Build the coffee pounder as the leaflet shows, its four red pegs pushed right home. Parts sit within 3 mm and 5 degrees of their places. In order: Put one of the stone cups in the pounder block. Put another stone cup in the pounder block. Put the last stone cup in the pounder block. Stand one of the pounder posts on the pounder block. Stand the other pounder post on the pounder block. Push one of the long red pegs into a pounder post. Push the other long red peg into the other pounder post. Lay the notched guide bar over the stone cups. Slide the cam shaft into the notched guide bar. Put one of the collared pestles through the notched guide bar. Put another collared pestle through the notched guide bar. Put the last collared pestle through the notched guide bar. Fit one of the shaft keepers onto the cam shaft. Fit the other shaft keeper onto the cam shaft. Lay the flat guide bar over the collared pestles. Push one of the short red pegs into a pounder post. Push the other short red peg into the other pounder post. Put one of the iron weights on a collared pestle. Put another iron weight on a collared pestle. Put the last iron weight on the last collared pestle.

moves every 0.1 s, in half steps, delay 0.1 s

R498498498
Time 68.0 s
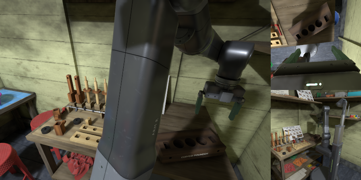C527 R577575351500600500596500472110e506482302

B500504500
B499515500
R496500501 B499529500
B498543500
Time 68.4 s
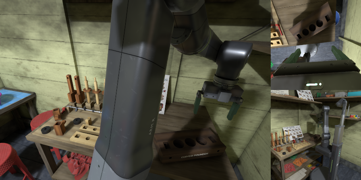C527 R572576352499600500596501472110e500482303

B497553500
B497560500
B497561500
B497559499
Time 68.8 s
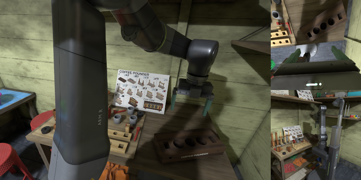C527 R547575358500600500596500472110e477482309

B498552499
B498543500
B499530500
B499516500
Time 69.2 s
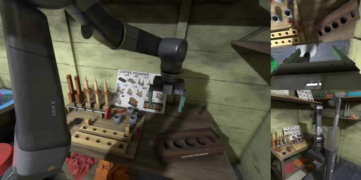C527 R529575362500600500596500472110e458482313

hold
hold
hold
hold
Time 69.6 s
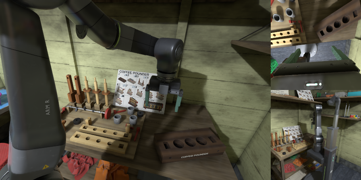C527 R529576362500600500596500472110e457482313

hold
hold
hold
R485518525500502500494
R470540555500504500476
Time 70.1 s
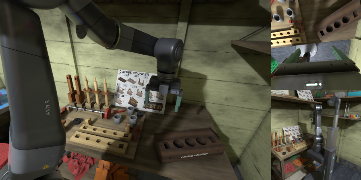C527 R527577364500600500596500472110e458482315

R459554573500506500500
R458556578500510500462
R457558580500512500500
R457560582502512500500
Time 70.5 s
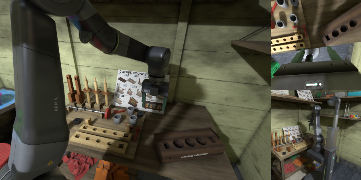C527 R520587378500600499594500466072e460486325

R457560582502510500500
R457558580502510500500
R457558580502512500500
R457558580500512500500
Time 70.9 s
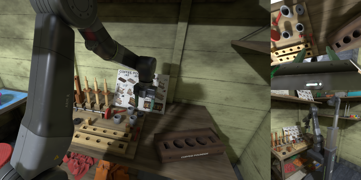C527 R511600396500600500591500459072e461491339

R458560578500510500500
R460564575502508500500
R466572564502506500500
R471576551
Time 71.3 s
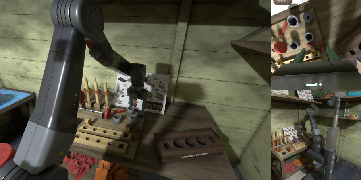C527 R503614413500600499588499452072e461500354

R481568530
R492554512
R498530500
hold
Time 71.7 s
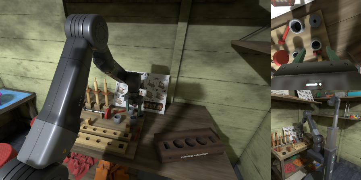C527 R500628418500600499588499452072e462506362

hold
hold
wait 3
R499498496
hold
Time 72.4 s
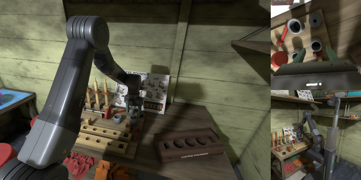C527 R500628418500600500588500452072e462506362

hold
hold
R500522500
R502546500
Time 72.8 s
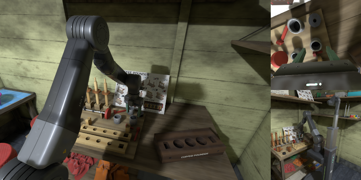C527 R500630418500600500588500452072e463507363

R502550500
R500534498
R500516498
hold
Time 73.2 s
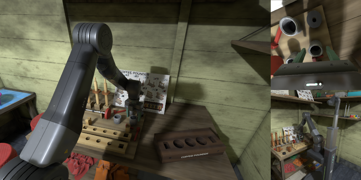C527 R500638418500600500588500452072e464511367

hold
R498498498500502500460
R498498498500502500460
R500498498500500500460
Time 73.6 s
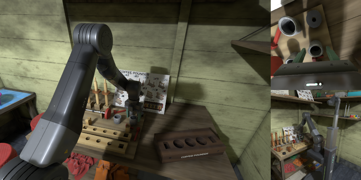C527 R500638418500600500587500451072e464511367

hold
R500498498502500500460
R498498498502500500490
R498498498500500500490
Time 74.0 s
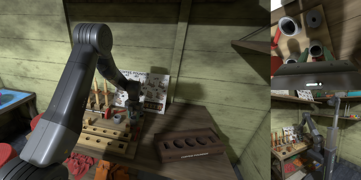C527 R500638418500600500587500451050e464510366

R500488500500500500490
R500476500
R500458498
R497450496
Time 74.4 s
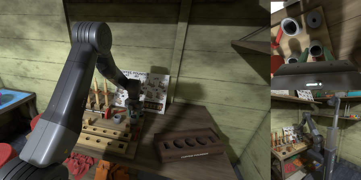C527 R500633418500600500587500451050e463508364

R500464498
R500486498
R500498500
hold
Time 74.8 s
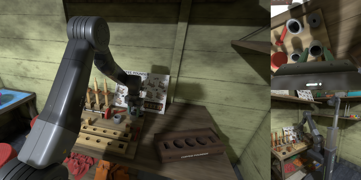C527 R500629418500600500587500451050e463506362

R504494497
R522480487
R546466475500502500500
R570468460500506500500
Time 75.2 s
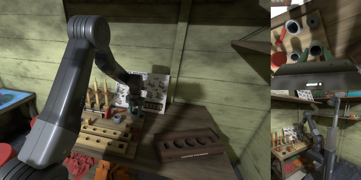C527 R505626416500600500587500451050e465505360

R585476455500510500500
R592482451500512500500
R592484451500512500500
R592484451500514500500
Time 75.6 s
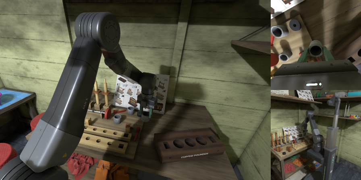C527 R524622406500600500583501444050e474504354

R590484452498514498500
R590484452500514498500
R590484450500514500500
R590484450500514500500
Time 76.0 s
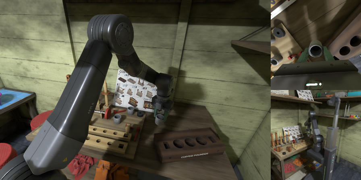C527 R544619395500600500577500436050e484506349

R590484452500514498500
R591484454500514498500
R590484452500514500500
R590484452500512500500
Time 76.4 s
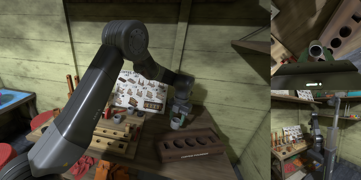C527 R563616385499600500570500428050e495510345

R590484452500512498500
R588488452500510498500
R586494452500508500500
R573512459
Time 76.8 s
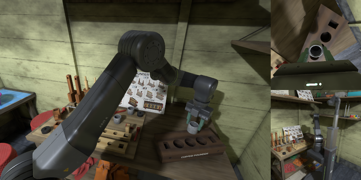C527 R585614374499600500564500423050e506516341

R557530468
R529534484
R511528494
R498516498
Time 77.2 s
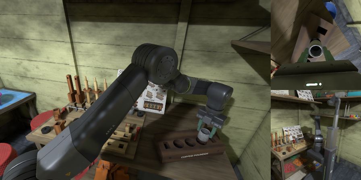C527 R591621371499600500564500423050e512523341

hold
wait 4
R496496501
hold
hold
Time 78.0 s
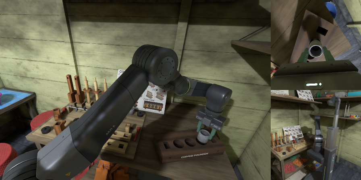C527 R591622371500600500564500423050e512523341

hold
R496506499
R496514501
R496516501
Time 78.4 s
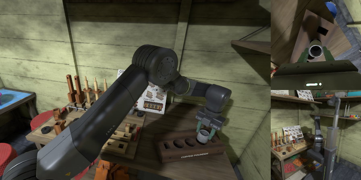C527 R591624371499600500564500423050e513524341

R498512500
R498512498
R498514498
R498522498
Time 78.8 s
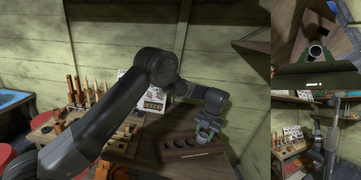C527 R590627371500600500564500423050e514525342

R498528498
R498526498
R498516498
hold
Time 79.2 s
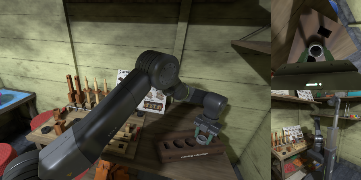C527 R591633371500600500564500423050e515528343

hold
R498500498500500500516
hold
hold
hold
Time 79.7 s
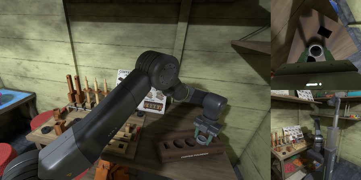C527 R591633371500600500564500423066e515528343

R496492501
R490464502
R479438506
R447442519500502500500
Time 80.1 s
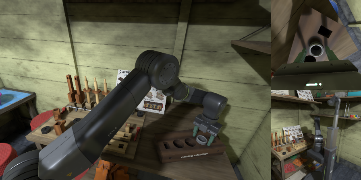C527 R590628372500600500564500423066e512524342

R417466533
R400484538500502500500
R398490539500504500506
R398492539500504500500
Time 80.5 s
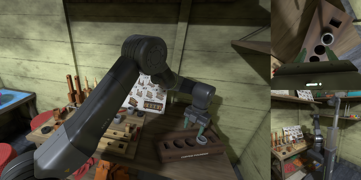C527 R572622379500600500563500422066e500513344

R400492540500504500500
R400492538500504500500
R398492539500504500500
R398494539500504500500
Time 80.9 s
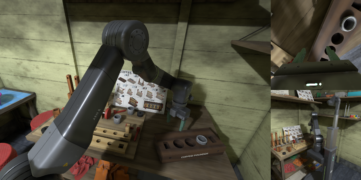C527 R551621388500600500560499420072e487506347

R398494541500506500500
R400494538
R400492538502504502500
R398492539502504502500
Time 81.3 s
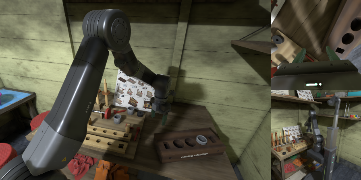C527 R530620396500600499557499418072e475501349

R398492541500504500500
R398494541500504500500
R400494538500504500500
R400494538500504502500
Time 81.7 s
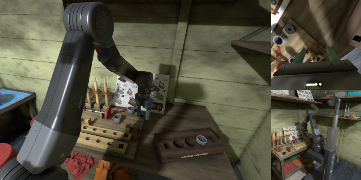C527 R508619405501600500555499416072e463498351

R400492538500504502500
R400494538500504500500
R400500538
R407518537502502502500
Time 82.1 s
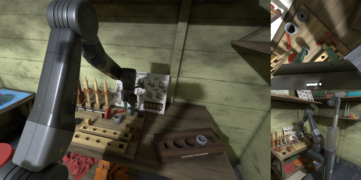C527 R487618414501600499552499415072e453497353

R421534532
R451546518
R479546506
R496528499
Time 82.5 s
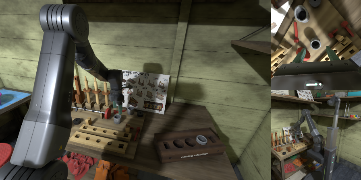C527 R473625420500600500552500414072e448501360

R500510498500500500500
hold
hold
hold
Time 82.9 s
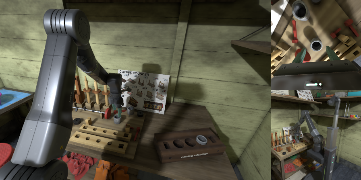C527 R473628420500600500552500414072e448502361

hold
R502498498
R504498497
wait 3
R502524498
R502548498
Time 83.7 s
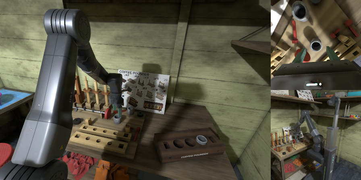C527 R473628420500600500552500414072e448503362

R502550498
R500534498
R499518496
hold
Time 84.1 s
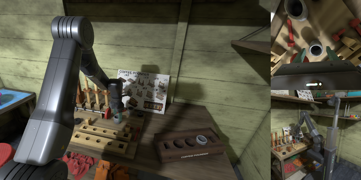C527 R474638420500600500551500414072e449507367

hold
R500498500500500500460
R500498500500500500460
R500498500500500500460
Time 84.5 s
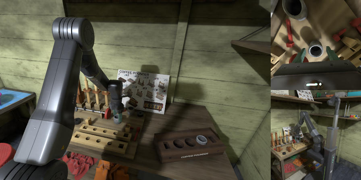C527 R474638420500600500552500414064e449507367

R500498498500500500460
R500498498500500500490
R500498498500500500490
R500496498500500500490
R500488498
R500476498
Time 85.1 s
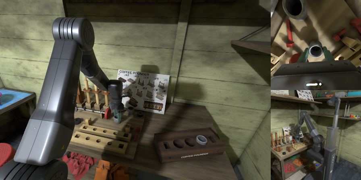C527 R474637420500600500551499414050e449507366

R502458498
R502450498
R500464498
hold
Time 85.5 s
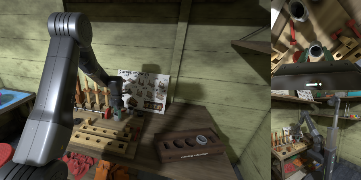C527 R474630420500600500552500414050e448503361

hold
hold
R520472488
R542446477
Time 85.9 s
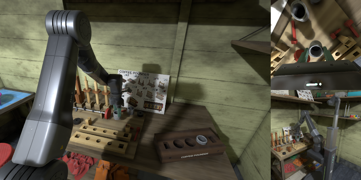C527 R474629419500600499552499414050e449502360

R566444464502498500500
R581460457500496500500
R591474454500496500500
R593482453500496500500
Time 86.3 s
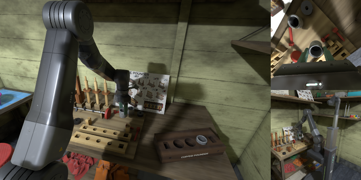C527 R489619412500600500553500415050e456497352

R594486451500496500500
R595488453500496498500
R594490451500494498500
R592490451
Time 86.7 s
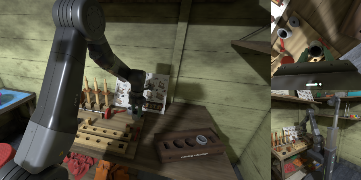C527 R509616402500600500556500417050e466497347

R595490453500496500500
R595492453500494500500
R592492451
R592490451500496498500
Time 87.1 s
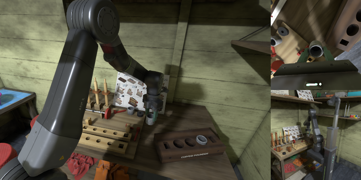C527 R529615392499600500559501419050e476498344

R592490451500494498500
R593492453
R593492453498496500500
R593492453500496500500
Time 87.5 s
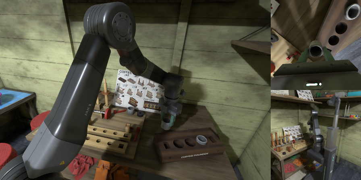C527 R549614382500600500561500421050e487502341

R592496451500496498500
R588502452
R576518461
R557534470
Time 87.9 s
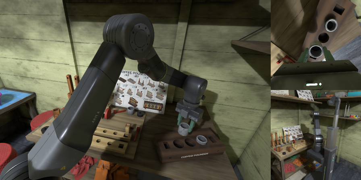C527 R569614371500600500563500423050e498508338

R531538484
R509530492
R498514498
hold
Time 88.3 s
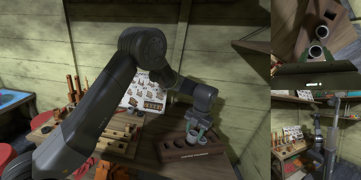C527 R575622368500600500563500423050e503512339

hold
R498498498
hold
hold
R496496499
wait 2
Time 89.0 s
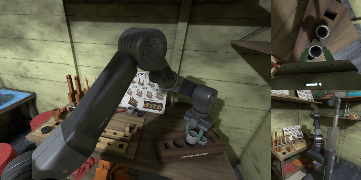C527 R575622369500600500563500423050e503512339

hold
R496506499
R496514499
R496518501
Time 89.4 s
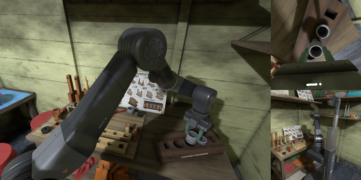C527 R575623369500600500563500423050e503513339

R498514500
R498512498
R498514498
R498522498
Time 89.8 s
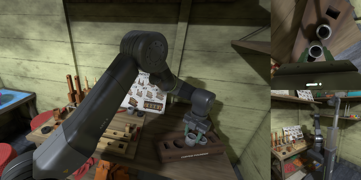C527 R575628369500600500563500423050e504514340

R498530498
R495530497
R493530493
R493510495
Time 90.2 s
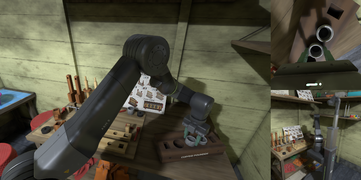C527 R575632369501600500563499423050e506517341

hold
hold
R493504495498500502516
hold
hold
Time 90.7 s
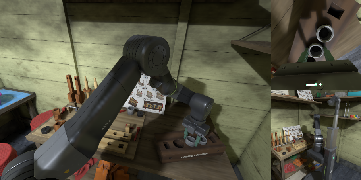C527 R575633369501600500563500423061e506517341

hold
R496478501
R495446503
R481426516
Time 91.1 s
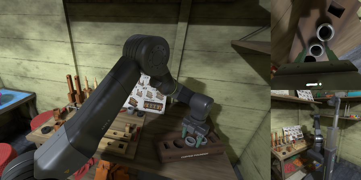C527 R574628369500600500563500423066e504515341

R456430537500502500500
R436446558500506500500
R426466568500510500500
R422484568500512500506
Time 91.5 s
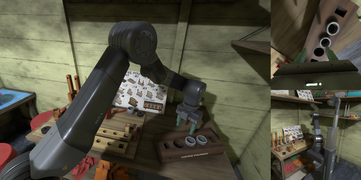C527 R563617380500600500560499420066e494508343

R422492568500514500500
R420494571500514502500
R421496573502514502500
R420498571502514500500
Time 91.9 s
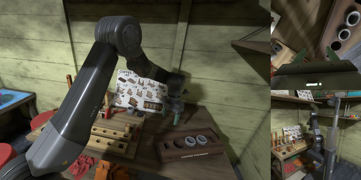C527 R546616396500600500551500414072e485506349

R420498571500514500500
R420500571500514500500
R422500570500512500500
R420500571502512500500
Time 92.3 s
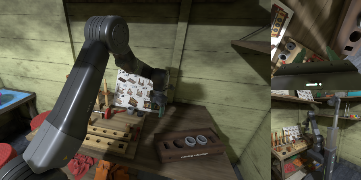C527 R530616411500600499543499409072e476506356

R420500571502514500500
R422500570502514502500
R423498572500514502500
R422500570500512500500
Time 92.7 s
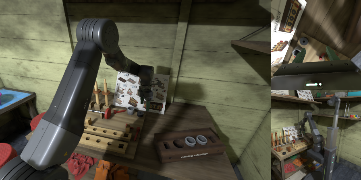C527 R514616427500600500533500406072e468508363

R420504571500510500500
R425516566502506500500
R434532560502504500500
R452544544
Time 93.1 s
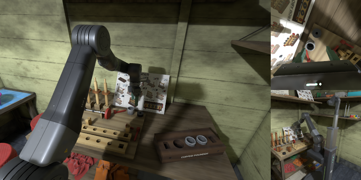C527 R498620441501600500528500404072e461514371

R474550522
R491538506
R498516500
R500502498
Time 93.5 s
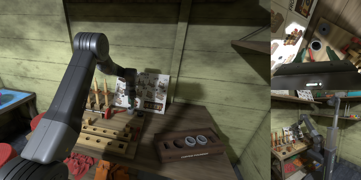C527 R495628445501600500527500404072e459518375

hold
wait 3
R502498498
hold
hold
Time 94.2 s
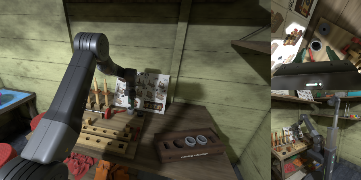C527 R495628444500600500528500404072e460518375

hold
R500524500
R502548500
R502552500
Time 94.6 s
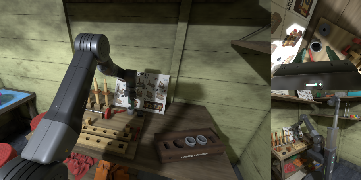C527 R495633445500600500528500404072e460521377

R500534498
R499516496
hold
hold
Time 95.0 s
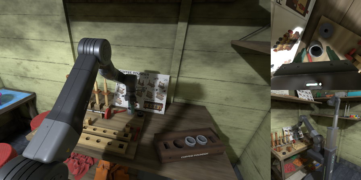C527 R495638444500600500528500404072e461523379

R500498498500500500460
R500498498500500500460
R500498500500500500460
R498498500500500500460
R498500498500500500490
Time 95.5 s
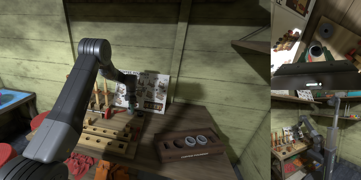C527 R495638445500600500527500404051e461523379

R500500498500500500490
R500498498500500500490
R500488498
R500476498
R500458498
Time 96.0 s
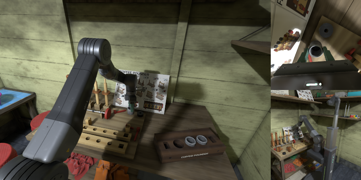C527 R495636445500600500528500404050e461522378

R500450498
R500462498
hold
hold
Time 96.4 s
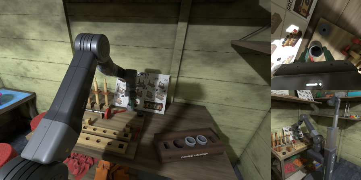C527 R495629444500600500528500404050e460519376

hold
R518478476500498500500
R539462449500496500500
R559462427500494502500
R567476417500488500500
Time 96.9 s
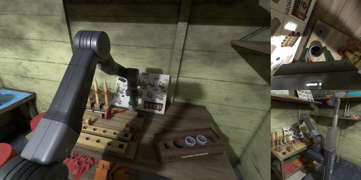C527 R501625438500600500529500404050e463513369

R572482412500486500500
R570482411500484500500
R570482411500484500500
R570484411498484498500
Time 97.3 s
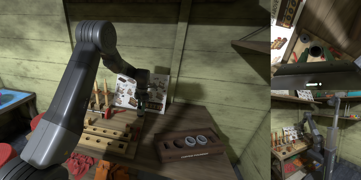C527 R516621419500600501540501408050e471506359

R570484411498484498500
R570482411500484500500
R572480410500484500500
R570482411500484500500
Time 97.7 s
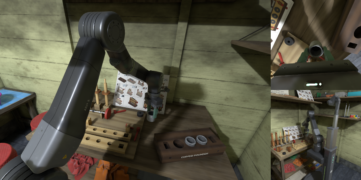C527 R531618400500600500550501414050e478502349

R570482413500484498500
R570482413500484498500
R570486411498486500500
R568492413498488500500
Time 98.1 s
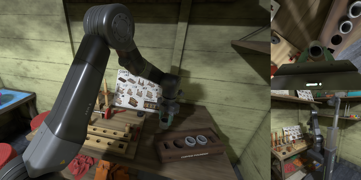C527 R546614382500600500560500420050e485500340

R560510423
R549526437
R527534462
R507532486
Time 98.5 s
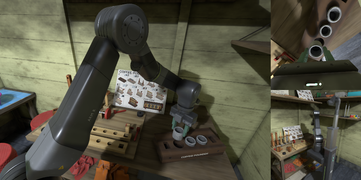C527 R559618367499600500563500423050e493503336

R498518498
hold
hold
hold
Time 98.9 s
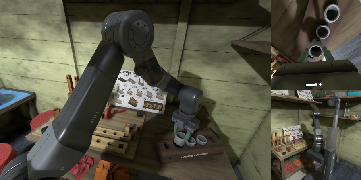C527 R559622366500600500563500423050e494504337

hold
hold
R496498499
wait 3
R498506500
R496514501
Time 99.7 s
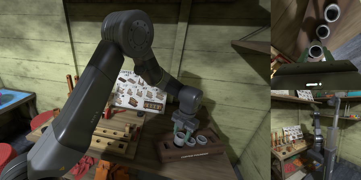C527 R559622366500600500563500423050e494504337

R496516499
R498512498
R498512498
R498516498
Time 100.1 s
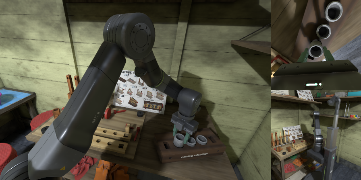C527 R559626366500600500563500423050e495506338

R498524498
R498530498
R498524498
R498514498
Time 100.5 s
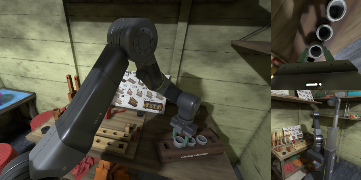C527 R559631366500600500563500423050e497508340

R498506498
hold
hold
R498500500500500500516
hold
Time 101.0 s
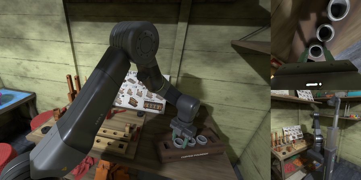C527 R559633366500600499563500423050e498509340

hold
hold
hold
hold
R494480499
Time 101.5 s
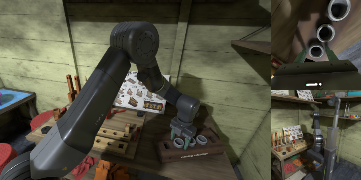C527 R559633366500600499563500423066e498509340

R489448504
R469430516502498500500
R440438534
R418452547502496498500
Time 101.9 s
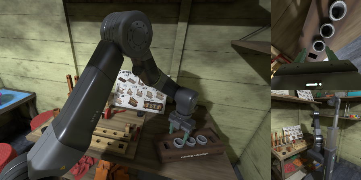C527 R550620372500600500564500423066e489502338

R410462552502494498500
R410466552504492497494
R410468552504490497500
R408468553505488495500
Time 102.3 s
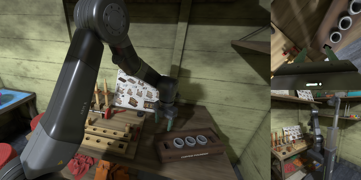C527 R534614382503600502568500427066e475495338

R409468555505488495500
R411466554505488495494
R410468552505488497500
R408468553505488497500
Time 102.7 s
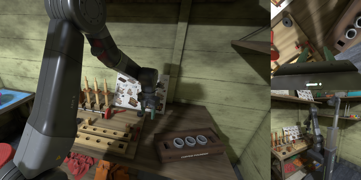C527 R515607394506600506575499433054e462491337

R409468555505488497500
R411468554505488497496
R411468554505488497500
R411468554507488496500
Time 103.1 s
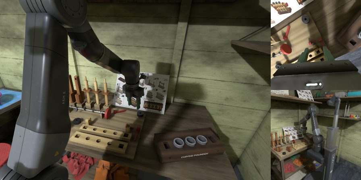C527 R496601406508599510580499440050e452488336

R411466554507488496500
R410466552505486497500
R410468552505486497500
R411468554506488499500
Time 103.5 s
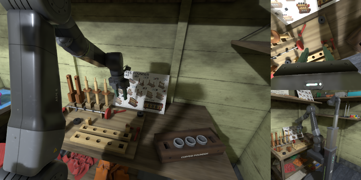C527 R477594418510598515585499448050e444487335

R411468554508488498500
R411468554508488498500
R410468552506488499500
R411468554506488499500
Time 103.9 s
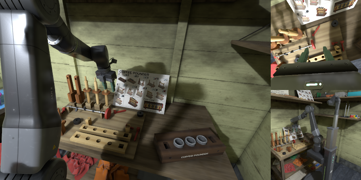C527 R458587430510597520590500456050e437488337

R411468554507488496500
R411468554507488496500
R410466552506488499500
R410468552506488499500
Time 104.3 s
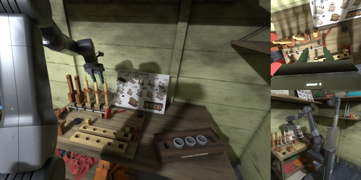C527 R436580444510596526594499465050e431490341

R411466554508486498500
R411468554508488498500
R410468552506490499500
R410468552506492501500
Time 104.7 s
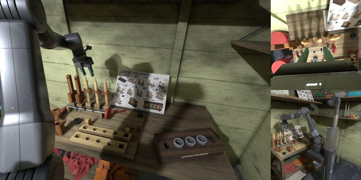C527 R417573456510595531596499472050e423494348

R412468552504492501500
R414480550
R416500549502498500500
R436520537
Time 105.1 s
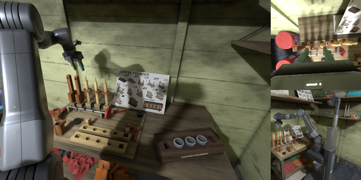C527 R400571466509594532597500475050e414502357

R467538519
R493534504
R500518498
hold
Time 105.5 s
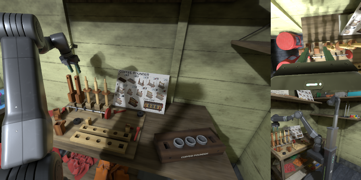C527 R396577469509594533597500475050e411506360

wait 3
R504498497
R505498495
R505498495
hold
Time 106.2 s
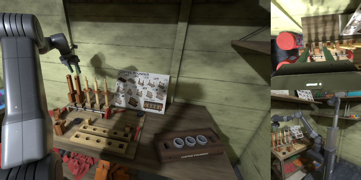C527 R396577468509594533597500475050e411505360

R504498497
hold
hold
R502514498
R502534498
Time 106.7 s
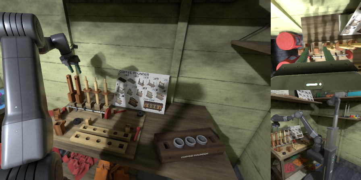C527 R397578468509594533597500475050e411506360

R502546500
R504548497
R504548497
R502544498
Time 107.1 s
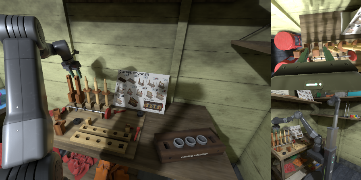C527 R397589468509594533597500475050e410508362

R502536498
R501526496
R502512498
hold
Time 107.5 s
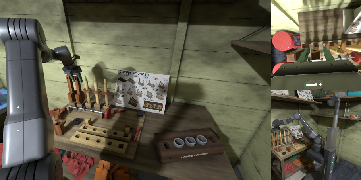C527 R397595468509594533597500475050e410509364

R502498498
R502498498500500500460
R502498498500500500460
R502498498500500500460
hold
R502496498500500500464
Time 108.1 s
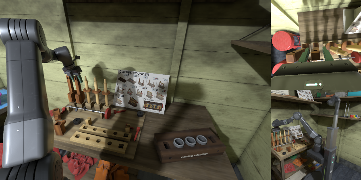C527 R397595468509594533597500475024e410509364

hold
R502494498
R502484498
R502470498
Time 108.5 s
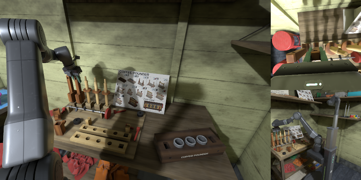C527 R397594469509594533597500475024e410509364

R501456496
R501448496
R501444496
R502450498
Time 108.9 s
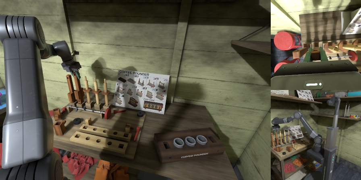C527 R397585468509594533597499475024e411507361

R500472498
R502490498
R502498498
hold
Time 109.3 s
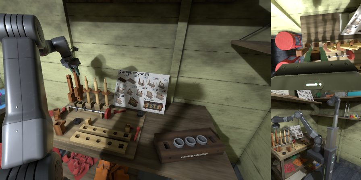C527 R397581468509594533597500475024e411506361

R502484491
R504450479
R507416464
R510396449502498502500
R510392439
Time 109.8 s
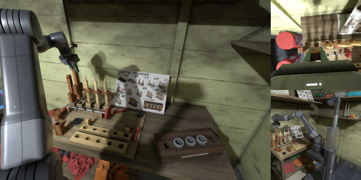C527 R397570464509594533597500475024e414500353

R512392435500496500500
R512394436
R512394436500496500500
R518394435500494500500
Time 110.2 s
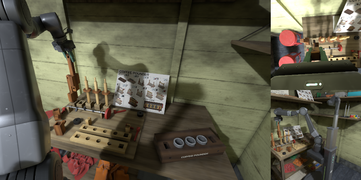C527 R400547450508594533597500478024e418491340

R529398431500494500500
R546408432500494500500
R566426432500494500500
R585448434500494500500
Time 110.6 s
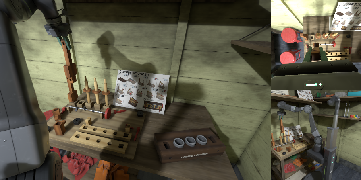C527 R407527436506594533598500482024e425484326

R601472441500494500500
R610494450500494500500
R614514459500494500500
R615524465500494500500
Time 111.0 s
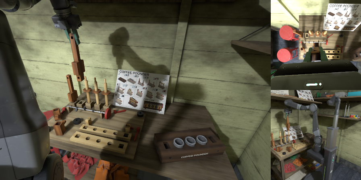C527 R428523425504594534599500487024e434480312

R614530467500494500500
R614532467500494498500
R614532467500494498500
R614532467
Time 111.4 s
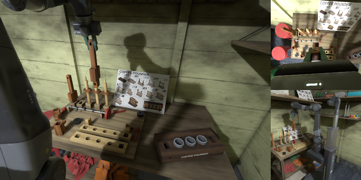C527 R455531417502594534600500493024e438479306

R614530467500496500500
R612530470500494500500
R612532470500494498500
R612532470500494498500
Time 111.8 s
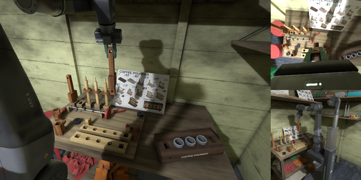C527 R477537411501594535600501496024e441480306

R612532468500494498500
R612532470500494500500
R612532470498494500500
R614532467498494498500
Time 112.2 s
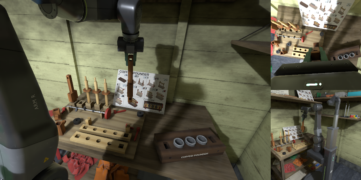C527 R501544405499594535600500501024e447481311

R612532468500494498500
R610532468
R612530470500496500500
R612532470500494500500
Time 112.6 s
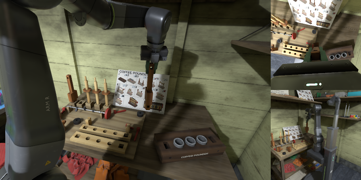C527 R525552398498594534600500505024e459483318

R612532468500494498500
R610532468500494498500
R610530468500494500500
R610530470500494500500
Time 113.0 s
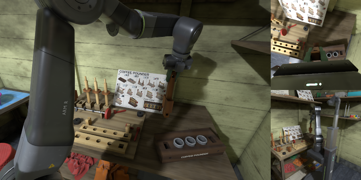C527 R549559392496594534600500510024e475490325

R610530468500494498500
R610532468500494498500
R610532468
R610530470502496500500
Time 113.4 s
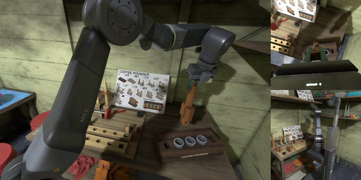C527 R577567384495594534599500514024e494501329

R610530468
R606532469
R593530474500500498500
R573526479
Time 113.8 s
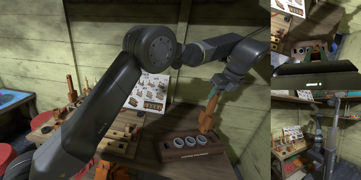C527 R597574379494594534599500516024e513518331

R548524484
R524518489500500500500
R507506496
hold
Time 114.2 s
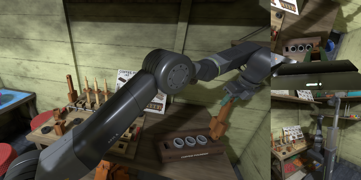C527 R607579376494594534599500516024e520526332

hold
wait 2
R496498499
R492498500
hold
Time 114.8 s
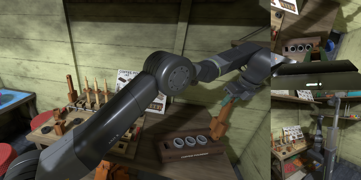C527 R607579376494594534599500516024e519525332

hold
hold
R498506498
R498514498
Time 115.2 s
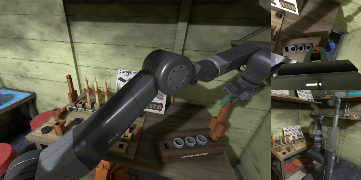C527 R606580376494594534599500516024e519525332

R498518498
R498516498
R498520498
R498526498
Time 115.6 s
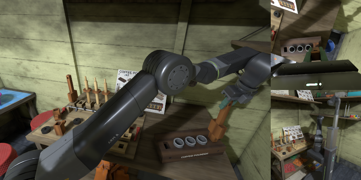C527 R606585376494594534599500516024e519525332

R496536499
R496540499
R496534499
R498520498
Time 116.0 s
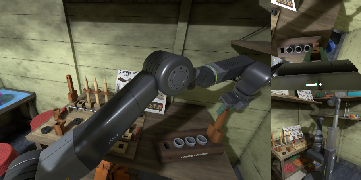C527 R606593377495594534599500516024e520526332

R498506498
hold
hold
R498498498500500500520
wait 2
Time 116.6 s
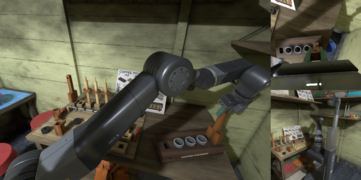C527 R606594377494594534599500516024e520527332

hold
hold
hold
R498478498
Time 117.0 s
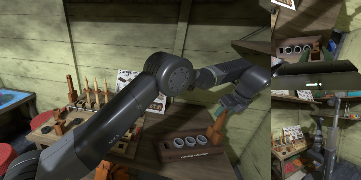C527 R606594377494594534599500516044e520527332

R498442498
R486410503
R469396508
R445398519
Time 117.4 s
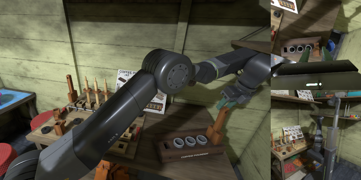C527 R604578378494594534599500516044e517522332

R424410529500502500500
R409432536500504500500
R396454541500504500500
R390474542500506500500
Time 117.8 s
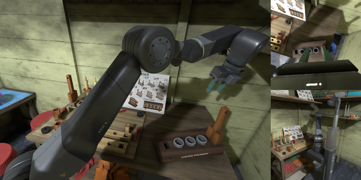C527 R586563385495594534599500514044e501507332

R387486545500506500500
R387492545500506500500
R387496545500506500500
R386498543500506500506
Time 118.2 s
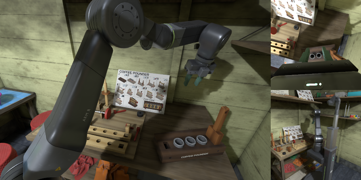C527 R562562395497594534600499509044e483495330

R385500545500506502500
R385500545500506502500
R387502545500506500500
R387500545500508500500
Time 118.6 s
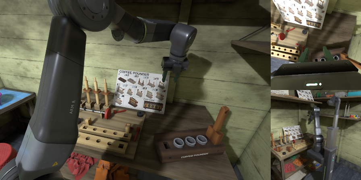C527 R539562405499594534600500504050e468488328

R387500545500508500500
R387500545500506500500
R387500545500506500500
R386500543500506502500
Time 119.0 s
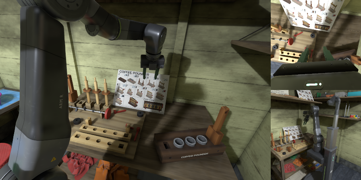C527 R512563417501594534600499498050e456485326

R386502543500506502500
R387502545502506500500
R387500545502506500500
R389500544500506500500
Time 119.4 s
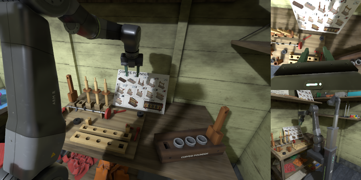C527 R491563426503594534600499494050e448484326

R389502544500506502500
R389502546500506502500
R389502544500506500500
R389502544500506500500
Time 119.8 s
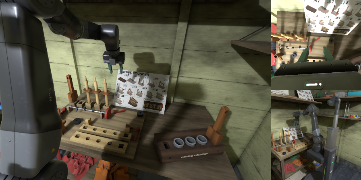C527 R464564437505594533599499488050e441485330

R389500544502506502500
R389502544502506502500
R388502543500506500500
R389502544500506500500
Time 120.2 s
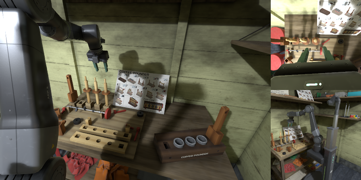C527 R443564446506594533599499484050e434487336

R389500544500506502500
R389500544500506502500
R390500544502506500500
R390502544502506500500
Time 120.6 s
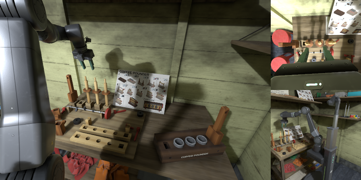C527 R416565457508594533598499479050e424493346

R390500542500506502500
R390502542500504502500
R390504544
R396514541
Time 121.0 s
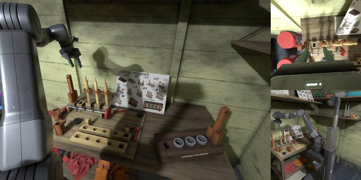C527 R395566466509594533597499476050e412503357

R407530537500502502500
R432544526
R466550513
R490538502502498500500
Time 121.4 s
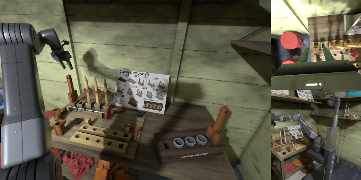C527 R380575473509594532597500475050e403513365

R500518498
hold
hold
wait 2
R505496497
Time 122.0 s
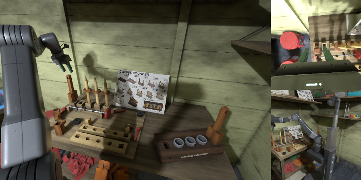C527 R380577473509594533597500476050e402514365

R507496496
hold
hold
R501502496
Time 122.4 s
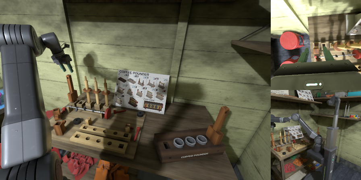C527 R381577473508594533597500476050e403513365

R503518495
R504536497
R504548499
R502550498
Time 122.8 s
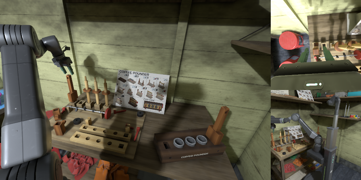C527 R381584473509594533597500476050e403514366

R501546496
R501542496
R502534498
R502524498
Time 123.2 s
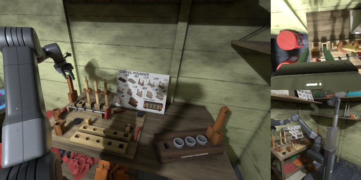C527 R381593472509594533597500476050e402516367

R502512498
R502502498
hold
R502496498500500500460
R502498498500500500460
R502498498500500500460
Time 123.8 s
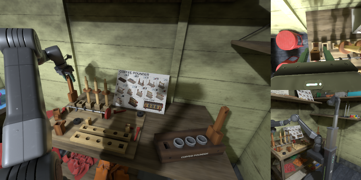C527 R381595472509594533597500476050e402516367

hold
R502496498500500500471
hold
hold
R501488496
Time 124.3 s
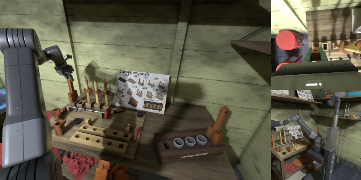C527 R381595473508594533597500476024e402516368

R501476496
R502460498
R502450498
R502442498
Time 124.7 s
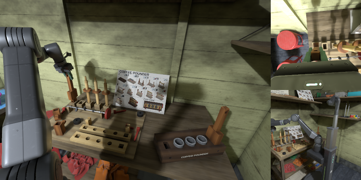C527 R381589472508594533597500476024e402515366

R501446496
R502464498
hold
R502496498
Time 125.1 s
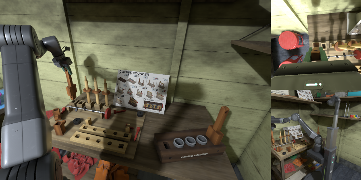C527 R381581472509594533597499476024e403514365

hold
hold
hold
R514470479
R526442456
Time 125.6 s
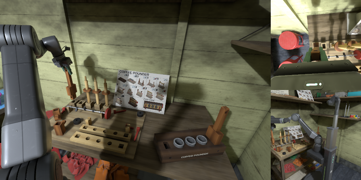C527 R383578470509594533597499476024e403512364

R540428433
R548438423500498500500
R558448421500494500500
R566458422500494500500
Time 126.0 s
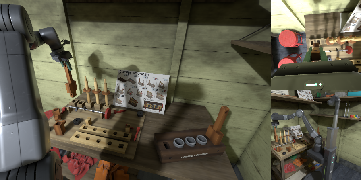C527 R391567456508594533598500478024e412497349

R575468424500494500500
R582476429500492500500
R587482434498492500500
R592488437498494500500
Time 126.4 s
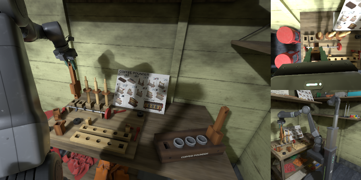C527 R408562441506594534599500483024e423487333

R592494441500494500500
R595500443500492500500
R597502444500492500500
R597502444500492500500
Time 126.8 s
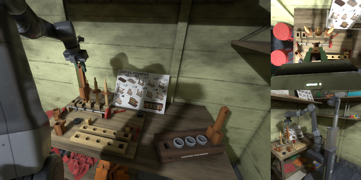C527 R431562428503594534599500490024e432482321

R595502445500492498500
R595502446500494498500
R595502446500494500500
R595504446500492500500
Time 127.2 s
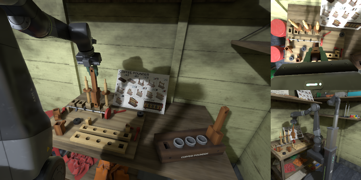C527 R448563418502594535600500494024e437480310

R595504446500492498500
R595504446500494498500
R595504446498494500500
R595504446498492500500
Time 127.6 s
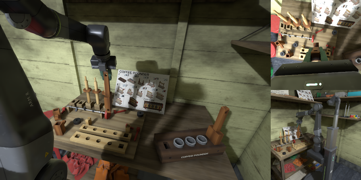C527 R469564407500594535600500500024e440479304

R593504447500492498500
R593502447500492498500
R593502447500492500500
R596504448500494500500
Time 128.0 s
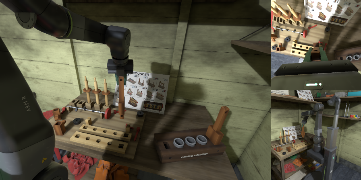C527 R489565395497594534600500507024e442479302

R596504448500494498500
R595504446500492498500
R593504447500492500500
R593504447500494500500
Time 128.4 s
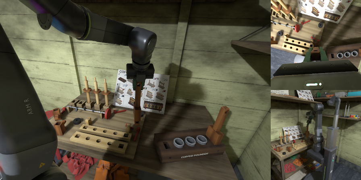C527 R509567384496594535599500512024e447480305

R593504447498494498500
R593504447500494498500
R594508449
R592514449500498500500
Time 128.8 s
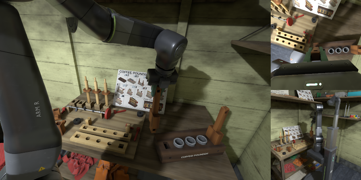C527 R529568373494594535599500516024e456481309

R577530456
R559542466
R531542482
R509532494
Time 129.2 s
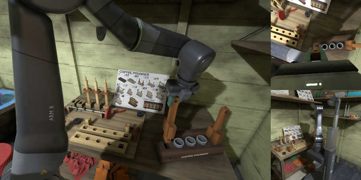C527 R543577366494594534599500516024e467484313

R498518498
hold
hold
hold
hold
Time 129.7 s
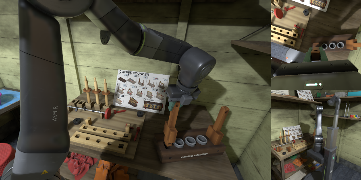C527 R543579365494594534599500516024e468485313

hold
R494498501
R492498502
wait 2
R498500500
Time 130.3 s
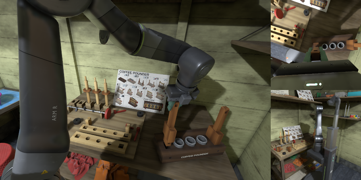C527 R542579366494594534599500516024e467484313

R498508500
R498516498
R498516498
R498516498
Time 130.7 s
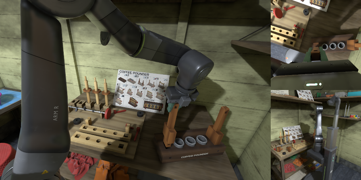C527 R542582366494594534599500516024e468485314

R498522498
R498528498
R498538498
R498542498
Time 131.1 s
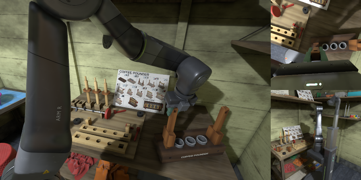C527 R542588366494594534599500516024e471486315

R498534498
R498520500
hold
R496500499
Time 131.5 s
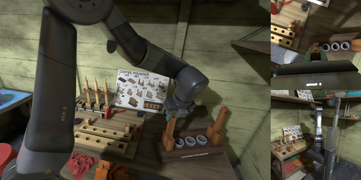C527 R542594366494594534599500516024e473487317

hold
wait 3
R498500498500500500520
hold
hold
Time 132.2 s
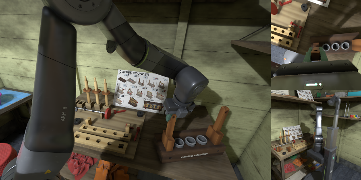C527 R542594366494594534599500516024e473487317

hold
hold
hold
R498476500
R498438500
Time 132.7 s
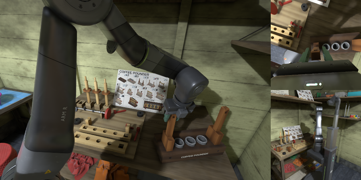C527 R542594366494594534599500516044e472487317

R493412505500508500500
R486408513500524500500
R480432522500538500500
R479470527502548500500
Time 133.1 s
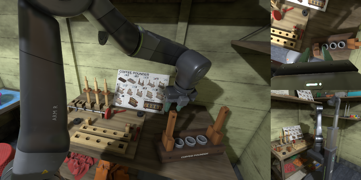C527 R541576368498594535600500505044e463483312

R479502529502552500495
R482514524502554500500
R484518522502554500500
R485520519502554500500
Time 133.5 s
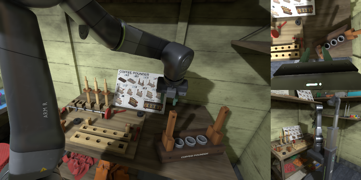C527 R537577373512593534594500467039e457482311

R485520517502554498496
R485522517502554498500
R485522517502554500500
R485524515502556500500
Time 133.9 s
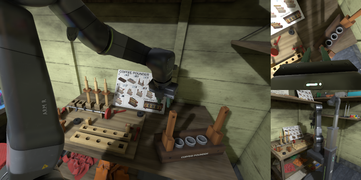C527 R534582377525593527574500433035e455482314

R484524513502556500496
R484524513502554500500
R487524515502554498500
R486524513500554498500
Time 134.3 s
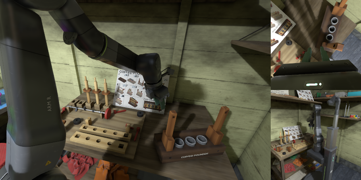C527 R531587381534593516542500409031e455483319

R484524513500554500500
R484524511502556500500
R484524511502556498500
R484524511500554498500
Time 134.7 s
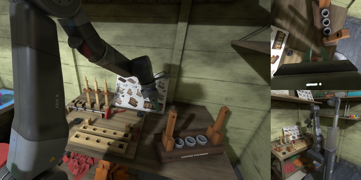C527 R528592384538592501503500400031e457486327

R484524511500554498500
R482524512502554498500
R480524512502554498500
R482524512500554500500
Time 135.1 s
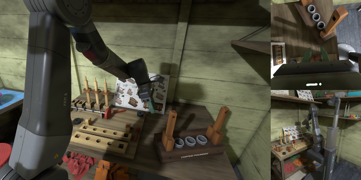C527 R525597386537592486464500407031e459490337

R482524512500554500500
R480524512500554500500
R478524511500554498500
R478526513500554498500
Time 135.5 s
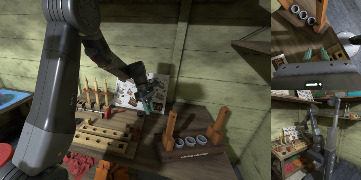C527 R521603389529592472430500428031e461495347

R480524512500554500500
R480524512500554500500
R478524513498552500500
R478526514498552500500
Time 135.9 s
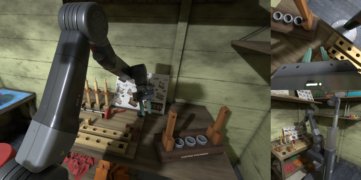C527 R517609392516591462408500461031e465501355

R477528517500554500500
R477532517500554500500
R474546522500546500500
R471570528500534500500
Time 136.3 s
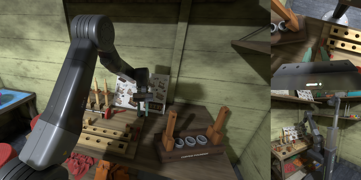C527 R512615396500591458400500499031e468508362

R472580526500520500500
R485570515
R495546503
R498520498
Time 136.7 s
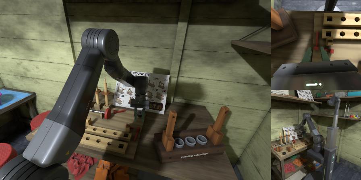C527 R508631401495591458401500512031e470516370

hold
hold
hold
hold
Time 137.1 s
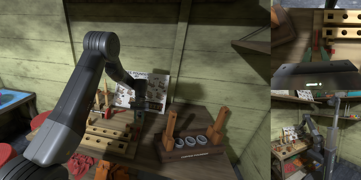C527 R508632401495591458401500511031e470516370

hold
R502498498
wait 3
R500510500
R502522500
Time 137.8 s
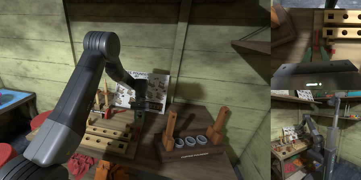C527 R508633401495591458401500511031e470517370

R502530500
R500532498
R500530498
R500526498
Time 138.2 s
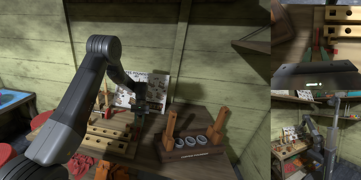C527 R508639401495591458401500512031e472521373

R498526498
R498524498
R498516498
hold
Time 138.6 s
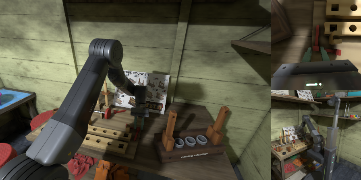C527 R508645401495591458401500512031e473524375

hold
R500498498500500500469
R500498498
hold
hold
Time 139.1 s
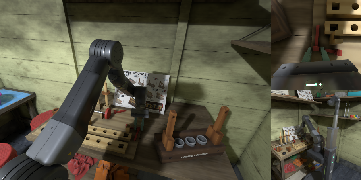C527 R508645401495591458401500512019e473524375

hold
hold
R500496498
R500486498
R500472498
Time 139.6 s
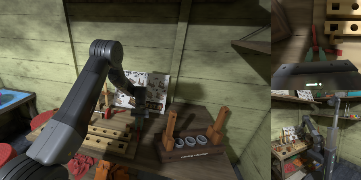C527 R508644401495591458401500512019e472523375

R498454498
R498446498
R498462500
R500486500
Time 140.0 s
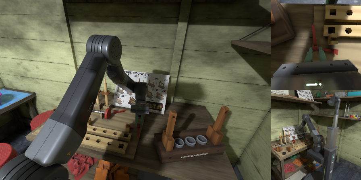C527 R508635401495591458401500511019e471518371

hold
hold
R503460493500498500500
R508418490500496500500
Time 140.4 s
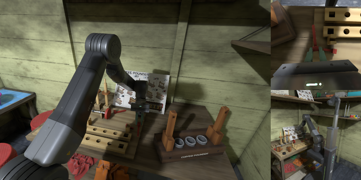C527 R509634401495591458401500511019e471517370

R515392485500486500500
R521386484498474500500
R525386483498462498500
R525392483498454498500
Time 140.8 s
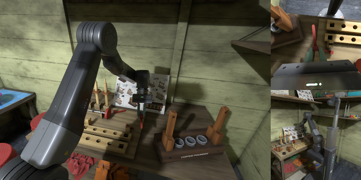C527 R513608398503590458400500493019e467505359

R524402485496450499500
R524408485496448499500
R528412486498448498500
R534414487498448498500
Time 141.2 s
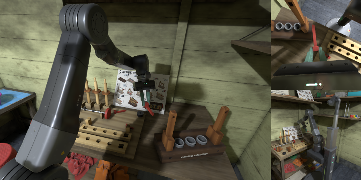C527 R519588395519590460410500457019e461496349

R545420489498450498500
R555428491498450498500
R570450492498448498500
R582478494497448496500
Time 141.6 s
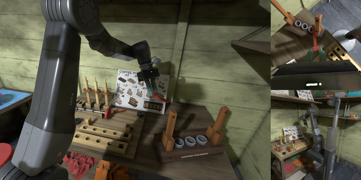C527 R528575393532589467429500430019e461492341

R586508489499448496500
R582526482500448498500
R575534469500448498500
R571536457499448496500
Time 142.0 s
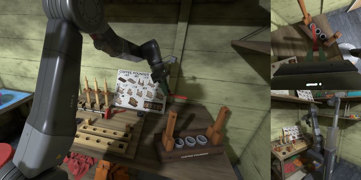C527 R546577391543588481460499408019e466491337

R564536451501448496500
R559536448502448498500
R557536446500450498500
R554536444499450496500
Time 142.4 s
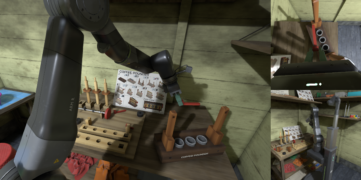C527 R560585380549587499497500400019e470490330

R552536443501448496500
R549534439502448498500
R547534440500450498500
R546532442500450498500
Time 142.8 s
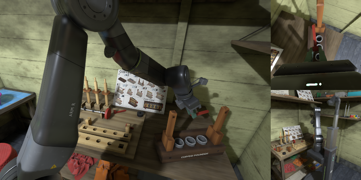C527 R573594366547586520538500408019e477490323

R542532443500450498500
R541534441502450498500
R541534439502450498500
R541534439502448498500
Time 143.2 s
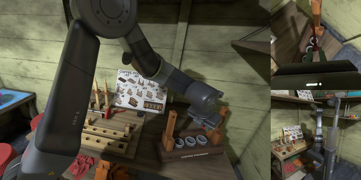C527 R582601355539585534565501424019e488494317

R539534437502446498500
R539534437502446498500
R541534437502448498500
R541536437502448498500
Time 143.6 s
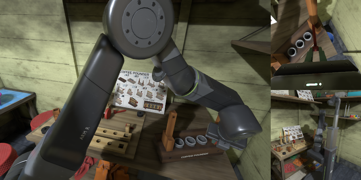C527 R590608342524584548589500454019e504502309

R541538437502448498500
R543540437502448500500
R549550437502450500500
R555562440502454500500
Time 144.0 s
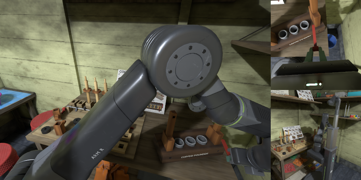C527 R600617328505584555600500491019e521518301

R557576466502464500500
R553586502502474500500
R538576537500486498500
R520554559
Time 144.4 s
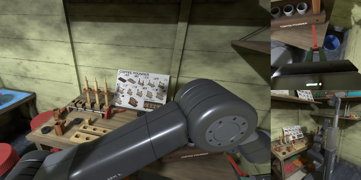C527 R612634324491583556599501515019e536541301

R506526560500500498500
R499508545
R496500523
R495498507
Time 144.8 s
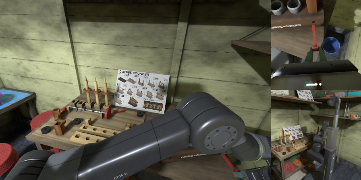C527 R613639335491583555599500516019e537544306

hold
hold
R498498500
hold
hold
R498498500
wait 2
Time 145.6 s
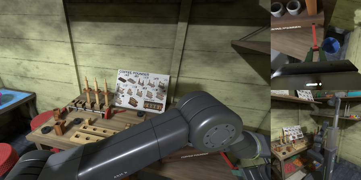C527 R613639335491583555599500516019e537543306

R498498500491500498500
R498498500483500497500
R498496500479502496500
R500498498479502496500
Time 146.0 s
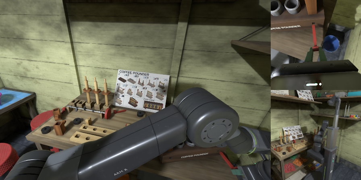C527 R613639335493589545599500515019e535541309

hold
hold
hold
hold
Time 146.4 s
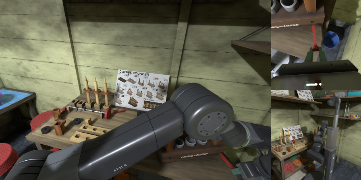C527 R614639335494590542599500515019e535541311

R496496509
R495496517
R496498519
R495498517
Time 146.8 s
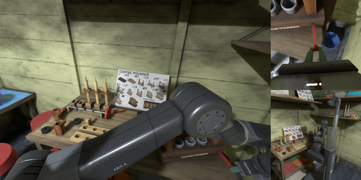C527 R613639338494590542599500515019e534541313

R494498522
R491498528
R491498536
R490498545
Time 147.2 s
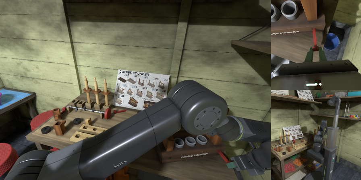C527 R612639344494590542599500515019e534540316

R490498551
R489498549
R490498545
R491498538
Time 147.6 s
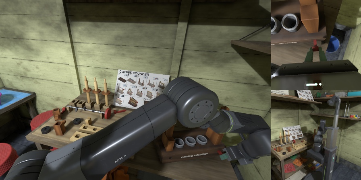C527 R610639354493591542599500515019e532540321

R493498528
R494498520
hold
R497498507500500500500
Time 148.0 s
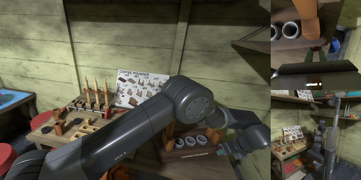C527 R610639358494591541599500515019e532540324

hold
hold
R497500507502500500517
hold
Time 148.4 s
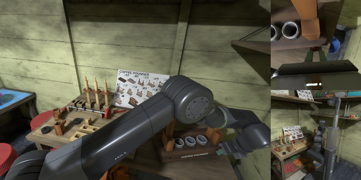C527 R610639358494591541599500515019e532540324

hold
hold
R498492500
R500464488
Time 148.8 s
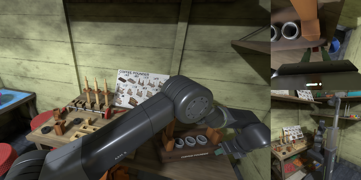C527 R610639358494591541599500515036e531540324

R499434474
R493406475502498500500
R484394491502494500500
R479390506500488500500
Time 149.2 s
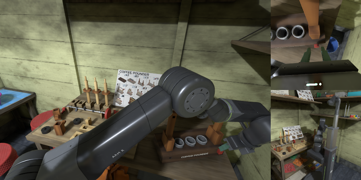C527 R609621355493591542599500517036e527530321

R476392511498484500500
R474392513498478500500
R472390514500474500495
R464394515500470500500
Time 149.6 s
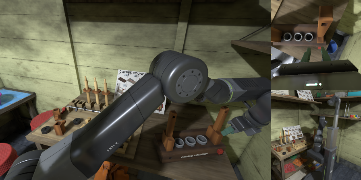C527 R604598358487591539595500532036e521522321

R456398517500470500500
R442408524500470500500
R426424529500468500493
R411446534498468500500
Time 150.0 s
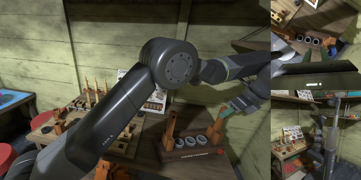C527 R592579363479591535585499552024e513514323

R401468536498470500500
R395492537500470500500
R395510537500468500500
R397522535500468500500
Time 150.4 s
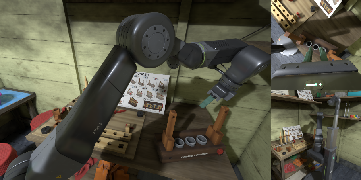C527 R571577371472592529571500570024e500504326

R397528535500470500500
R399530534500470500500
R399530534498470500500
R398530532498470500500
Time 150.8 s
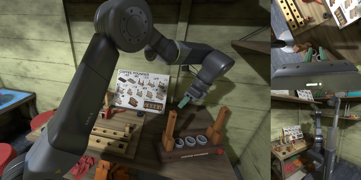C527 R550584379466592521553500585024e489498330

R396530533500470500500
R399530534500468498500
R401530534500468498500
R401530534500470500500
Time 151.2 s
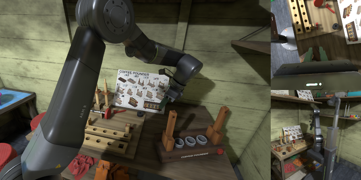C527 R528590387463592512532500595024e480495334

R399530534500470500500
R399530536500470500500
R402532540500470500500
R407534545502470500500
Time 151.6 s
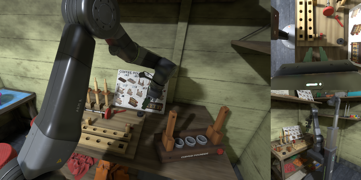C527 R508597395461592504511501599024e471494339

R412534552502470500500
R418534559500470500500
R423536566500470498500
R431536573502470498500
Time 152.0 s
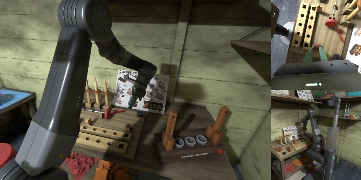C527 R490605408462593495488501599024e465498350

R440536577502470500500
R449536583500474500500
R454536589500478500500
R459538590502482500500
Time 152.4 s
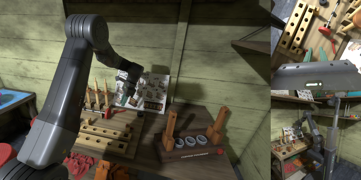C527 R479613426465593487469501595024e461508365

R463542589502488500500
R467554580502494500500
R472564567
R481562540
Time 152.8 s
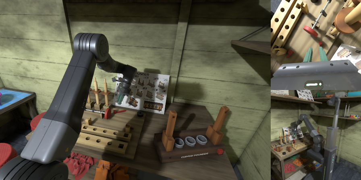C527 R472625443466593486463501593024e459522379

R493552516
R498530502
hold
hold
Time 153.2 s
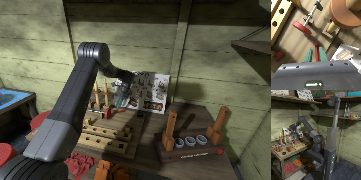C527 R471632446466593486463500593024e459527382

hold
hold
hold
R501498496
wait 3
R502510498
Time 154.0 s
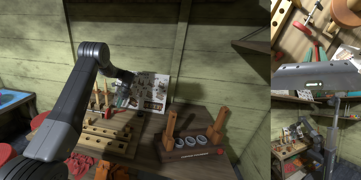C527 R471632445466593486463500593024e459526382

R501522496
R501530496
R500530498
R500530498
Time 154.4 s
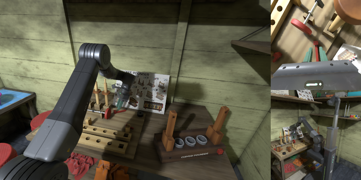C527 R471637445466593486463500593024e459529384

R500528498
R500526498
R500524498
R500516498
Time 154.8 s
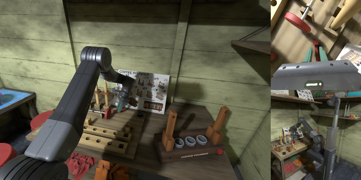C527 R471643445466593486463500593024e460533386

hold
hold
R500496498500500500476
R500498498
hold
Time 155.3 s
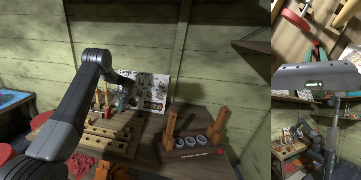C527 R471645445466593486463500593024e460533386

hold
hold
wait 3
R500496498
R500486498
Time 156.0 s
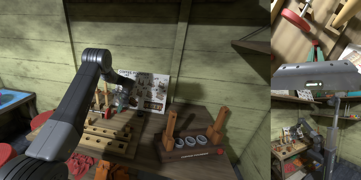C527 R471645445466593486463500593009e460533386

R500472498
R500454498
R500446498
R500462498
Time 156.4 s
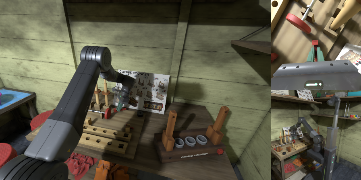C527 R471638445466593486463500593009e459528383

R500486498
hold
hold
R515488491500490500500
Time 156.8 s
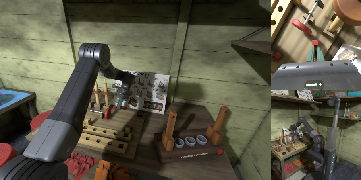C527 R471635445466593486463500593009e459528383

R531482482500478500500
R540486478500470500500
R540496478500464500500
R540502478500462500500
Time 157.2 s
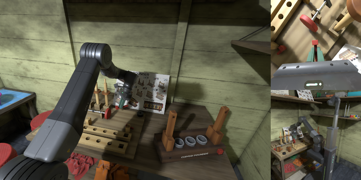C527 R478633442468593481448500585009e462528382

R540504478500464500500
R544516477500472498500
R546528477500482498500
R531534484
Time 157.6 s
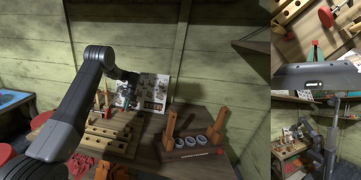C527 R487635437474593474429500571009e465531383

R515532491502498500500
R502520498
hold
hold
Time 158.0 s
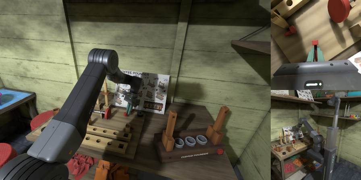C527 R490641436475593474428500569009e467533384

hold
R500506498
R500514498
R498518498
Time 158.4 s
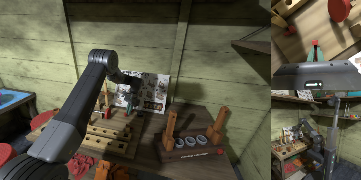C527 R490642436475593474428500570009e467534385

R498516498
R498510498
hold
hold
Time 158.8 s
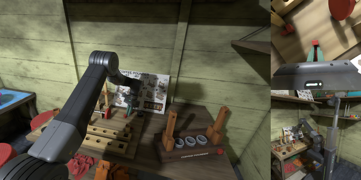C527 R490645436475593474428500570009e467536385

R500498498500500500527
hold
hold
hold
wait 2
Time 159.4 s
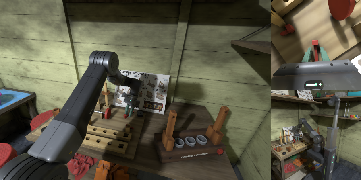C527 R490645436475593474428500570036e467536385

R500492500
R505462505
R508436509500502500500
R503442504500520500500
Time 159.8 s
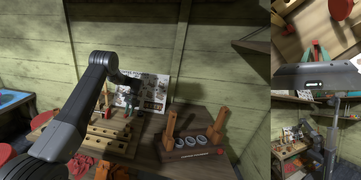C527 R490640437475593474428500570036e467533384

R493468497500538500500
R491486494500548500500
R491492496500550500500
R493496497500552500500
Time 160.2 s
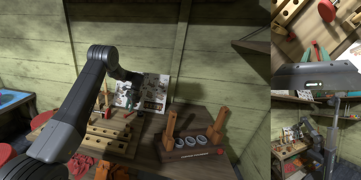C527 R489633437468593482450500587036e468527380

R494496499500552500506
R494496499500552500500
R494496499500552500500
R496496499502550498500
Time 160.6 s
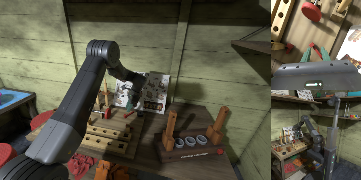C527 R488633437464593495486500599042e469522375

R496498499502550498500
R496496499500552500500
R496498499500552500500
R498498498500550500500
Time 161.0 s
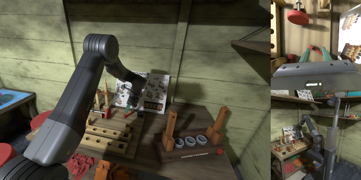C527 R488633437465593509525500597042e468517371

R496498499500550500500
R498496498500552500500
R498496498500552498500
R500498498500550498500
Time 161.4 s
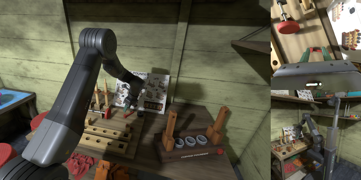C527 R487633437471593521559500581042e466512368

R498498498500550500500
R500498498500552500500
R499498496500552500500
R499498496500550498500
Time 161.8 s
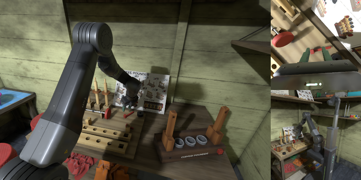C527 R487632437481594530585500553042e463509365

R499498496500550498500
R499498496500552500500
R499498496500552500500
R501498494500552500500
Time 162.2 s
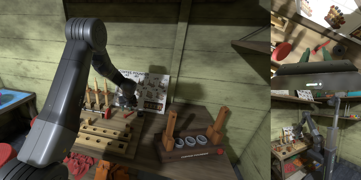C527 R487632436494594534598500518042e459506364

R499498494500552500500
R501498494500552500500
R499498494500552500500
R500500492500552500500
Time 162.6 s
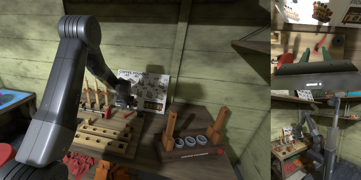C527 R487632435507594534598500480042e454505364

R498500492500552500500
R498500490500552500500
R495498487500552500500
R490498482500542500500
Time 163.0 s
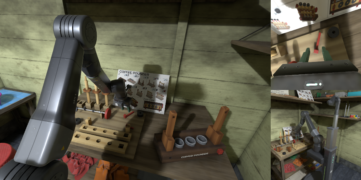C527 R487632434519594529584500446042e451505365

R488498480500530500500
R491498485500518500500
hold
R500500498
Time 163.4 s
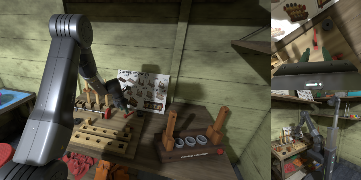C527 R485632431524594524572499430042e449505364

hold
hold
hold
R500518498
R500538498
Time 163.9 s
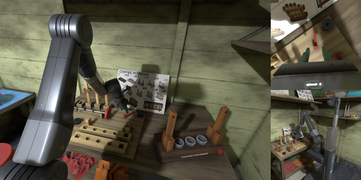C527 R485633431524594524572500430042e449506365

R500548498
R500544500
R500534498
R500524498
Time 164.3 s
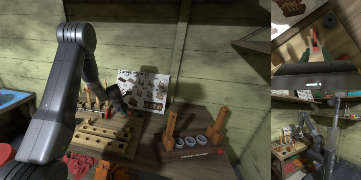C527 R485643431524594524572499430042e450511371

R500512498
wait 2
R500498498500500500460
R500498498500500500460
R500498500502500500460
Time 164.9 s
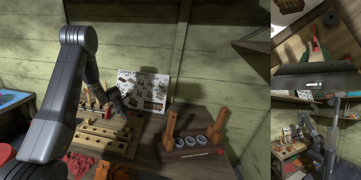C527 R485645431524594524572499430042e450512372

hold
R500500498500500500480
hold
R500498498
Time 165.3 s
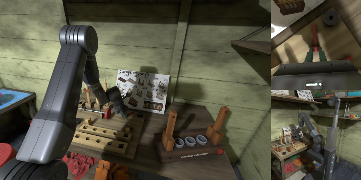C527 R485645431524594524572500430019e450512372

R500486498
R500472498
R500454498
R500446498
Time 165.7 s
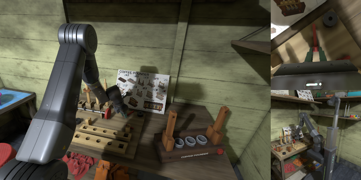C527 R485641431524594524572500430019e450509369

R500462498
hold
R502498500
hold
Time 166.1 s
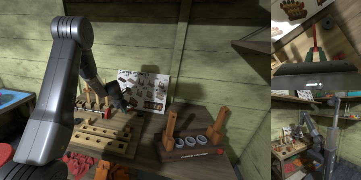C527 R485635431524594524572500430019e449506366

R501492494
R506472476500498500500
R515448454
R523440432500494500500
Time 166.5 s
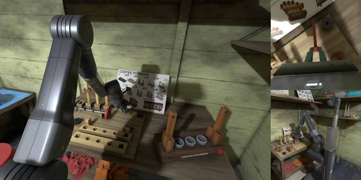C527 R486631428524594524572500431019e449502360

R528444417500488500500
R533454410500482500500
R535462408500480500500
R539472407500478500500
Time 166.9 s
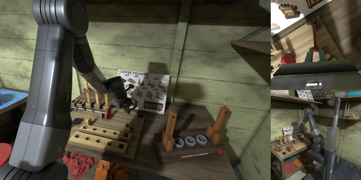C527 R492620410521594527579500439019e452492343

R543482406498478500500
R546492405498478500500
R548498405498476498500
R548504405500476498500
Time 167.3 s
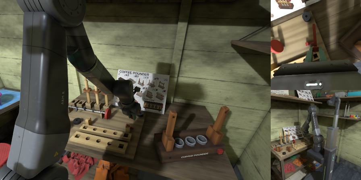C527 R501617391516594530588501452019e456487331

R551510406500476500500
R551514408498476500500
R551516408498476498500
R551518408498476498500
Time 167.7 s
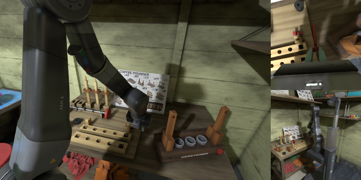C527 R512619371511594533595500468019e464486323

R551518408500476500500
R551518408500476500500
R551516408498476498500
R549518409498476498500
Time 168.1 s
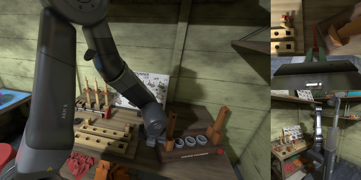C527 R523623351505594534599500485019e476488317

R549518409500476498500
R549518409500476500500
R551518408498476500500
R552520410498478498500
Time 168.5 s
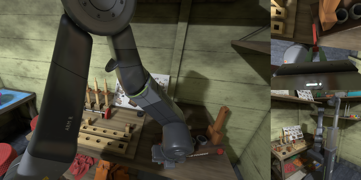C527 R534627332499594535600500502019e488492309

R555524416500480498500
R557534428500486500500
R557542448498490500500
R539538500
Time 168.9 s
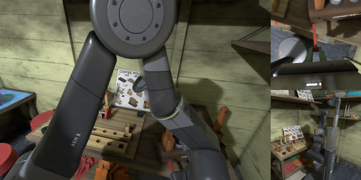C527 R546634315494594534599501515019e502500302

R515528546
R499516557500500498500
R494504542
R496500521
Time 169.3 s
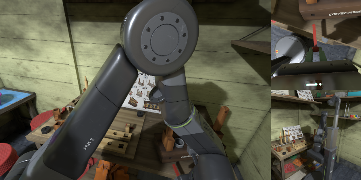C527 R550639323494594533599500517019e505503308

hold
R498498500
hold
hold
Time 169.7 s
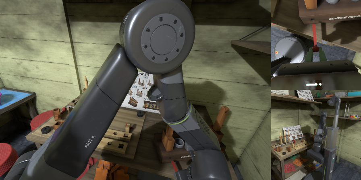C527 R550639324494594534599500517019e505503308

hold
R496500501
hold
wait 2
R496498511
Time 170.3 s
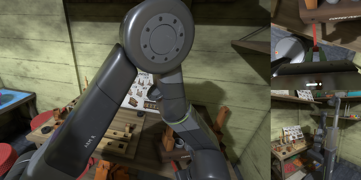C527 R549639324494594534599500517019e505503309

R494498520
R494498522
R496498519
R496498519
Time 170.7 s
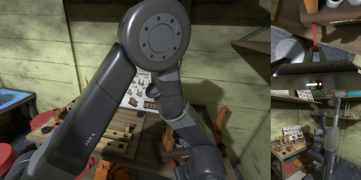C527 R548639328494594534599500517019e504503311

R495498525
R491498536
R491498547
R490500551
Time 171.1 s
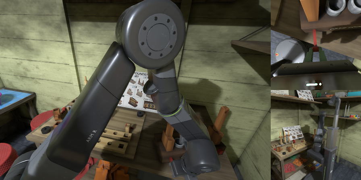C527 R547639337494594533599500516019e503503315

R490500551
R489498547
R490498541
R494498530
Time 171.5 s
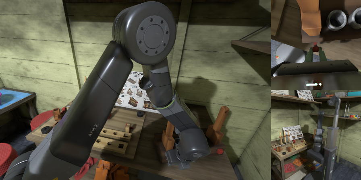C527 R546639345494594533599500517019e501503321

R496498519
R496498509
hold
hold
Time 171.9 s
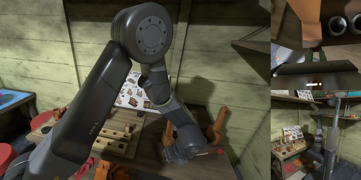C527 R545639347495594533599500516019e501503322

R496500503500500500517
hold
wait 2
R498498502
hold
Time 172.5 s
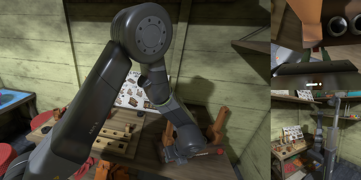C527 R545639348495594533599500516036e501503322

R498484490
R498456470
R484446448500506500500
R456462441498518500500
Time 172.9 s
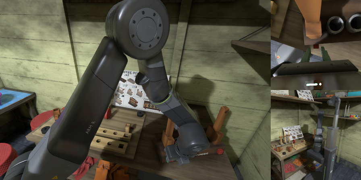C527 R544632342495594533599500515036e496498318

R439482459496528499506
R435490492494534499500
R440494518494536499510
R446496527494538501500
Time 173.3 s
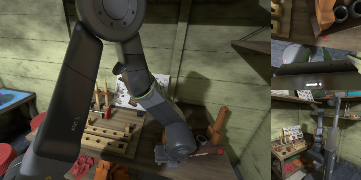C527 R531629339503595530600500491046e484491316

R449496530492538502503
R449494532492538502500
R449494532495538503506
R449494532495538503500
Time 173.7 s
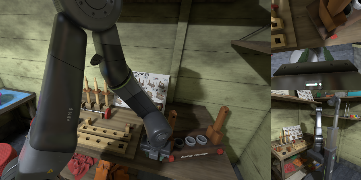C527 R521628346509597523593500464055e474488321

R450494534495538503500
R450494534495538503500
R452494534495540505500
R452494534495540505500
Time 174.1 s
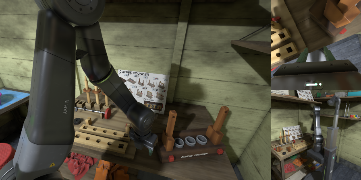C527 R511627353512598516580500440055e466487326

R450494534497540505500
R450494534497538505500
R450494534497538505500
R452494534497540505500
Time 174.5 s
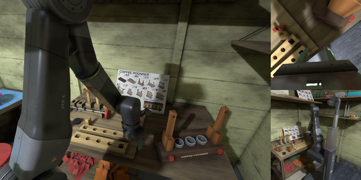C527 R500626361513599509560500420055e459487329

R450494534497540507500
R450494534497538507500
R450496536497538507500
R450496536500538508500
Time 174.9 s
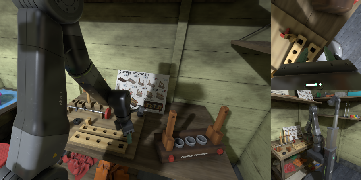C527 R490625368510599503535499406055e453487332

R450494534500538508500
R450492534500538508500
R448494537500538508500
R448494537500538508500
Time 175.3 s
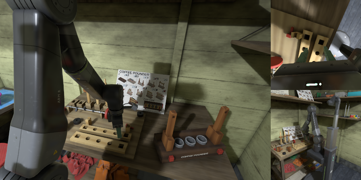C527 R479624376505600500507500400055e449487335

R445494539499538506500
R436496545501536506500
R429506553501530506500
R425520556501518504500
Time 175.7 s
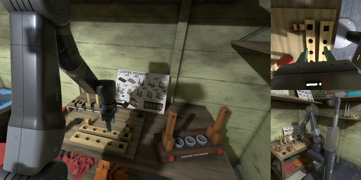C527 R466624386501600499481500402055e444489339

R440536547500508502500
R466548525
R489542506502500502500
hold
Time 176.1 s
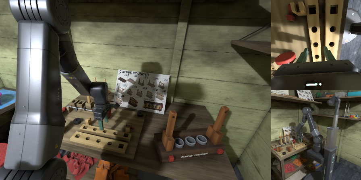C527 R458632393501600499478500403055e440494349

R502502498
hold
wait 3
R502500498
hold
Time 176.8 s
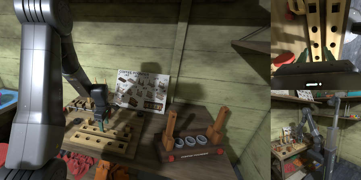C527 R458633393500600500478500402055e440494350

R502498498
hold
hold
R500512498
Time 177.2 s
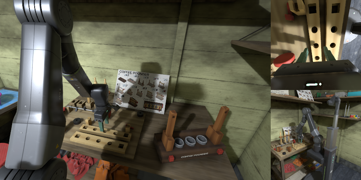C527 R458633393500600500478500402055e440494350

R502524498
R502530498
R502530498
R500528498
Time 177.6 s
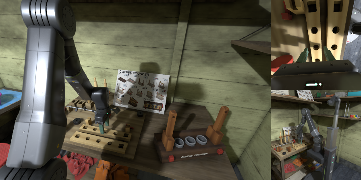C527 R458639393500600500478500402055e441497355

R500526498
R500526498
R500524498
R500514498
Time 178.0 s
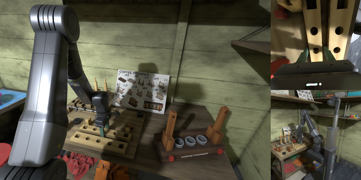C527 R458645393500600500478500402055e441501360

hold
R500500498
R500500498500500500460
R500498498500500500460
R500498498500500500460
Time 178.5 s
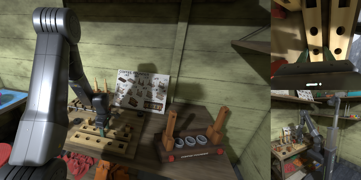C527 R458645393500600500478500402055e441501361

R502498498500500500460
R502500498500500500490
R500500498500500500490
R500496498500500500490
R500484500
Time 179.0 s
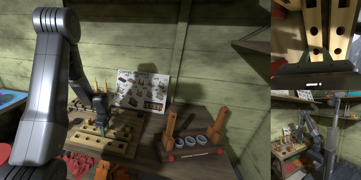C527 R458645393500600500478500402043e441501360

R500468500
R500448498
R499438496
R500456498
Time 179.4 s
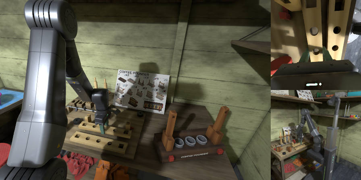C527 R458634393500600500478500402043e440496352

hold
hold
hold
R521468494
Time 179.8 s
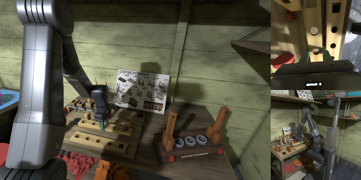C527 R458634393500600500478500402043e440495351

R547440489500498500500
R570428484
R582434482500494500500
R588436483500492500500
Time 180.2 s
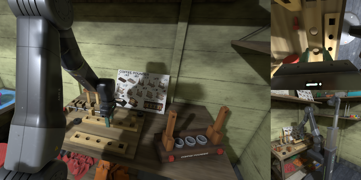C527 R471621390500600500480500402043e446489340

R590438480500490500500
R590438480500490498500
R588436481500490498500
R588436483500490498500
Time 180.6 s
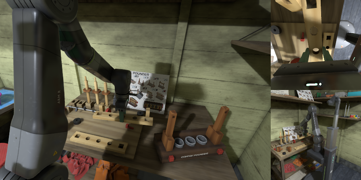C527 R490608386500600500488500401043e452486330

R590438480500490500500
R590438480500490500500
R588436481500490498500
R588436483500490498500
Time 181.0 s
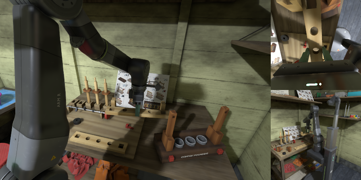C527 R509595382499600500495500400043e457485325

R588438483500490500500
R588438481500490500500
R588438481500490498500
R586436481500490498500
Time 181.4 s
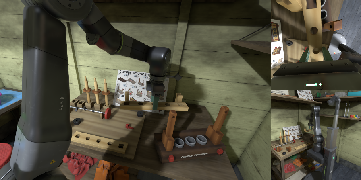C527 R529582378499600500503500400043e463486324

R586438481500490500500
R588440481500490500500
R590442480500490498500
R594448481500492498500
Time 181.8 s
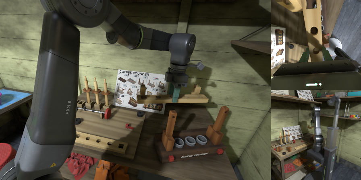C527 R548569374499600500511500401043e472489326

R596456479500492500500
R596480479500494500500
R592506480502496498500
R570538484
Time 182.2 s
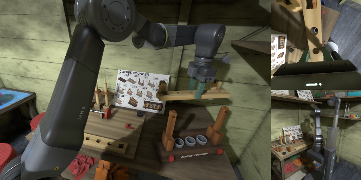C527 R569565370499600500516500401043e486496330

R545558489500498498500
R519554494
R504538497
R498516498
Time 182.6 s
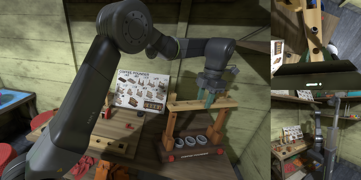C527 R575576369500600499517500401043e492501331

hold
hold
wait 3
R494496499
hold
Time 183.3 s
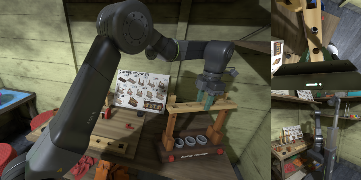C527 R575577369500600499517500401043e492501331

hold
hold
R498504498
R496512499
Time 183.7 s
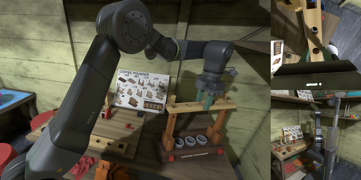C527 R575578369500600500517500401043e492500331

R496516499
R496514499
hold
R498500498
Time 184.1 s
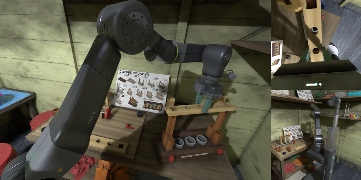C527 R575581369500600499517500401043e492501332

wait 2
R498526498
R498558498
R498574498
R498570498
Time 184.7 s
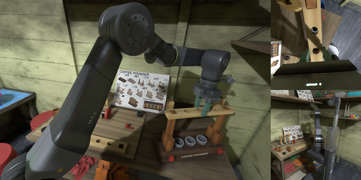C527 R575589369500600499516499401043e494503333

R498570498
R498570498
R498566498
R498562498
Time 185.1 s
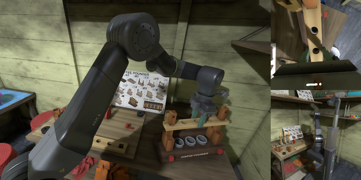C527 R575607369500600499516499401043e498507336

R498544498
R498526498
hold
R496500499
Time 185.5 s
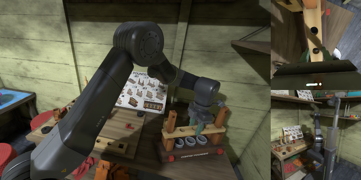C527 R575614369500600500516500401043e500509337

hold
hold
R498500498500500500517
hold
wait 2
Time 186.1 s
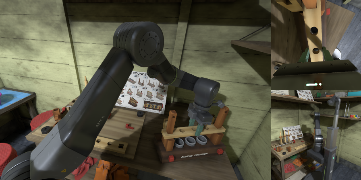C527 R575614369500600500516500401060e500509337

R498492498
R494460499
R490426502
R479404508502502500500
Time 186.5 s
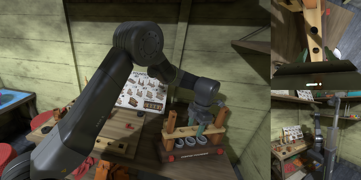C527 R574609369500600500516500401060e498506336

R466400515502504498495
R455402519503504495500
R445410523503506495490
R431428530505508493500
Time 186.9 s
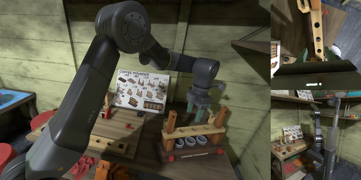C527 R567588373502600502514501401060e486497332

R416450537504510491485
R404476541506510491500
R403496544507510493495
R403510544505510493500
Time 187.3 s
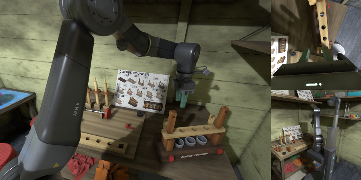C527 R549580381509599505507504400040e471489328

R402518542504510491496
R402526542506508491500
R404528541506508491500
R407528543504510491500
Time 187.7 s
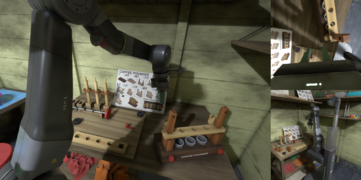C527 R529585390516598508500508400036e459486327

R406530541504510491500
R406530541504510491500
R406528541506510491500
R406528541506510491500
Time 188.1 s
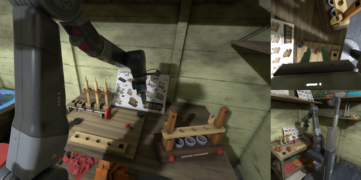C527 R509591400524597509493510401036e451486330

R404530541504510491500
R406530541504510491500
R406530541504510491500
R406530539504510491500
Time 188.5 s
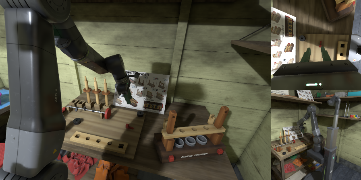C527 R489597409532594510487514402036e444487336

R406530541504510491500
R408530541502508491500
R408528541502508491500
R406528541504510491500
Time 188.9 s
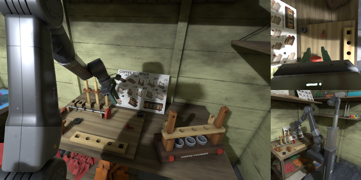C527 R469604418539592509482517403036e435492345

R406530539504510491500
R408532539503506493500
R410536538501504496500
R419548534
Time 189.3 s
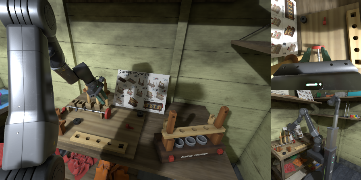C527 R449611427545589508477520405036e423499355

R434560527
R460560516
R483550505
R498530498
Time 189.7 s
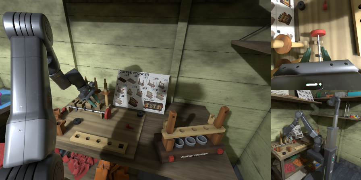C527 R437623433546588508477521405036e416507364

hold
hold
hold
hold
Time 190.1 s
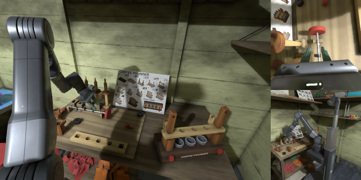C527 R437626433546589508477521405036e416508365

hold
R504498499
R506498499
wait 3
R502518498
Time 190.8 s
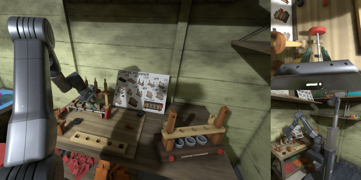C527 R438626433546589508477521405036e417508365

R502538498
R502548498
R502544498
R502534498
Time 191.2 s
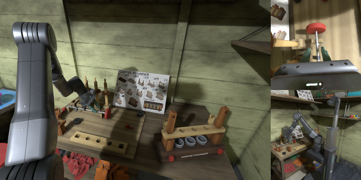C527 R438635433546589508477521405036e415513370

R502524498
R502512498
hold
hold
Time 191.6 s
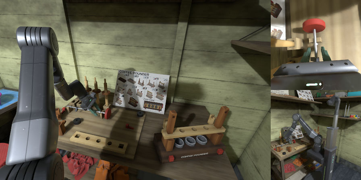C527 R438638433546589508477521405036e415515371

R502498498500500500464
hold
hold
hold
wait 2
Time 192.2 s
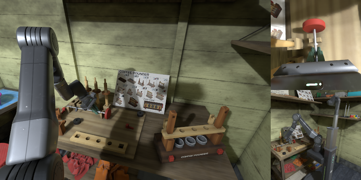C527 R438638433546589508477521405009e415515371

R500496498
R500484498
R500466498
R502444498
R502434498
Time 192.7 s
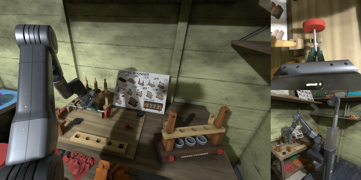C527 R438633433545589508477520405009e416511368

R502454498
R500480500
hold
hold
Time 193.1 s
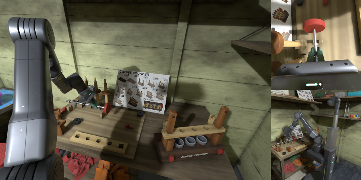C527 R438627433545589508477520405009e417508365

R528474488
R557450479
R582442472500498500500
R594452469500496498500
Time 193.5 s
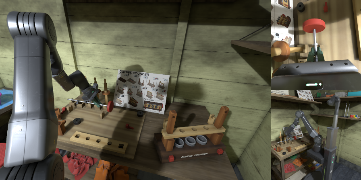C527 R448619430545589508477520405009e423502360

R600456468500494498500
R602456468500494500500
R602456468500494500500
R602458468500492498500
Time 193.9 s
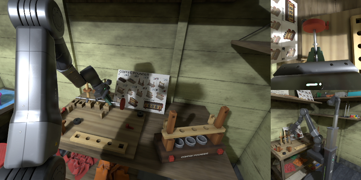C527 R469611423544589510482520404009e435495352

R601458466502492498500
R601456466502492498500
R599456466500492498500
R600456468500492498500
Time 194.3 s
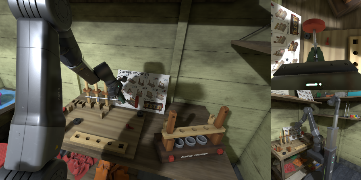C527 R491603416544589514489521403009e444490342

R600456470500492498500
R600456470500492500500
R600456468500492500500
R599456466500492498500
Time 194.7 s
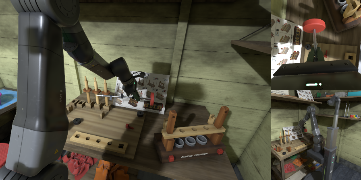C527 R513594410542589517495521402009e452488335

R600456468500492498500
R600458468500492498500
R600456468500492498500
R597456466500492498500
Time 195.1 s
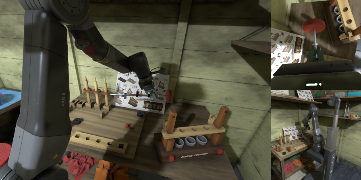C527 R534586403541589519501521402009e459487331

R597456466500492498500
R600456468502492498500
R600456468500492498500
R598458468500492498500
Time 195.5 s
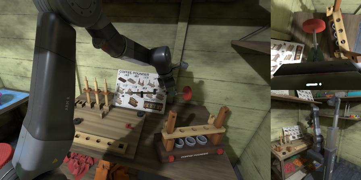C527 R556577396540589522508521402009e467489329

R600460468500492498500
R601464466500492498500
R601468466502492498500
R601480466502494498500
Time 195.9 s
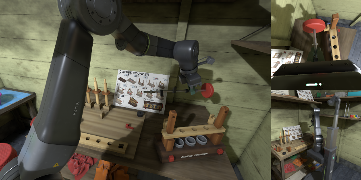C527 R578570390539589525514521403009e478493329

R595506467500496498500
R584538471
R559570480
R532592488
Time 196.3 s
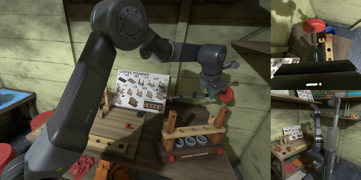C527 R597581384538589525516520403009e492501332

R509596494
R500588498
R496564499
R496542499
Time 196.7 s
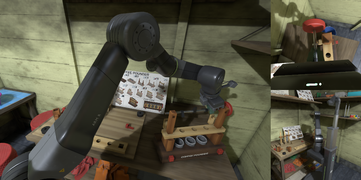C527 R598598383539589525516520403009e498506335

R496516499
hold
hold
hold
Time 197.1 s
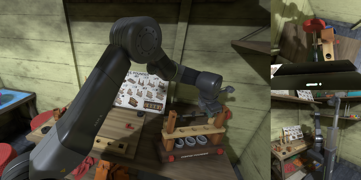C527 R598600383539589525516520403009e498507336

hold
hold
R495496497
R493494497
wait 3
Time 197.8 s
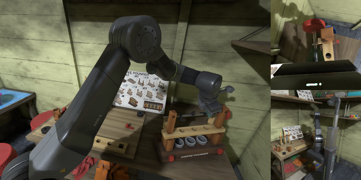C527 R597600383539589525516520403009e498506335

R498504500502498500500
R496512501
R498514498
R496512499
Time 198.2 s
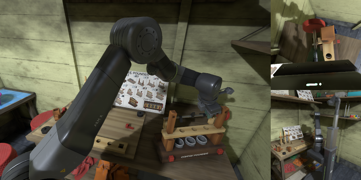C527 R597603384538589526517521404009e499507336

R498512498
R498512498
R498512498
R496510499
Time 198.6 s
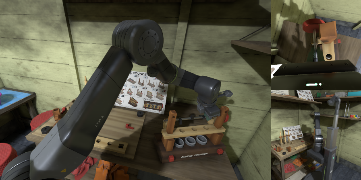C527 R597606384538589526517521404009e500509337

R496504499
hold
hold
R498500498500498500521
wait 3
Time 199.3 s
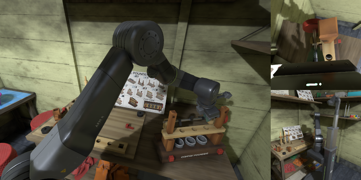C527 R597607384538588526517521404015e500509337

hold
hold
R498490498
R494460501
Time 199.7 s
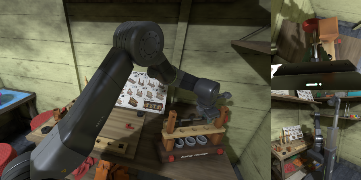C527 R597607384538589526517521404030e500509337

R487426505
R466408513498498500500
R445408523498492500504
R427420535496486501500
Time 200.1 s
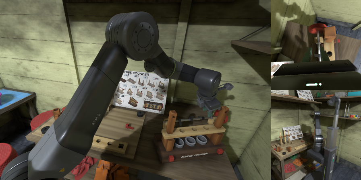C527 R593592386538589526519520404030e492501334

R414436539496482501508
R405454543496476501500
R401466546496474501504
R397474547494474501500
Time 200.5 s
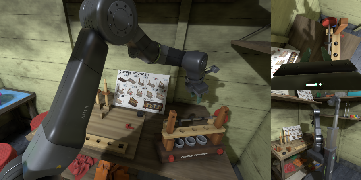C527 R574580395533590529533518407042e479494332

R395478547494472499506
R395482547496472499500
R396484549496472501500
R396486549494472501500
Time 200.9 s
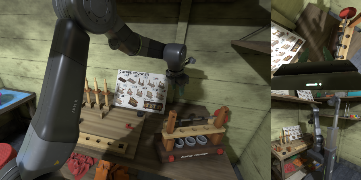C527 R553576405528591532551514415048e468490332

R395486547494474499500
R395486547496474499500
R393486548496472499500
R395486547496472499500
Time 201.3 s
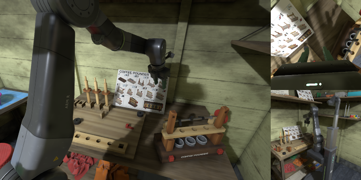C527 R531573416522592533567510426048e459488332

R395486547496474499500
R397486547496474499500
R397486547496472499500
R397486547498472498500
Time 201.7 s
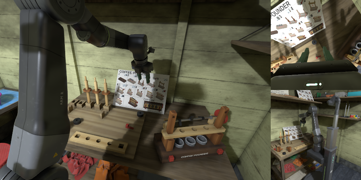C527 R509571427517593533580507440048e452487333

R395486547497474496500
R397486547497474496500
R397486547495472497500
R397486547496472499500
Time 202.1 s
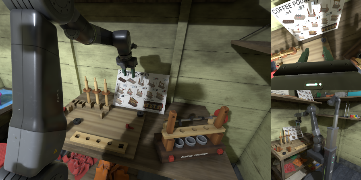C527 R487568438513593533590503457048e446487336

R397486547498476498500
R399488546500480498500
R399492545500484498500
R405508543
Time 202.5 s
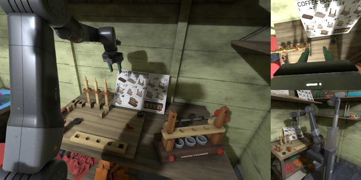C527 R465566448509594533596500473048e439490341

R416526539500496500500
R446542525
R475544509
R496530499
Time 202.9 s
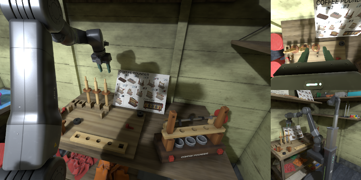C527 R450573456509594533597499476048e435493348

hold
hold
hold
hold
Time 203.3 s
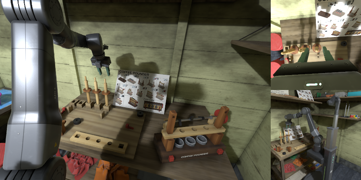C527 R450575456508594533597500476048e435493348

hold
R502498498
R504498497
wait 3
R500524498
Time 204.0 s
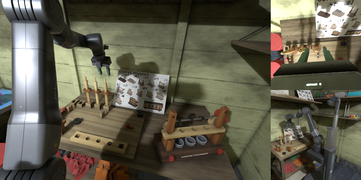C527 R451575456508594533597500476048e435493348

R502550498
R502564498
R502564498
R500564498
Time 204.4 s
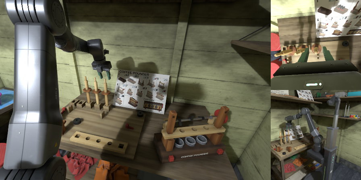C527 R451587456508594533597500476048e435495352

R500562498
R500550498
R501532496
R502516498
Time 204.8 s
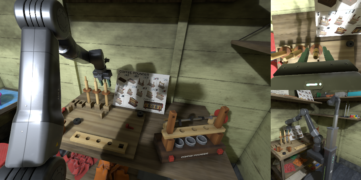C527 R451597456508594533597500476048e435498356

hold
R500498498
R500496498500500500460
R500498498500500500460
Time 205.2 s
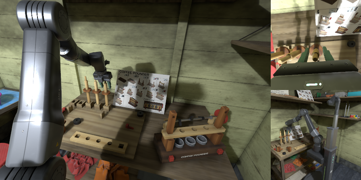C527 R451599456508594533597500476048e435498356

R502498498500500500460
hold
R502498498500500500460
R500498498500500500477
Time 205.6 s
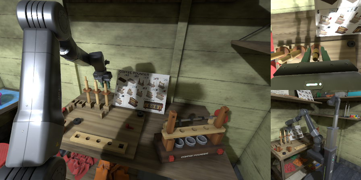C527 R451599456508594533597500476021e435498356

R500496498
R500488498
R502476498
R501458496
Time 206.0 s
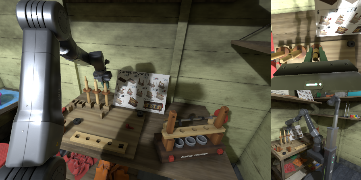C527 R451596456508594533597500476021e435498355

R502446498
R500440498
R500444498
R499464496
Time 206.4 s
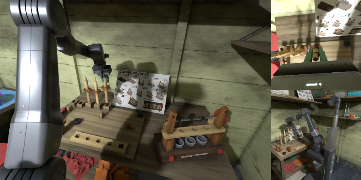C527 R451585455508594533597500476021e435495351

R502486498
hold
hold
R523478483
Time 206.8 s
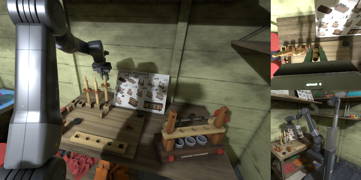C527 R451584456508594533597500476021e435495351

R549458468500502500500
R575454455500504500500
R588466450500506500500
R595474446500510500500
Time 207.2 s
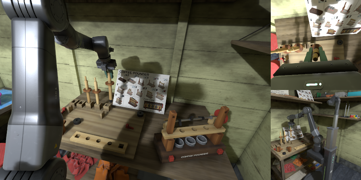C527 R465576447509594533596500474021e440490343

R595474445500514500500
R595474445500514500500
R593474445500514500500
R593474445500514498500
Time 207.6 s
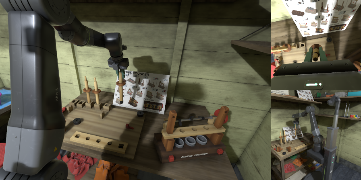C527 R487570435512594532593500463021e446487335

R593474443500516498500
R593474445500516500500
R593474445500514500500
R593474445500514500500
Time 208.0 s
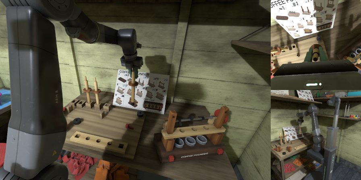C527 R505566424515594530589500454021e451485329

R593472445500514498500
R593472445500514498500
R593474445500516500500
R593474445500516500500
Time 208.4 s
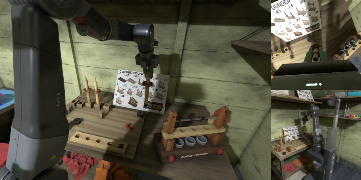C527 R525561413518594529584500445021e456485326

R593474445500514498500
R591472445500514498500
R591472443500514500500
R591474443500514500500
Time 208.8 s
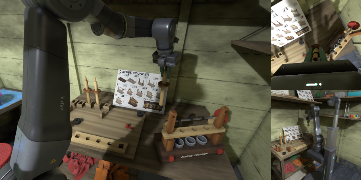C527 R545555401521594526577500437021e463486325

R591476445500516498500
R591476445500516498500
R591476445500514500500
R593480445500514500500
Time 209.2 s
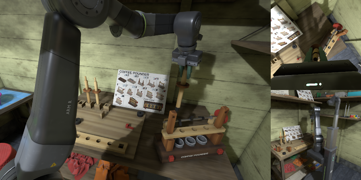C527 R565551390524594524570500429021e473489326

R593486445500514498500
R591496445500510498500
R587506446500506498500
R574528453502504498500
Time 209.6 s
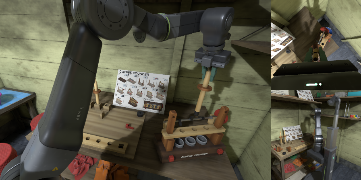C527 R587551377526594522564500423021e485495327

R556544464
R531544480500502500500
R509532492
R498516498
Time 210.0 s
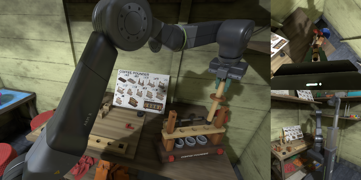C527 R593559373526594522563500423021e491498327

hold
R497498496
hold
hold
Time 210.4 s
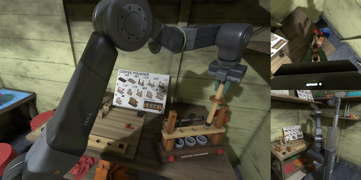C527 R593560373526594522563500423021e491498327

hold
R496496499
R494496499
R494496499
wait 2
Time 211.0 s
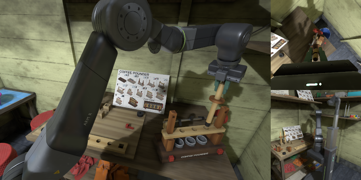C527 R593560373526594522563500423021e491498327

R498506498
R496514499
R496516499
R496512499
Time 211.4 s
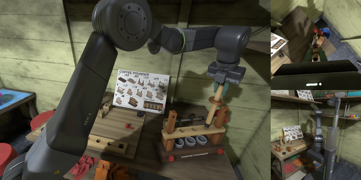C527 R593563373526594522563500423021e491498327

R498512498
R498510498
R498506498
hold
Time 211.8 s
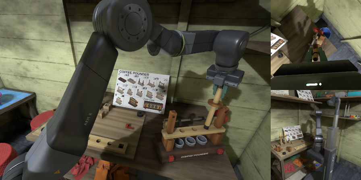C527 R593565373526594522563500423021e491498327

hold
hold
R496528499
R498560498
R498574498
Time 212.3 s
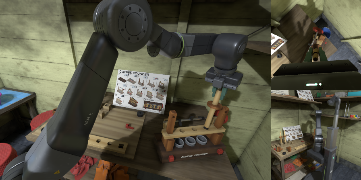C527 R593572373526594522563500423021e492499327

R498572498
R496570499
R496564499
R498546498
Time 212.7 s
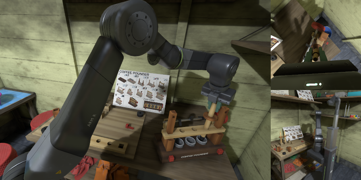C527 R593587373526594522563500423021e495502329

R497526496
R498510498
hold
hold
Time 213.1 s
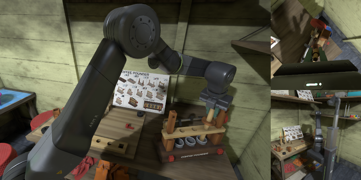C527 R593591373526594521563500423021e496502330

R498498498500500500521
hold
hold
hold
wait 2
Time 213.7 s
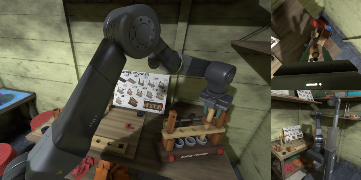C527 R593591373526594521563500423042e496502330

R498478498
R498444498
R494412501
R486398503
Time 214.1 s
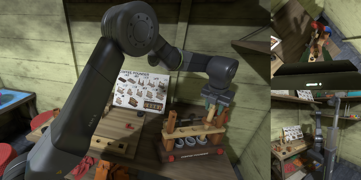C527 R593581373526594521563500423042e493500328

R472396512500498500500
R455402521500494500500
R437418533500492500500
R422438540500488500500
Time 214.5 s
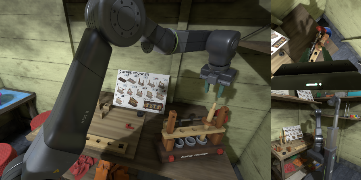C527 R582560379526594523567500425042e485495327

R409458546500486500500
R403474548500484500500
R400486550500482500506
R400494550502482500500
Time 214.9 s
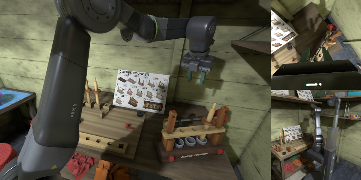C527 R565555389523594525574499433042e473489325

R400500550500482502500
R400504550500482502500
R400506550500482500500
R400504550500480500500
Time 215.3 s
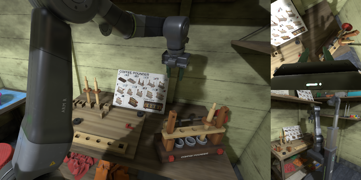C527 R544556400520594528582500443048e462486324

R400504550500480500500
R400506550500482502500
R400506550500482502500
R400506550502482500500
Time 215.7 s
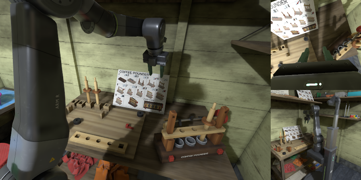C527 R523557411515594530589500455048e455484324

R400504550502482500500
R399506548500482500500
R402506550500482502500
R402506550500482502500
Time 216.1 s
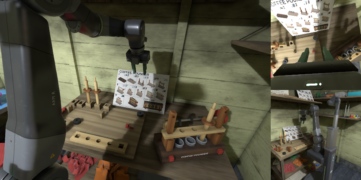C527 R502559422512594532595499467048e449484325

R402506550500482502500
R400506550500482500500
R402504550500482500500
R402504550502482500500
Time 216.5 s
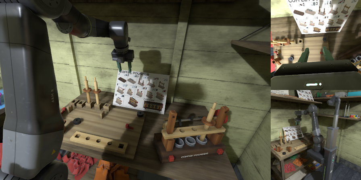C527 R481560434507594533598499480048e445485330

R401506548502482502500
R401506548500480502500
R402504550500482500500
R402506550500484500500
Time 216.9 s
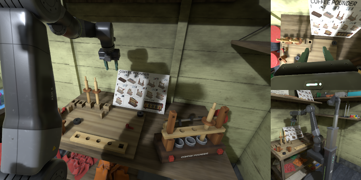C527 R460562445503594534600499493048e440487336

R401506548500486502500
R403508548500490502500
R409518545502494500500
R418536541502496500500
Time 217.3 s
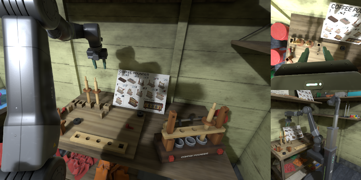C527 R440564456500594534600499501048e433491345

R439548530
R468552514
R490538502
R500516498
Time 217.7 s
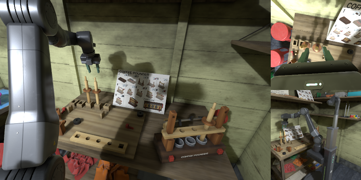C527 R431574460500594534600499502048e429495351

hold
hold
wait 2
R504498497
R505498497
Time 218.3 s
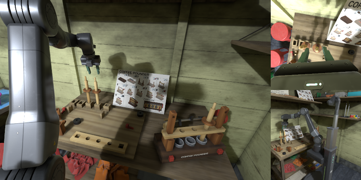C527 R431575460500594534600500502048e429495351

R505498497
hold
hold
R501524496
R501550496
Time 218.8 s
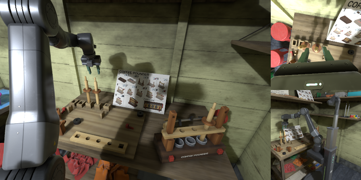C527 R432575460500594534600500502048e430495351

R502564498
R502564498
R502562498
R502560498
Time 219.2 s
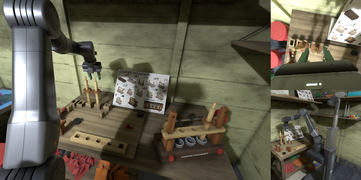C527 R432589460500594534600500502048e429498355

R502550498
R499534496
R499516496
hold
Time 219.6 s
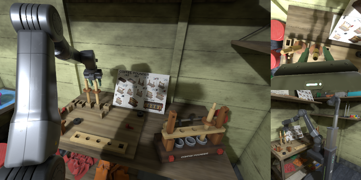C527 R432599460500594534600500502048e428500358

hold
R502498498500500500460
R502498498500500500460
R502498498500500500460
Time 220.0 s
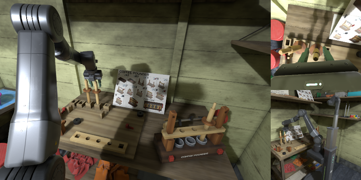C527 R432599460500594534600499502033e428500358

R502496498500500502467
hold
hold
hold
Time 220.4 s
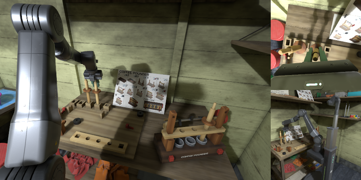C527 R432599460499594534600500502021e429500358

R500488498
R502474498
R502458498
R502446498
R500440498
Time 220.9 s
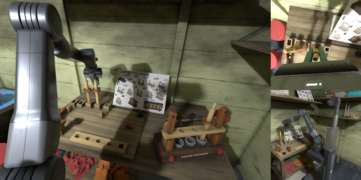C527 R432593460499594534600500502021e429498355

R500442498
R502464498
R502486498
hold
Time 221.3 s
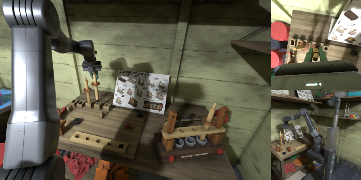C527 R432584460499594534600500502021e429496353

hold
R525478483
R552458465500502500500
R578456450500506500500
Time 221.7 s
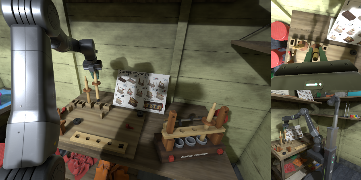C527 R437580457499594534600500501021e432494349

R591466443500510500500
R597474442500514500500
R596474440500518498500
R596474440500520498500
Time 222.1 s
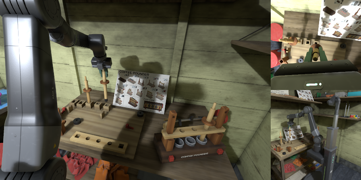C527 R456574445503594534600500492021e438488339

R596474440500520500500
R596474440500520500500
R596474440500520500500
R594474441500520500500
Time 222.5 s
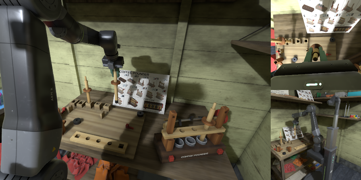C527 R477569433507594534597500477021e444485329

R594474441500520498500
R594472441500522498500
R594474439500522500500
R596474438500520500500
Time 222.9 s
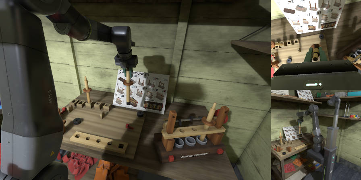C527 R497563420513594532593500463021e447483323

R596474440500520498500
R594474441500520498500
R592472441500520500500
R594472441500520500500
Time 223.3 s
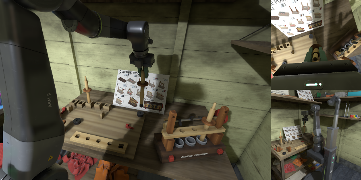C527 R517558407517594530586500449021e451482319

R594474441498520498500
R594474441500522498500
R594474441500522500500
R594476439500520500500
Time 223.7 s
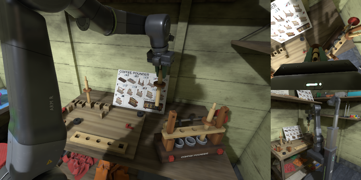C527 R538553395521594527577500437021e457483318

R594478441500520498500
R592480441500520498500
R594484439500518500500
R594494439500514500500
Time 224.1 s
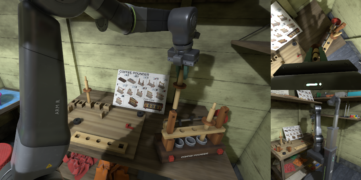C527 R558549382525594523568500427021e465485319

R590506441500512498500
R576528450
R560546462
R532546477
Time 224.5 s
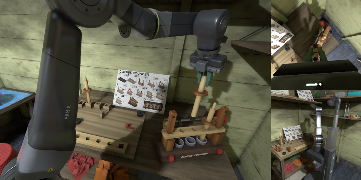C527 R575555371526594522564500423021e476489320

R510534490
R498516498
hold
R498498498
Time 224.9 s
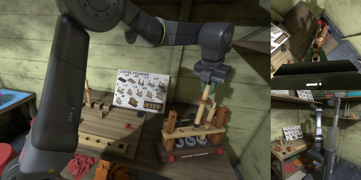C527 R577560370527594522564500423021e477490321

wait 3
R494496499
R492496502
hold
R496498499
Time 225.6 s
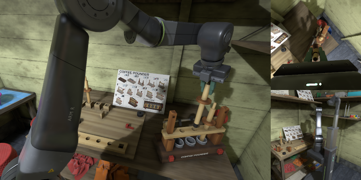C527 R577560371527594522564500423021e477489321

hold
hold
R496506499
R496514499
R496518499
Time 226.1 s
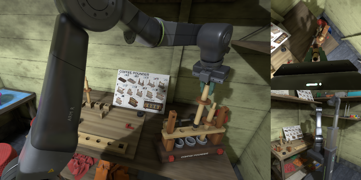C527 R576562370527594522564500423021e477489321

R498514498
R498512498
R498510498
R496506499
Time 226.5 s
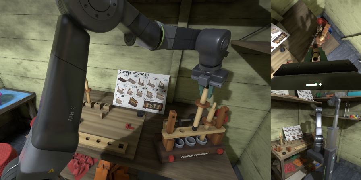C527 R576565370527594522564500423021e478490321

hold
hold
hold
R498528498
R498560498
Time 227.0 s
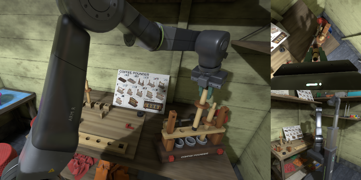C527 R576566370527594522564500423021e478490321

R498576498
R498572498
R498570498
R498564498
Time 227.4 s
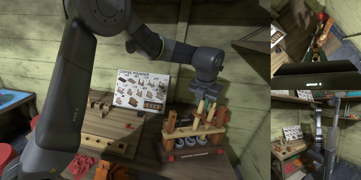C527 R576582370527594522564500423021e482492324

R496548499
R496526499
R496510499
hold
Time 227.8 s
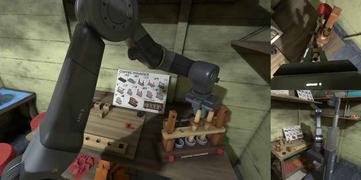C527 R576591370527594522564500423021e484494326

R498498498
hold
R498498498500502500521
hold
R498498498500500500500
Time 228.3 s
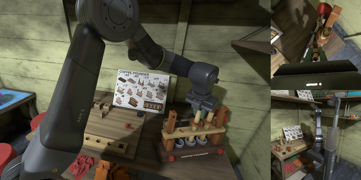C527 R576591370527594521563500423021e484494326

hold
hold
hold
R498492498
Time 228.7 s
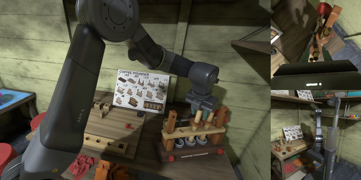C527 R576591370527594522564500423042e484494326

R498462498
R496426499
R488400502
R479392508
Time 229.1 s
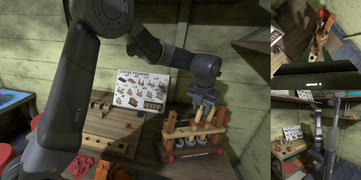C527 R576578371527594522564500423042e480491323

R463398520500496500500
R447408529500492500500
R426428539500490500500
R414450548500488500500
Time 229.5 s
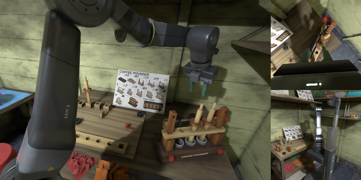C527 R565559377526594523567500426042e470487320

R405470554500484500500
R401484554500482502506
R399494555500482502500
R399498555500482500500
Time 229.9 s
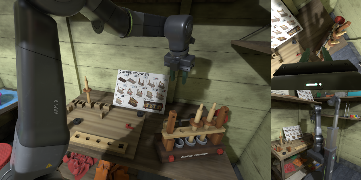C527 R545555389523594526576500434042e459483318

R401502556500482500500
R401504556500482502500
R401506554500482502500
R399506555502482500500
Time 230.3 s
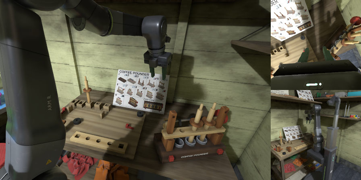C527 R524556401519594528583500445048e452482317

R399506555502482500500
R401506554500482500500
R401504554500482502500
R401506554500482502500
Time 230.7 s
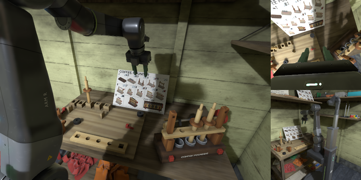C527 R503557413515594530590499456048e447482318

R401506554500480502500
R401506554500482500500
R401506554502482500500
R401506554502482502500
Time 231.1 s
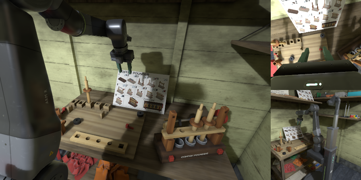C527 R482559425511594532595499469048e443483322

R401504554500482502500
R403506554500482500500
R401506554500482500500
R401506554500482502500
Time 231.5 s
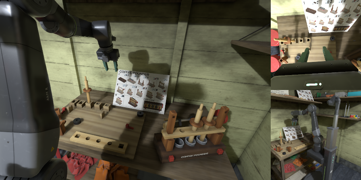C527 R461560437507594533598499481048e439485329

R403504554500482502500
R403504554502482502500
R402506552502482500500
R402506552500484500500
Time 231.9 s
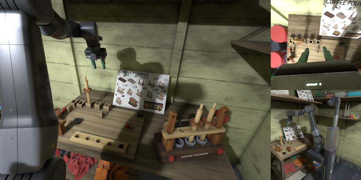C527 R440562449502594534600499495048e433488339

R402506552500488502500
R404510552500492502500
R412526548502494500500
R425542541
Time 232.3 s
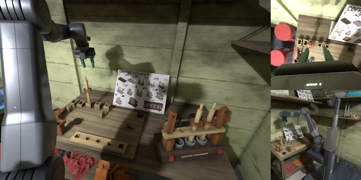C527 R419565461500594534600499501048e425495350

R454550525
R481548508500500502500
R498530498
hold
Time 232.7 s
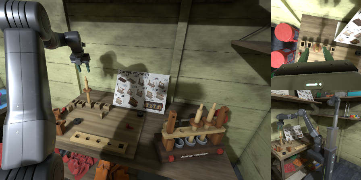C527 R413575465500594534600500502048e422499355

hold
R502498498
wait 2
R504498497
R505498497
R505498497
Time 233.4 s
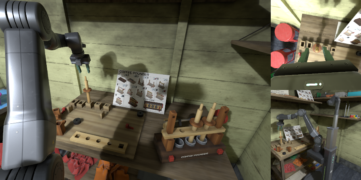C527 R413575465500594534600500502048e422499355

hold
hold
R501524496
R503550495
R502564498
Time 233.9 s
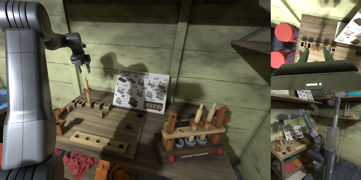C527 R413579465500594534600500502048e422500356

R502564498
R502562498
R502560498
R502548498
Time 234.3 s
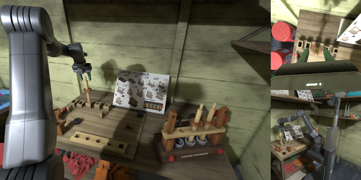C527 R413592465500594534600500502048e421503360

R502532498
R502516498
R502504498
hold
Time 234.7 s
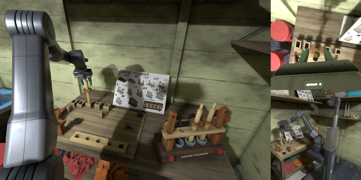C527 R413599465500594534600500502048e420504361

R502496498500500500460
R502498498500500500460
R502498498500500500460
R502498498500500500460
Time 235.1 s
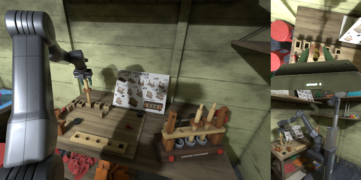C527 R413599465500594534600500502036e420504361

R502496498500500500475
hold
hold
R502486498
R502474498
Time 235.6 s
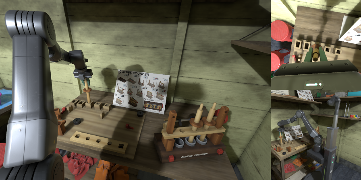C527 R414599465500594534600500502021e420504361

R502458498
R501446496
R501440496
R502442498
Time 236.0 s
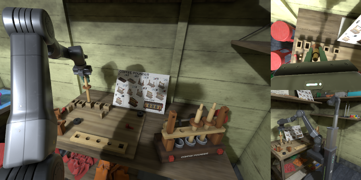C527 R414588465500594534600500502021e421501358

R502464498
hold
hold
hold
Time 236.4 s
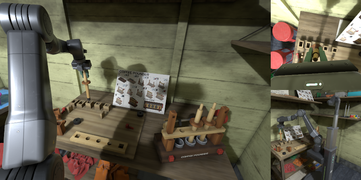C527 R414584465500594534600500502021e421500357

R523478483
R548458466500502500500
R573456449502506502500
R584468443500508500500
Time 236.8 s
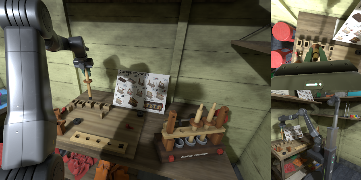C527 R425577457500594535600500499021e426495350

R592474441500512500500
R592476441500516500500
R592476439500518500500
R592476439500518498500
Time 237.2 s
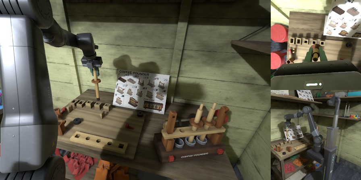C527 R442573446503594534599500489021e433488338

R592476439500518498500
R592474439498520500500
R592474437498520500500
R592476439500520500500
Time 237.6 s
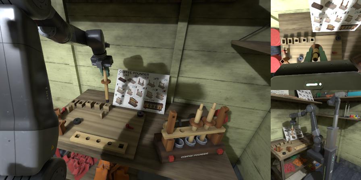C527 R461568434508594533597500476021e439484328

R590476439500518500500
R590474439500518500500
R590474439500520498500
R592476439500520498500
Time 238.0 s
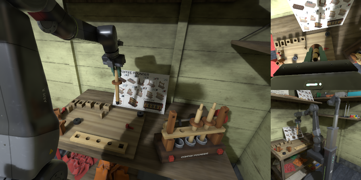C527 R480563421512594532593500462021e443482319

R590476439500520498500
R590476439500520500500
R590476439500518500500
R590474439500518500500
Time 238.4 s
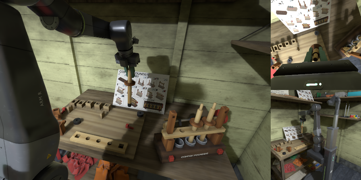C527 R500558408517594530587501450021e445481313

R590476439500520498500
R590476439500520498500
R590476439500520500500
R590476439500518500500
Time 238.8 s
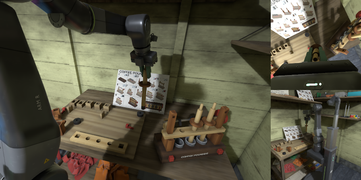C527 R519553395521594527578501438021e448480310

R590478439500518498500
R590478439500520498500
R590482439500520500500
R590488439500516500500
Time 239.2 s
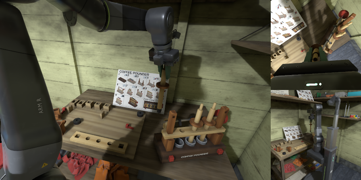C527 R539549382524594524569501428021e453481311

R590498439500512498500
R586510442498510498500
R572530451
R554546463
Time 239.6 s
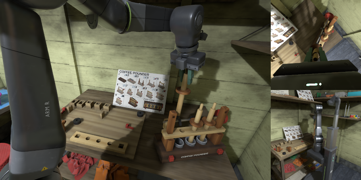C527 R557552370526594522564500423021e461483313

R528546478
R508534490
R498516498
hold
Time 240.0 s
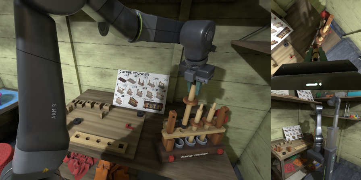C527 R561560367526594522564500423021e465484314

hold
R498498498
hold
hold
R496498499
R494498499
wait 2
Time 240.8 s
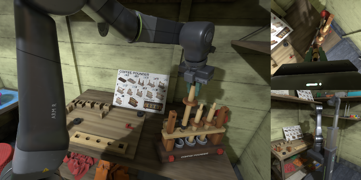C527 R561560367526594522564500423021e464484314

R496498501
hold
R496500501
R498508500
R498516500
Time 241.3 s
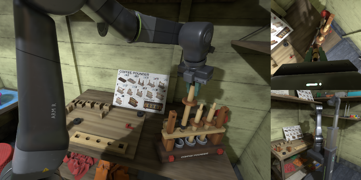C527 R561561368526594522564500423021e465484314

R498516500
R496514501
R496512501
R498510498
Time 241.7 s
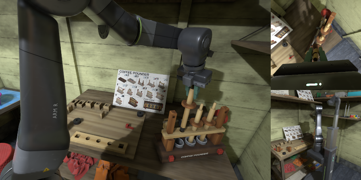C527 R561565368526594521564500423021e465484315

hold
R498498498
hold
hold
R498528498
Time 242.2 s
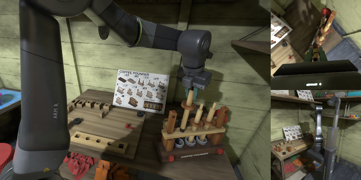C527 R561565368526594522564500423021e466484315

R498560498
R498576498
R498574498
R496570499
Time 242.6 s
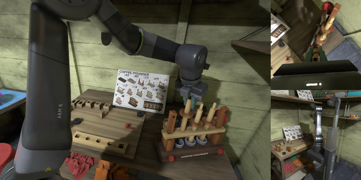C527 R561580368526594522564500423021e469486318

R496564499
R496548501
R498528498
R498510498
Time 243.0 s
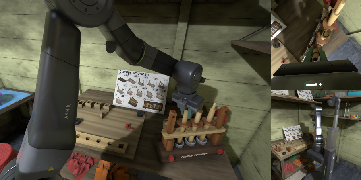C527 R561591368526594522564500423021e473488321

hold
hold
R498500498500500500521
hold
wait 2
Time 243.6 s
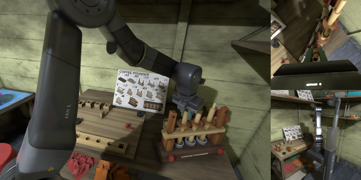C527 R561591368526594522564500423027e473488321

hold
hold
R496476501
R496442501
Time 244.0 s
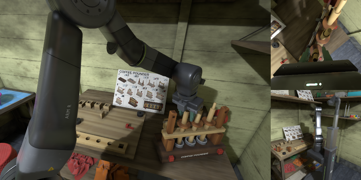C527 R561590368526594522564500423042e473488321

R492414491
R481406477
R459424459500502500500
R434462444500506500500
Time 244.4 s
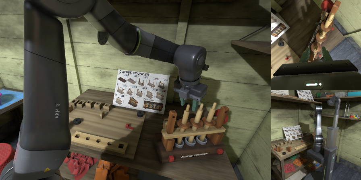C527 R557573364526594522563500423042e463483313

R413494450500508500504
R399512473500510502500
R391520495498512502508
R389524508498514502500
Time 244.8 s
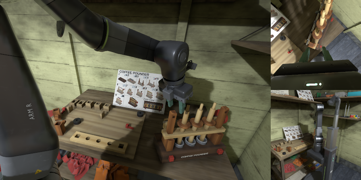C527 R536574357527594519558500418050e448480303

R391524517498514502504
R392526521498514502500
R394526523498514502506
R393526525500514502500
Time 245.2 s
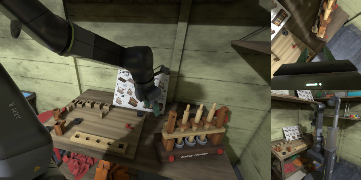C527 R514579361529595515549499413060e439479296

R393526525500514502500
R393526525499514504500
R395526527499514504500
R393526527501514504500
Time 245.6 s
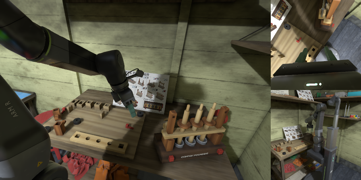C527 R491585367529595511539499408060e438479292

R393526527501514504500
R393526527501514504500
R393526527498514502500
R393526527498514502500
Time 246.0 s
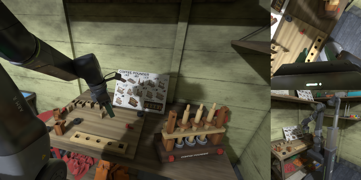C527 R469590372529595509529500404060e438479296

R391526528499516504500
R391526528501516506500
R393526527501514504500
R393526527499514504500
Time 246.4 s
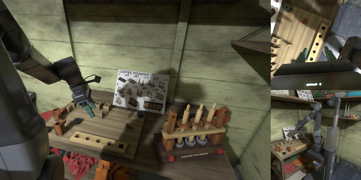C527 R446596378529596505518500402060e435480306

R391526528499514504500
R391528528499514504500
R391526528501514504500
R391526528501514504500
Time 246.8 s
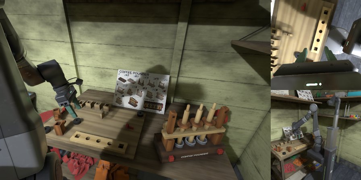C527 R423601384528596502508500400060e425482318

R393528527499512504500
R395530527499510504500
R401538526500506502500
R411552522
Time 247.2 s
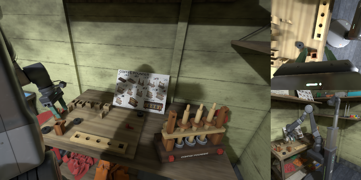C527 R401608389527596500501500400060e412488328

R434560517
R467560509
R490544502
R500520500
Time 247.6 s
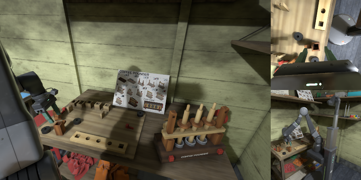C527 R392620392527596500501500400060e403494337

hold
hold
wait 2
R504498499
R506498499
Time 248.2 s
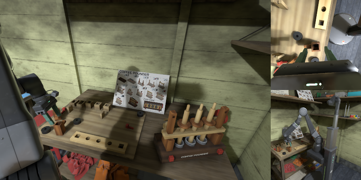C527 R392620392526597500501500400060e403494337

hold
hold
hold
R504518499
R504536501
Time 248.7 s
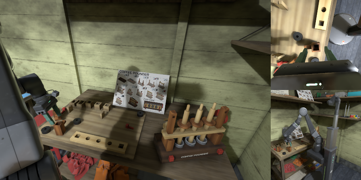C527 R392622392526597500501500400060e402495338

R504542499
R504538499
R502530498
R502522498
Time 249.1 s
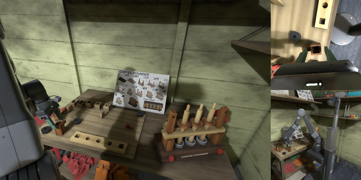C527 R393630392526596500501500400060e399499342

R502512500
R502504500
hold
R500498498500500500460
R502498498500500500460
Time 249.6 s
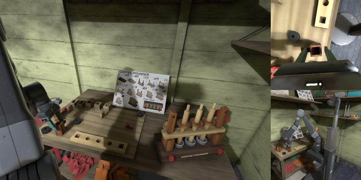C527 R393632392526596500501500400060e398499343

R502498498500500500460
hold
R502498500500500500460
R502498500500500500463
hold
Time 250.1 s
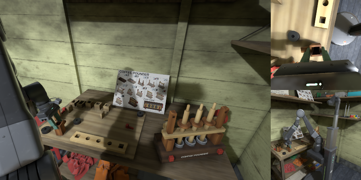C527 R393632392526596500501500400037e398499343

R502488498
R502476498
R500460498
R500452500
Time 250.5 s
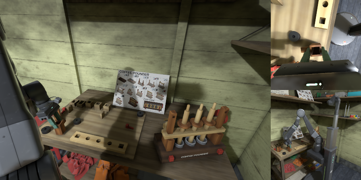C527 R393628392526596500501500400037e400497341

R502466500
hold
R502498498
hold
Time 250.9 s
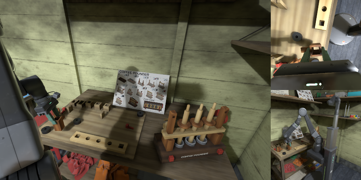C527 R393623392526596500501500400037e402495338

hold
hold
R528476497
R558452495
R584446494
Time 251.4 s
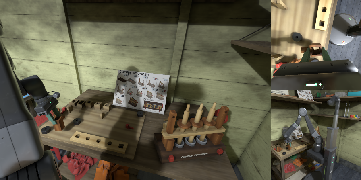C527 R396620392526596500501500400037e407492335

R598454491
R604460492500498500500
R606460491
R608460491
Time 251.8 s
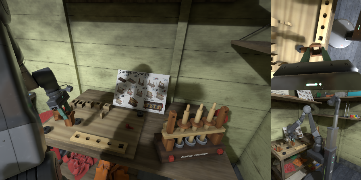C527 R417610390525597500502500400037e420486328

R608460489500498498500
R606460491500496498500
R606460491
R606460491502498498500
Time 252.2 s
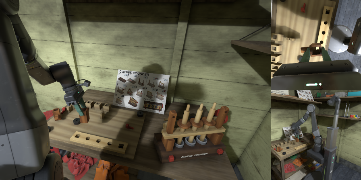C527 R439602388525597500503500400037e431482320

R606460491502498498500
R606460491500496498500
R607460493
R605460494500498500500
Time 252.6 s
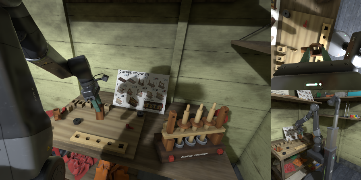C527 R462594386526597501505500400037e438480313

R604460492500498500500
R606458491500496498500
R607460493
R607460493500498498500
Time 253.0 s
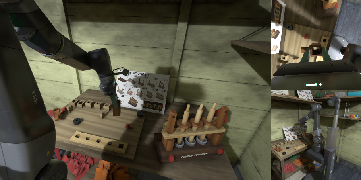C527 R484585384525597502508500400037e442480310

R607460493500498498500
R607460493
R607460493500498498500
R607460493500496498500
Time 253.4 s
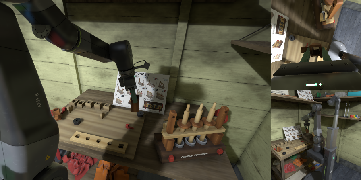C527 R507577382525597502509500400037e447481313

R605460494
R604460492500498498500
R604460492500498500500
R604460492500496500500
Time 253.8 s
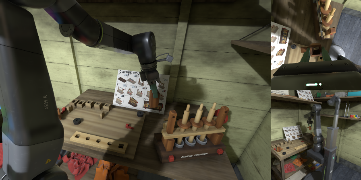C527 R529569381526597502511500401037e455483317

R604460492
R604460492500498498500
R602460492502498498500
R602460492
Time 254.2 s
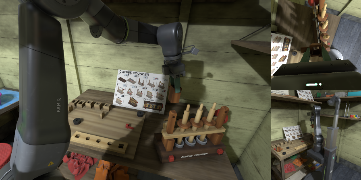C527 R552561379525597503513500401037e466487323

R602460490500498498500
R604464490500496498500
R604466492
R606470491500498500500
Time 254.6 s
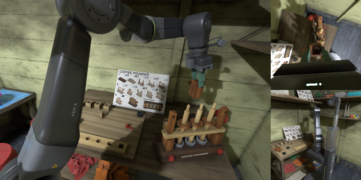C527 R575553377526597504515500401037e481494330

R606476491
R604494490
R598514491
R576540493
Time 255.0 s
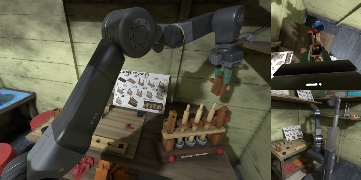C527 R597550375525597504516500401037e502510336

R552560496
R524554495
R505538497
R496516499500498498500
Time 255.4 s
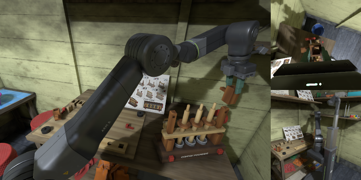C527 R608562374525597504516500401037e507515337

hold
hold
R498498498
hold
hold
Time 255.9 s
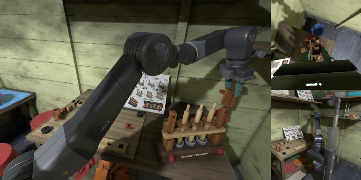C527 R607563374526597504517499401037e507515337

R496498499
R493496497
R493496497
hold
hold
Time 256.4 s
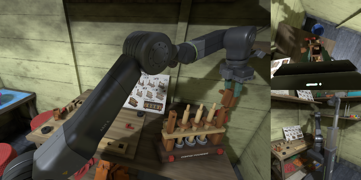C527 R607563374526597504517499401037e506514337

R496506499
R496514499
R496516501
R498512500
R496512499
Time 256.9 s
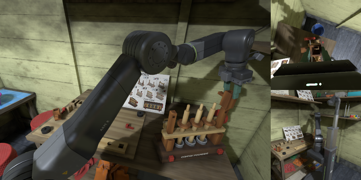C527 R607566375526597504517499401037e506514337

R495510497
R498504498
hold
hold
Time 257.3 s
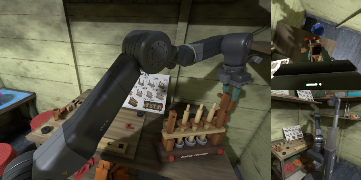C527 R607568375526597504517499401037e506514337

hold
R496524499
R498552498
R498564498
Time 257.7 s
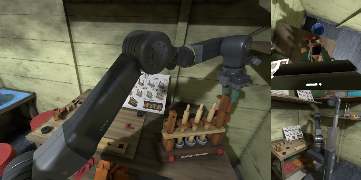C527 R607574375526597504517499401037e506514337

R498562498
R496562499
R498562498
R498556498
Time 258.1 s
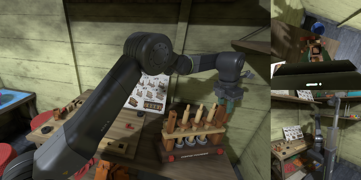C527 R607588375526597504517499401037e507515338

R498548498
R496534499
R496520499
R498508498
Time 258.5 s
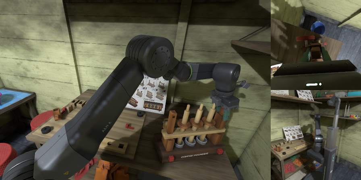C527 R607596374526597504517499401037e508517339

hold
hold
R498500498500500500517
hold
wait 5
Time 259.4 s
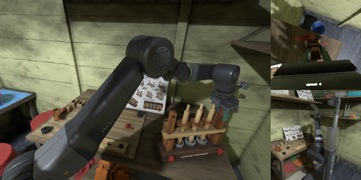C527 R607597374526597504517500401045e508517339

hold
R496476499
R494440499
R484408501
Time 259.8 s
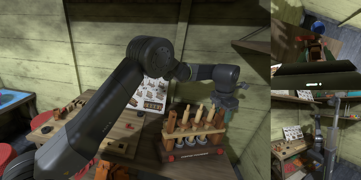C527 R607594375526597504517499401054e507516338

R468390504
R451388508
R437394510500498502500
R419414514501496504500
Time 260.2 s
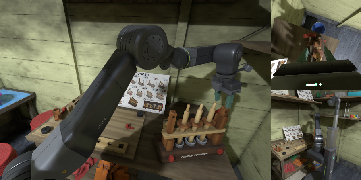C527 R599572376526597504517500401054e498507336

R400440520499496504500
R386468521499496504500
R378490524499496504500
R378506522499496504500
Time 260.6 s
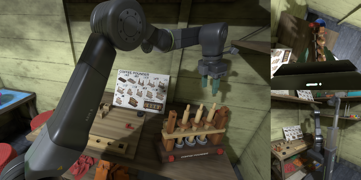C527 R578561381523597505520500402054e482495332

R378518522499496504500
R378524522499496506506
R378526524499494506500
R380528524499494504500
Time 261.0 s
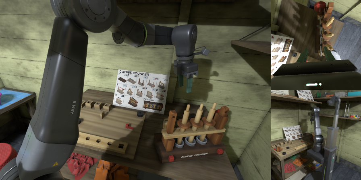C527 R549566387519598504524500403059e467488328

R380528522499494504500
R380528522499496506500
R380526522501496506500
R380528524499496504500
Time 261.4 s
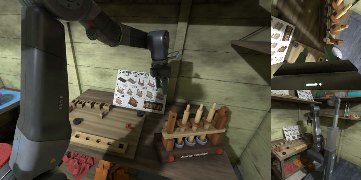C527 R527571391517599504526500404060e456485324

R380528524499494504500
R380528524499494506500
R382526521499496506500
R382528521499496504500
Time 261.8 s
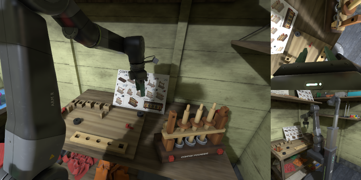C527 R502578397513599504530500405060e448483322

R382528523499494504500
R382528523499494506500
R382528523499496506500
R382528523499496504500
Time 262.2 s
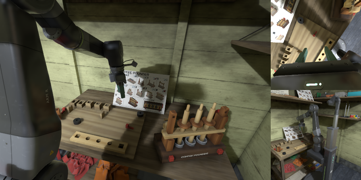C527 R477584402510599503533499406060e442483323

R380528524499494504500
R382528523499494506500
R382528523499496506500
R382528523499496506500
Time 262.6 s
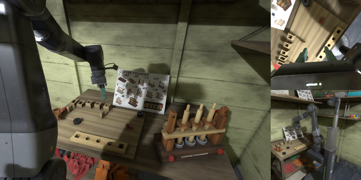C527 R452590407508600502537499407060e435484328

R382528523499494506500
R382528523
R382528523499496504500
R382528523499494506500
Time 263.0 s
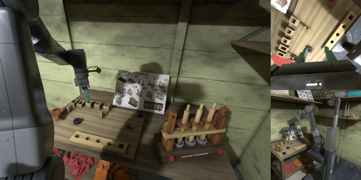C527 R423597413505600501540499408060e426487335

R383528525499494506500
R383528525499496504500
R383528525499496504500
R384528523
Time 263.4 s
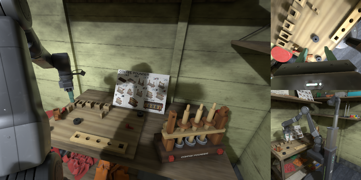C527 R401603418502600500543499410060e415493343

R386530522501498504500
R394538521
R408552518500498502500
R433560513
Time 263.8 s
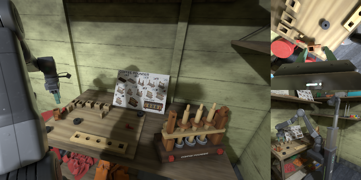C527 R377610423501600500544500410060e402502351

R467558507
R492542502
R500518498
hold
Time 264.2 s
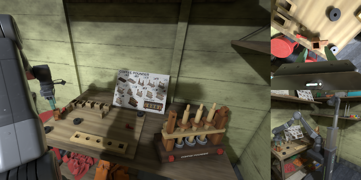C527 R371621425501600500545500411060e398507355

hold
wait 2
R504498497
R506498499
R506498499
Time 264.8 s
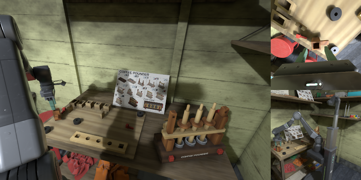C527 R371621424500600500545500411060e398507355

hold
hold
R502516498
R504536497
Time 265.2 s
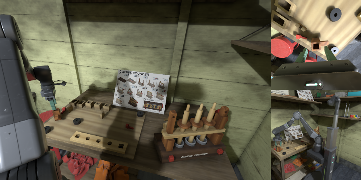C527 R371622424500600500545500411060e398507355

R504544497
R502538498
R502528498
R502522498
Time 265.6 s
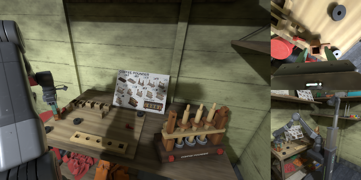C527 R371632424500600500545500411060e396511359

hold
R502502498
R502498498500500500460
R502498498500500500460
R500498498500500500460
hold
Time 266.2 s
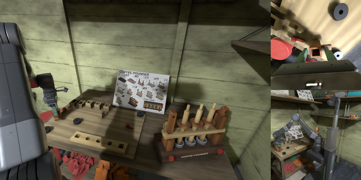C527 R371633424500600500545500411060e395512359

hold
hold
hold
hold
hold
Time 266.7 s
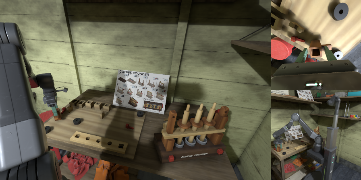C527 R371633424500600500545500411043e395512359

R502498498500500500460
R502498498500500500490
R502498498500500502490
R502496498500500502490
R502488498
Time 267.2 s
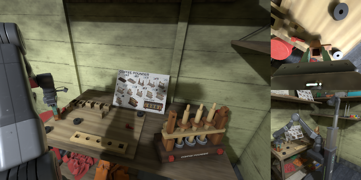C527 R371633424500600500545500411037e395512359

R502476498
R502458498
R502450500
R502464500
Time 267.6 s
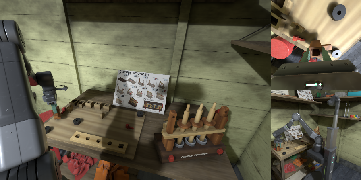C527 R371627424500600500545500411037e397509357

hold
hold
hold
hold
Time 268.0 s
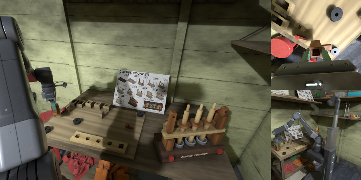C527 R371624425500600500545500411037e398508356

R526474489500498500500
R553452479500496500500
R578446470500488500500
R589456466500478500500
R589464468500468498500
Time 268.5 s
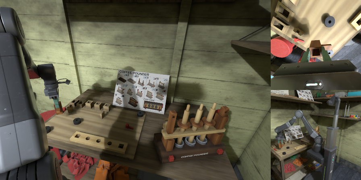C527 R386615419499600500553500415037e408499349

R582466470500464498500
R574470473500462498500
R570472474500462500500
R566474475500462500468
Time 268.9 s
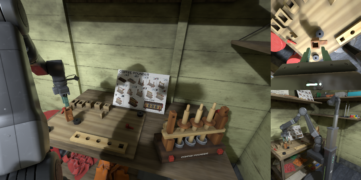C527 R400609414500600500572500430027e417492342

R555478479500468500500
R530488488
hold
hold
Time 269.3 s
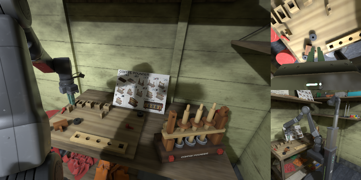C527 R409605411500600500583500444000e421490339

R482508491509504494519
R467516486520510486540
R460516483525512481540
R465514487527514480540
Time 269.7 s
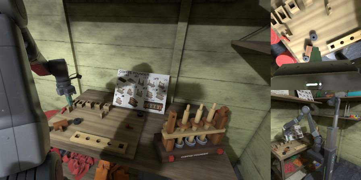C527 R404608409507599509580500440000e416489336

R469512490527514480540
R471512489526514478540
R469512490526514478522
R469512488526516478500
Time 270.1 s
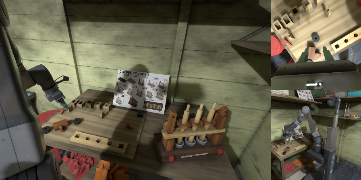C527 R397611407524594525574499432060e408491334

R471512487526516477500
R473512487524514477500
R473514489524514475500
R471518487522514475500
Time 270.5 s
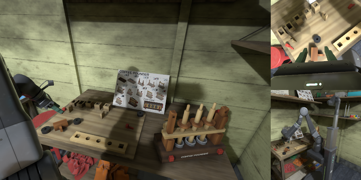C527 R391614405543582538566500425060e396496335

R462536483517512482500
R457554480510508490500
R471558485505504495500
R488550492502500498500
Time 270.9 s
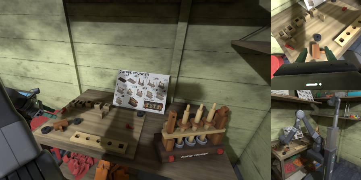C527 R383622402556572542560501420060e382506338

R499530496
R502510498
R502500500
hold
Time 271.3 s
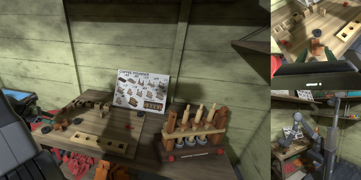C527 R382628401556571543560500420060e380508340

hold
hold
R500500500
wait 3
R502522500
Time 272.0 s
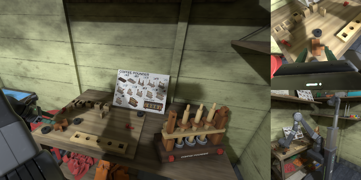C527 R382628401556571543560500420060e380509340

R502544500
R500556500
R500554500
R502544500
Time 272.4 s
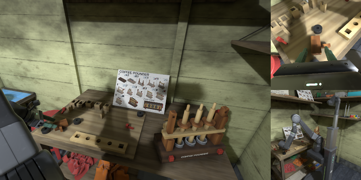C527 R381639401556571543560500420060e374516345

R504530497
R502516498
hold
hold
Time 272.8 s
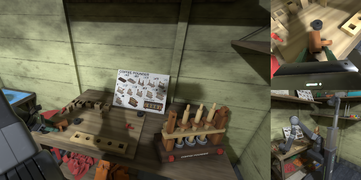C527 R382643401556571543560500420060e373519346

R502498500500500500460
R502498500500500500460
R502498500500500500460
hold
R502498498500500500460
hold
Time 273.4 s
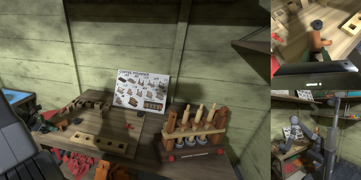C527 R382643401556571542560500420037e373519346

R502496498
R502482500
R500466500
R502446500
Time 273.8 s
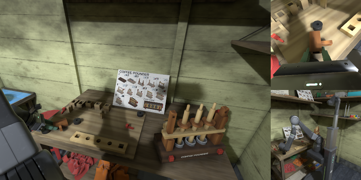C527 R382640401556571542560500420037e374516345

R502432498
R502424498
R502430498
R502456500
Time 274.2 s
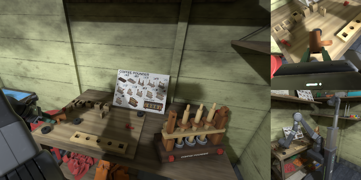C527 R382625401556571542560500420037e381507339

R502484500
hold
hold
R529474494500498502500
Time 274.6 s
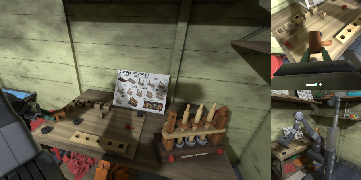C527 R382623401556571542560500420037e382506338

R559448488499494504500
R586442481494482509500
R598452479488470513500
R594460479483460516500
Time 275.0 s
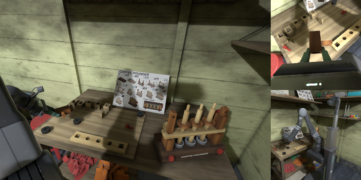C527 R397613398546576546570501429037e401492331

R582466480479456516500
R573470479478456514500
R571470480478456513500
R568472481477458509500
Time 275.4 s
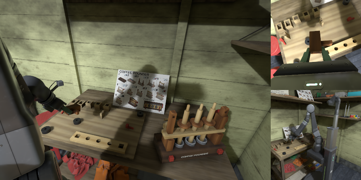C527 R414606394521588543589501455037e423483318

R564474483477460507500
R562474484478462504500
R562474482478462502500
R563474479476462501500
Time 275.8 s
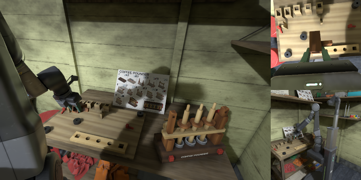C527 R427601390506594533598500482037e433480307

R567472479474458501500
R573470475471454500500
R579468474471452496500
R580468474470452494500
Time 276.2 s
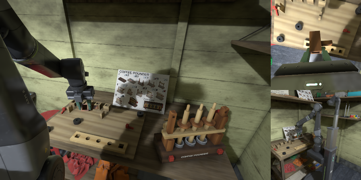C527 R442594385498599515599500514037e437479304

R581468476472452491500
R583468475471454489500
R585466475473454487500
R587466477475452485500
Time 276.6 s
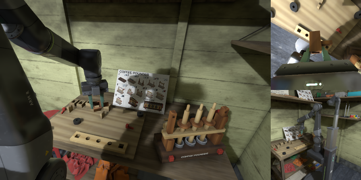C527 R460588380501600496589500546037e439480306

R587466477476452480500
R587466477475454478500
R588464479477454478500
R590464480479454478500
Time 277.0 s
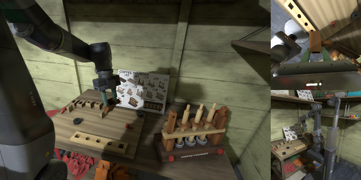C527 R478580375518597483568500573037e440480308

R590462482483452475500
R588462483484452473500
R588462483486454472500
R589462486488454472500
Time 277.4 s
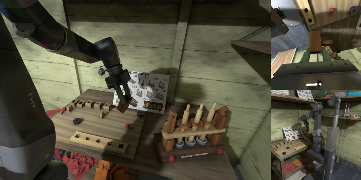C527 R497573371540590483539500592037e441479306

R589462488490452471500
R589460488492452469500
R593458488496454468500
R598456489498456472500
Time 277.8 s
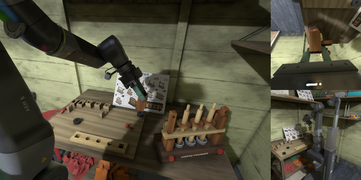C527 R516565369561579496506500600037e440479299

R607454485501462475500
R611458484502470479500
R603480484500482488500
R583506486
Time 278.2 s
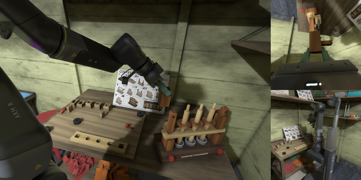C527 R538558365570571511484500599037e441479298

R549524492
R518528498500500498500
R502518500
R498506500
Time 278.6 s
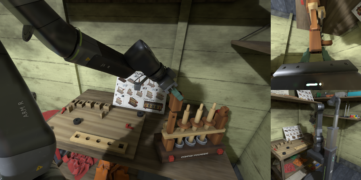C527 R545562364570570511484500599037e444479302

hold
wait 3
R498500500
R496500501
hold
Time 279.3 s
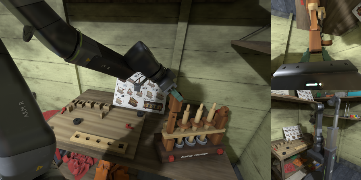C527 R545563364570570511484500599037e445479302

hold
R500500500
R500508498
R500514498
R498516498
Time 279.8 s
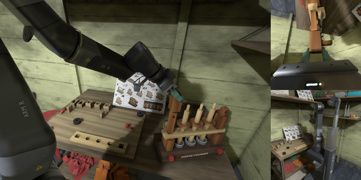C527 R544564364570570511484500599037e445479303

R498514500
R498512500
R500512500
hold
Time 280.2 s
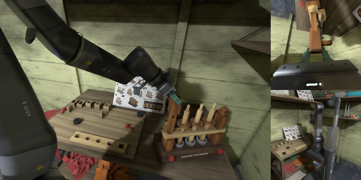C527 R544567364570570511484500599037e446480304

hold
hold
R498526498
R498552498
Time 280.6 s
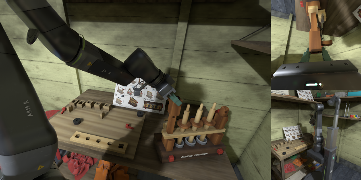C527 R544570364570570511484500599037e447480305

R500566500
R500564500
R498564500
R498562500
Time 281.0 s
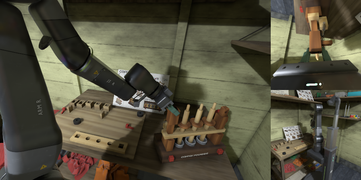C527 R545584364570570511484500599037e455481311

R498558500
R500550498
R498536498
R498522500
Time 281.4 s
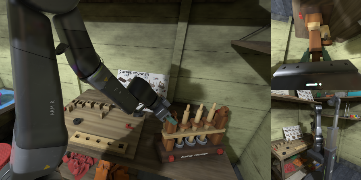C527 R545594364570570511484500599037e462484316

R498510500
hold
R498504498
hold
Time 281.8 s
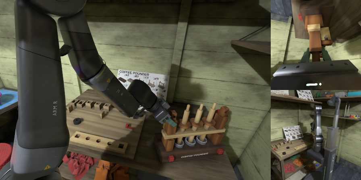C527 R544595364571570511484500599037e463484317

R498504498500500502517
hold
hold
hold
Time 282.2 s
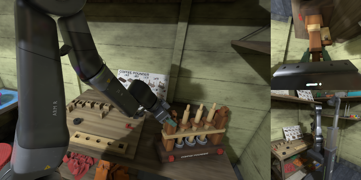C527 R544595364570570512483500599039e463484317

hold
hold
R496494499
R479468496
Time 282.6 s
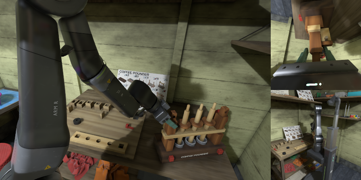C527 R544596364570570511484500599054e463484317

R454446495500500500503
R422458497499502504500
R401490503498506511513
R394522511498510521500
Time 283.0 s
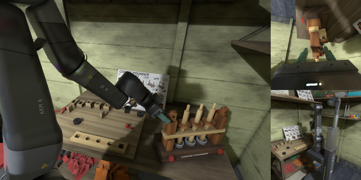C527 R530589364568573510485500599067e450481310

R394542513496516529513
R394550513496518533500
R395552515497518535500
R394552513499518535500
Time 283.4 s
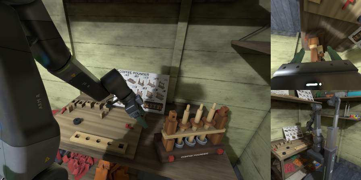C527 R505599367548588501499500600080e445481313

R393552515499518537500
R393550515501518536500
R393548515503518536500
R395548515503518536500
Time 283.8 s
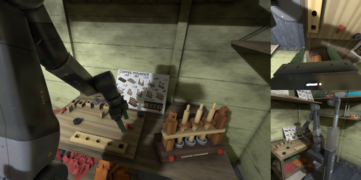C527 R485609370528596497510500599080e443482318

R395548517505518536500
R396550519505516534500
R398552518506514529500
R409562516504510520500
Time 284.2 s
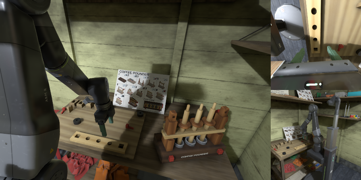C527 R463619373504600499521500598080e441484326

R429570512502506510500
R457570509
R482558503
R496532499
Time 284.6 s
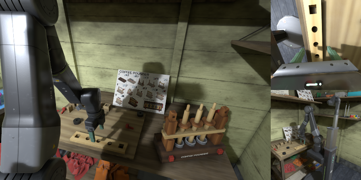C527 R453633375500600500524500597080e437490341

R500510498
hold
hold
hold
hold
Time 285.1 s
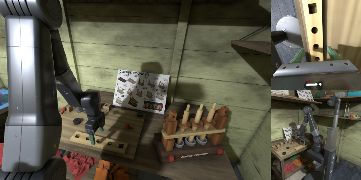C527 R453634375500600500524500597080e437490343

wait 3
R502518498
R504536497
R504544499
R502538500
R500530498
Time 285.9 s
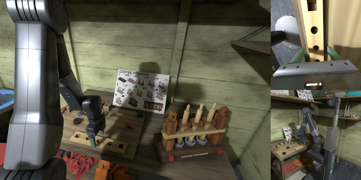C527 R453642375500600500524500597080e437495352

R500522498
R500512498
hold
hold
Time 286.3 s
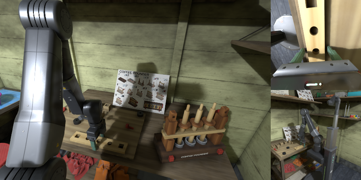C527 R453646375500600500524500597080e437498356

R500498498500500500460
R500498498500500500460
R500500500500500500460
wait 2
R502498498500500500460
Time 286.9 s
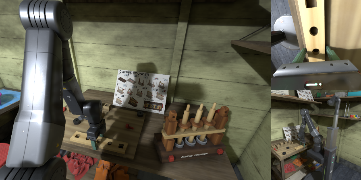C527 R453646375500600500524500597057e437498356

R502496498502500500490
R500484498502500500490
R500468498500500500490
R500448498
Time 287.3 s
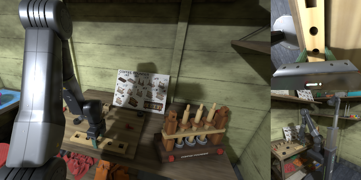C527 R453644375500600500524500597057e437496352

R500438498
R500456498
hold
R500498500
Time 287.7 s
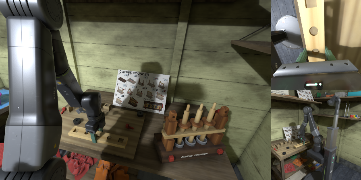C527 R453634375500600500524500597057e437490343

hold
hold
hold
R524468497500504500500
R548438497500508500500
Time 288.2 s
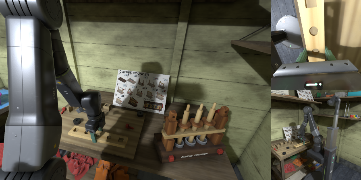C527 R454632375500600499525500597057e438489340

R566428495502520502500
R572438494500530500500
R567450497500536498500
R558458497500538498500
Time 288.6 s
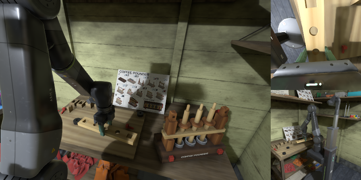C527 R469619374500600500543500590057e444484328

R550462496500540500500
R548462497500540500500
R549462499500538500500
R550462496500538498500
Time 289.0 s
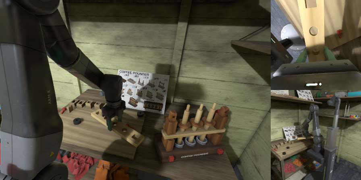C527 R480611374500600500567500574057e447483322

R548464497500538498500
R548464497500538500500
R548464497500538500500
R548462497500538500500
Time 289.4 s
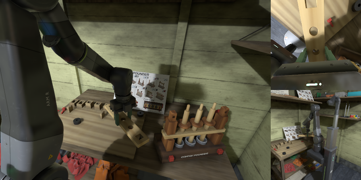C527 R490604373500600500586500552057e449482319

R549462499500538500500
R549462499500538500500
R548464497500538498500
R548464495500538498500
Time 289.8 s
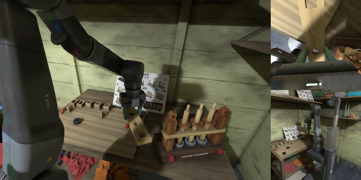C527 R501596373500600500597500525057e451482317

R546462497500538500500
R548462497500538500500
R548464497500538500500
R548464497500538500500
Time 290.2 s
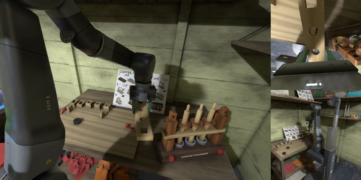C527 R511588372500600500600500497057e454482317

R546462497500540500500
R546462497500540500500
R548462497500538500500
R548462497500538498500
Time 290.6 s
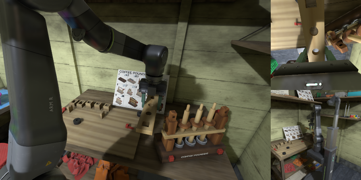C527 R522581372499600500595501468057e457483318

R548462497500538498500
R546462497500538500500
R546462497500538500500
R546464497500538500500
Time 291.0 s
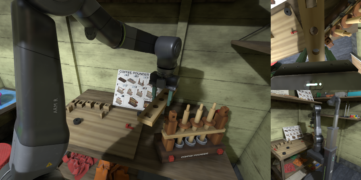C527 R534572371500600500580500440057e461484319

R548464497500538500500
R548462497500538500500
R548464497500538498500
R548464497500538498500
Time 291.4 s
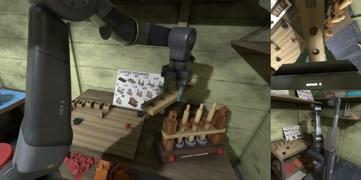C527 R543566370500600500562500422057e467486321

R548466497500538500500
R550468496500538500500
R554468495500538500500
R560470496500538500500
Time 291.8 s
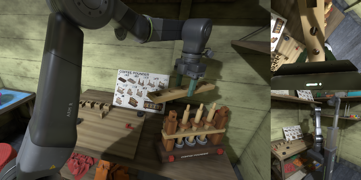C527 R554559370499600500537500407057e475490325

R576484495500534498500
R589504495500528498500
R576536495502518500500
R552560496
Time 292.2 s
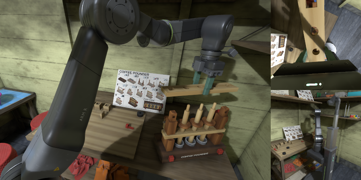C527 R572560369499600500517500401057e488498330

R522556498
R504538497500500498500
R498518498
hold
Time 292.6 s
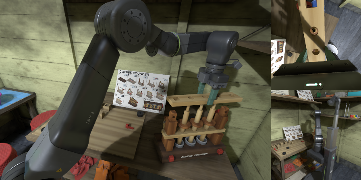C527 R575570369500600500516500401057e491500331

hold
R496496499
R496498499
R496508499
R496518499
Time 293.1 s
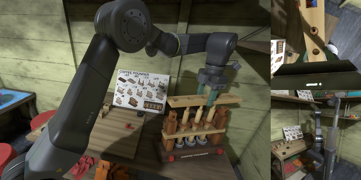C527 R575570369500600500517500401057e491500331

R496528499
R496534499
R498532498
R498526498
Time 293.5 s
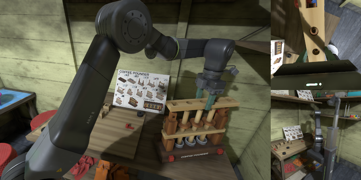C527 R575577369500600500517500401057e492501331

R498518498
R498514498
R498518498
R498526498
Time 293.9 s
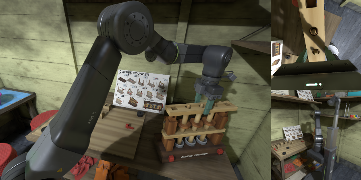C527 R575582369500600500517500401057e493501332

R498536498
R498540498
R498532498
R498518498
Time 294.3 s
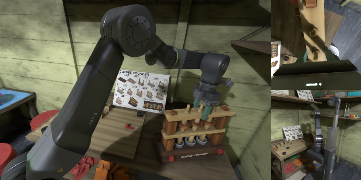C527 R575590369500600500517500401057e494503333

R498506498
hold
hold
hold
R498500498500500500517
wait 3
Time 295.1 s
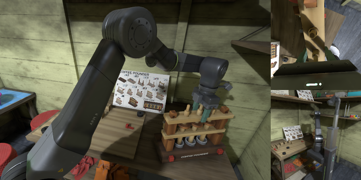C527 R575592369499600500517500401057e495503333

hold
hold
R496490499
R496462499
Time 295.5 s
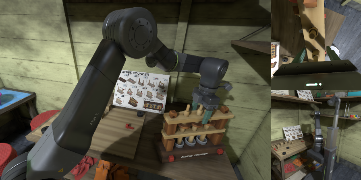C527 R575592369499600500517500401074e495503333

R494428501
R485406505500502498500
R475398509500504498490
R466398513501508496500
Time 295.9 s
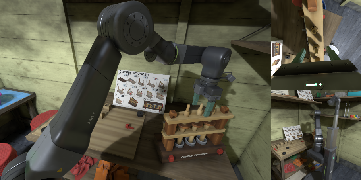C527 R573577370500600500516500401074e489499331

R456408517501510494482
R436438525501512494500
R419474534501514494491
R412512538500514492500
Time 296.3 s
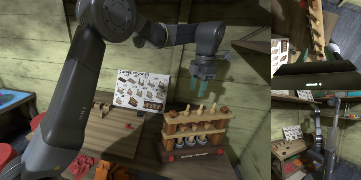C527 R562561375504600500508500400048e478492329

R411538536500514492494
R417556535501514494500
R421562534501514494500
R425566531501514494500
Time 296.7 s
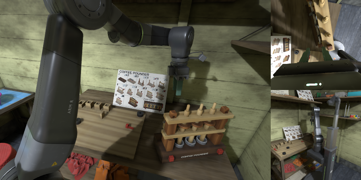C527 R545570383510600500497500400042e467488328

R424566529500516492500
R424566529498516492500
R425566531499514494500
R427568531499514494500
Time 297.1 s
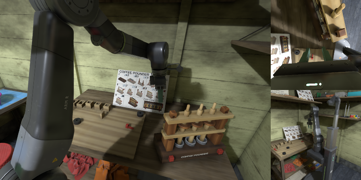C527 R529584390515599497486500401042e461488331

R427568531501514494500
R425566531500514492500
R424566529498514492500
R424568529499514494500
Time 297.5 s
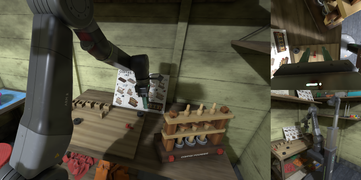C527 R513599397520598495476500403042e457490339

R427568531499514494500
R428570528499512494500
R432572528499508496500
R442576524
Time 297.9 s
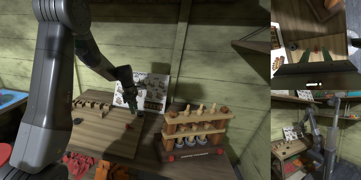C527 R498614404524597491467500406042e452496351

R453578520
R471570510
R488556500
R498530498
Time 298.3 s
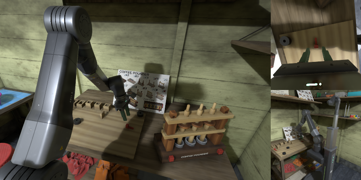C527 R489630407525596491466500406042e450503361

hold
hold
hold
R502518498
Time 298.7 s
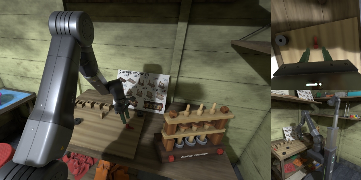C527 R489633407524597491466500406042e451503362

R502538498500502500500
R502548498
R502544498
R499534496
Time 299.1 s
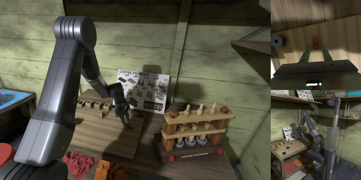C527 R490640407524597491465500406042e452508367

R499524496
R500512498
hold
hold
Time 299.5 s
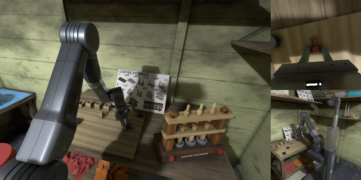C527 R490645407524597491465500406042e452510370

R500498498500500500460
R500498498500500500460
R500498498500500500460
R500500498500500500462
hold
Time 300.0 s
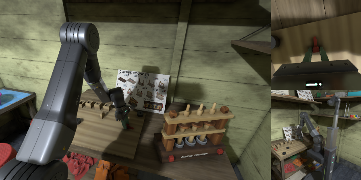C527 R490645407524597491465500406019e452510370

hold
R500498498
R500486498
R500472498
R500454498
R500446500
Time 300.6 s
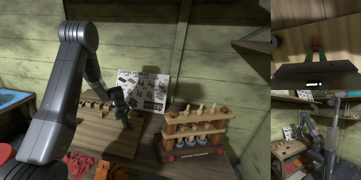C527 R490641407524597491465500406019e452507366

R500462500
R500486498
hold
hold
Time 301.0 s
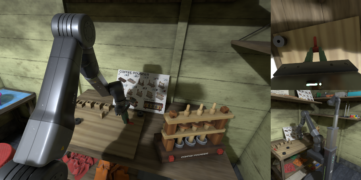C527 R490635407524597491465500406019e451505363

R506460489502498500500
R512422479502496500500
R519402470500490500500
R524402465498482500500
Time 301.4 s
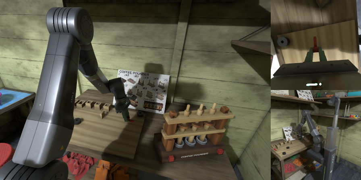C527 R491625404524597492467501405019e451497353

R527400462498474500500
R527400462500468500500
R526404464500464500500
R526408466500462498500
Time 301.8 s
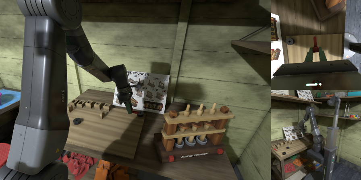C527 R497604397525597497487500401019e449487334

R530412466500462498500
R534416465500462500500
R544420463498462500500
R551424461498462500500
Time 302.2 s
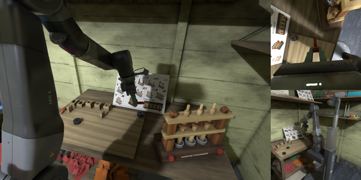C527 R504585390525597505516501401019e447482318

R560432464500462500500
R568440464500462498500
R574450463500462498500
R580458464500462498500
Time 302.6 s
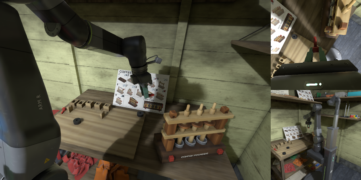C527 R517571382523597511543500409019e448480310

R585466465500462500500
R588474468500462500500
R590482470500462498500
R592486470500462498500
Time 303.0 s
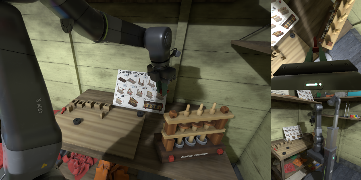C527 R536565375519597518566501425019e455481312

R591488468498460498500
R591488468500460498500
R590486470500462498500
R590486470500462500500
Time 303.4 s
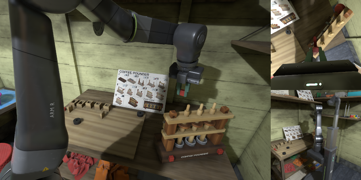C527 R556562368514597522585500447019e468485315

R590488470500462500500
R589490468500462498500
R589492468500462498500
R587496466500462498500
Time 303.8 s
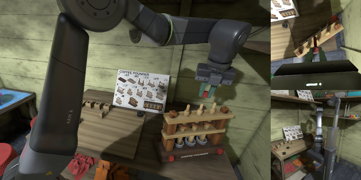C527 R575560361507597525596500472019e486493319

R587506466500462500500
R587516466500462500500
R585534467500464500500
R579552466502468498500
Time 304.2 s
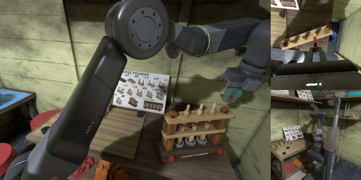C527 R595562354499597526600501500019e506506320

R564574471502476498500
R549586482500484500500
R535584503
R502498498500500500500
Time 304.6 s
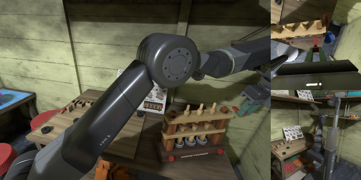C527 R604572350497597526599500514019e514514320

hold
hold
hold
hold
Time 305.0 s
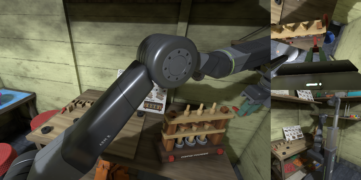C527 R605572350496596526599500514019e515515320

R494500501
R488500502
R480498504
R480494502
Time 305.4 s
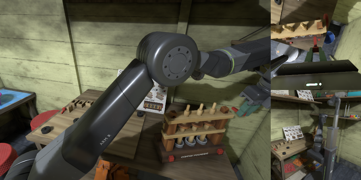C527 R603572350496596526599500514019e513513320

hold
hold
hold
hold
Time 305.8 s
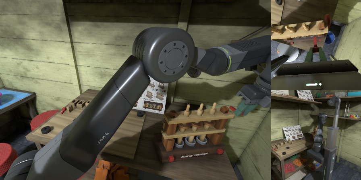C527 R602572351496596526599500514019e512512320

R464506491
R431514481
R409516473500498498500
R405522472
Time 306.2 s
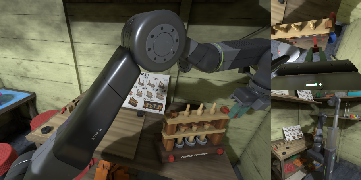C527 R590575347497596526599499514019e501502317

R403524472
R403522472500498502500
R403522472
R403522474498498500500
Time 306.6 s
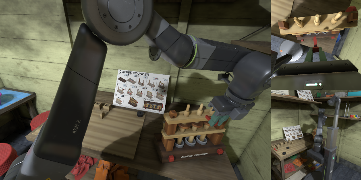C527 R570581342496596526599500515019e486491312

R402522479498498500500
R404522486
R416518506500498500500
R434512525
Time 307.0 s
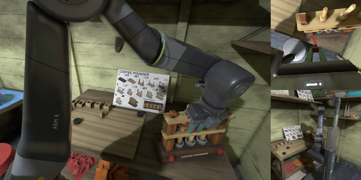C527 R551585340496597526599499516019e472485308

R461506532
R483502530
R493500518
R497498507
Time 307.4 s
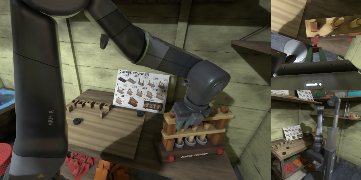C527 R546587346496597525599500517019e469484310

R498498500
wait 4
R496498499
hold
hold
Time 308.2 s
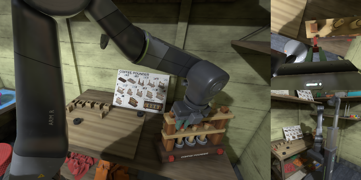C527 R545586346496597526599500517019e469484309

R498498500
hold
R497498505
R497498515
R496498519
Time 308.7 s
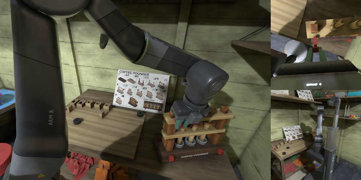C527 R545586347496597526599500517019e469484310

R496498519
R494498520
R492498524
R492498530
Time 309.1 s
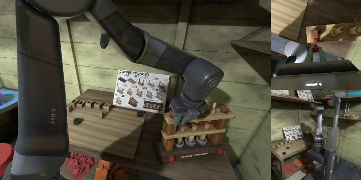C527 R545586352496597526599500517019e469485311

R492498534
R492500532
R492500524
R494498513
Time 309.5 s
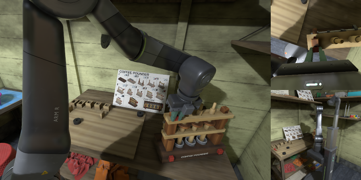C527 R544586358496597525599500517019e469485314

R497498505
hold
hold
hold
R498498498500500500517
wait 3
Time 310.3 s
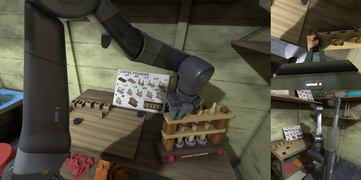C527 R543586358496597525599500517019e469485314

hold
hold
R497494496
R497466482
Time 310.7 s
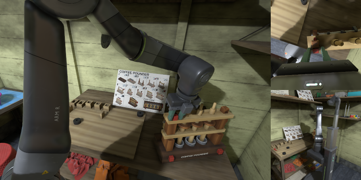C527 R543586358496597525599500517036e469485314

R489438474
R455434497500494500500
R416448529498484500500
R394476552498472498500
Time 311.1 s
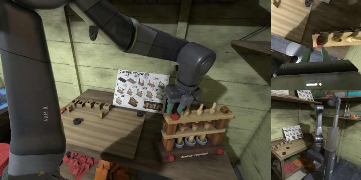C527 R532573360494597524597500524036e459482309

R391500556498462498500
R396516553496454499500
R403522548496450499500
R407526547496448499500
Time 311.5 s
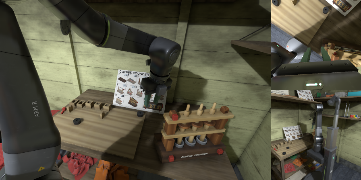C527 R513576370489598519586499551036e451480308

R409526546498448498506
R409526546498448498500
R409526545498448498500
R409528545497446496500
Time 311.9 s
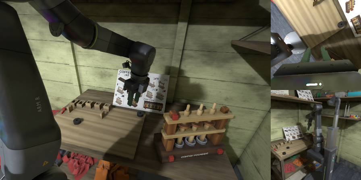C527 R494582380485598512560500580036e448481311

R411528546497448496500
R411528546500448498500
R413528544500448498500
R413528544499448496500
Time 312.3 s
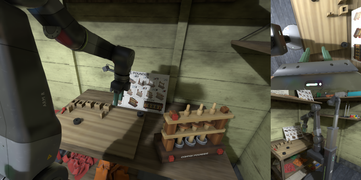C527 R475588390485599504525500597042e446482318

R411528546499448496500
R411526546501448496500
R413526546501448496500
R413526546502448498500
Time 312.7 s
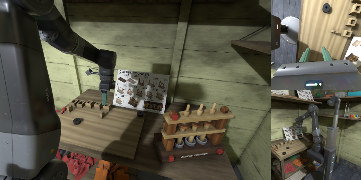C527 R456594400488599498486501599042e441484327

R413528546502448498500
R415528545504448497500
R416526547504448497500
R413526546504448497500
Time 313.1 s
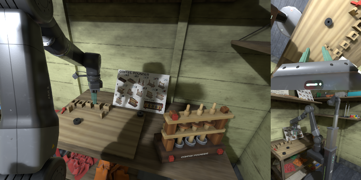C527 R438600410492600495449500586042e434488338

R413528546504448497500
R414528548504450497500
R416526547504450497500
R414526548504448499500
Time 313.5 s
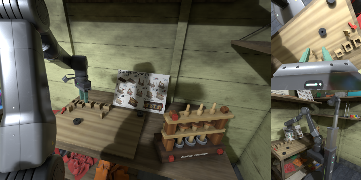C527 R419606421497600495421501561042e424494348

R414526548504448499500
R414526548506448499500
R413526546506448499500
R410528548506450501500
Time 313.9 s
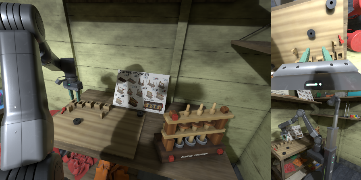C527 R401612432500600497404501526042e414502357

R406530551504452501500
R403532554504460501500
R403536554504472501500
R412548548502484502500
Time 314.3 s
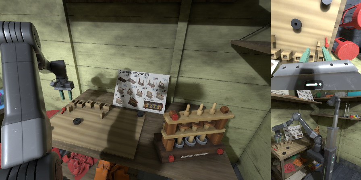C527 R377621445501600500400501496042e402515366

R428560537
R458562523
R483552507502500502500
R498528500
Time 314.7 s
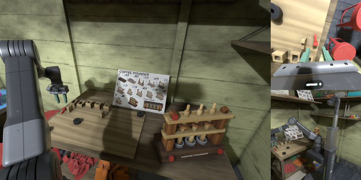C527 R369633449500600500400500494042e394527373

R502508498
R502498500500500500500
hold
hold
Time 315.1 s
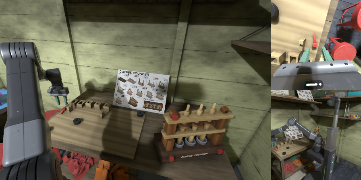C527 R369634450500600500400500494042e394528373

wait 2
R503498495
hold
R504496497
hold
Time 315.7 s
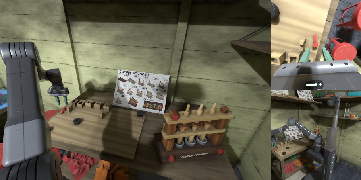C527 R370634449500600500400500494042e394527373

hold
hold
R501518496
R503538495
R503546495
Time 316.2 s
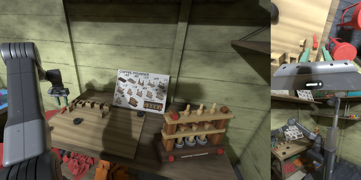C527 R370637449500600500400500494042e393529374

R504542497
R501532496
R502524498
R502510498
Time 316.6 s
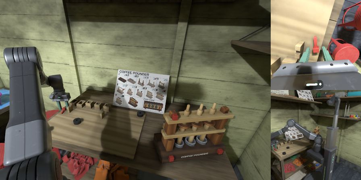C527 R370645449500600500400500494042e392533376

R502502498
hold
R502498498500500500460
R502498498500500500460
R502498498500500500460
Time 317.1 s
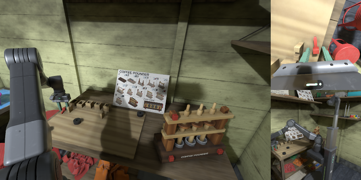C527 R370646449500600500400500494042e392533376

hold
R500498498500500500480
hold
R502496498
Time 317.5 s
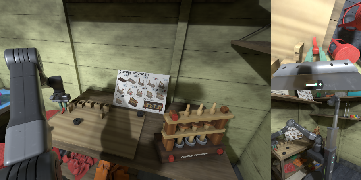C527 R370646449500600500400500494019e392534376

R502484498
R502470498
R502454498
R502446498
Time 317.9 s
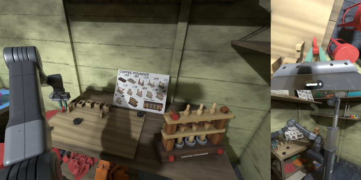C527 R370640449500600500400500494019e393530375

R502460500
hold
hold
hold
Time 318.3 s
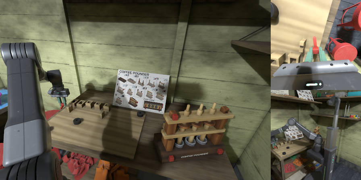C527 R370636449500600499400500494019e394528374

R522474479
R548450462500504500500
R574446443502510502500
R588462430500518500500
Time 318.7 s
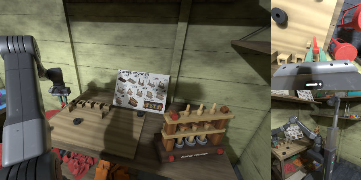C527 R379628442500600500400500497019e400517368

R597470424500526500500
R599474423500534500500
R599474423500542498500
R599474423498546498500
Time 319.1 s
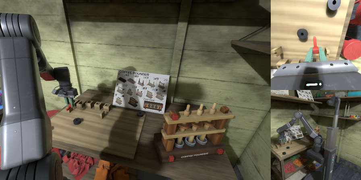C527 R399623426500600501402500521019e412503357

R599474423498550500500
R599474423500550500500
R599474423500550498500
R599474423500550498500
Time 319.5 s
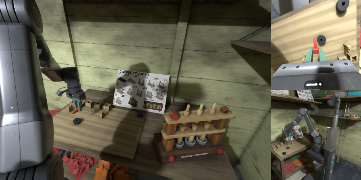C527 R420618410500600500416500555019e423493345

R599474423500550500500
R599474423500550500500
R599474425498550498500
R599474425498550498500
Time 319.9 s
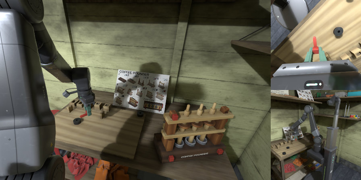C527 R441612394500600500442500582019e433485331

R599476425500550498500
R599476423500552500500
R597474426500550500500
R597474426498550498500
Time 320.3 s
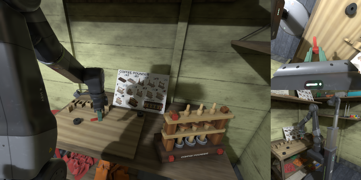C527 R462607378499600501477499597019e441481317

R599474425498550498500
R599474425500550498500
R599474425500550498500
R602474429498550498500
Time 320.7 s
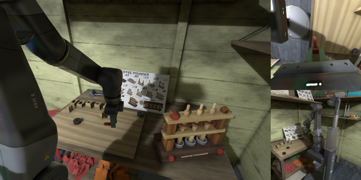C527 R482602361499600501514499599019e443480306

R605474432498550498500
R608476436498550498500
R608476440498550498500
R613474445500550498500
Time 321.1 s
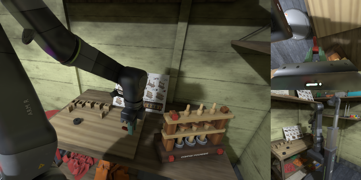C527 R504597347499600500549500587019e447480304

R617474452500550498500
R619476460498550498500
R622478470498550498500
R626478477500550498500
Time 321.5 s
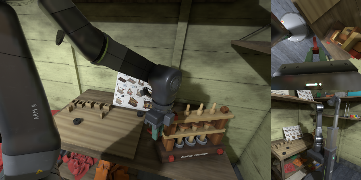C527 R529592338499600501577500563019e458482308

R626478487500550500500
R624480496500548500500
R624482508500544498500
R624482516500538498500
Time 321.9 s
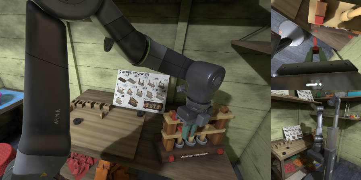C527 R556588337499600501595500533019e476487314

R623482523500528498500
R619484525500520498500
R618488528500512498500
R614490532
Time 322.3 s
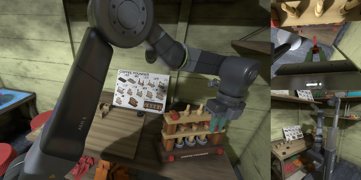C527 R582585342500600500599500517019e496499321

R607494538
R596498540
R576502542
R555506542
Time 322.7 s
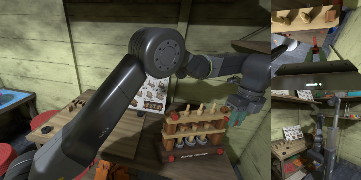C527 R603585350500600500599500517019e513516328

R537506533
R525504524
R515502515
R508502511
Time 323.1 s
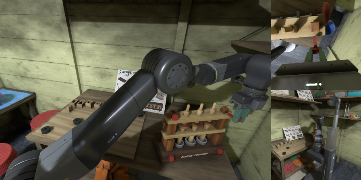C527 R609586356500600500599500517019e519526332

R501500506
hold
hold
hold
hold
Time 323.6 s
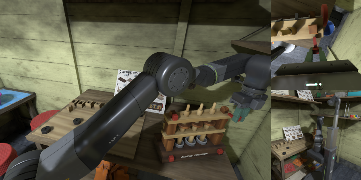C527 R610587357500600500599500517019e520527333

hold
R496498499
R494498499
hold
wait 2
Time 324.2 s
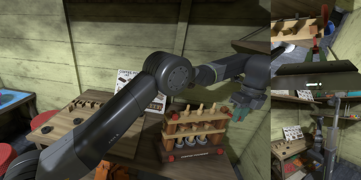C527 R610587357500600500599500517019e519526333

R497498505
R494498513
R493500516
R495498515
R494498520
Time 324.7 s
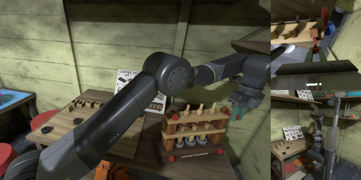C527 R609587360500600500599500517019e519527334

R491498528
R490498533
R492498530
R494498522
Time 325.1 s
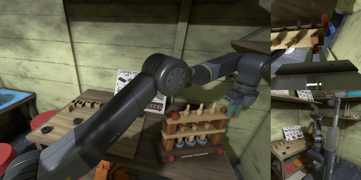C527 R608587366500600500599500517019e519530338

R495498515
hold
hold
hold
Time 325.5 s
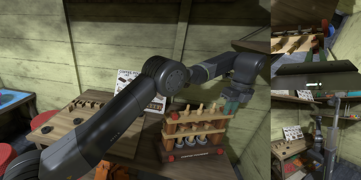C527 R608587369500600500599500517019e519531339

hold
R498498498502500500517
hold
R497498496
R496498499500500500500
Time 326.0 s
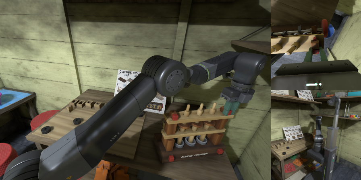C527 R608587369500600501599500517036e519530339

R497492495
R497464482
R493432473
R474412491500504500500
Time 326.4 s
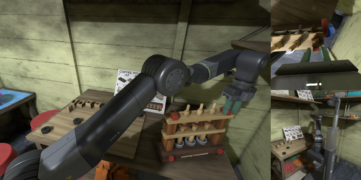C527 R607580366500600501599500516036e519528337

R453412520500506500510
R430438547500510500500
R418472559500514500518
R413504564500516500500
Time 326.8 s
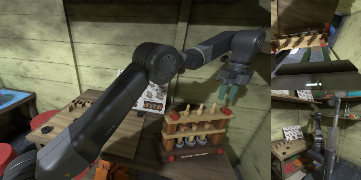C527 R595567374500600501600499509044e509518339

R413526564500518500518
R414540562500518500500
R418548559500518502506
R420552559500518502500
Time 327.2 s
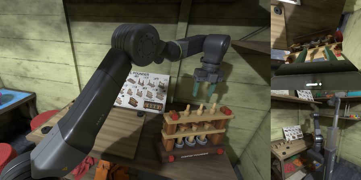C527 R577575388500600500600500496068e496509342

R420554559500518500500
R420552559500518500500
R420554559500518500500
R422554558500518500500
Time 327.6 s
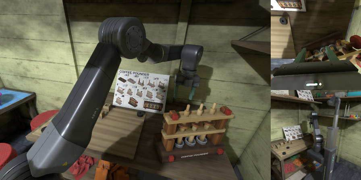C527 R561587401500600500598500482068e488507347

R420554559500518500500
R420554559500518500500
R420554559500518500500
R422554558502518500500
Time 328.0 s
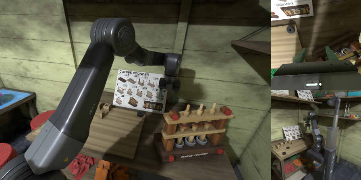C527 R544599414500600499595499469068e481508354

R422554558502518500500
R419554557500518502500
R420554559500518502500
R422556558500514500500
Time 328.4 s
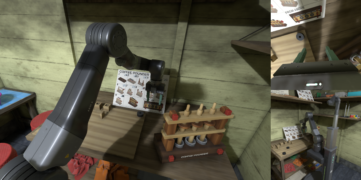C527 R528611427500600500590500457068e475511363

R425560556500510500500
R434568548502506500500
R447574539502504500500
R466570523
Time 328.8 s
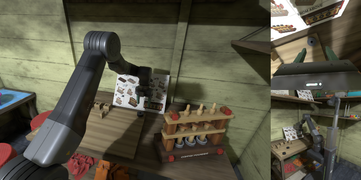C527 R513628438500600499587499451068e470518372

R484556509
R496530501
R500510498
hold
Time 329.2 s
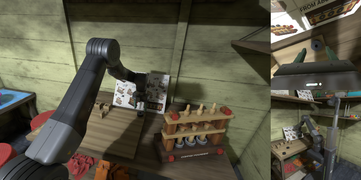C527 R512634439500600500587500451068e470522375

R500498498
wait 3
R500498500
hold
hold
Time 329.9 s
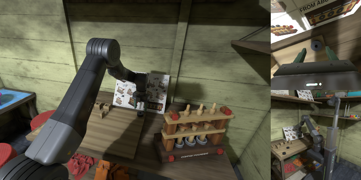C527 R512634439500600500587500452068e470522375

hold
R501518496
R501536496
R502544498
R500538498
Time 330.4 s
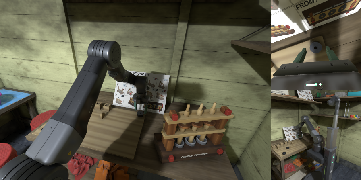C527 R513640439500600500587500452068e471526377

R500530498
R500520498
R498510498
hold
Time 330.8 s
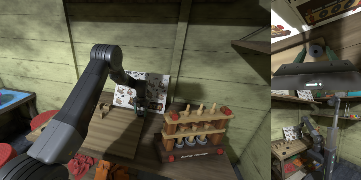C527 R513645439500600500587500451068e472528379

hold
R500498498500500500460
R500498498500500500460
R500498500500500500460
R500498500500500500460
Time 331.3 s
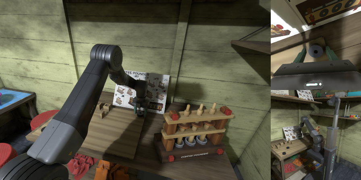C527 R513645439500600500587500452053e472528379

R500498498500500500460
R500498498500500500490
R500496498500500500490
R500488498500500500490
R498474498
R498458498
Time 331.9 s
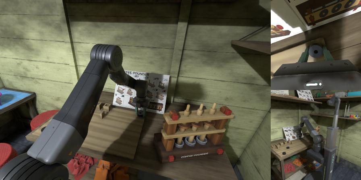C527 R513644439500600500587500452047e471527378

R498448498
R500462498
hold
hold
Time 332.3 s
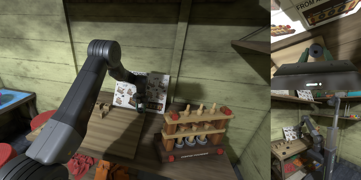C527 R513636439500600500587500452047e470524376

hold
R515466485
R535436469500502500500
R554424453502504500500
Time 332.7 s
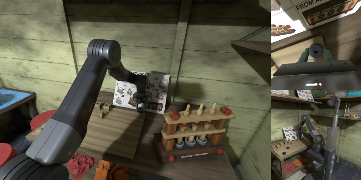C527 R515632437500600500587500451047e472520373

R564430442500508500500
R568432440500510500500
R568432440500512500500
R568432440500512500500
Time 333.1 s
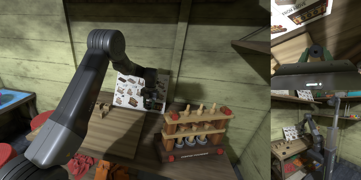C527 R528618425500600500584500446047e477512362

R570432439498512500500
R570432439498512500500
R568432440500512498500
R568430440500512498500
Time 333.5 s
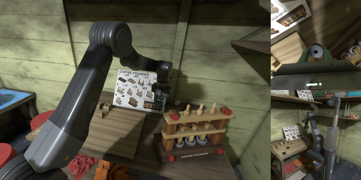C527 R543604413499600500579500439047e482507353

R568432440500512500500
R568432440500512500500
R568432440500512500500
R566432440500512500500
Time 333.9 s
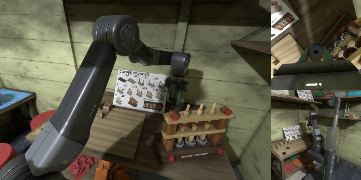C527 R558590400500600500573500432047e487505346

R568432440500512500500
R568432440500512498500
R568434440500512498500
R565434438500510500500
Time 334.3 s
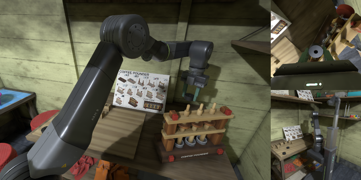C527 R573576387500600500567500426047e494506340

R567438438500506500500
R564458442
R557484448498502500500
R534508467
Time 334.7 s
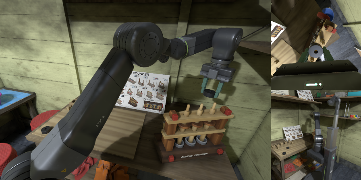C527 R588566374499600500564500423047e504512337

R512522487
R498516498
hold
hold
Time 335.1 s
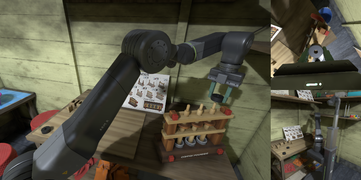C527 R591569372499600499564500423047e505513337

hold
hold
R494498499
hold
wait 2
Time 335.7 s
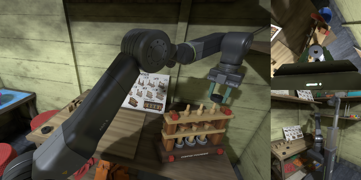C527 R590569372499600499564500423047e505513337

R497504496504500497500
R497512496503500495500
R495514497503500495500
R496512501
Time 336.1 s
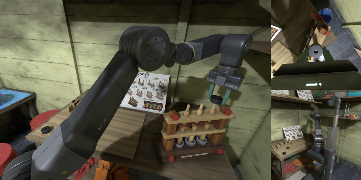C527 R590572371501600501564500423047e503511336

R498512498
R498516498
R498524498
R498528498
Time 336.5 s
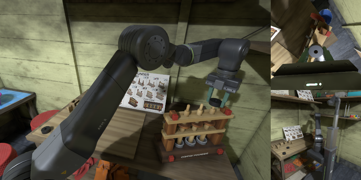C527 R590577372502600501564500423047e503511336

R498524498
R496514499
R496504499
hold
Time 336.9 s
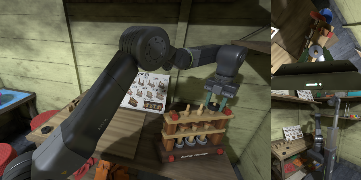C527 R590581372502600501564500423047e504511336

hold
R498500498500500500511
hold
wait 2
R498498498
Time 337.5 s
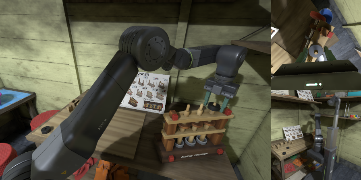C527 R590581372502600501564500423058e504511336

hold
R494476499
R490442500
R468424504
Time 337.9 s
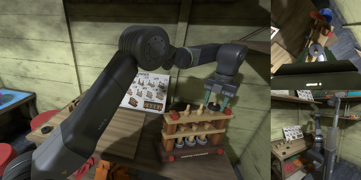C527 R590576372502600501564500423058e503510336

R435430513500498500500
R406454521500494500500
R391480524500490500500
R389502524500488500500
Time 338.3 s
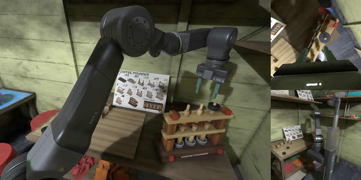C527 R573566376502600501567500426058e489499333

R389514524500486500500
R391522524500484502505
R391524524500484502500
R391526524498482500500
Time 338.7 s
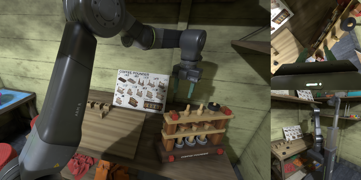C527 R550570382501600502575500433058e474491330

R389526524498482500500
R391526524500482502510
R390526522500484502500
R390528522500484500500
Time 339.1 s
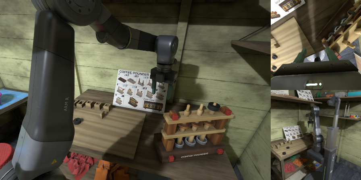C527 R527576387501600501583500444068e462487327

R391528524500482500500
R392528523500482502500
R392526523500484502500
R392528523500484502500
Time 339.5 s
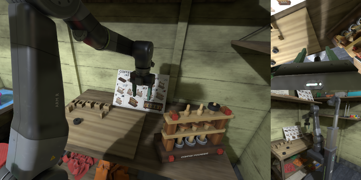C527 R501583393501600501590500456068e453484325

R392528523500482500500
R393528525500482500500
R391528526500484502500
R392528523500484502500
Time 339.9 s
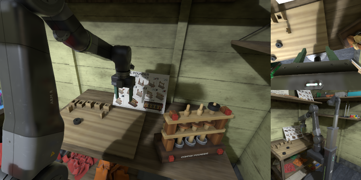C527 R478590399501600501595499467068e446484325

R392528523500482502500
R392528523500482502500
R392528523500484500500
R394528523500484500500
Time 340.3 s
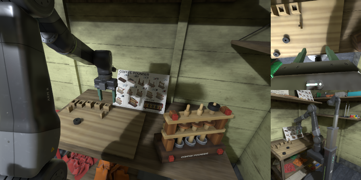C527 R458595404501600500598499478068e439484329

R394530523500482502500
R395532525500482502500
R395534525500482502500
R396538523500484502500
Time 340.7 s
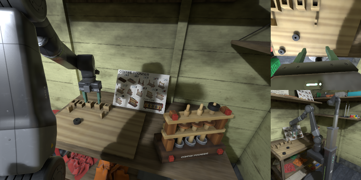C527 R435602409501600500600499491068e431487335

R398542522500486502500
R406552521500488500500
R414566519500490500500
R428578516500494502500
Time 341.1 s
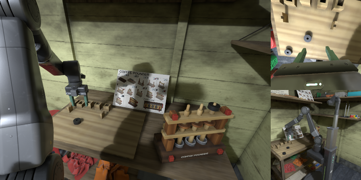C527 R413616415501600500600499501068e421493345

R445590513
R467586507500498502500
R486570501
R498544498
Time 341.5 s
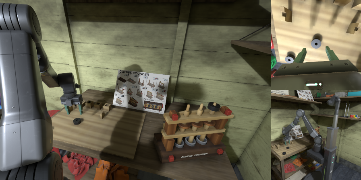C527 R406631416500600499600500502068e413502357

R502520498
hold
hold
hold
hold
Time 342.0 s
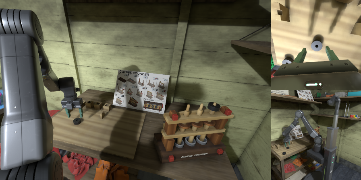C527 R406634416500600500600500502068e412503358

hold
R506498499
hold
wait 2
R504516497
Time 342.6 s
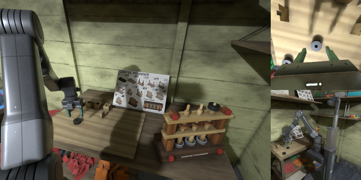C527 R407634416500600500600500502068e413503358

R505534497
R504542497
R502538498
R502530498
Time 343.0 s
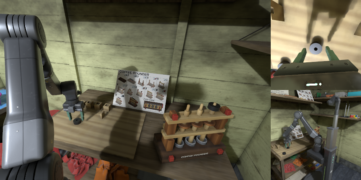C527 R407642416500600500600500502068e411508363

R502522498
R502510498
hold
R502498498
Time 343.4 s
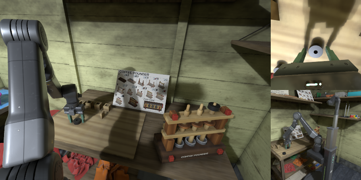C527 R407645416500600500600500502068e410510365

R502498498500500500460
R502498498500500500460
R502498498500500500460
hold
R502498498502500500460
R502498498502500500490
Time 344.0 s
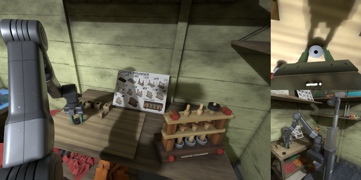C527 R407645416500600500600500502047e410510365

R502492498500500500490
R500482498500500500490
R500466498
R502452498
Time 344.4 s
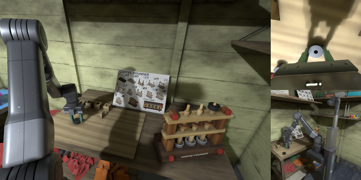C527 R407643416501600500600499502047e411508363

R502454498
hold
R502492498
hold
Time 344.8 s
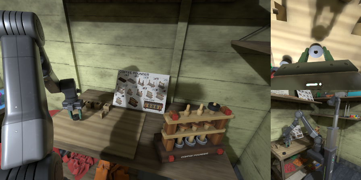C527 R407637416501600500600499502047e412505359

R502496498
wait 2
R527472491
R556448483500502500500
R583440475500506502500
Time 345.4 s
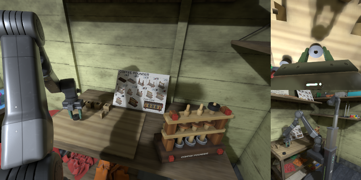C527 R411633415501600500600499502047e416501356

R595448473500510500500
R602452472500512500500
R602454470500516498500
R602454470500518498500
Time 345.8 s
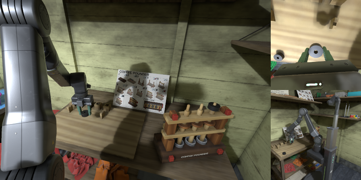C527 R431623410500600500600500494047e429493347

R602452470500518500500
R604452469500520500500
R604452469500520498500
R602454472500518498500
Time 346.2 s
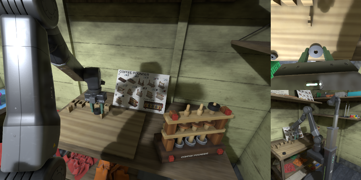C527 R453613403500600500598500480047e439488338

R600454472500520500500
R602454472500520500500
R602452472500520498500
R602452472500518498500
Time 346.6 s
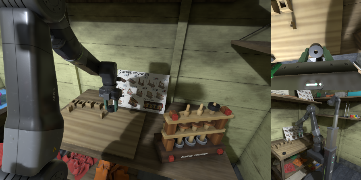C527 R474604397499600500594501467047e446486331

R602452472502518498500
R602454470500520498500
R602454472500520498500
R600454472500520500500
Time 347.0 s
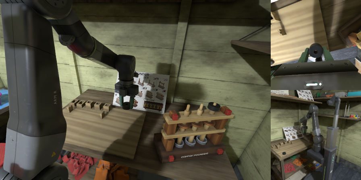C527 R496594391500600500589500454047e453485326

R600452472500520500500
R602452472500518498500
R602454472500518498500
R600454472500520498500
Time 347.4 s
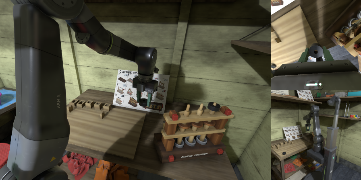C527 R518584385500600501581500442047e460486325

R600454470500520498500
R600452470500518500500
R600454470500518500500
R599454472500518498500
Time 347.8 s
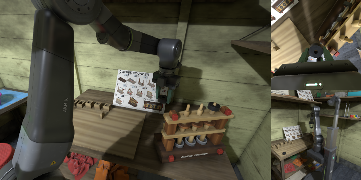C527 R540575379500600500572500431047e470488326

R599454472500516498500
R598454470500512498500
R598460470502508500500
R590480472
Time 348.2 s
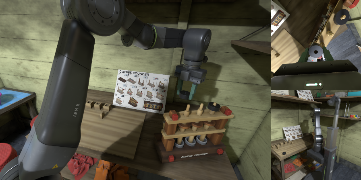C527 R561566373501600500565500424047e482494329

R579502476500502498500
R546520485
R515526495
R498518498
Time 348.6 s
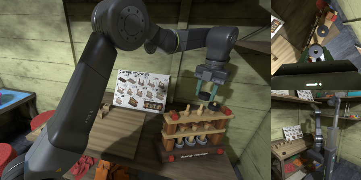C527 R575568369501600500563500423047e490499330

hold
hold
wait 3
R494496499
hold
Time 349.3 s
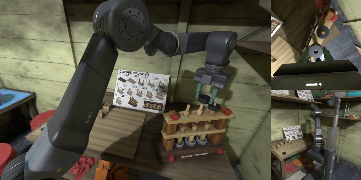C527 R575569369501600500563499423047e490499330

hold
R495498497
hold
hold
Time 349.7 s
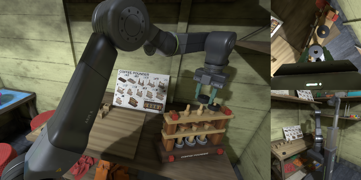C527 R575569369501600500563499423047e490499330

R498504498
R498512498
R498516498
R498512498
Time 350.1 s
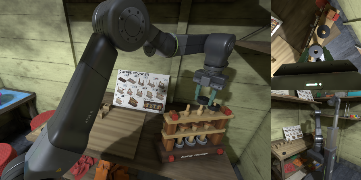C527 R575572369501600500563499423047e490499331

R498512498
R496514499
R496522499
R498530498
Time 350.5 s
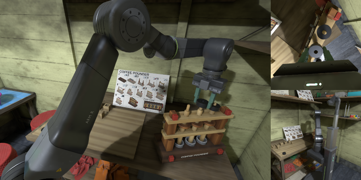C527 R575577369501600500563499423047e491500331

R498526498
R498516498
R498504498
R498500498
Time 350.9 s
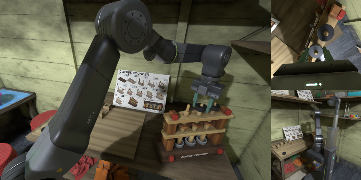C527 R575581369501600500563499423047e492500331

hold
hold
R498500498500500500511
hold
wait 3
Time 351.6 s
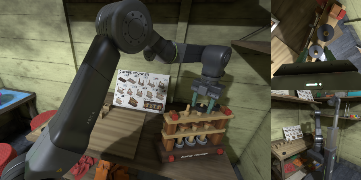C527 R575581369501600500563500423058e492500332

hold
R494480499
R490446500
R470424502500498500500
R436428505500496500500
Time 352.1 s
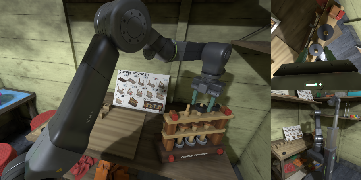C527 R574574369501600500564499423058e488498330

R406452508500494500500
R390480512500492500500
R388506512500488500500
R388518512500482502500
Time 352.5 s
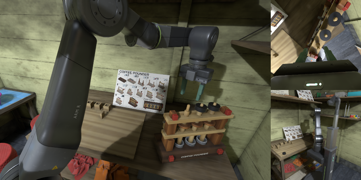C527 R554566372501600500567499426058e472489325

R388524512500480502504
R388528512500480500500
R388530512500480500500
R388530512500478502500
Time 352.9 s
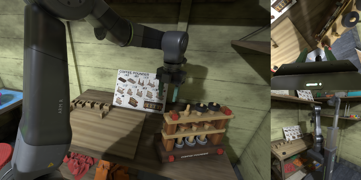C527 R531572374501600500577499437058e459484319

R391532513500478502500
R391532513500480500500
R390532512500480500506
R390532512500480502500
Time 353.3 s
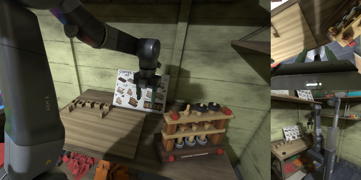C527 R507579378501600500586499449068e449481314

R392534511500478502500
R392532513500478502500
R390532512500480500500
R390532512500480500500
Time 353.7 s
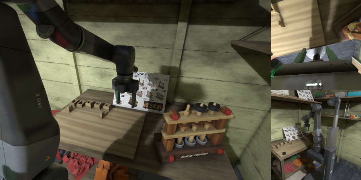C527 R484586380501600500593499464068e443480311

R392534513500480502500
R392534513500478502500
R392534513500478502500
R391532513500480502500
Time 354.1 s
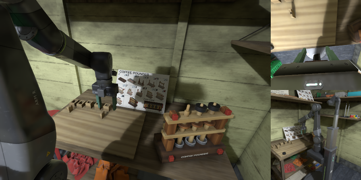C527 R461594383501600500598499479068e439480312

R392532513500480502500
R393532513500480502500
R393534515500478502500
R391534515500478502500
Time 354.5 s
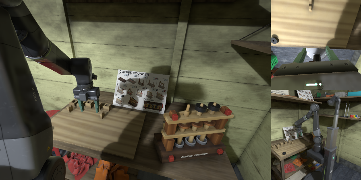C527 R438601386501600500600499493068e433481317

R391534513500480502500
R391532513500480502500
R391532515500480500500
R391534515500480500500
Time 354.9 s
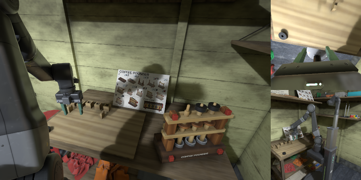C527 R415608389501600500600499509068e424484325

R393534515500480502500
R393532515498482502500
R393534515498484502500
R393536513500488502500
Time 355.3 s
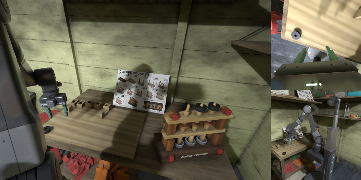C527 R392615392501600499597499523068e411490334

R398544512500492502500
R411556512
R433564509
R464560505
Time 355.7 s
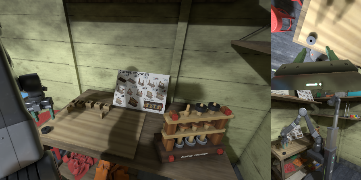C527 R371626395501600499596499528068e397499341

R488546500
R500522500
hold
hold
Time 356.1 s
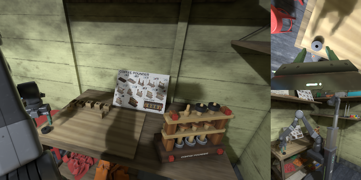C527 R368634395500600499596500528068e393502344

hold
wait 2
R504500499
R506500499
hold
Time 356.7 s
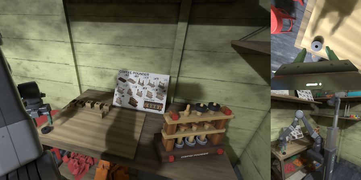C527 R369634395500600500596500528068e393502344

hold
hold
R502516498
R504534497
R504542499
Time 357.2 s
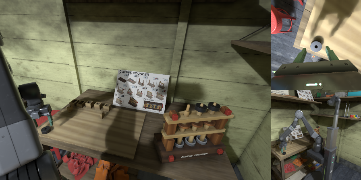C527 R369638395500600499596500528068e392504346

R504538499
R502530500
R502522498
R500512498
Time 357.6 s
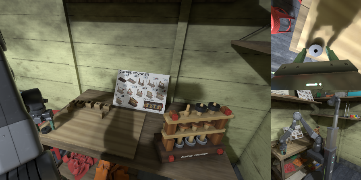C527 R369645395500600499596500528068e389508349

hold
hold
R502498500502500500460
R502498500500500500460
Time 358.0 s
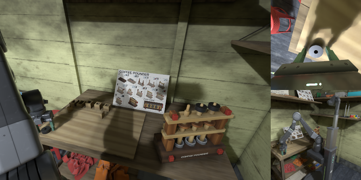C527 R369646395500600500596500528068e389508350

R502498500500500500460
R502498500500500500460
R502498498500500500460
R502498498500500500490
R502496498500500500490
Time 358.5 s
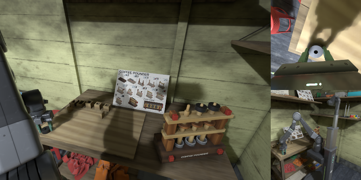C527 R369645395500600500596500528047e389508350

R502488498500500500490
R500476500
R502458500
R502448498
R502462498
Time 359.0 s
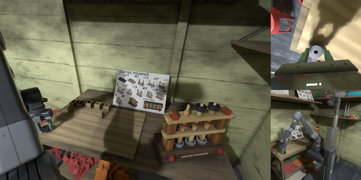C527 R369639395500600500596500528048e392504346

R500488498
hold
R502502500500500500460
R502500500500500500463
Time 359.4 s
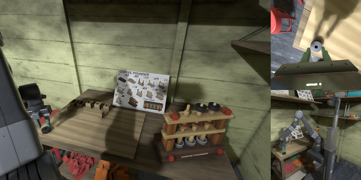C527 R369637395500600500596500528037e392503345

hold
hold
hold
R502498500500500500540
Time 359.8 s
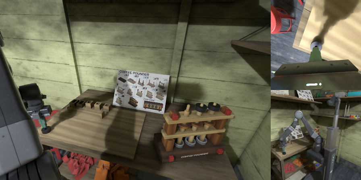C527 R369637395501600499596500528000e392504345

R502498500500500500540
R502498498500500500540
R502500498500500500540
R502500498500500500540
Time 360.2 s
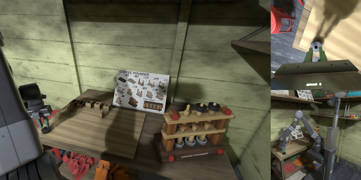C527 R369637395501600499596499528040e392504345

R502498500500500500528
hold
hold
R502504498
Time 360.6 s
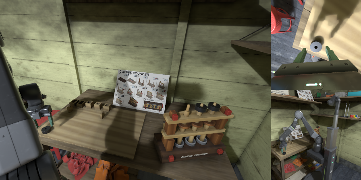C527 R369637395501600499596499528068e392504346

R502524500
R502542500
R502540500
R504528499
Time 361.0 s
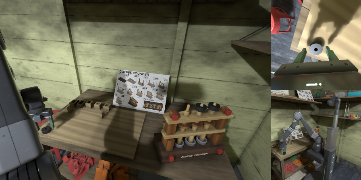C527 R369644396501600499596499528068e389507349

R504514497
R502504498
hold
R500496500500500500460
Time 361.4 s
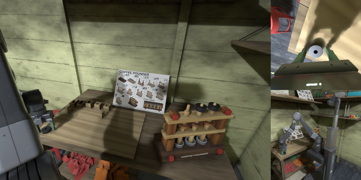C527 R369646395501600499596499528068e389509350

R502498500500500500460
R502498500500500502460
hold
R502498498500500500460
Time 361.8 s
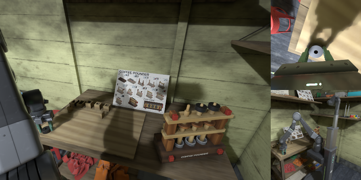C527 R370645396500600499596500528047e389508350

R502498498500500500490
R500496498500500500490
R500486498500500500490
R500474500
R502458500
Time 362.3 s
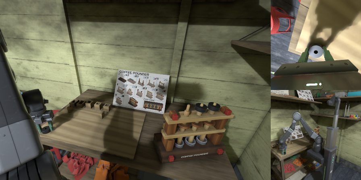C527 R369643396500600499596500528047e390507349

R502450500
R502464498
R502486498
hold
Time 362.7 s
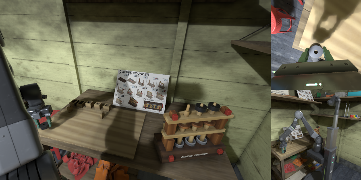C527 R369636395500600499596500528047e393503346

hold
hold
R505494497
R527474495
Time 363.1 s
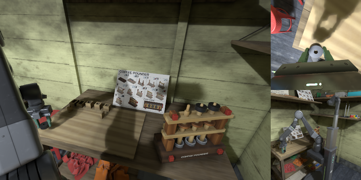C527 R370636395500600499596500528047e393503346

R553452491502502500500
R579446488502506500500
R595452483500508500500
R603458484500512500500
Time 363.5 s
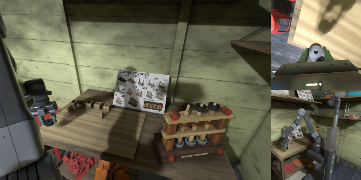C527 R387626393500600500597500523047e404495340

R603458484500516500500
R603458484500520498500
R603458484500522498500
R605458483500522500500
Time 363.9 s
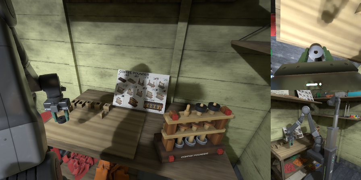C527 R406618390500600500599500511047e418488333

R605458483500522500500
R605458483500522498500
R603458484500522498500
R603458484500522500500
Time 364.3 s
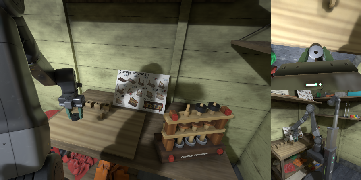C527 R428610386500600500600500495047e430483324

R603458486500522500500
R603458486500522498500
R603460486500522498500
R603458486502522498500
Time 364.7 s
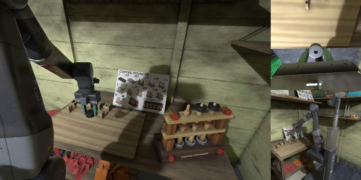C527 R450602383500600500598500479047e437481316

R603458486502522498500
R603458484500522498500
R605458485500522500500
R605458485500522500500
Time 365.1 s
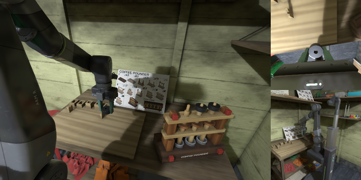C527 R475592379499600500592501461047e442480311

R603458486500522498500
R603458486500522498500
R603458486500524498500
R603458486500524498500
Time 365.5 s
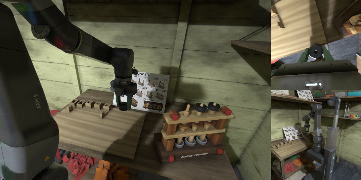C527 R496584376500600500584500446047e446480311

R603458486500522498500
R603458486500522500500
R603460486500522500500
R603458486500522498500
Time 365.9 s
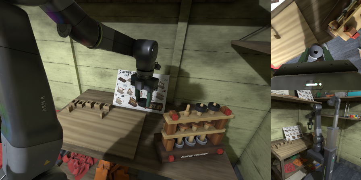C527 R515576373499600500576501435047e453482314

R603458486500520498500
R601458486500518498500
R601460484500516498500
R601460484500512500500
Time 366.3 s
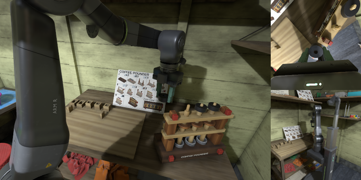C527 R538568370500600500566500425047e463485319

R599466485500508500500
R589488485
R575510487
R543524491
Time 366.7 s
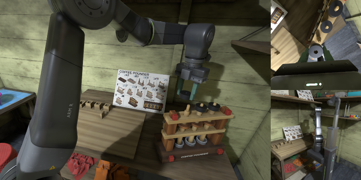C527 R557565367500600500564500423047e476490324

R514526497
R496516499
R496504499
hold
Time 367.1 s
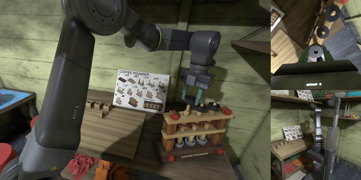C527 R559570366500600500564500423047e478491325

hold
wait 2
R494496499
R491496498
hold
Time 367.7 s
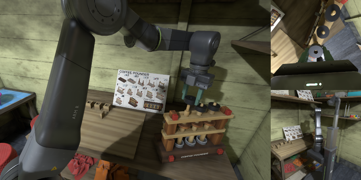C527 R559570366500600500564500423047e478491325

hold
hold
R498506500
R498512500
R498514498
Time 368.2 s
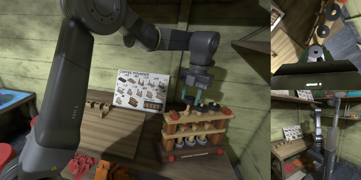C527 R559571366500600500564500423047e478491325

R496512499
R496514499
R498516498
R498524498
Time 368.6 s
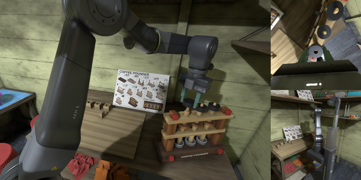C527 R559574367500600500564500423047e479492326

R498530498
R498526498
R498514498
R498504498
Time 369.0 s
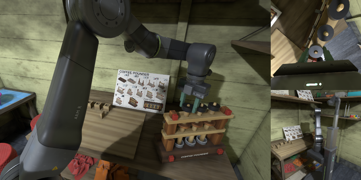C527 R559581367500600500564500423047e480492327

hold
hold
R496498499500500500511
hold
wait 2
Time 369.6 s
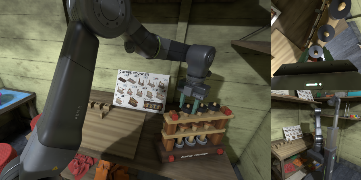C527 R559581367500600500564500423055e480492327

hold
hold
R498480498
R498446498
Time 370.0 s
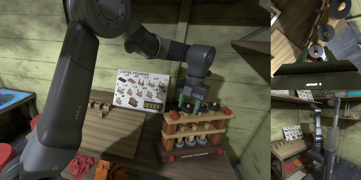C527 R559581367500600500564500423058e480492326

R508420490502500498522
R528414478
R550428464
R566450454
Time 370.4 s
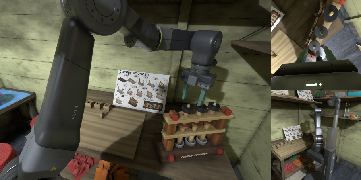C527 R563565364501600501564500423058e480492324

R566470454
R555480461
R534488475
R512494487500500500500
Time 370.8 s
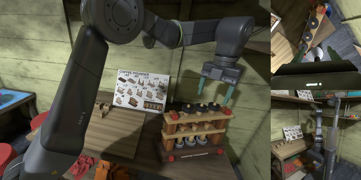C527 R576559355501600501564500423080e489496323

R499498496
hold
hold
hold
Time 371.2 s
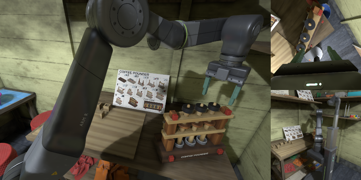C527 R577558354500600501564500423080e489496323

hold
hold
hold
hold
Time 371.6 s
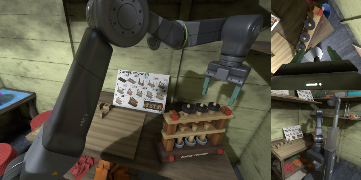C527 R577559354500600501564500423080e489496323

hold
hold
hold
hold
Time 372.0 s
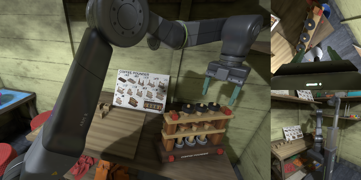C527 R577559354500600501564500423080e489496323

done
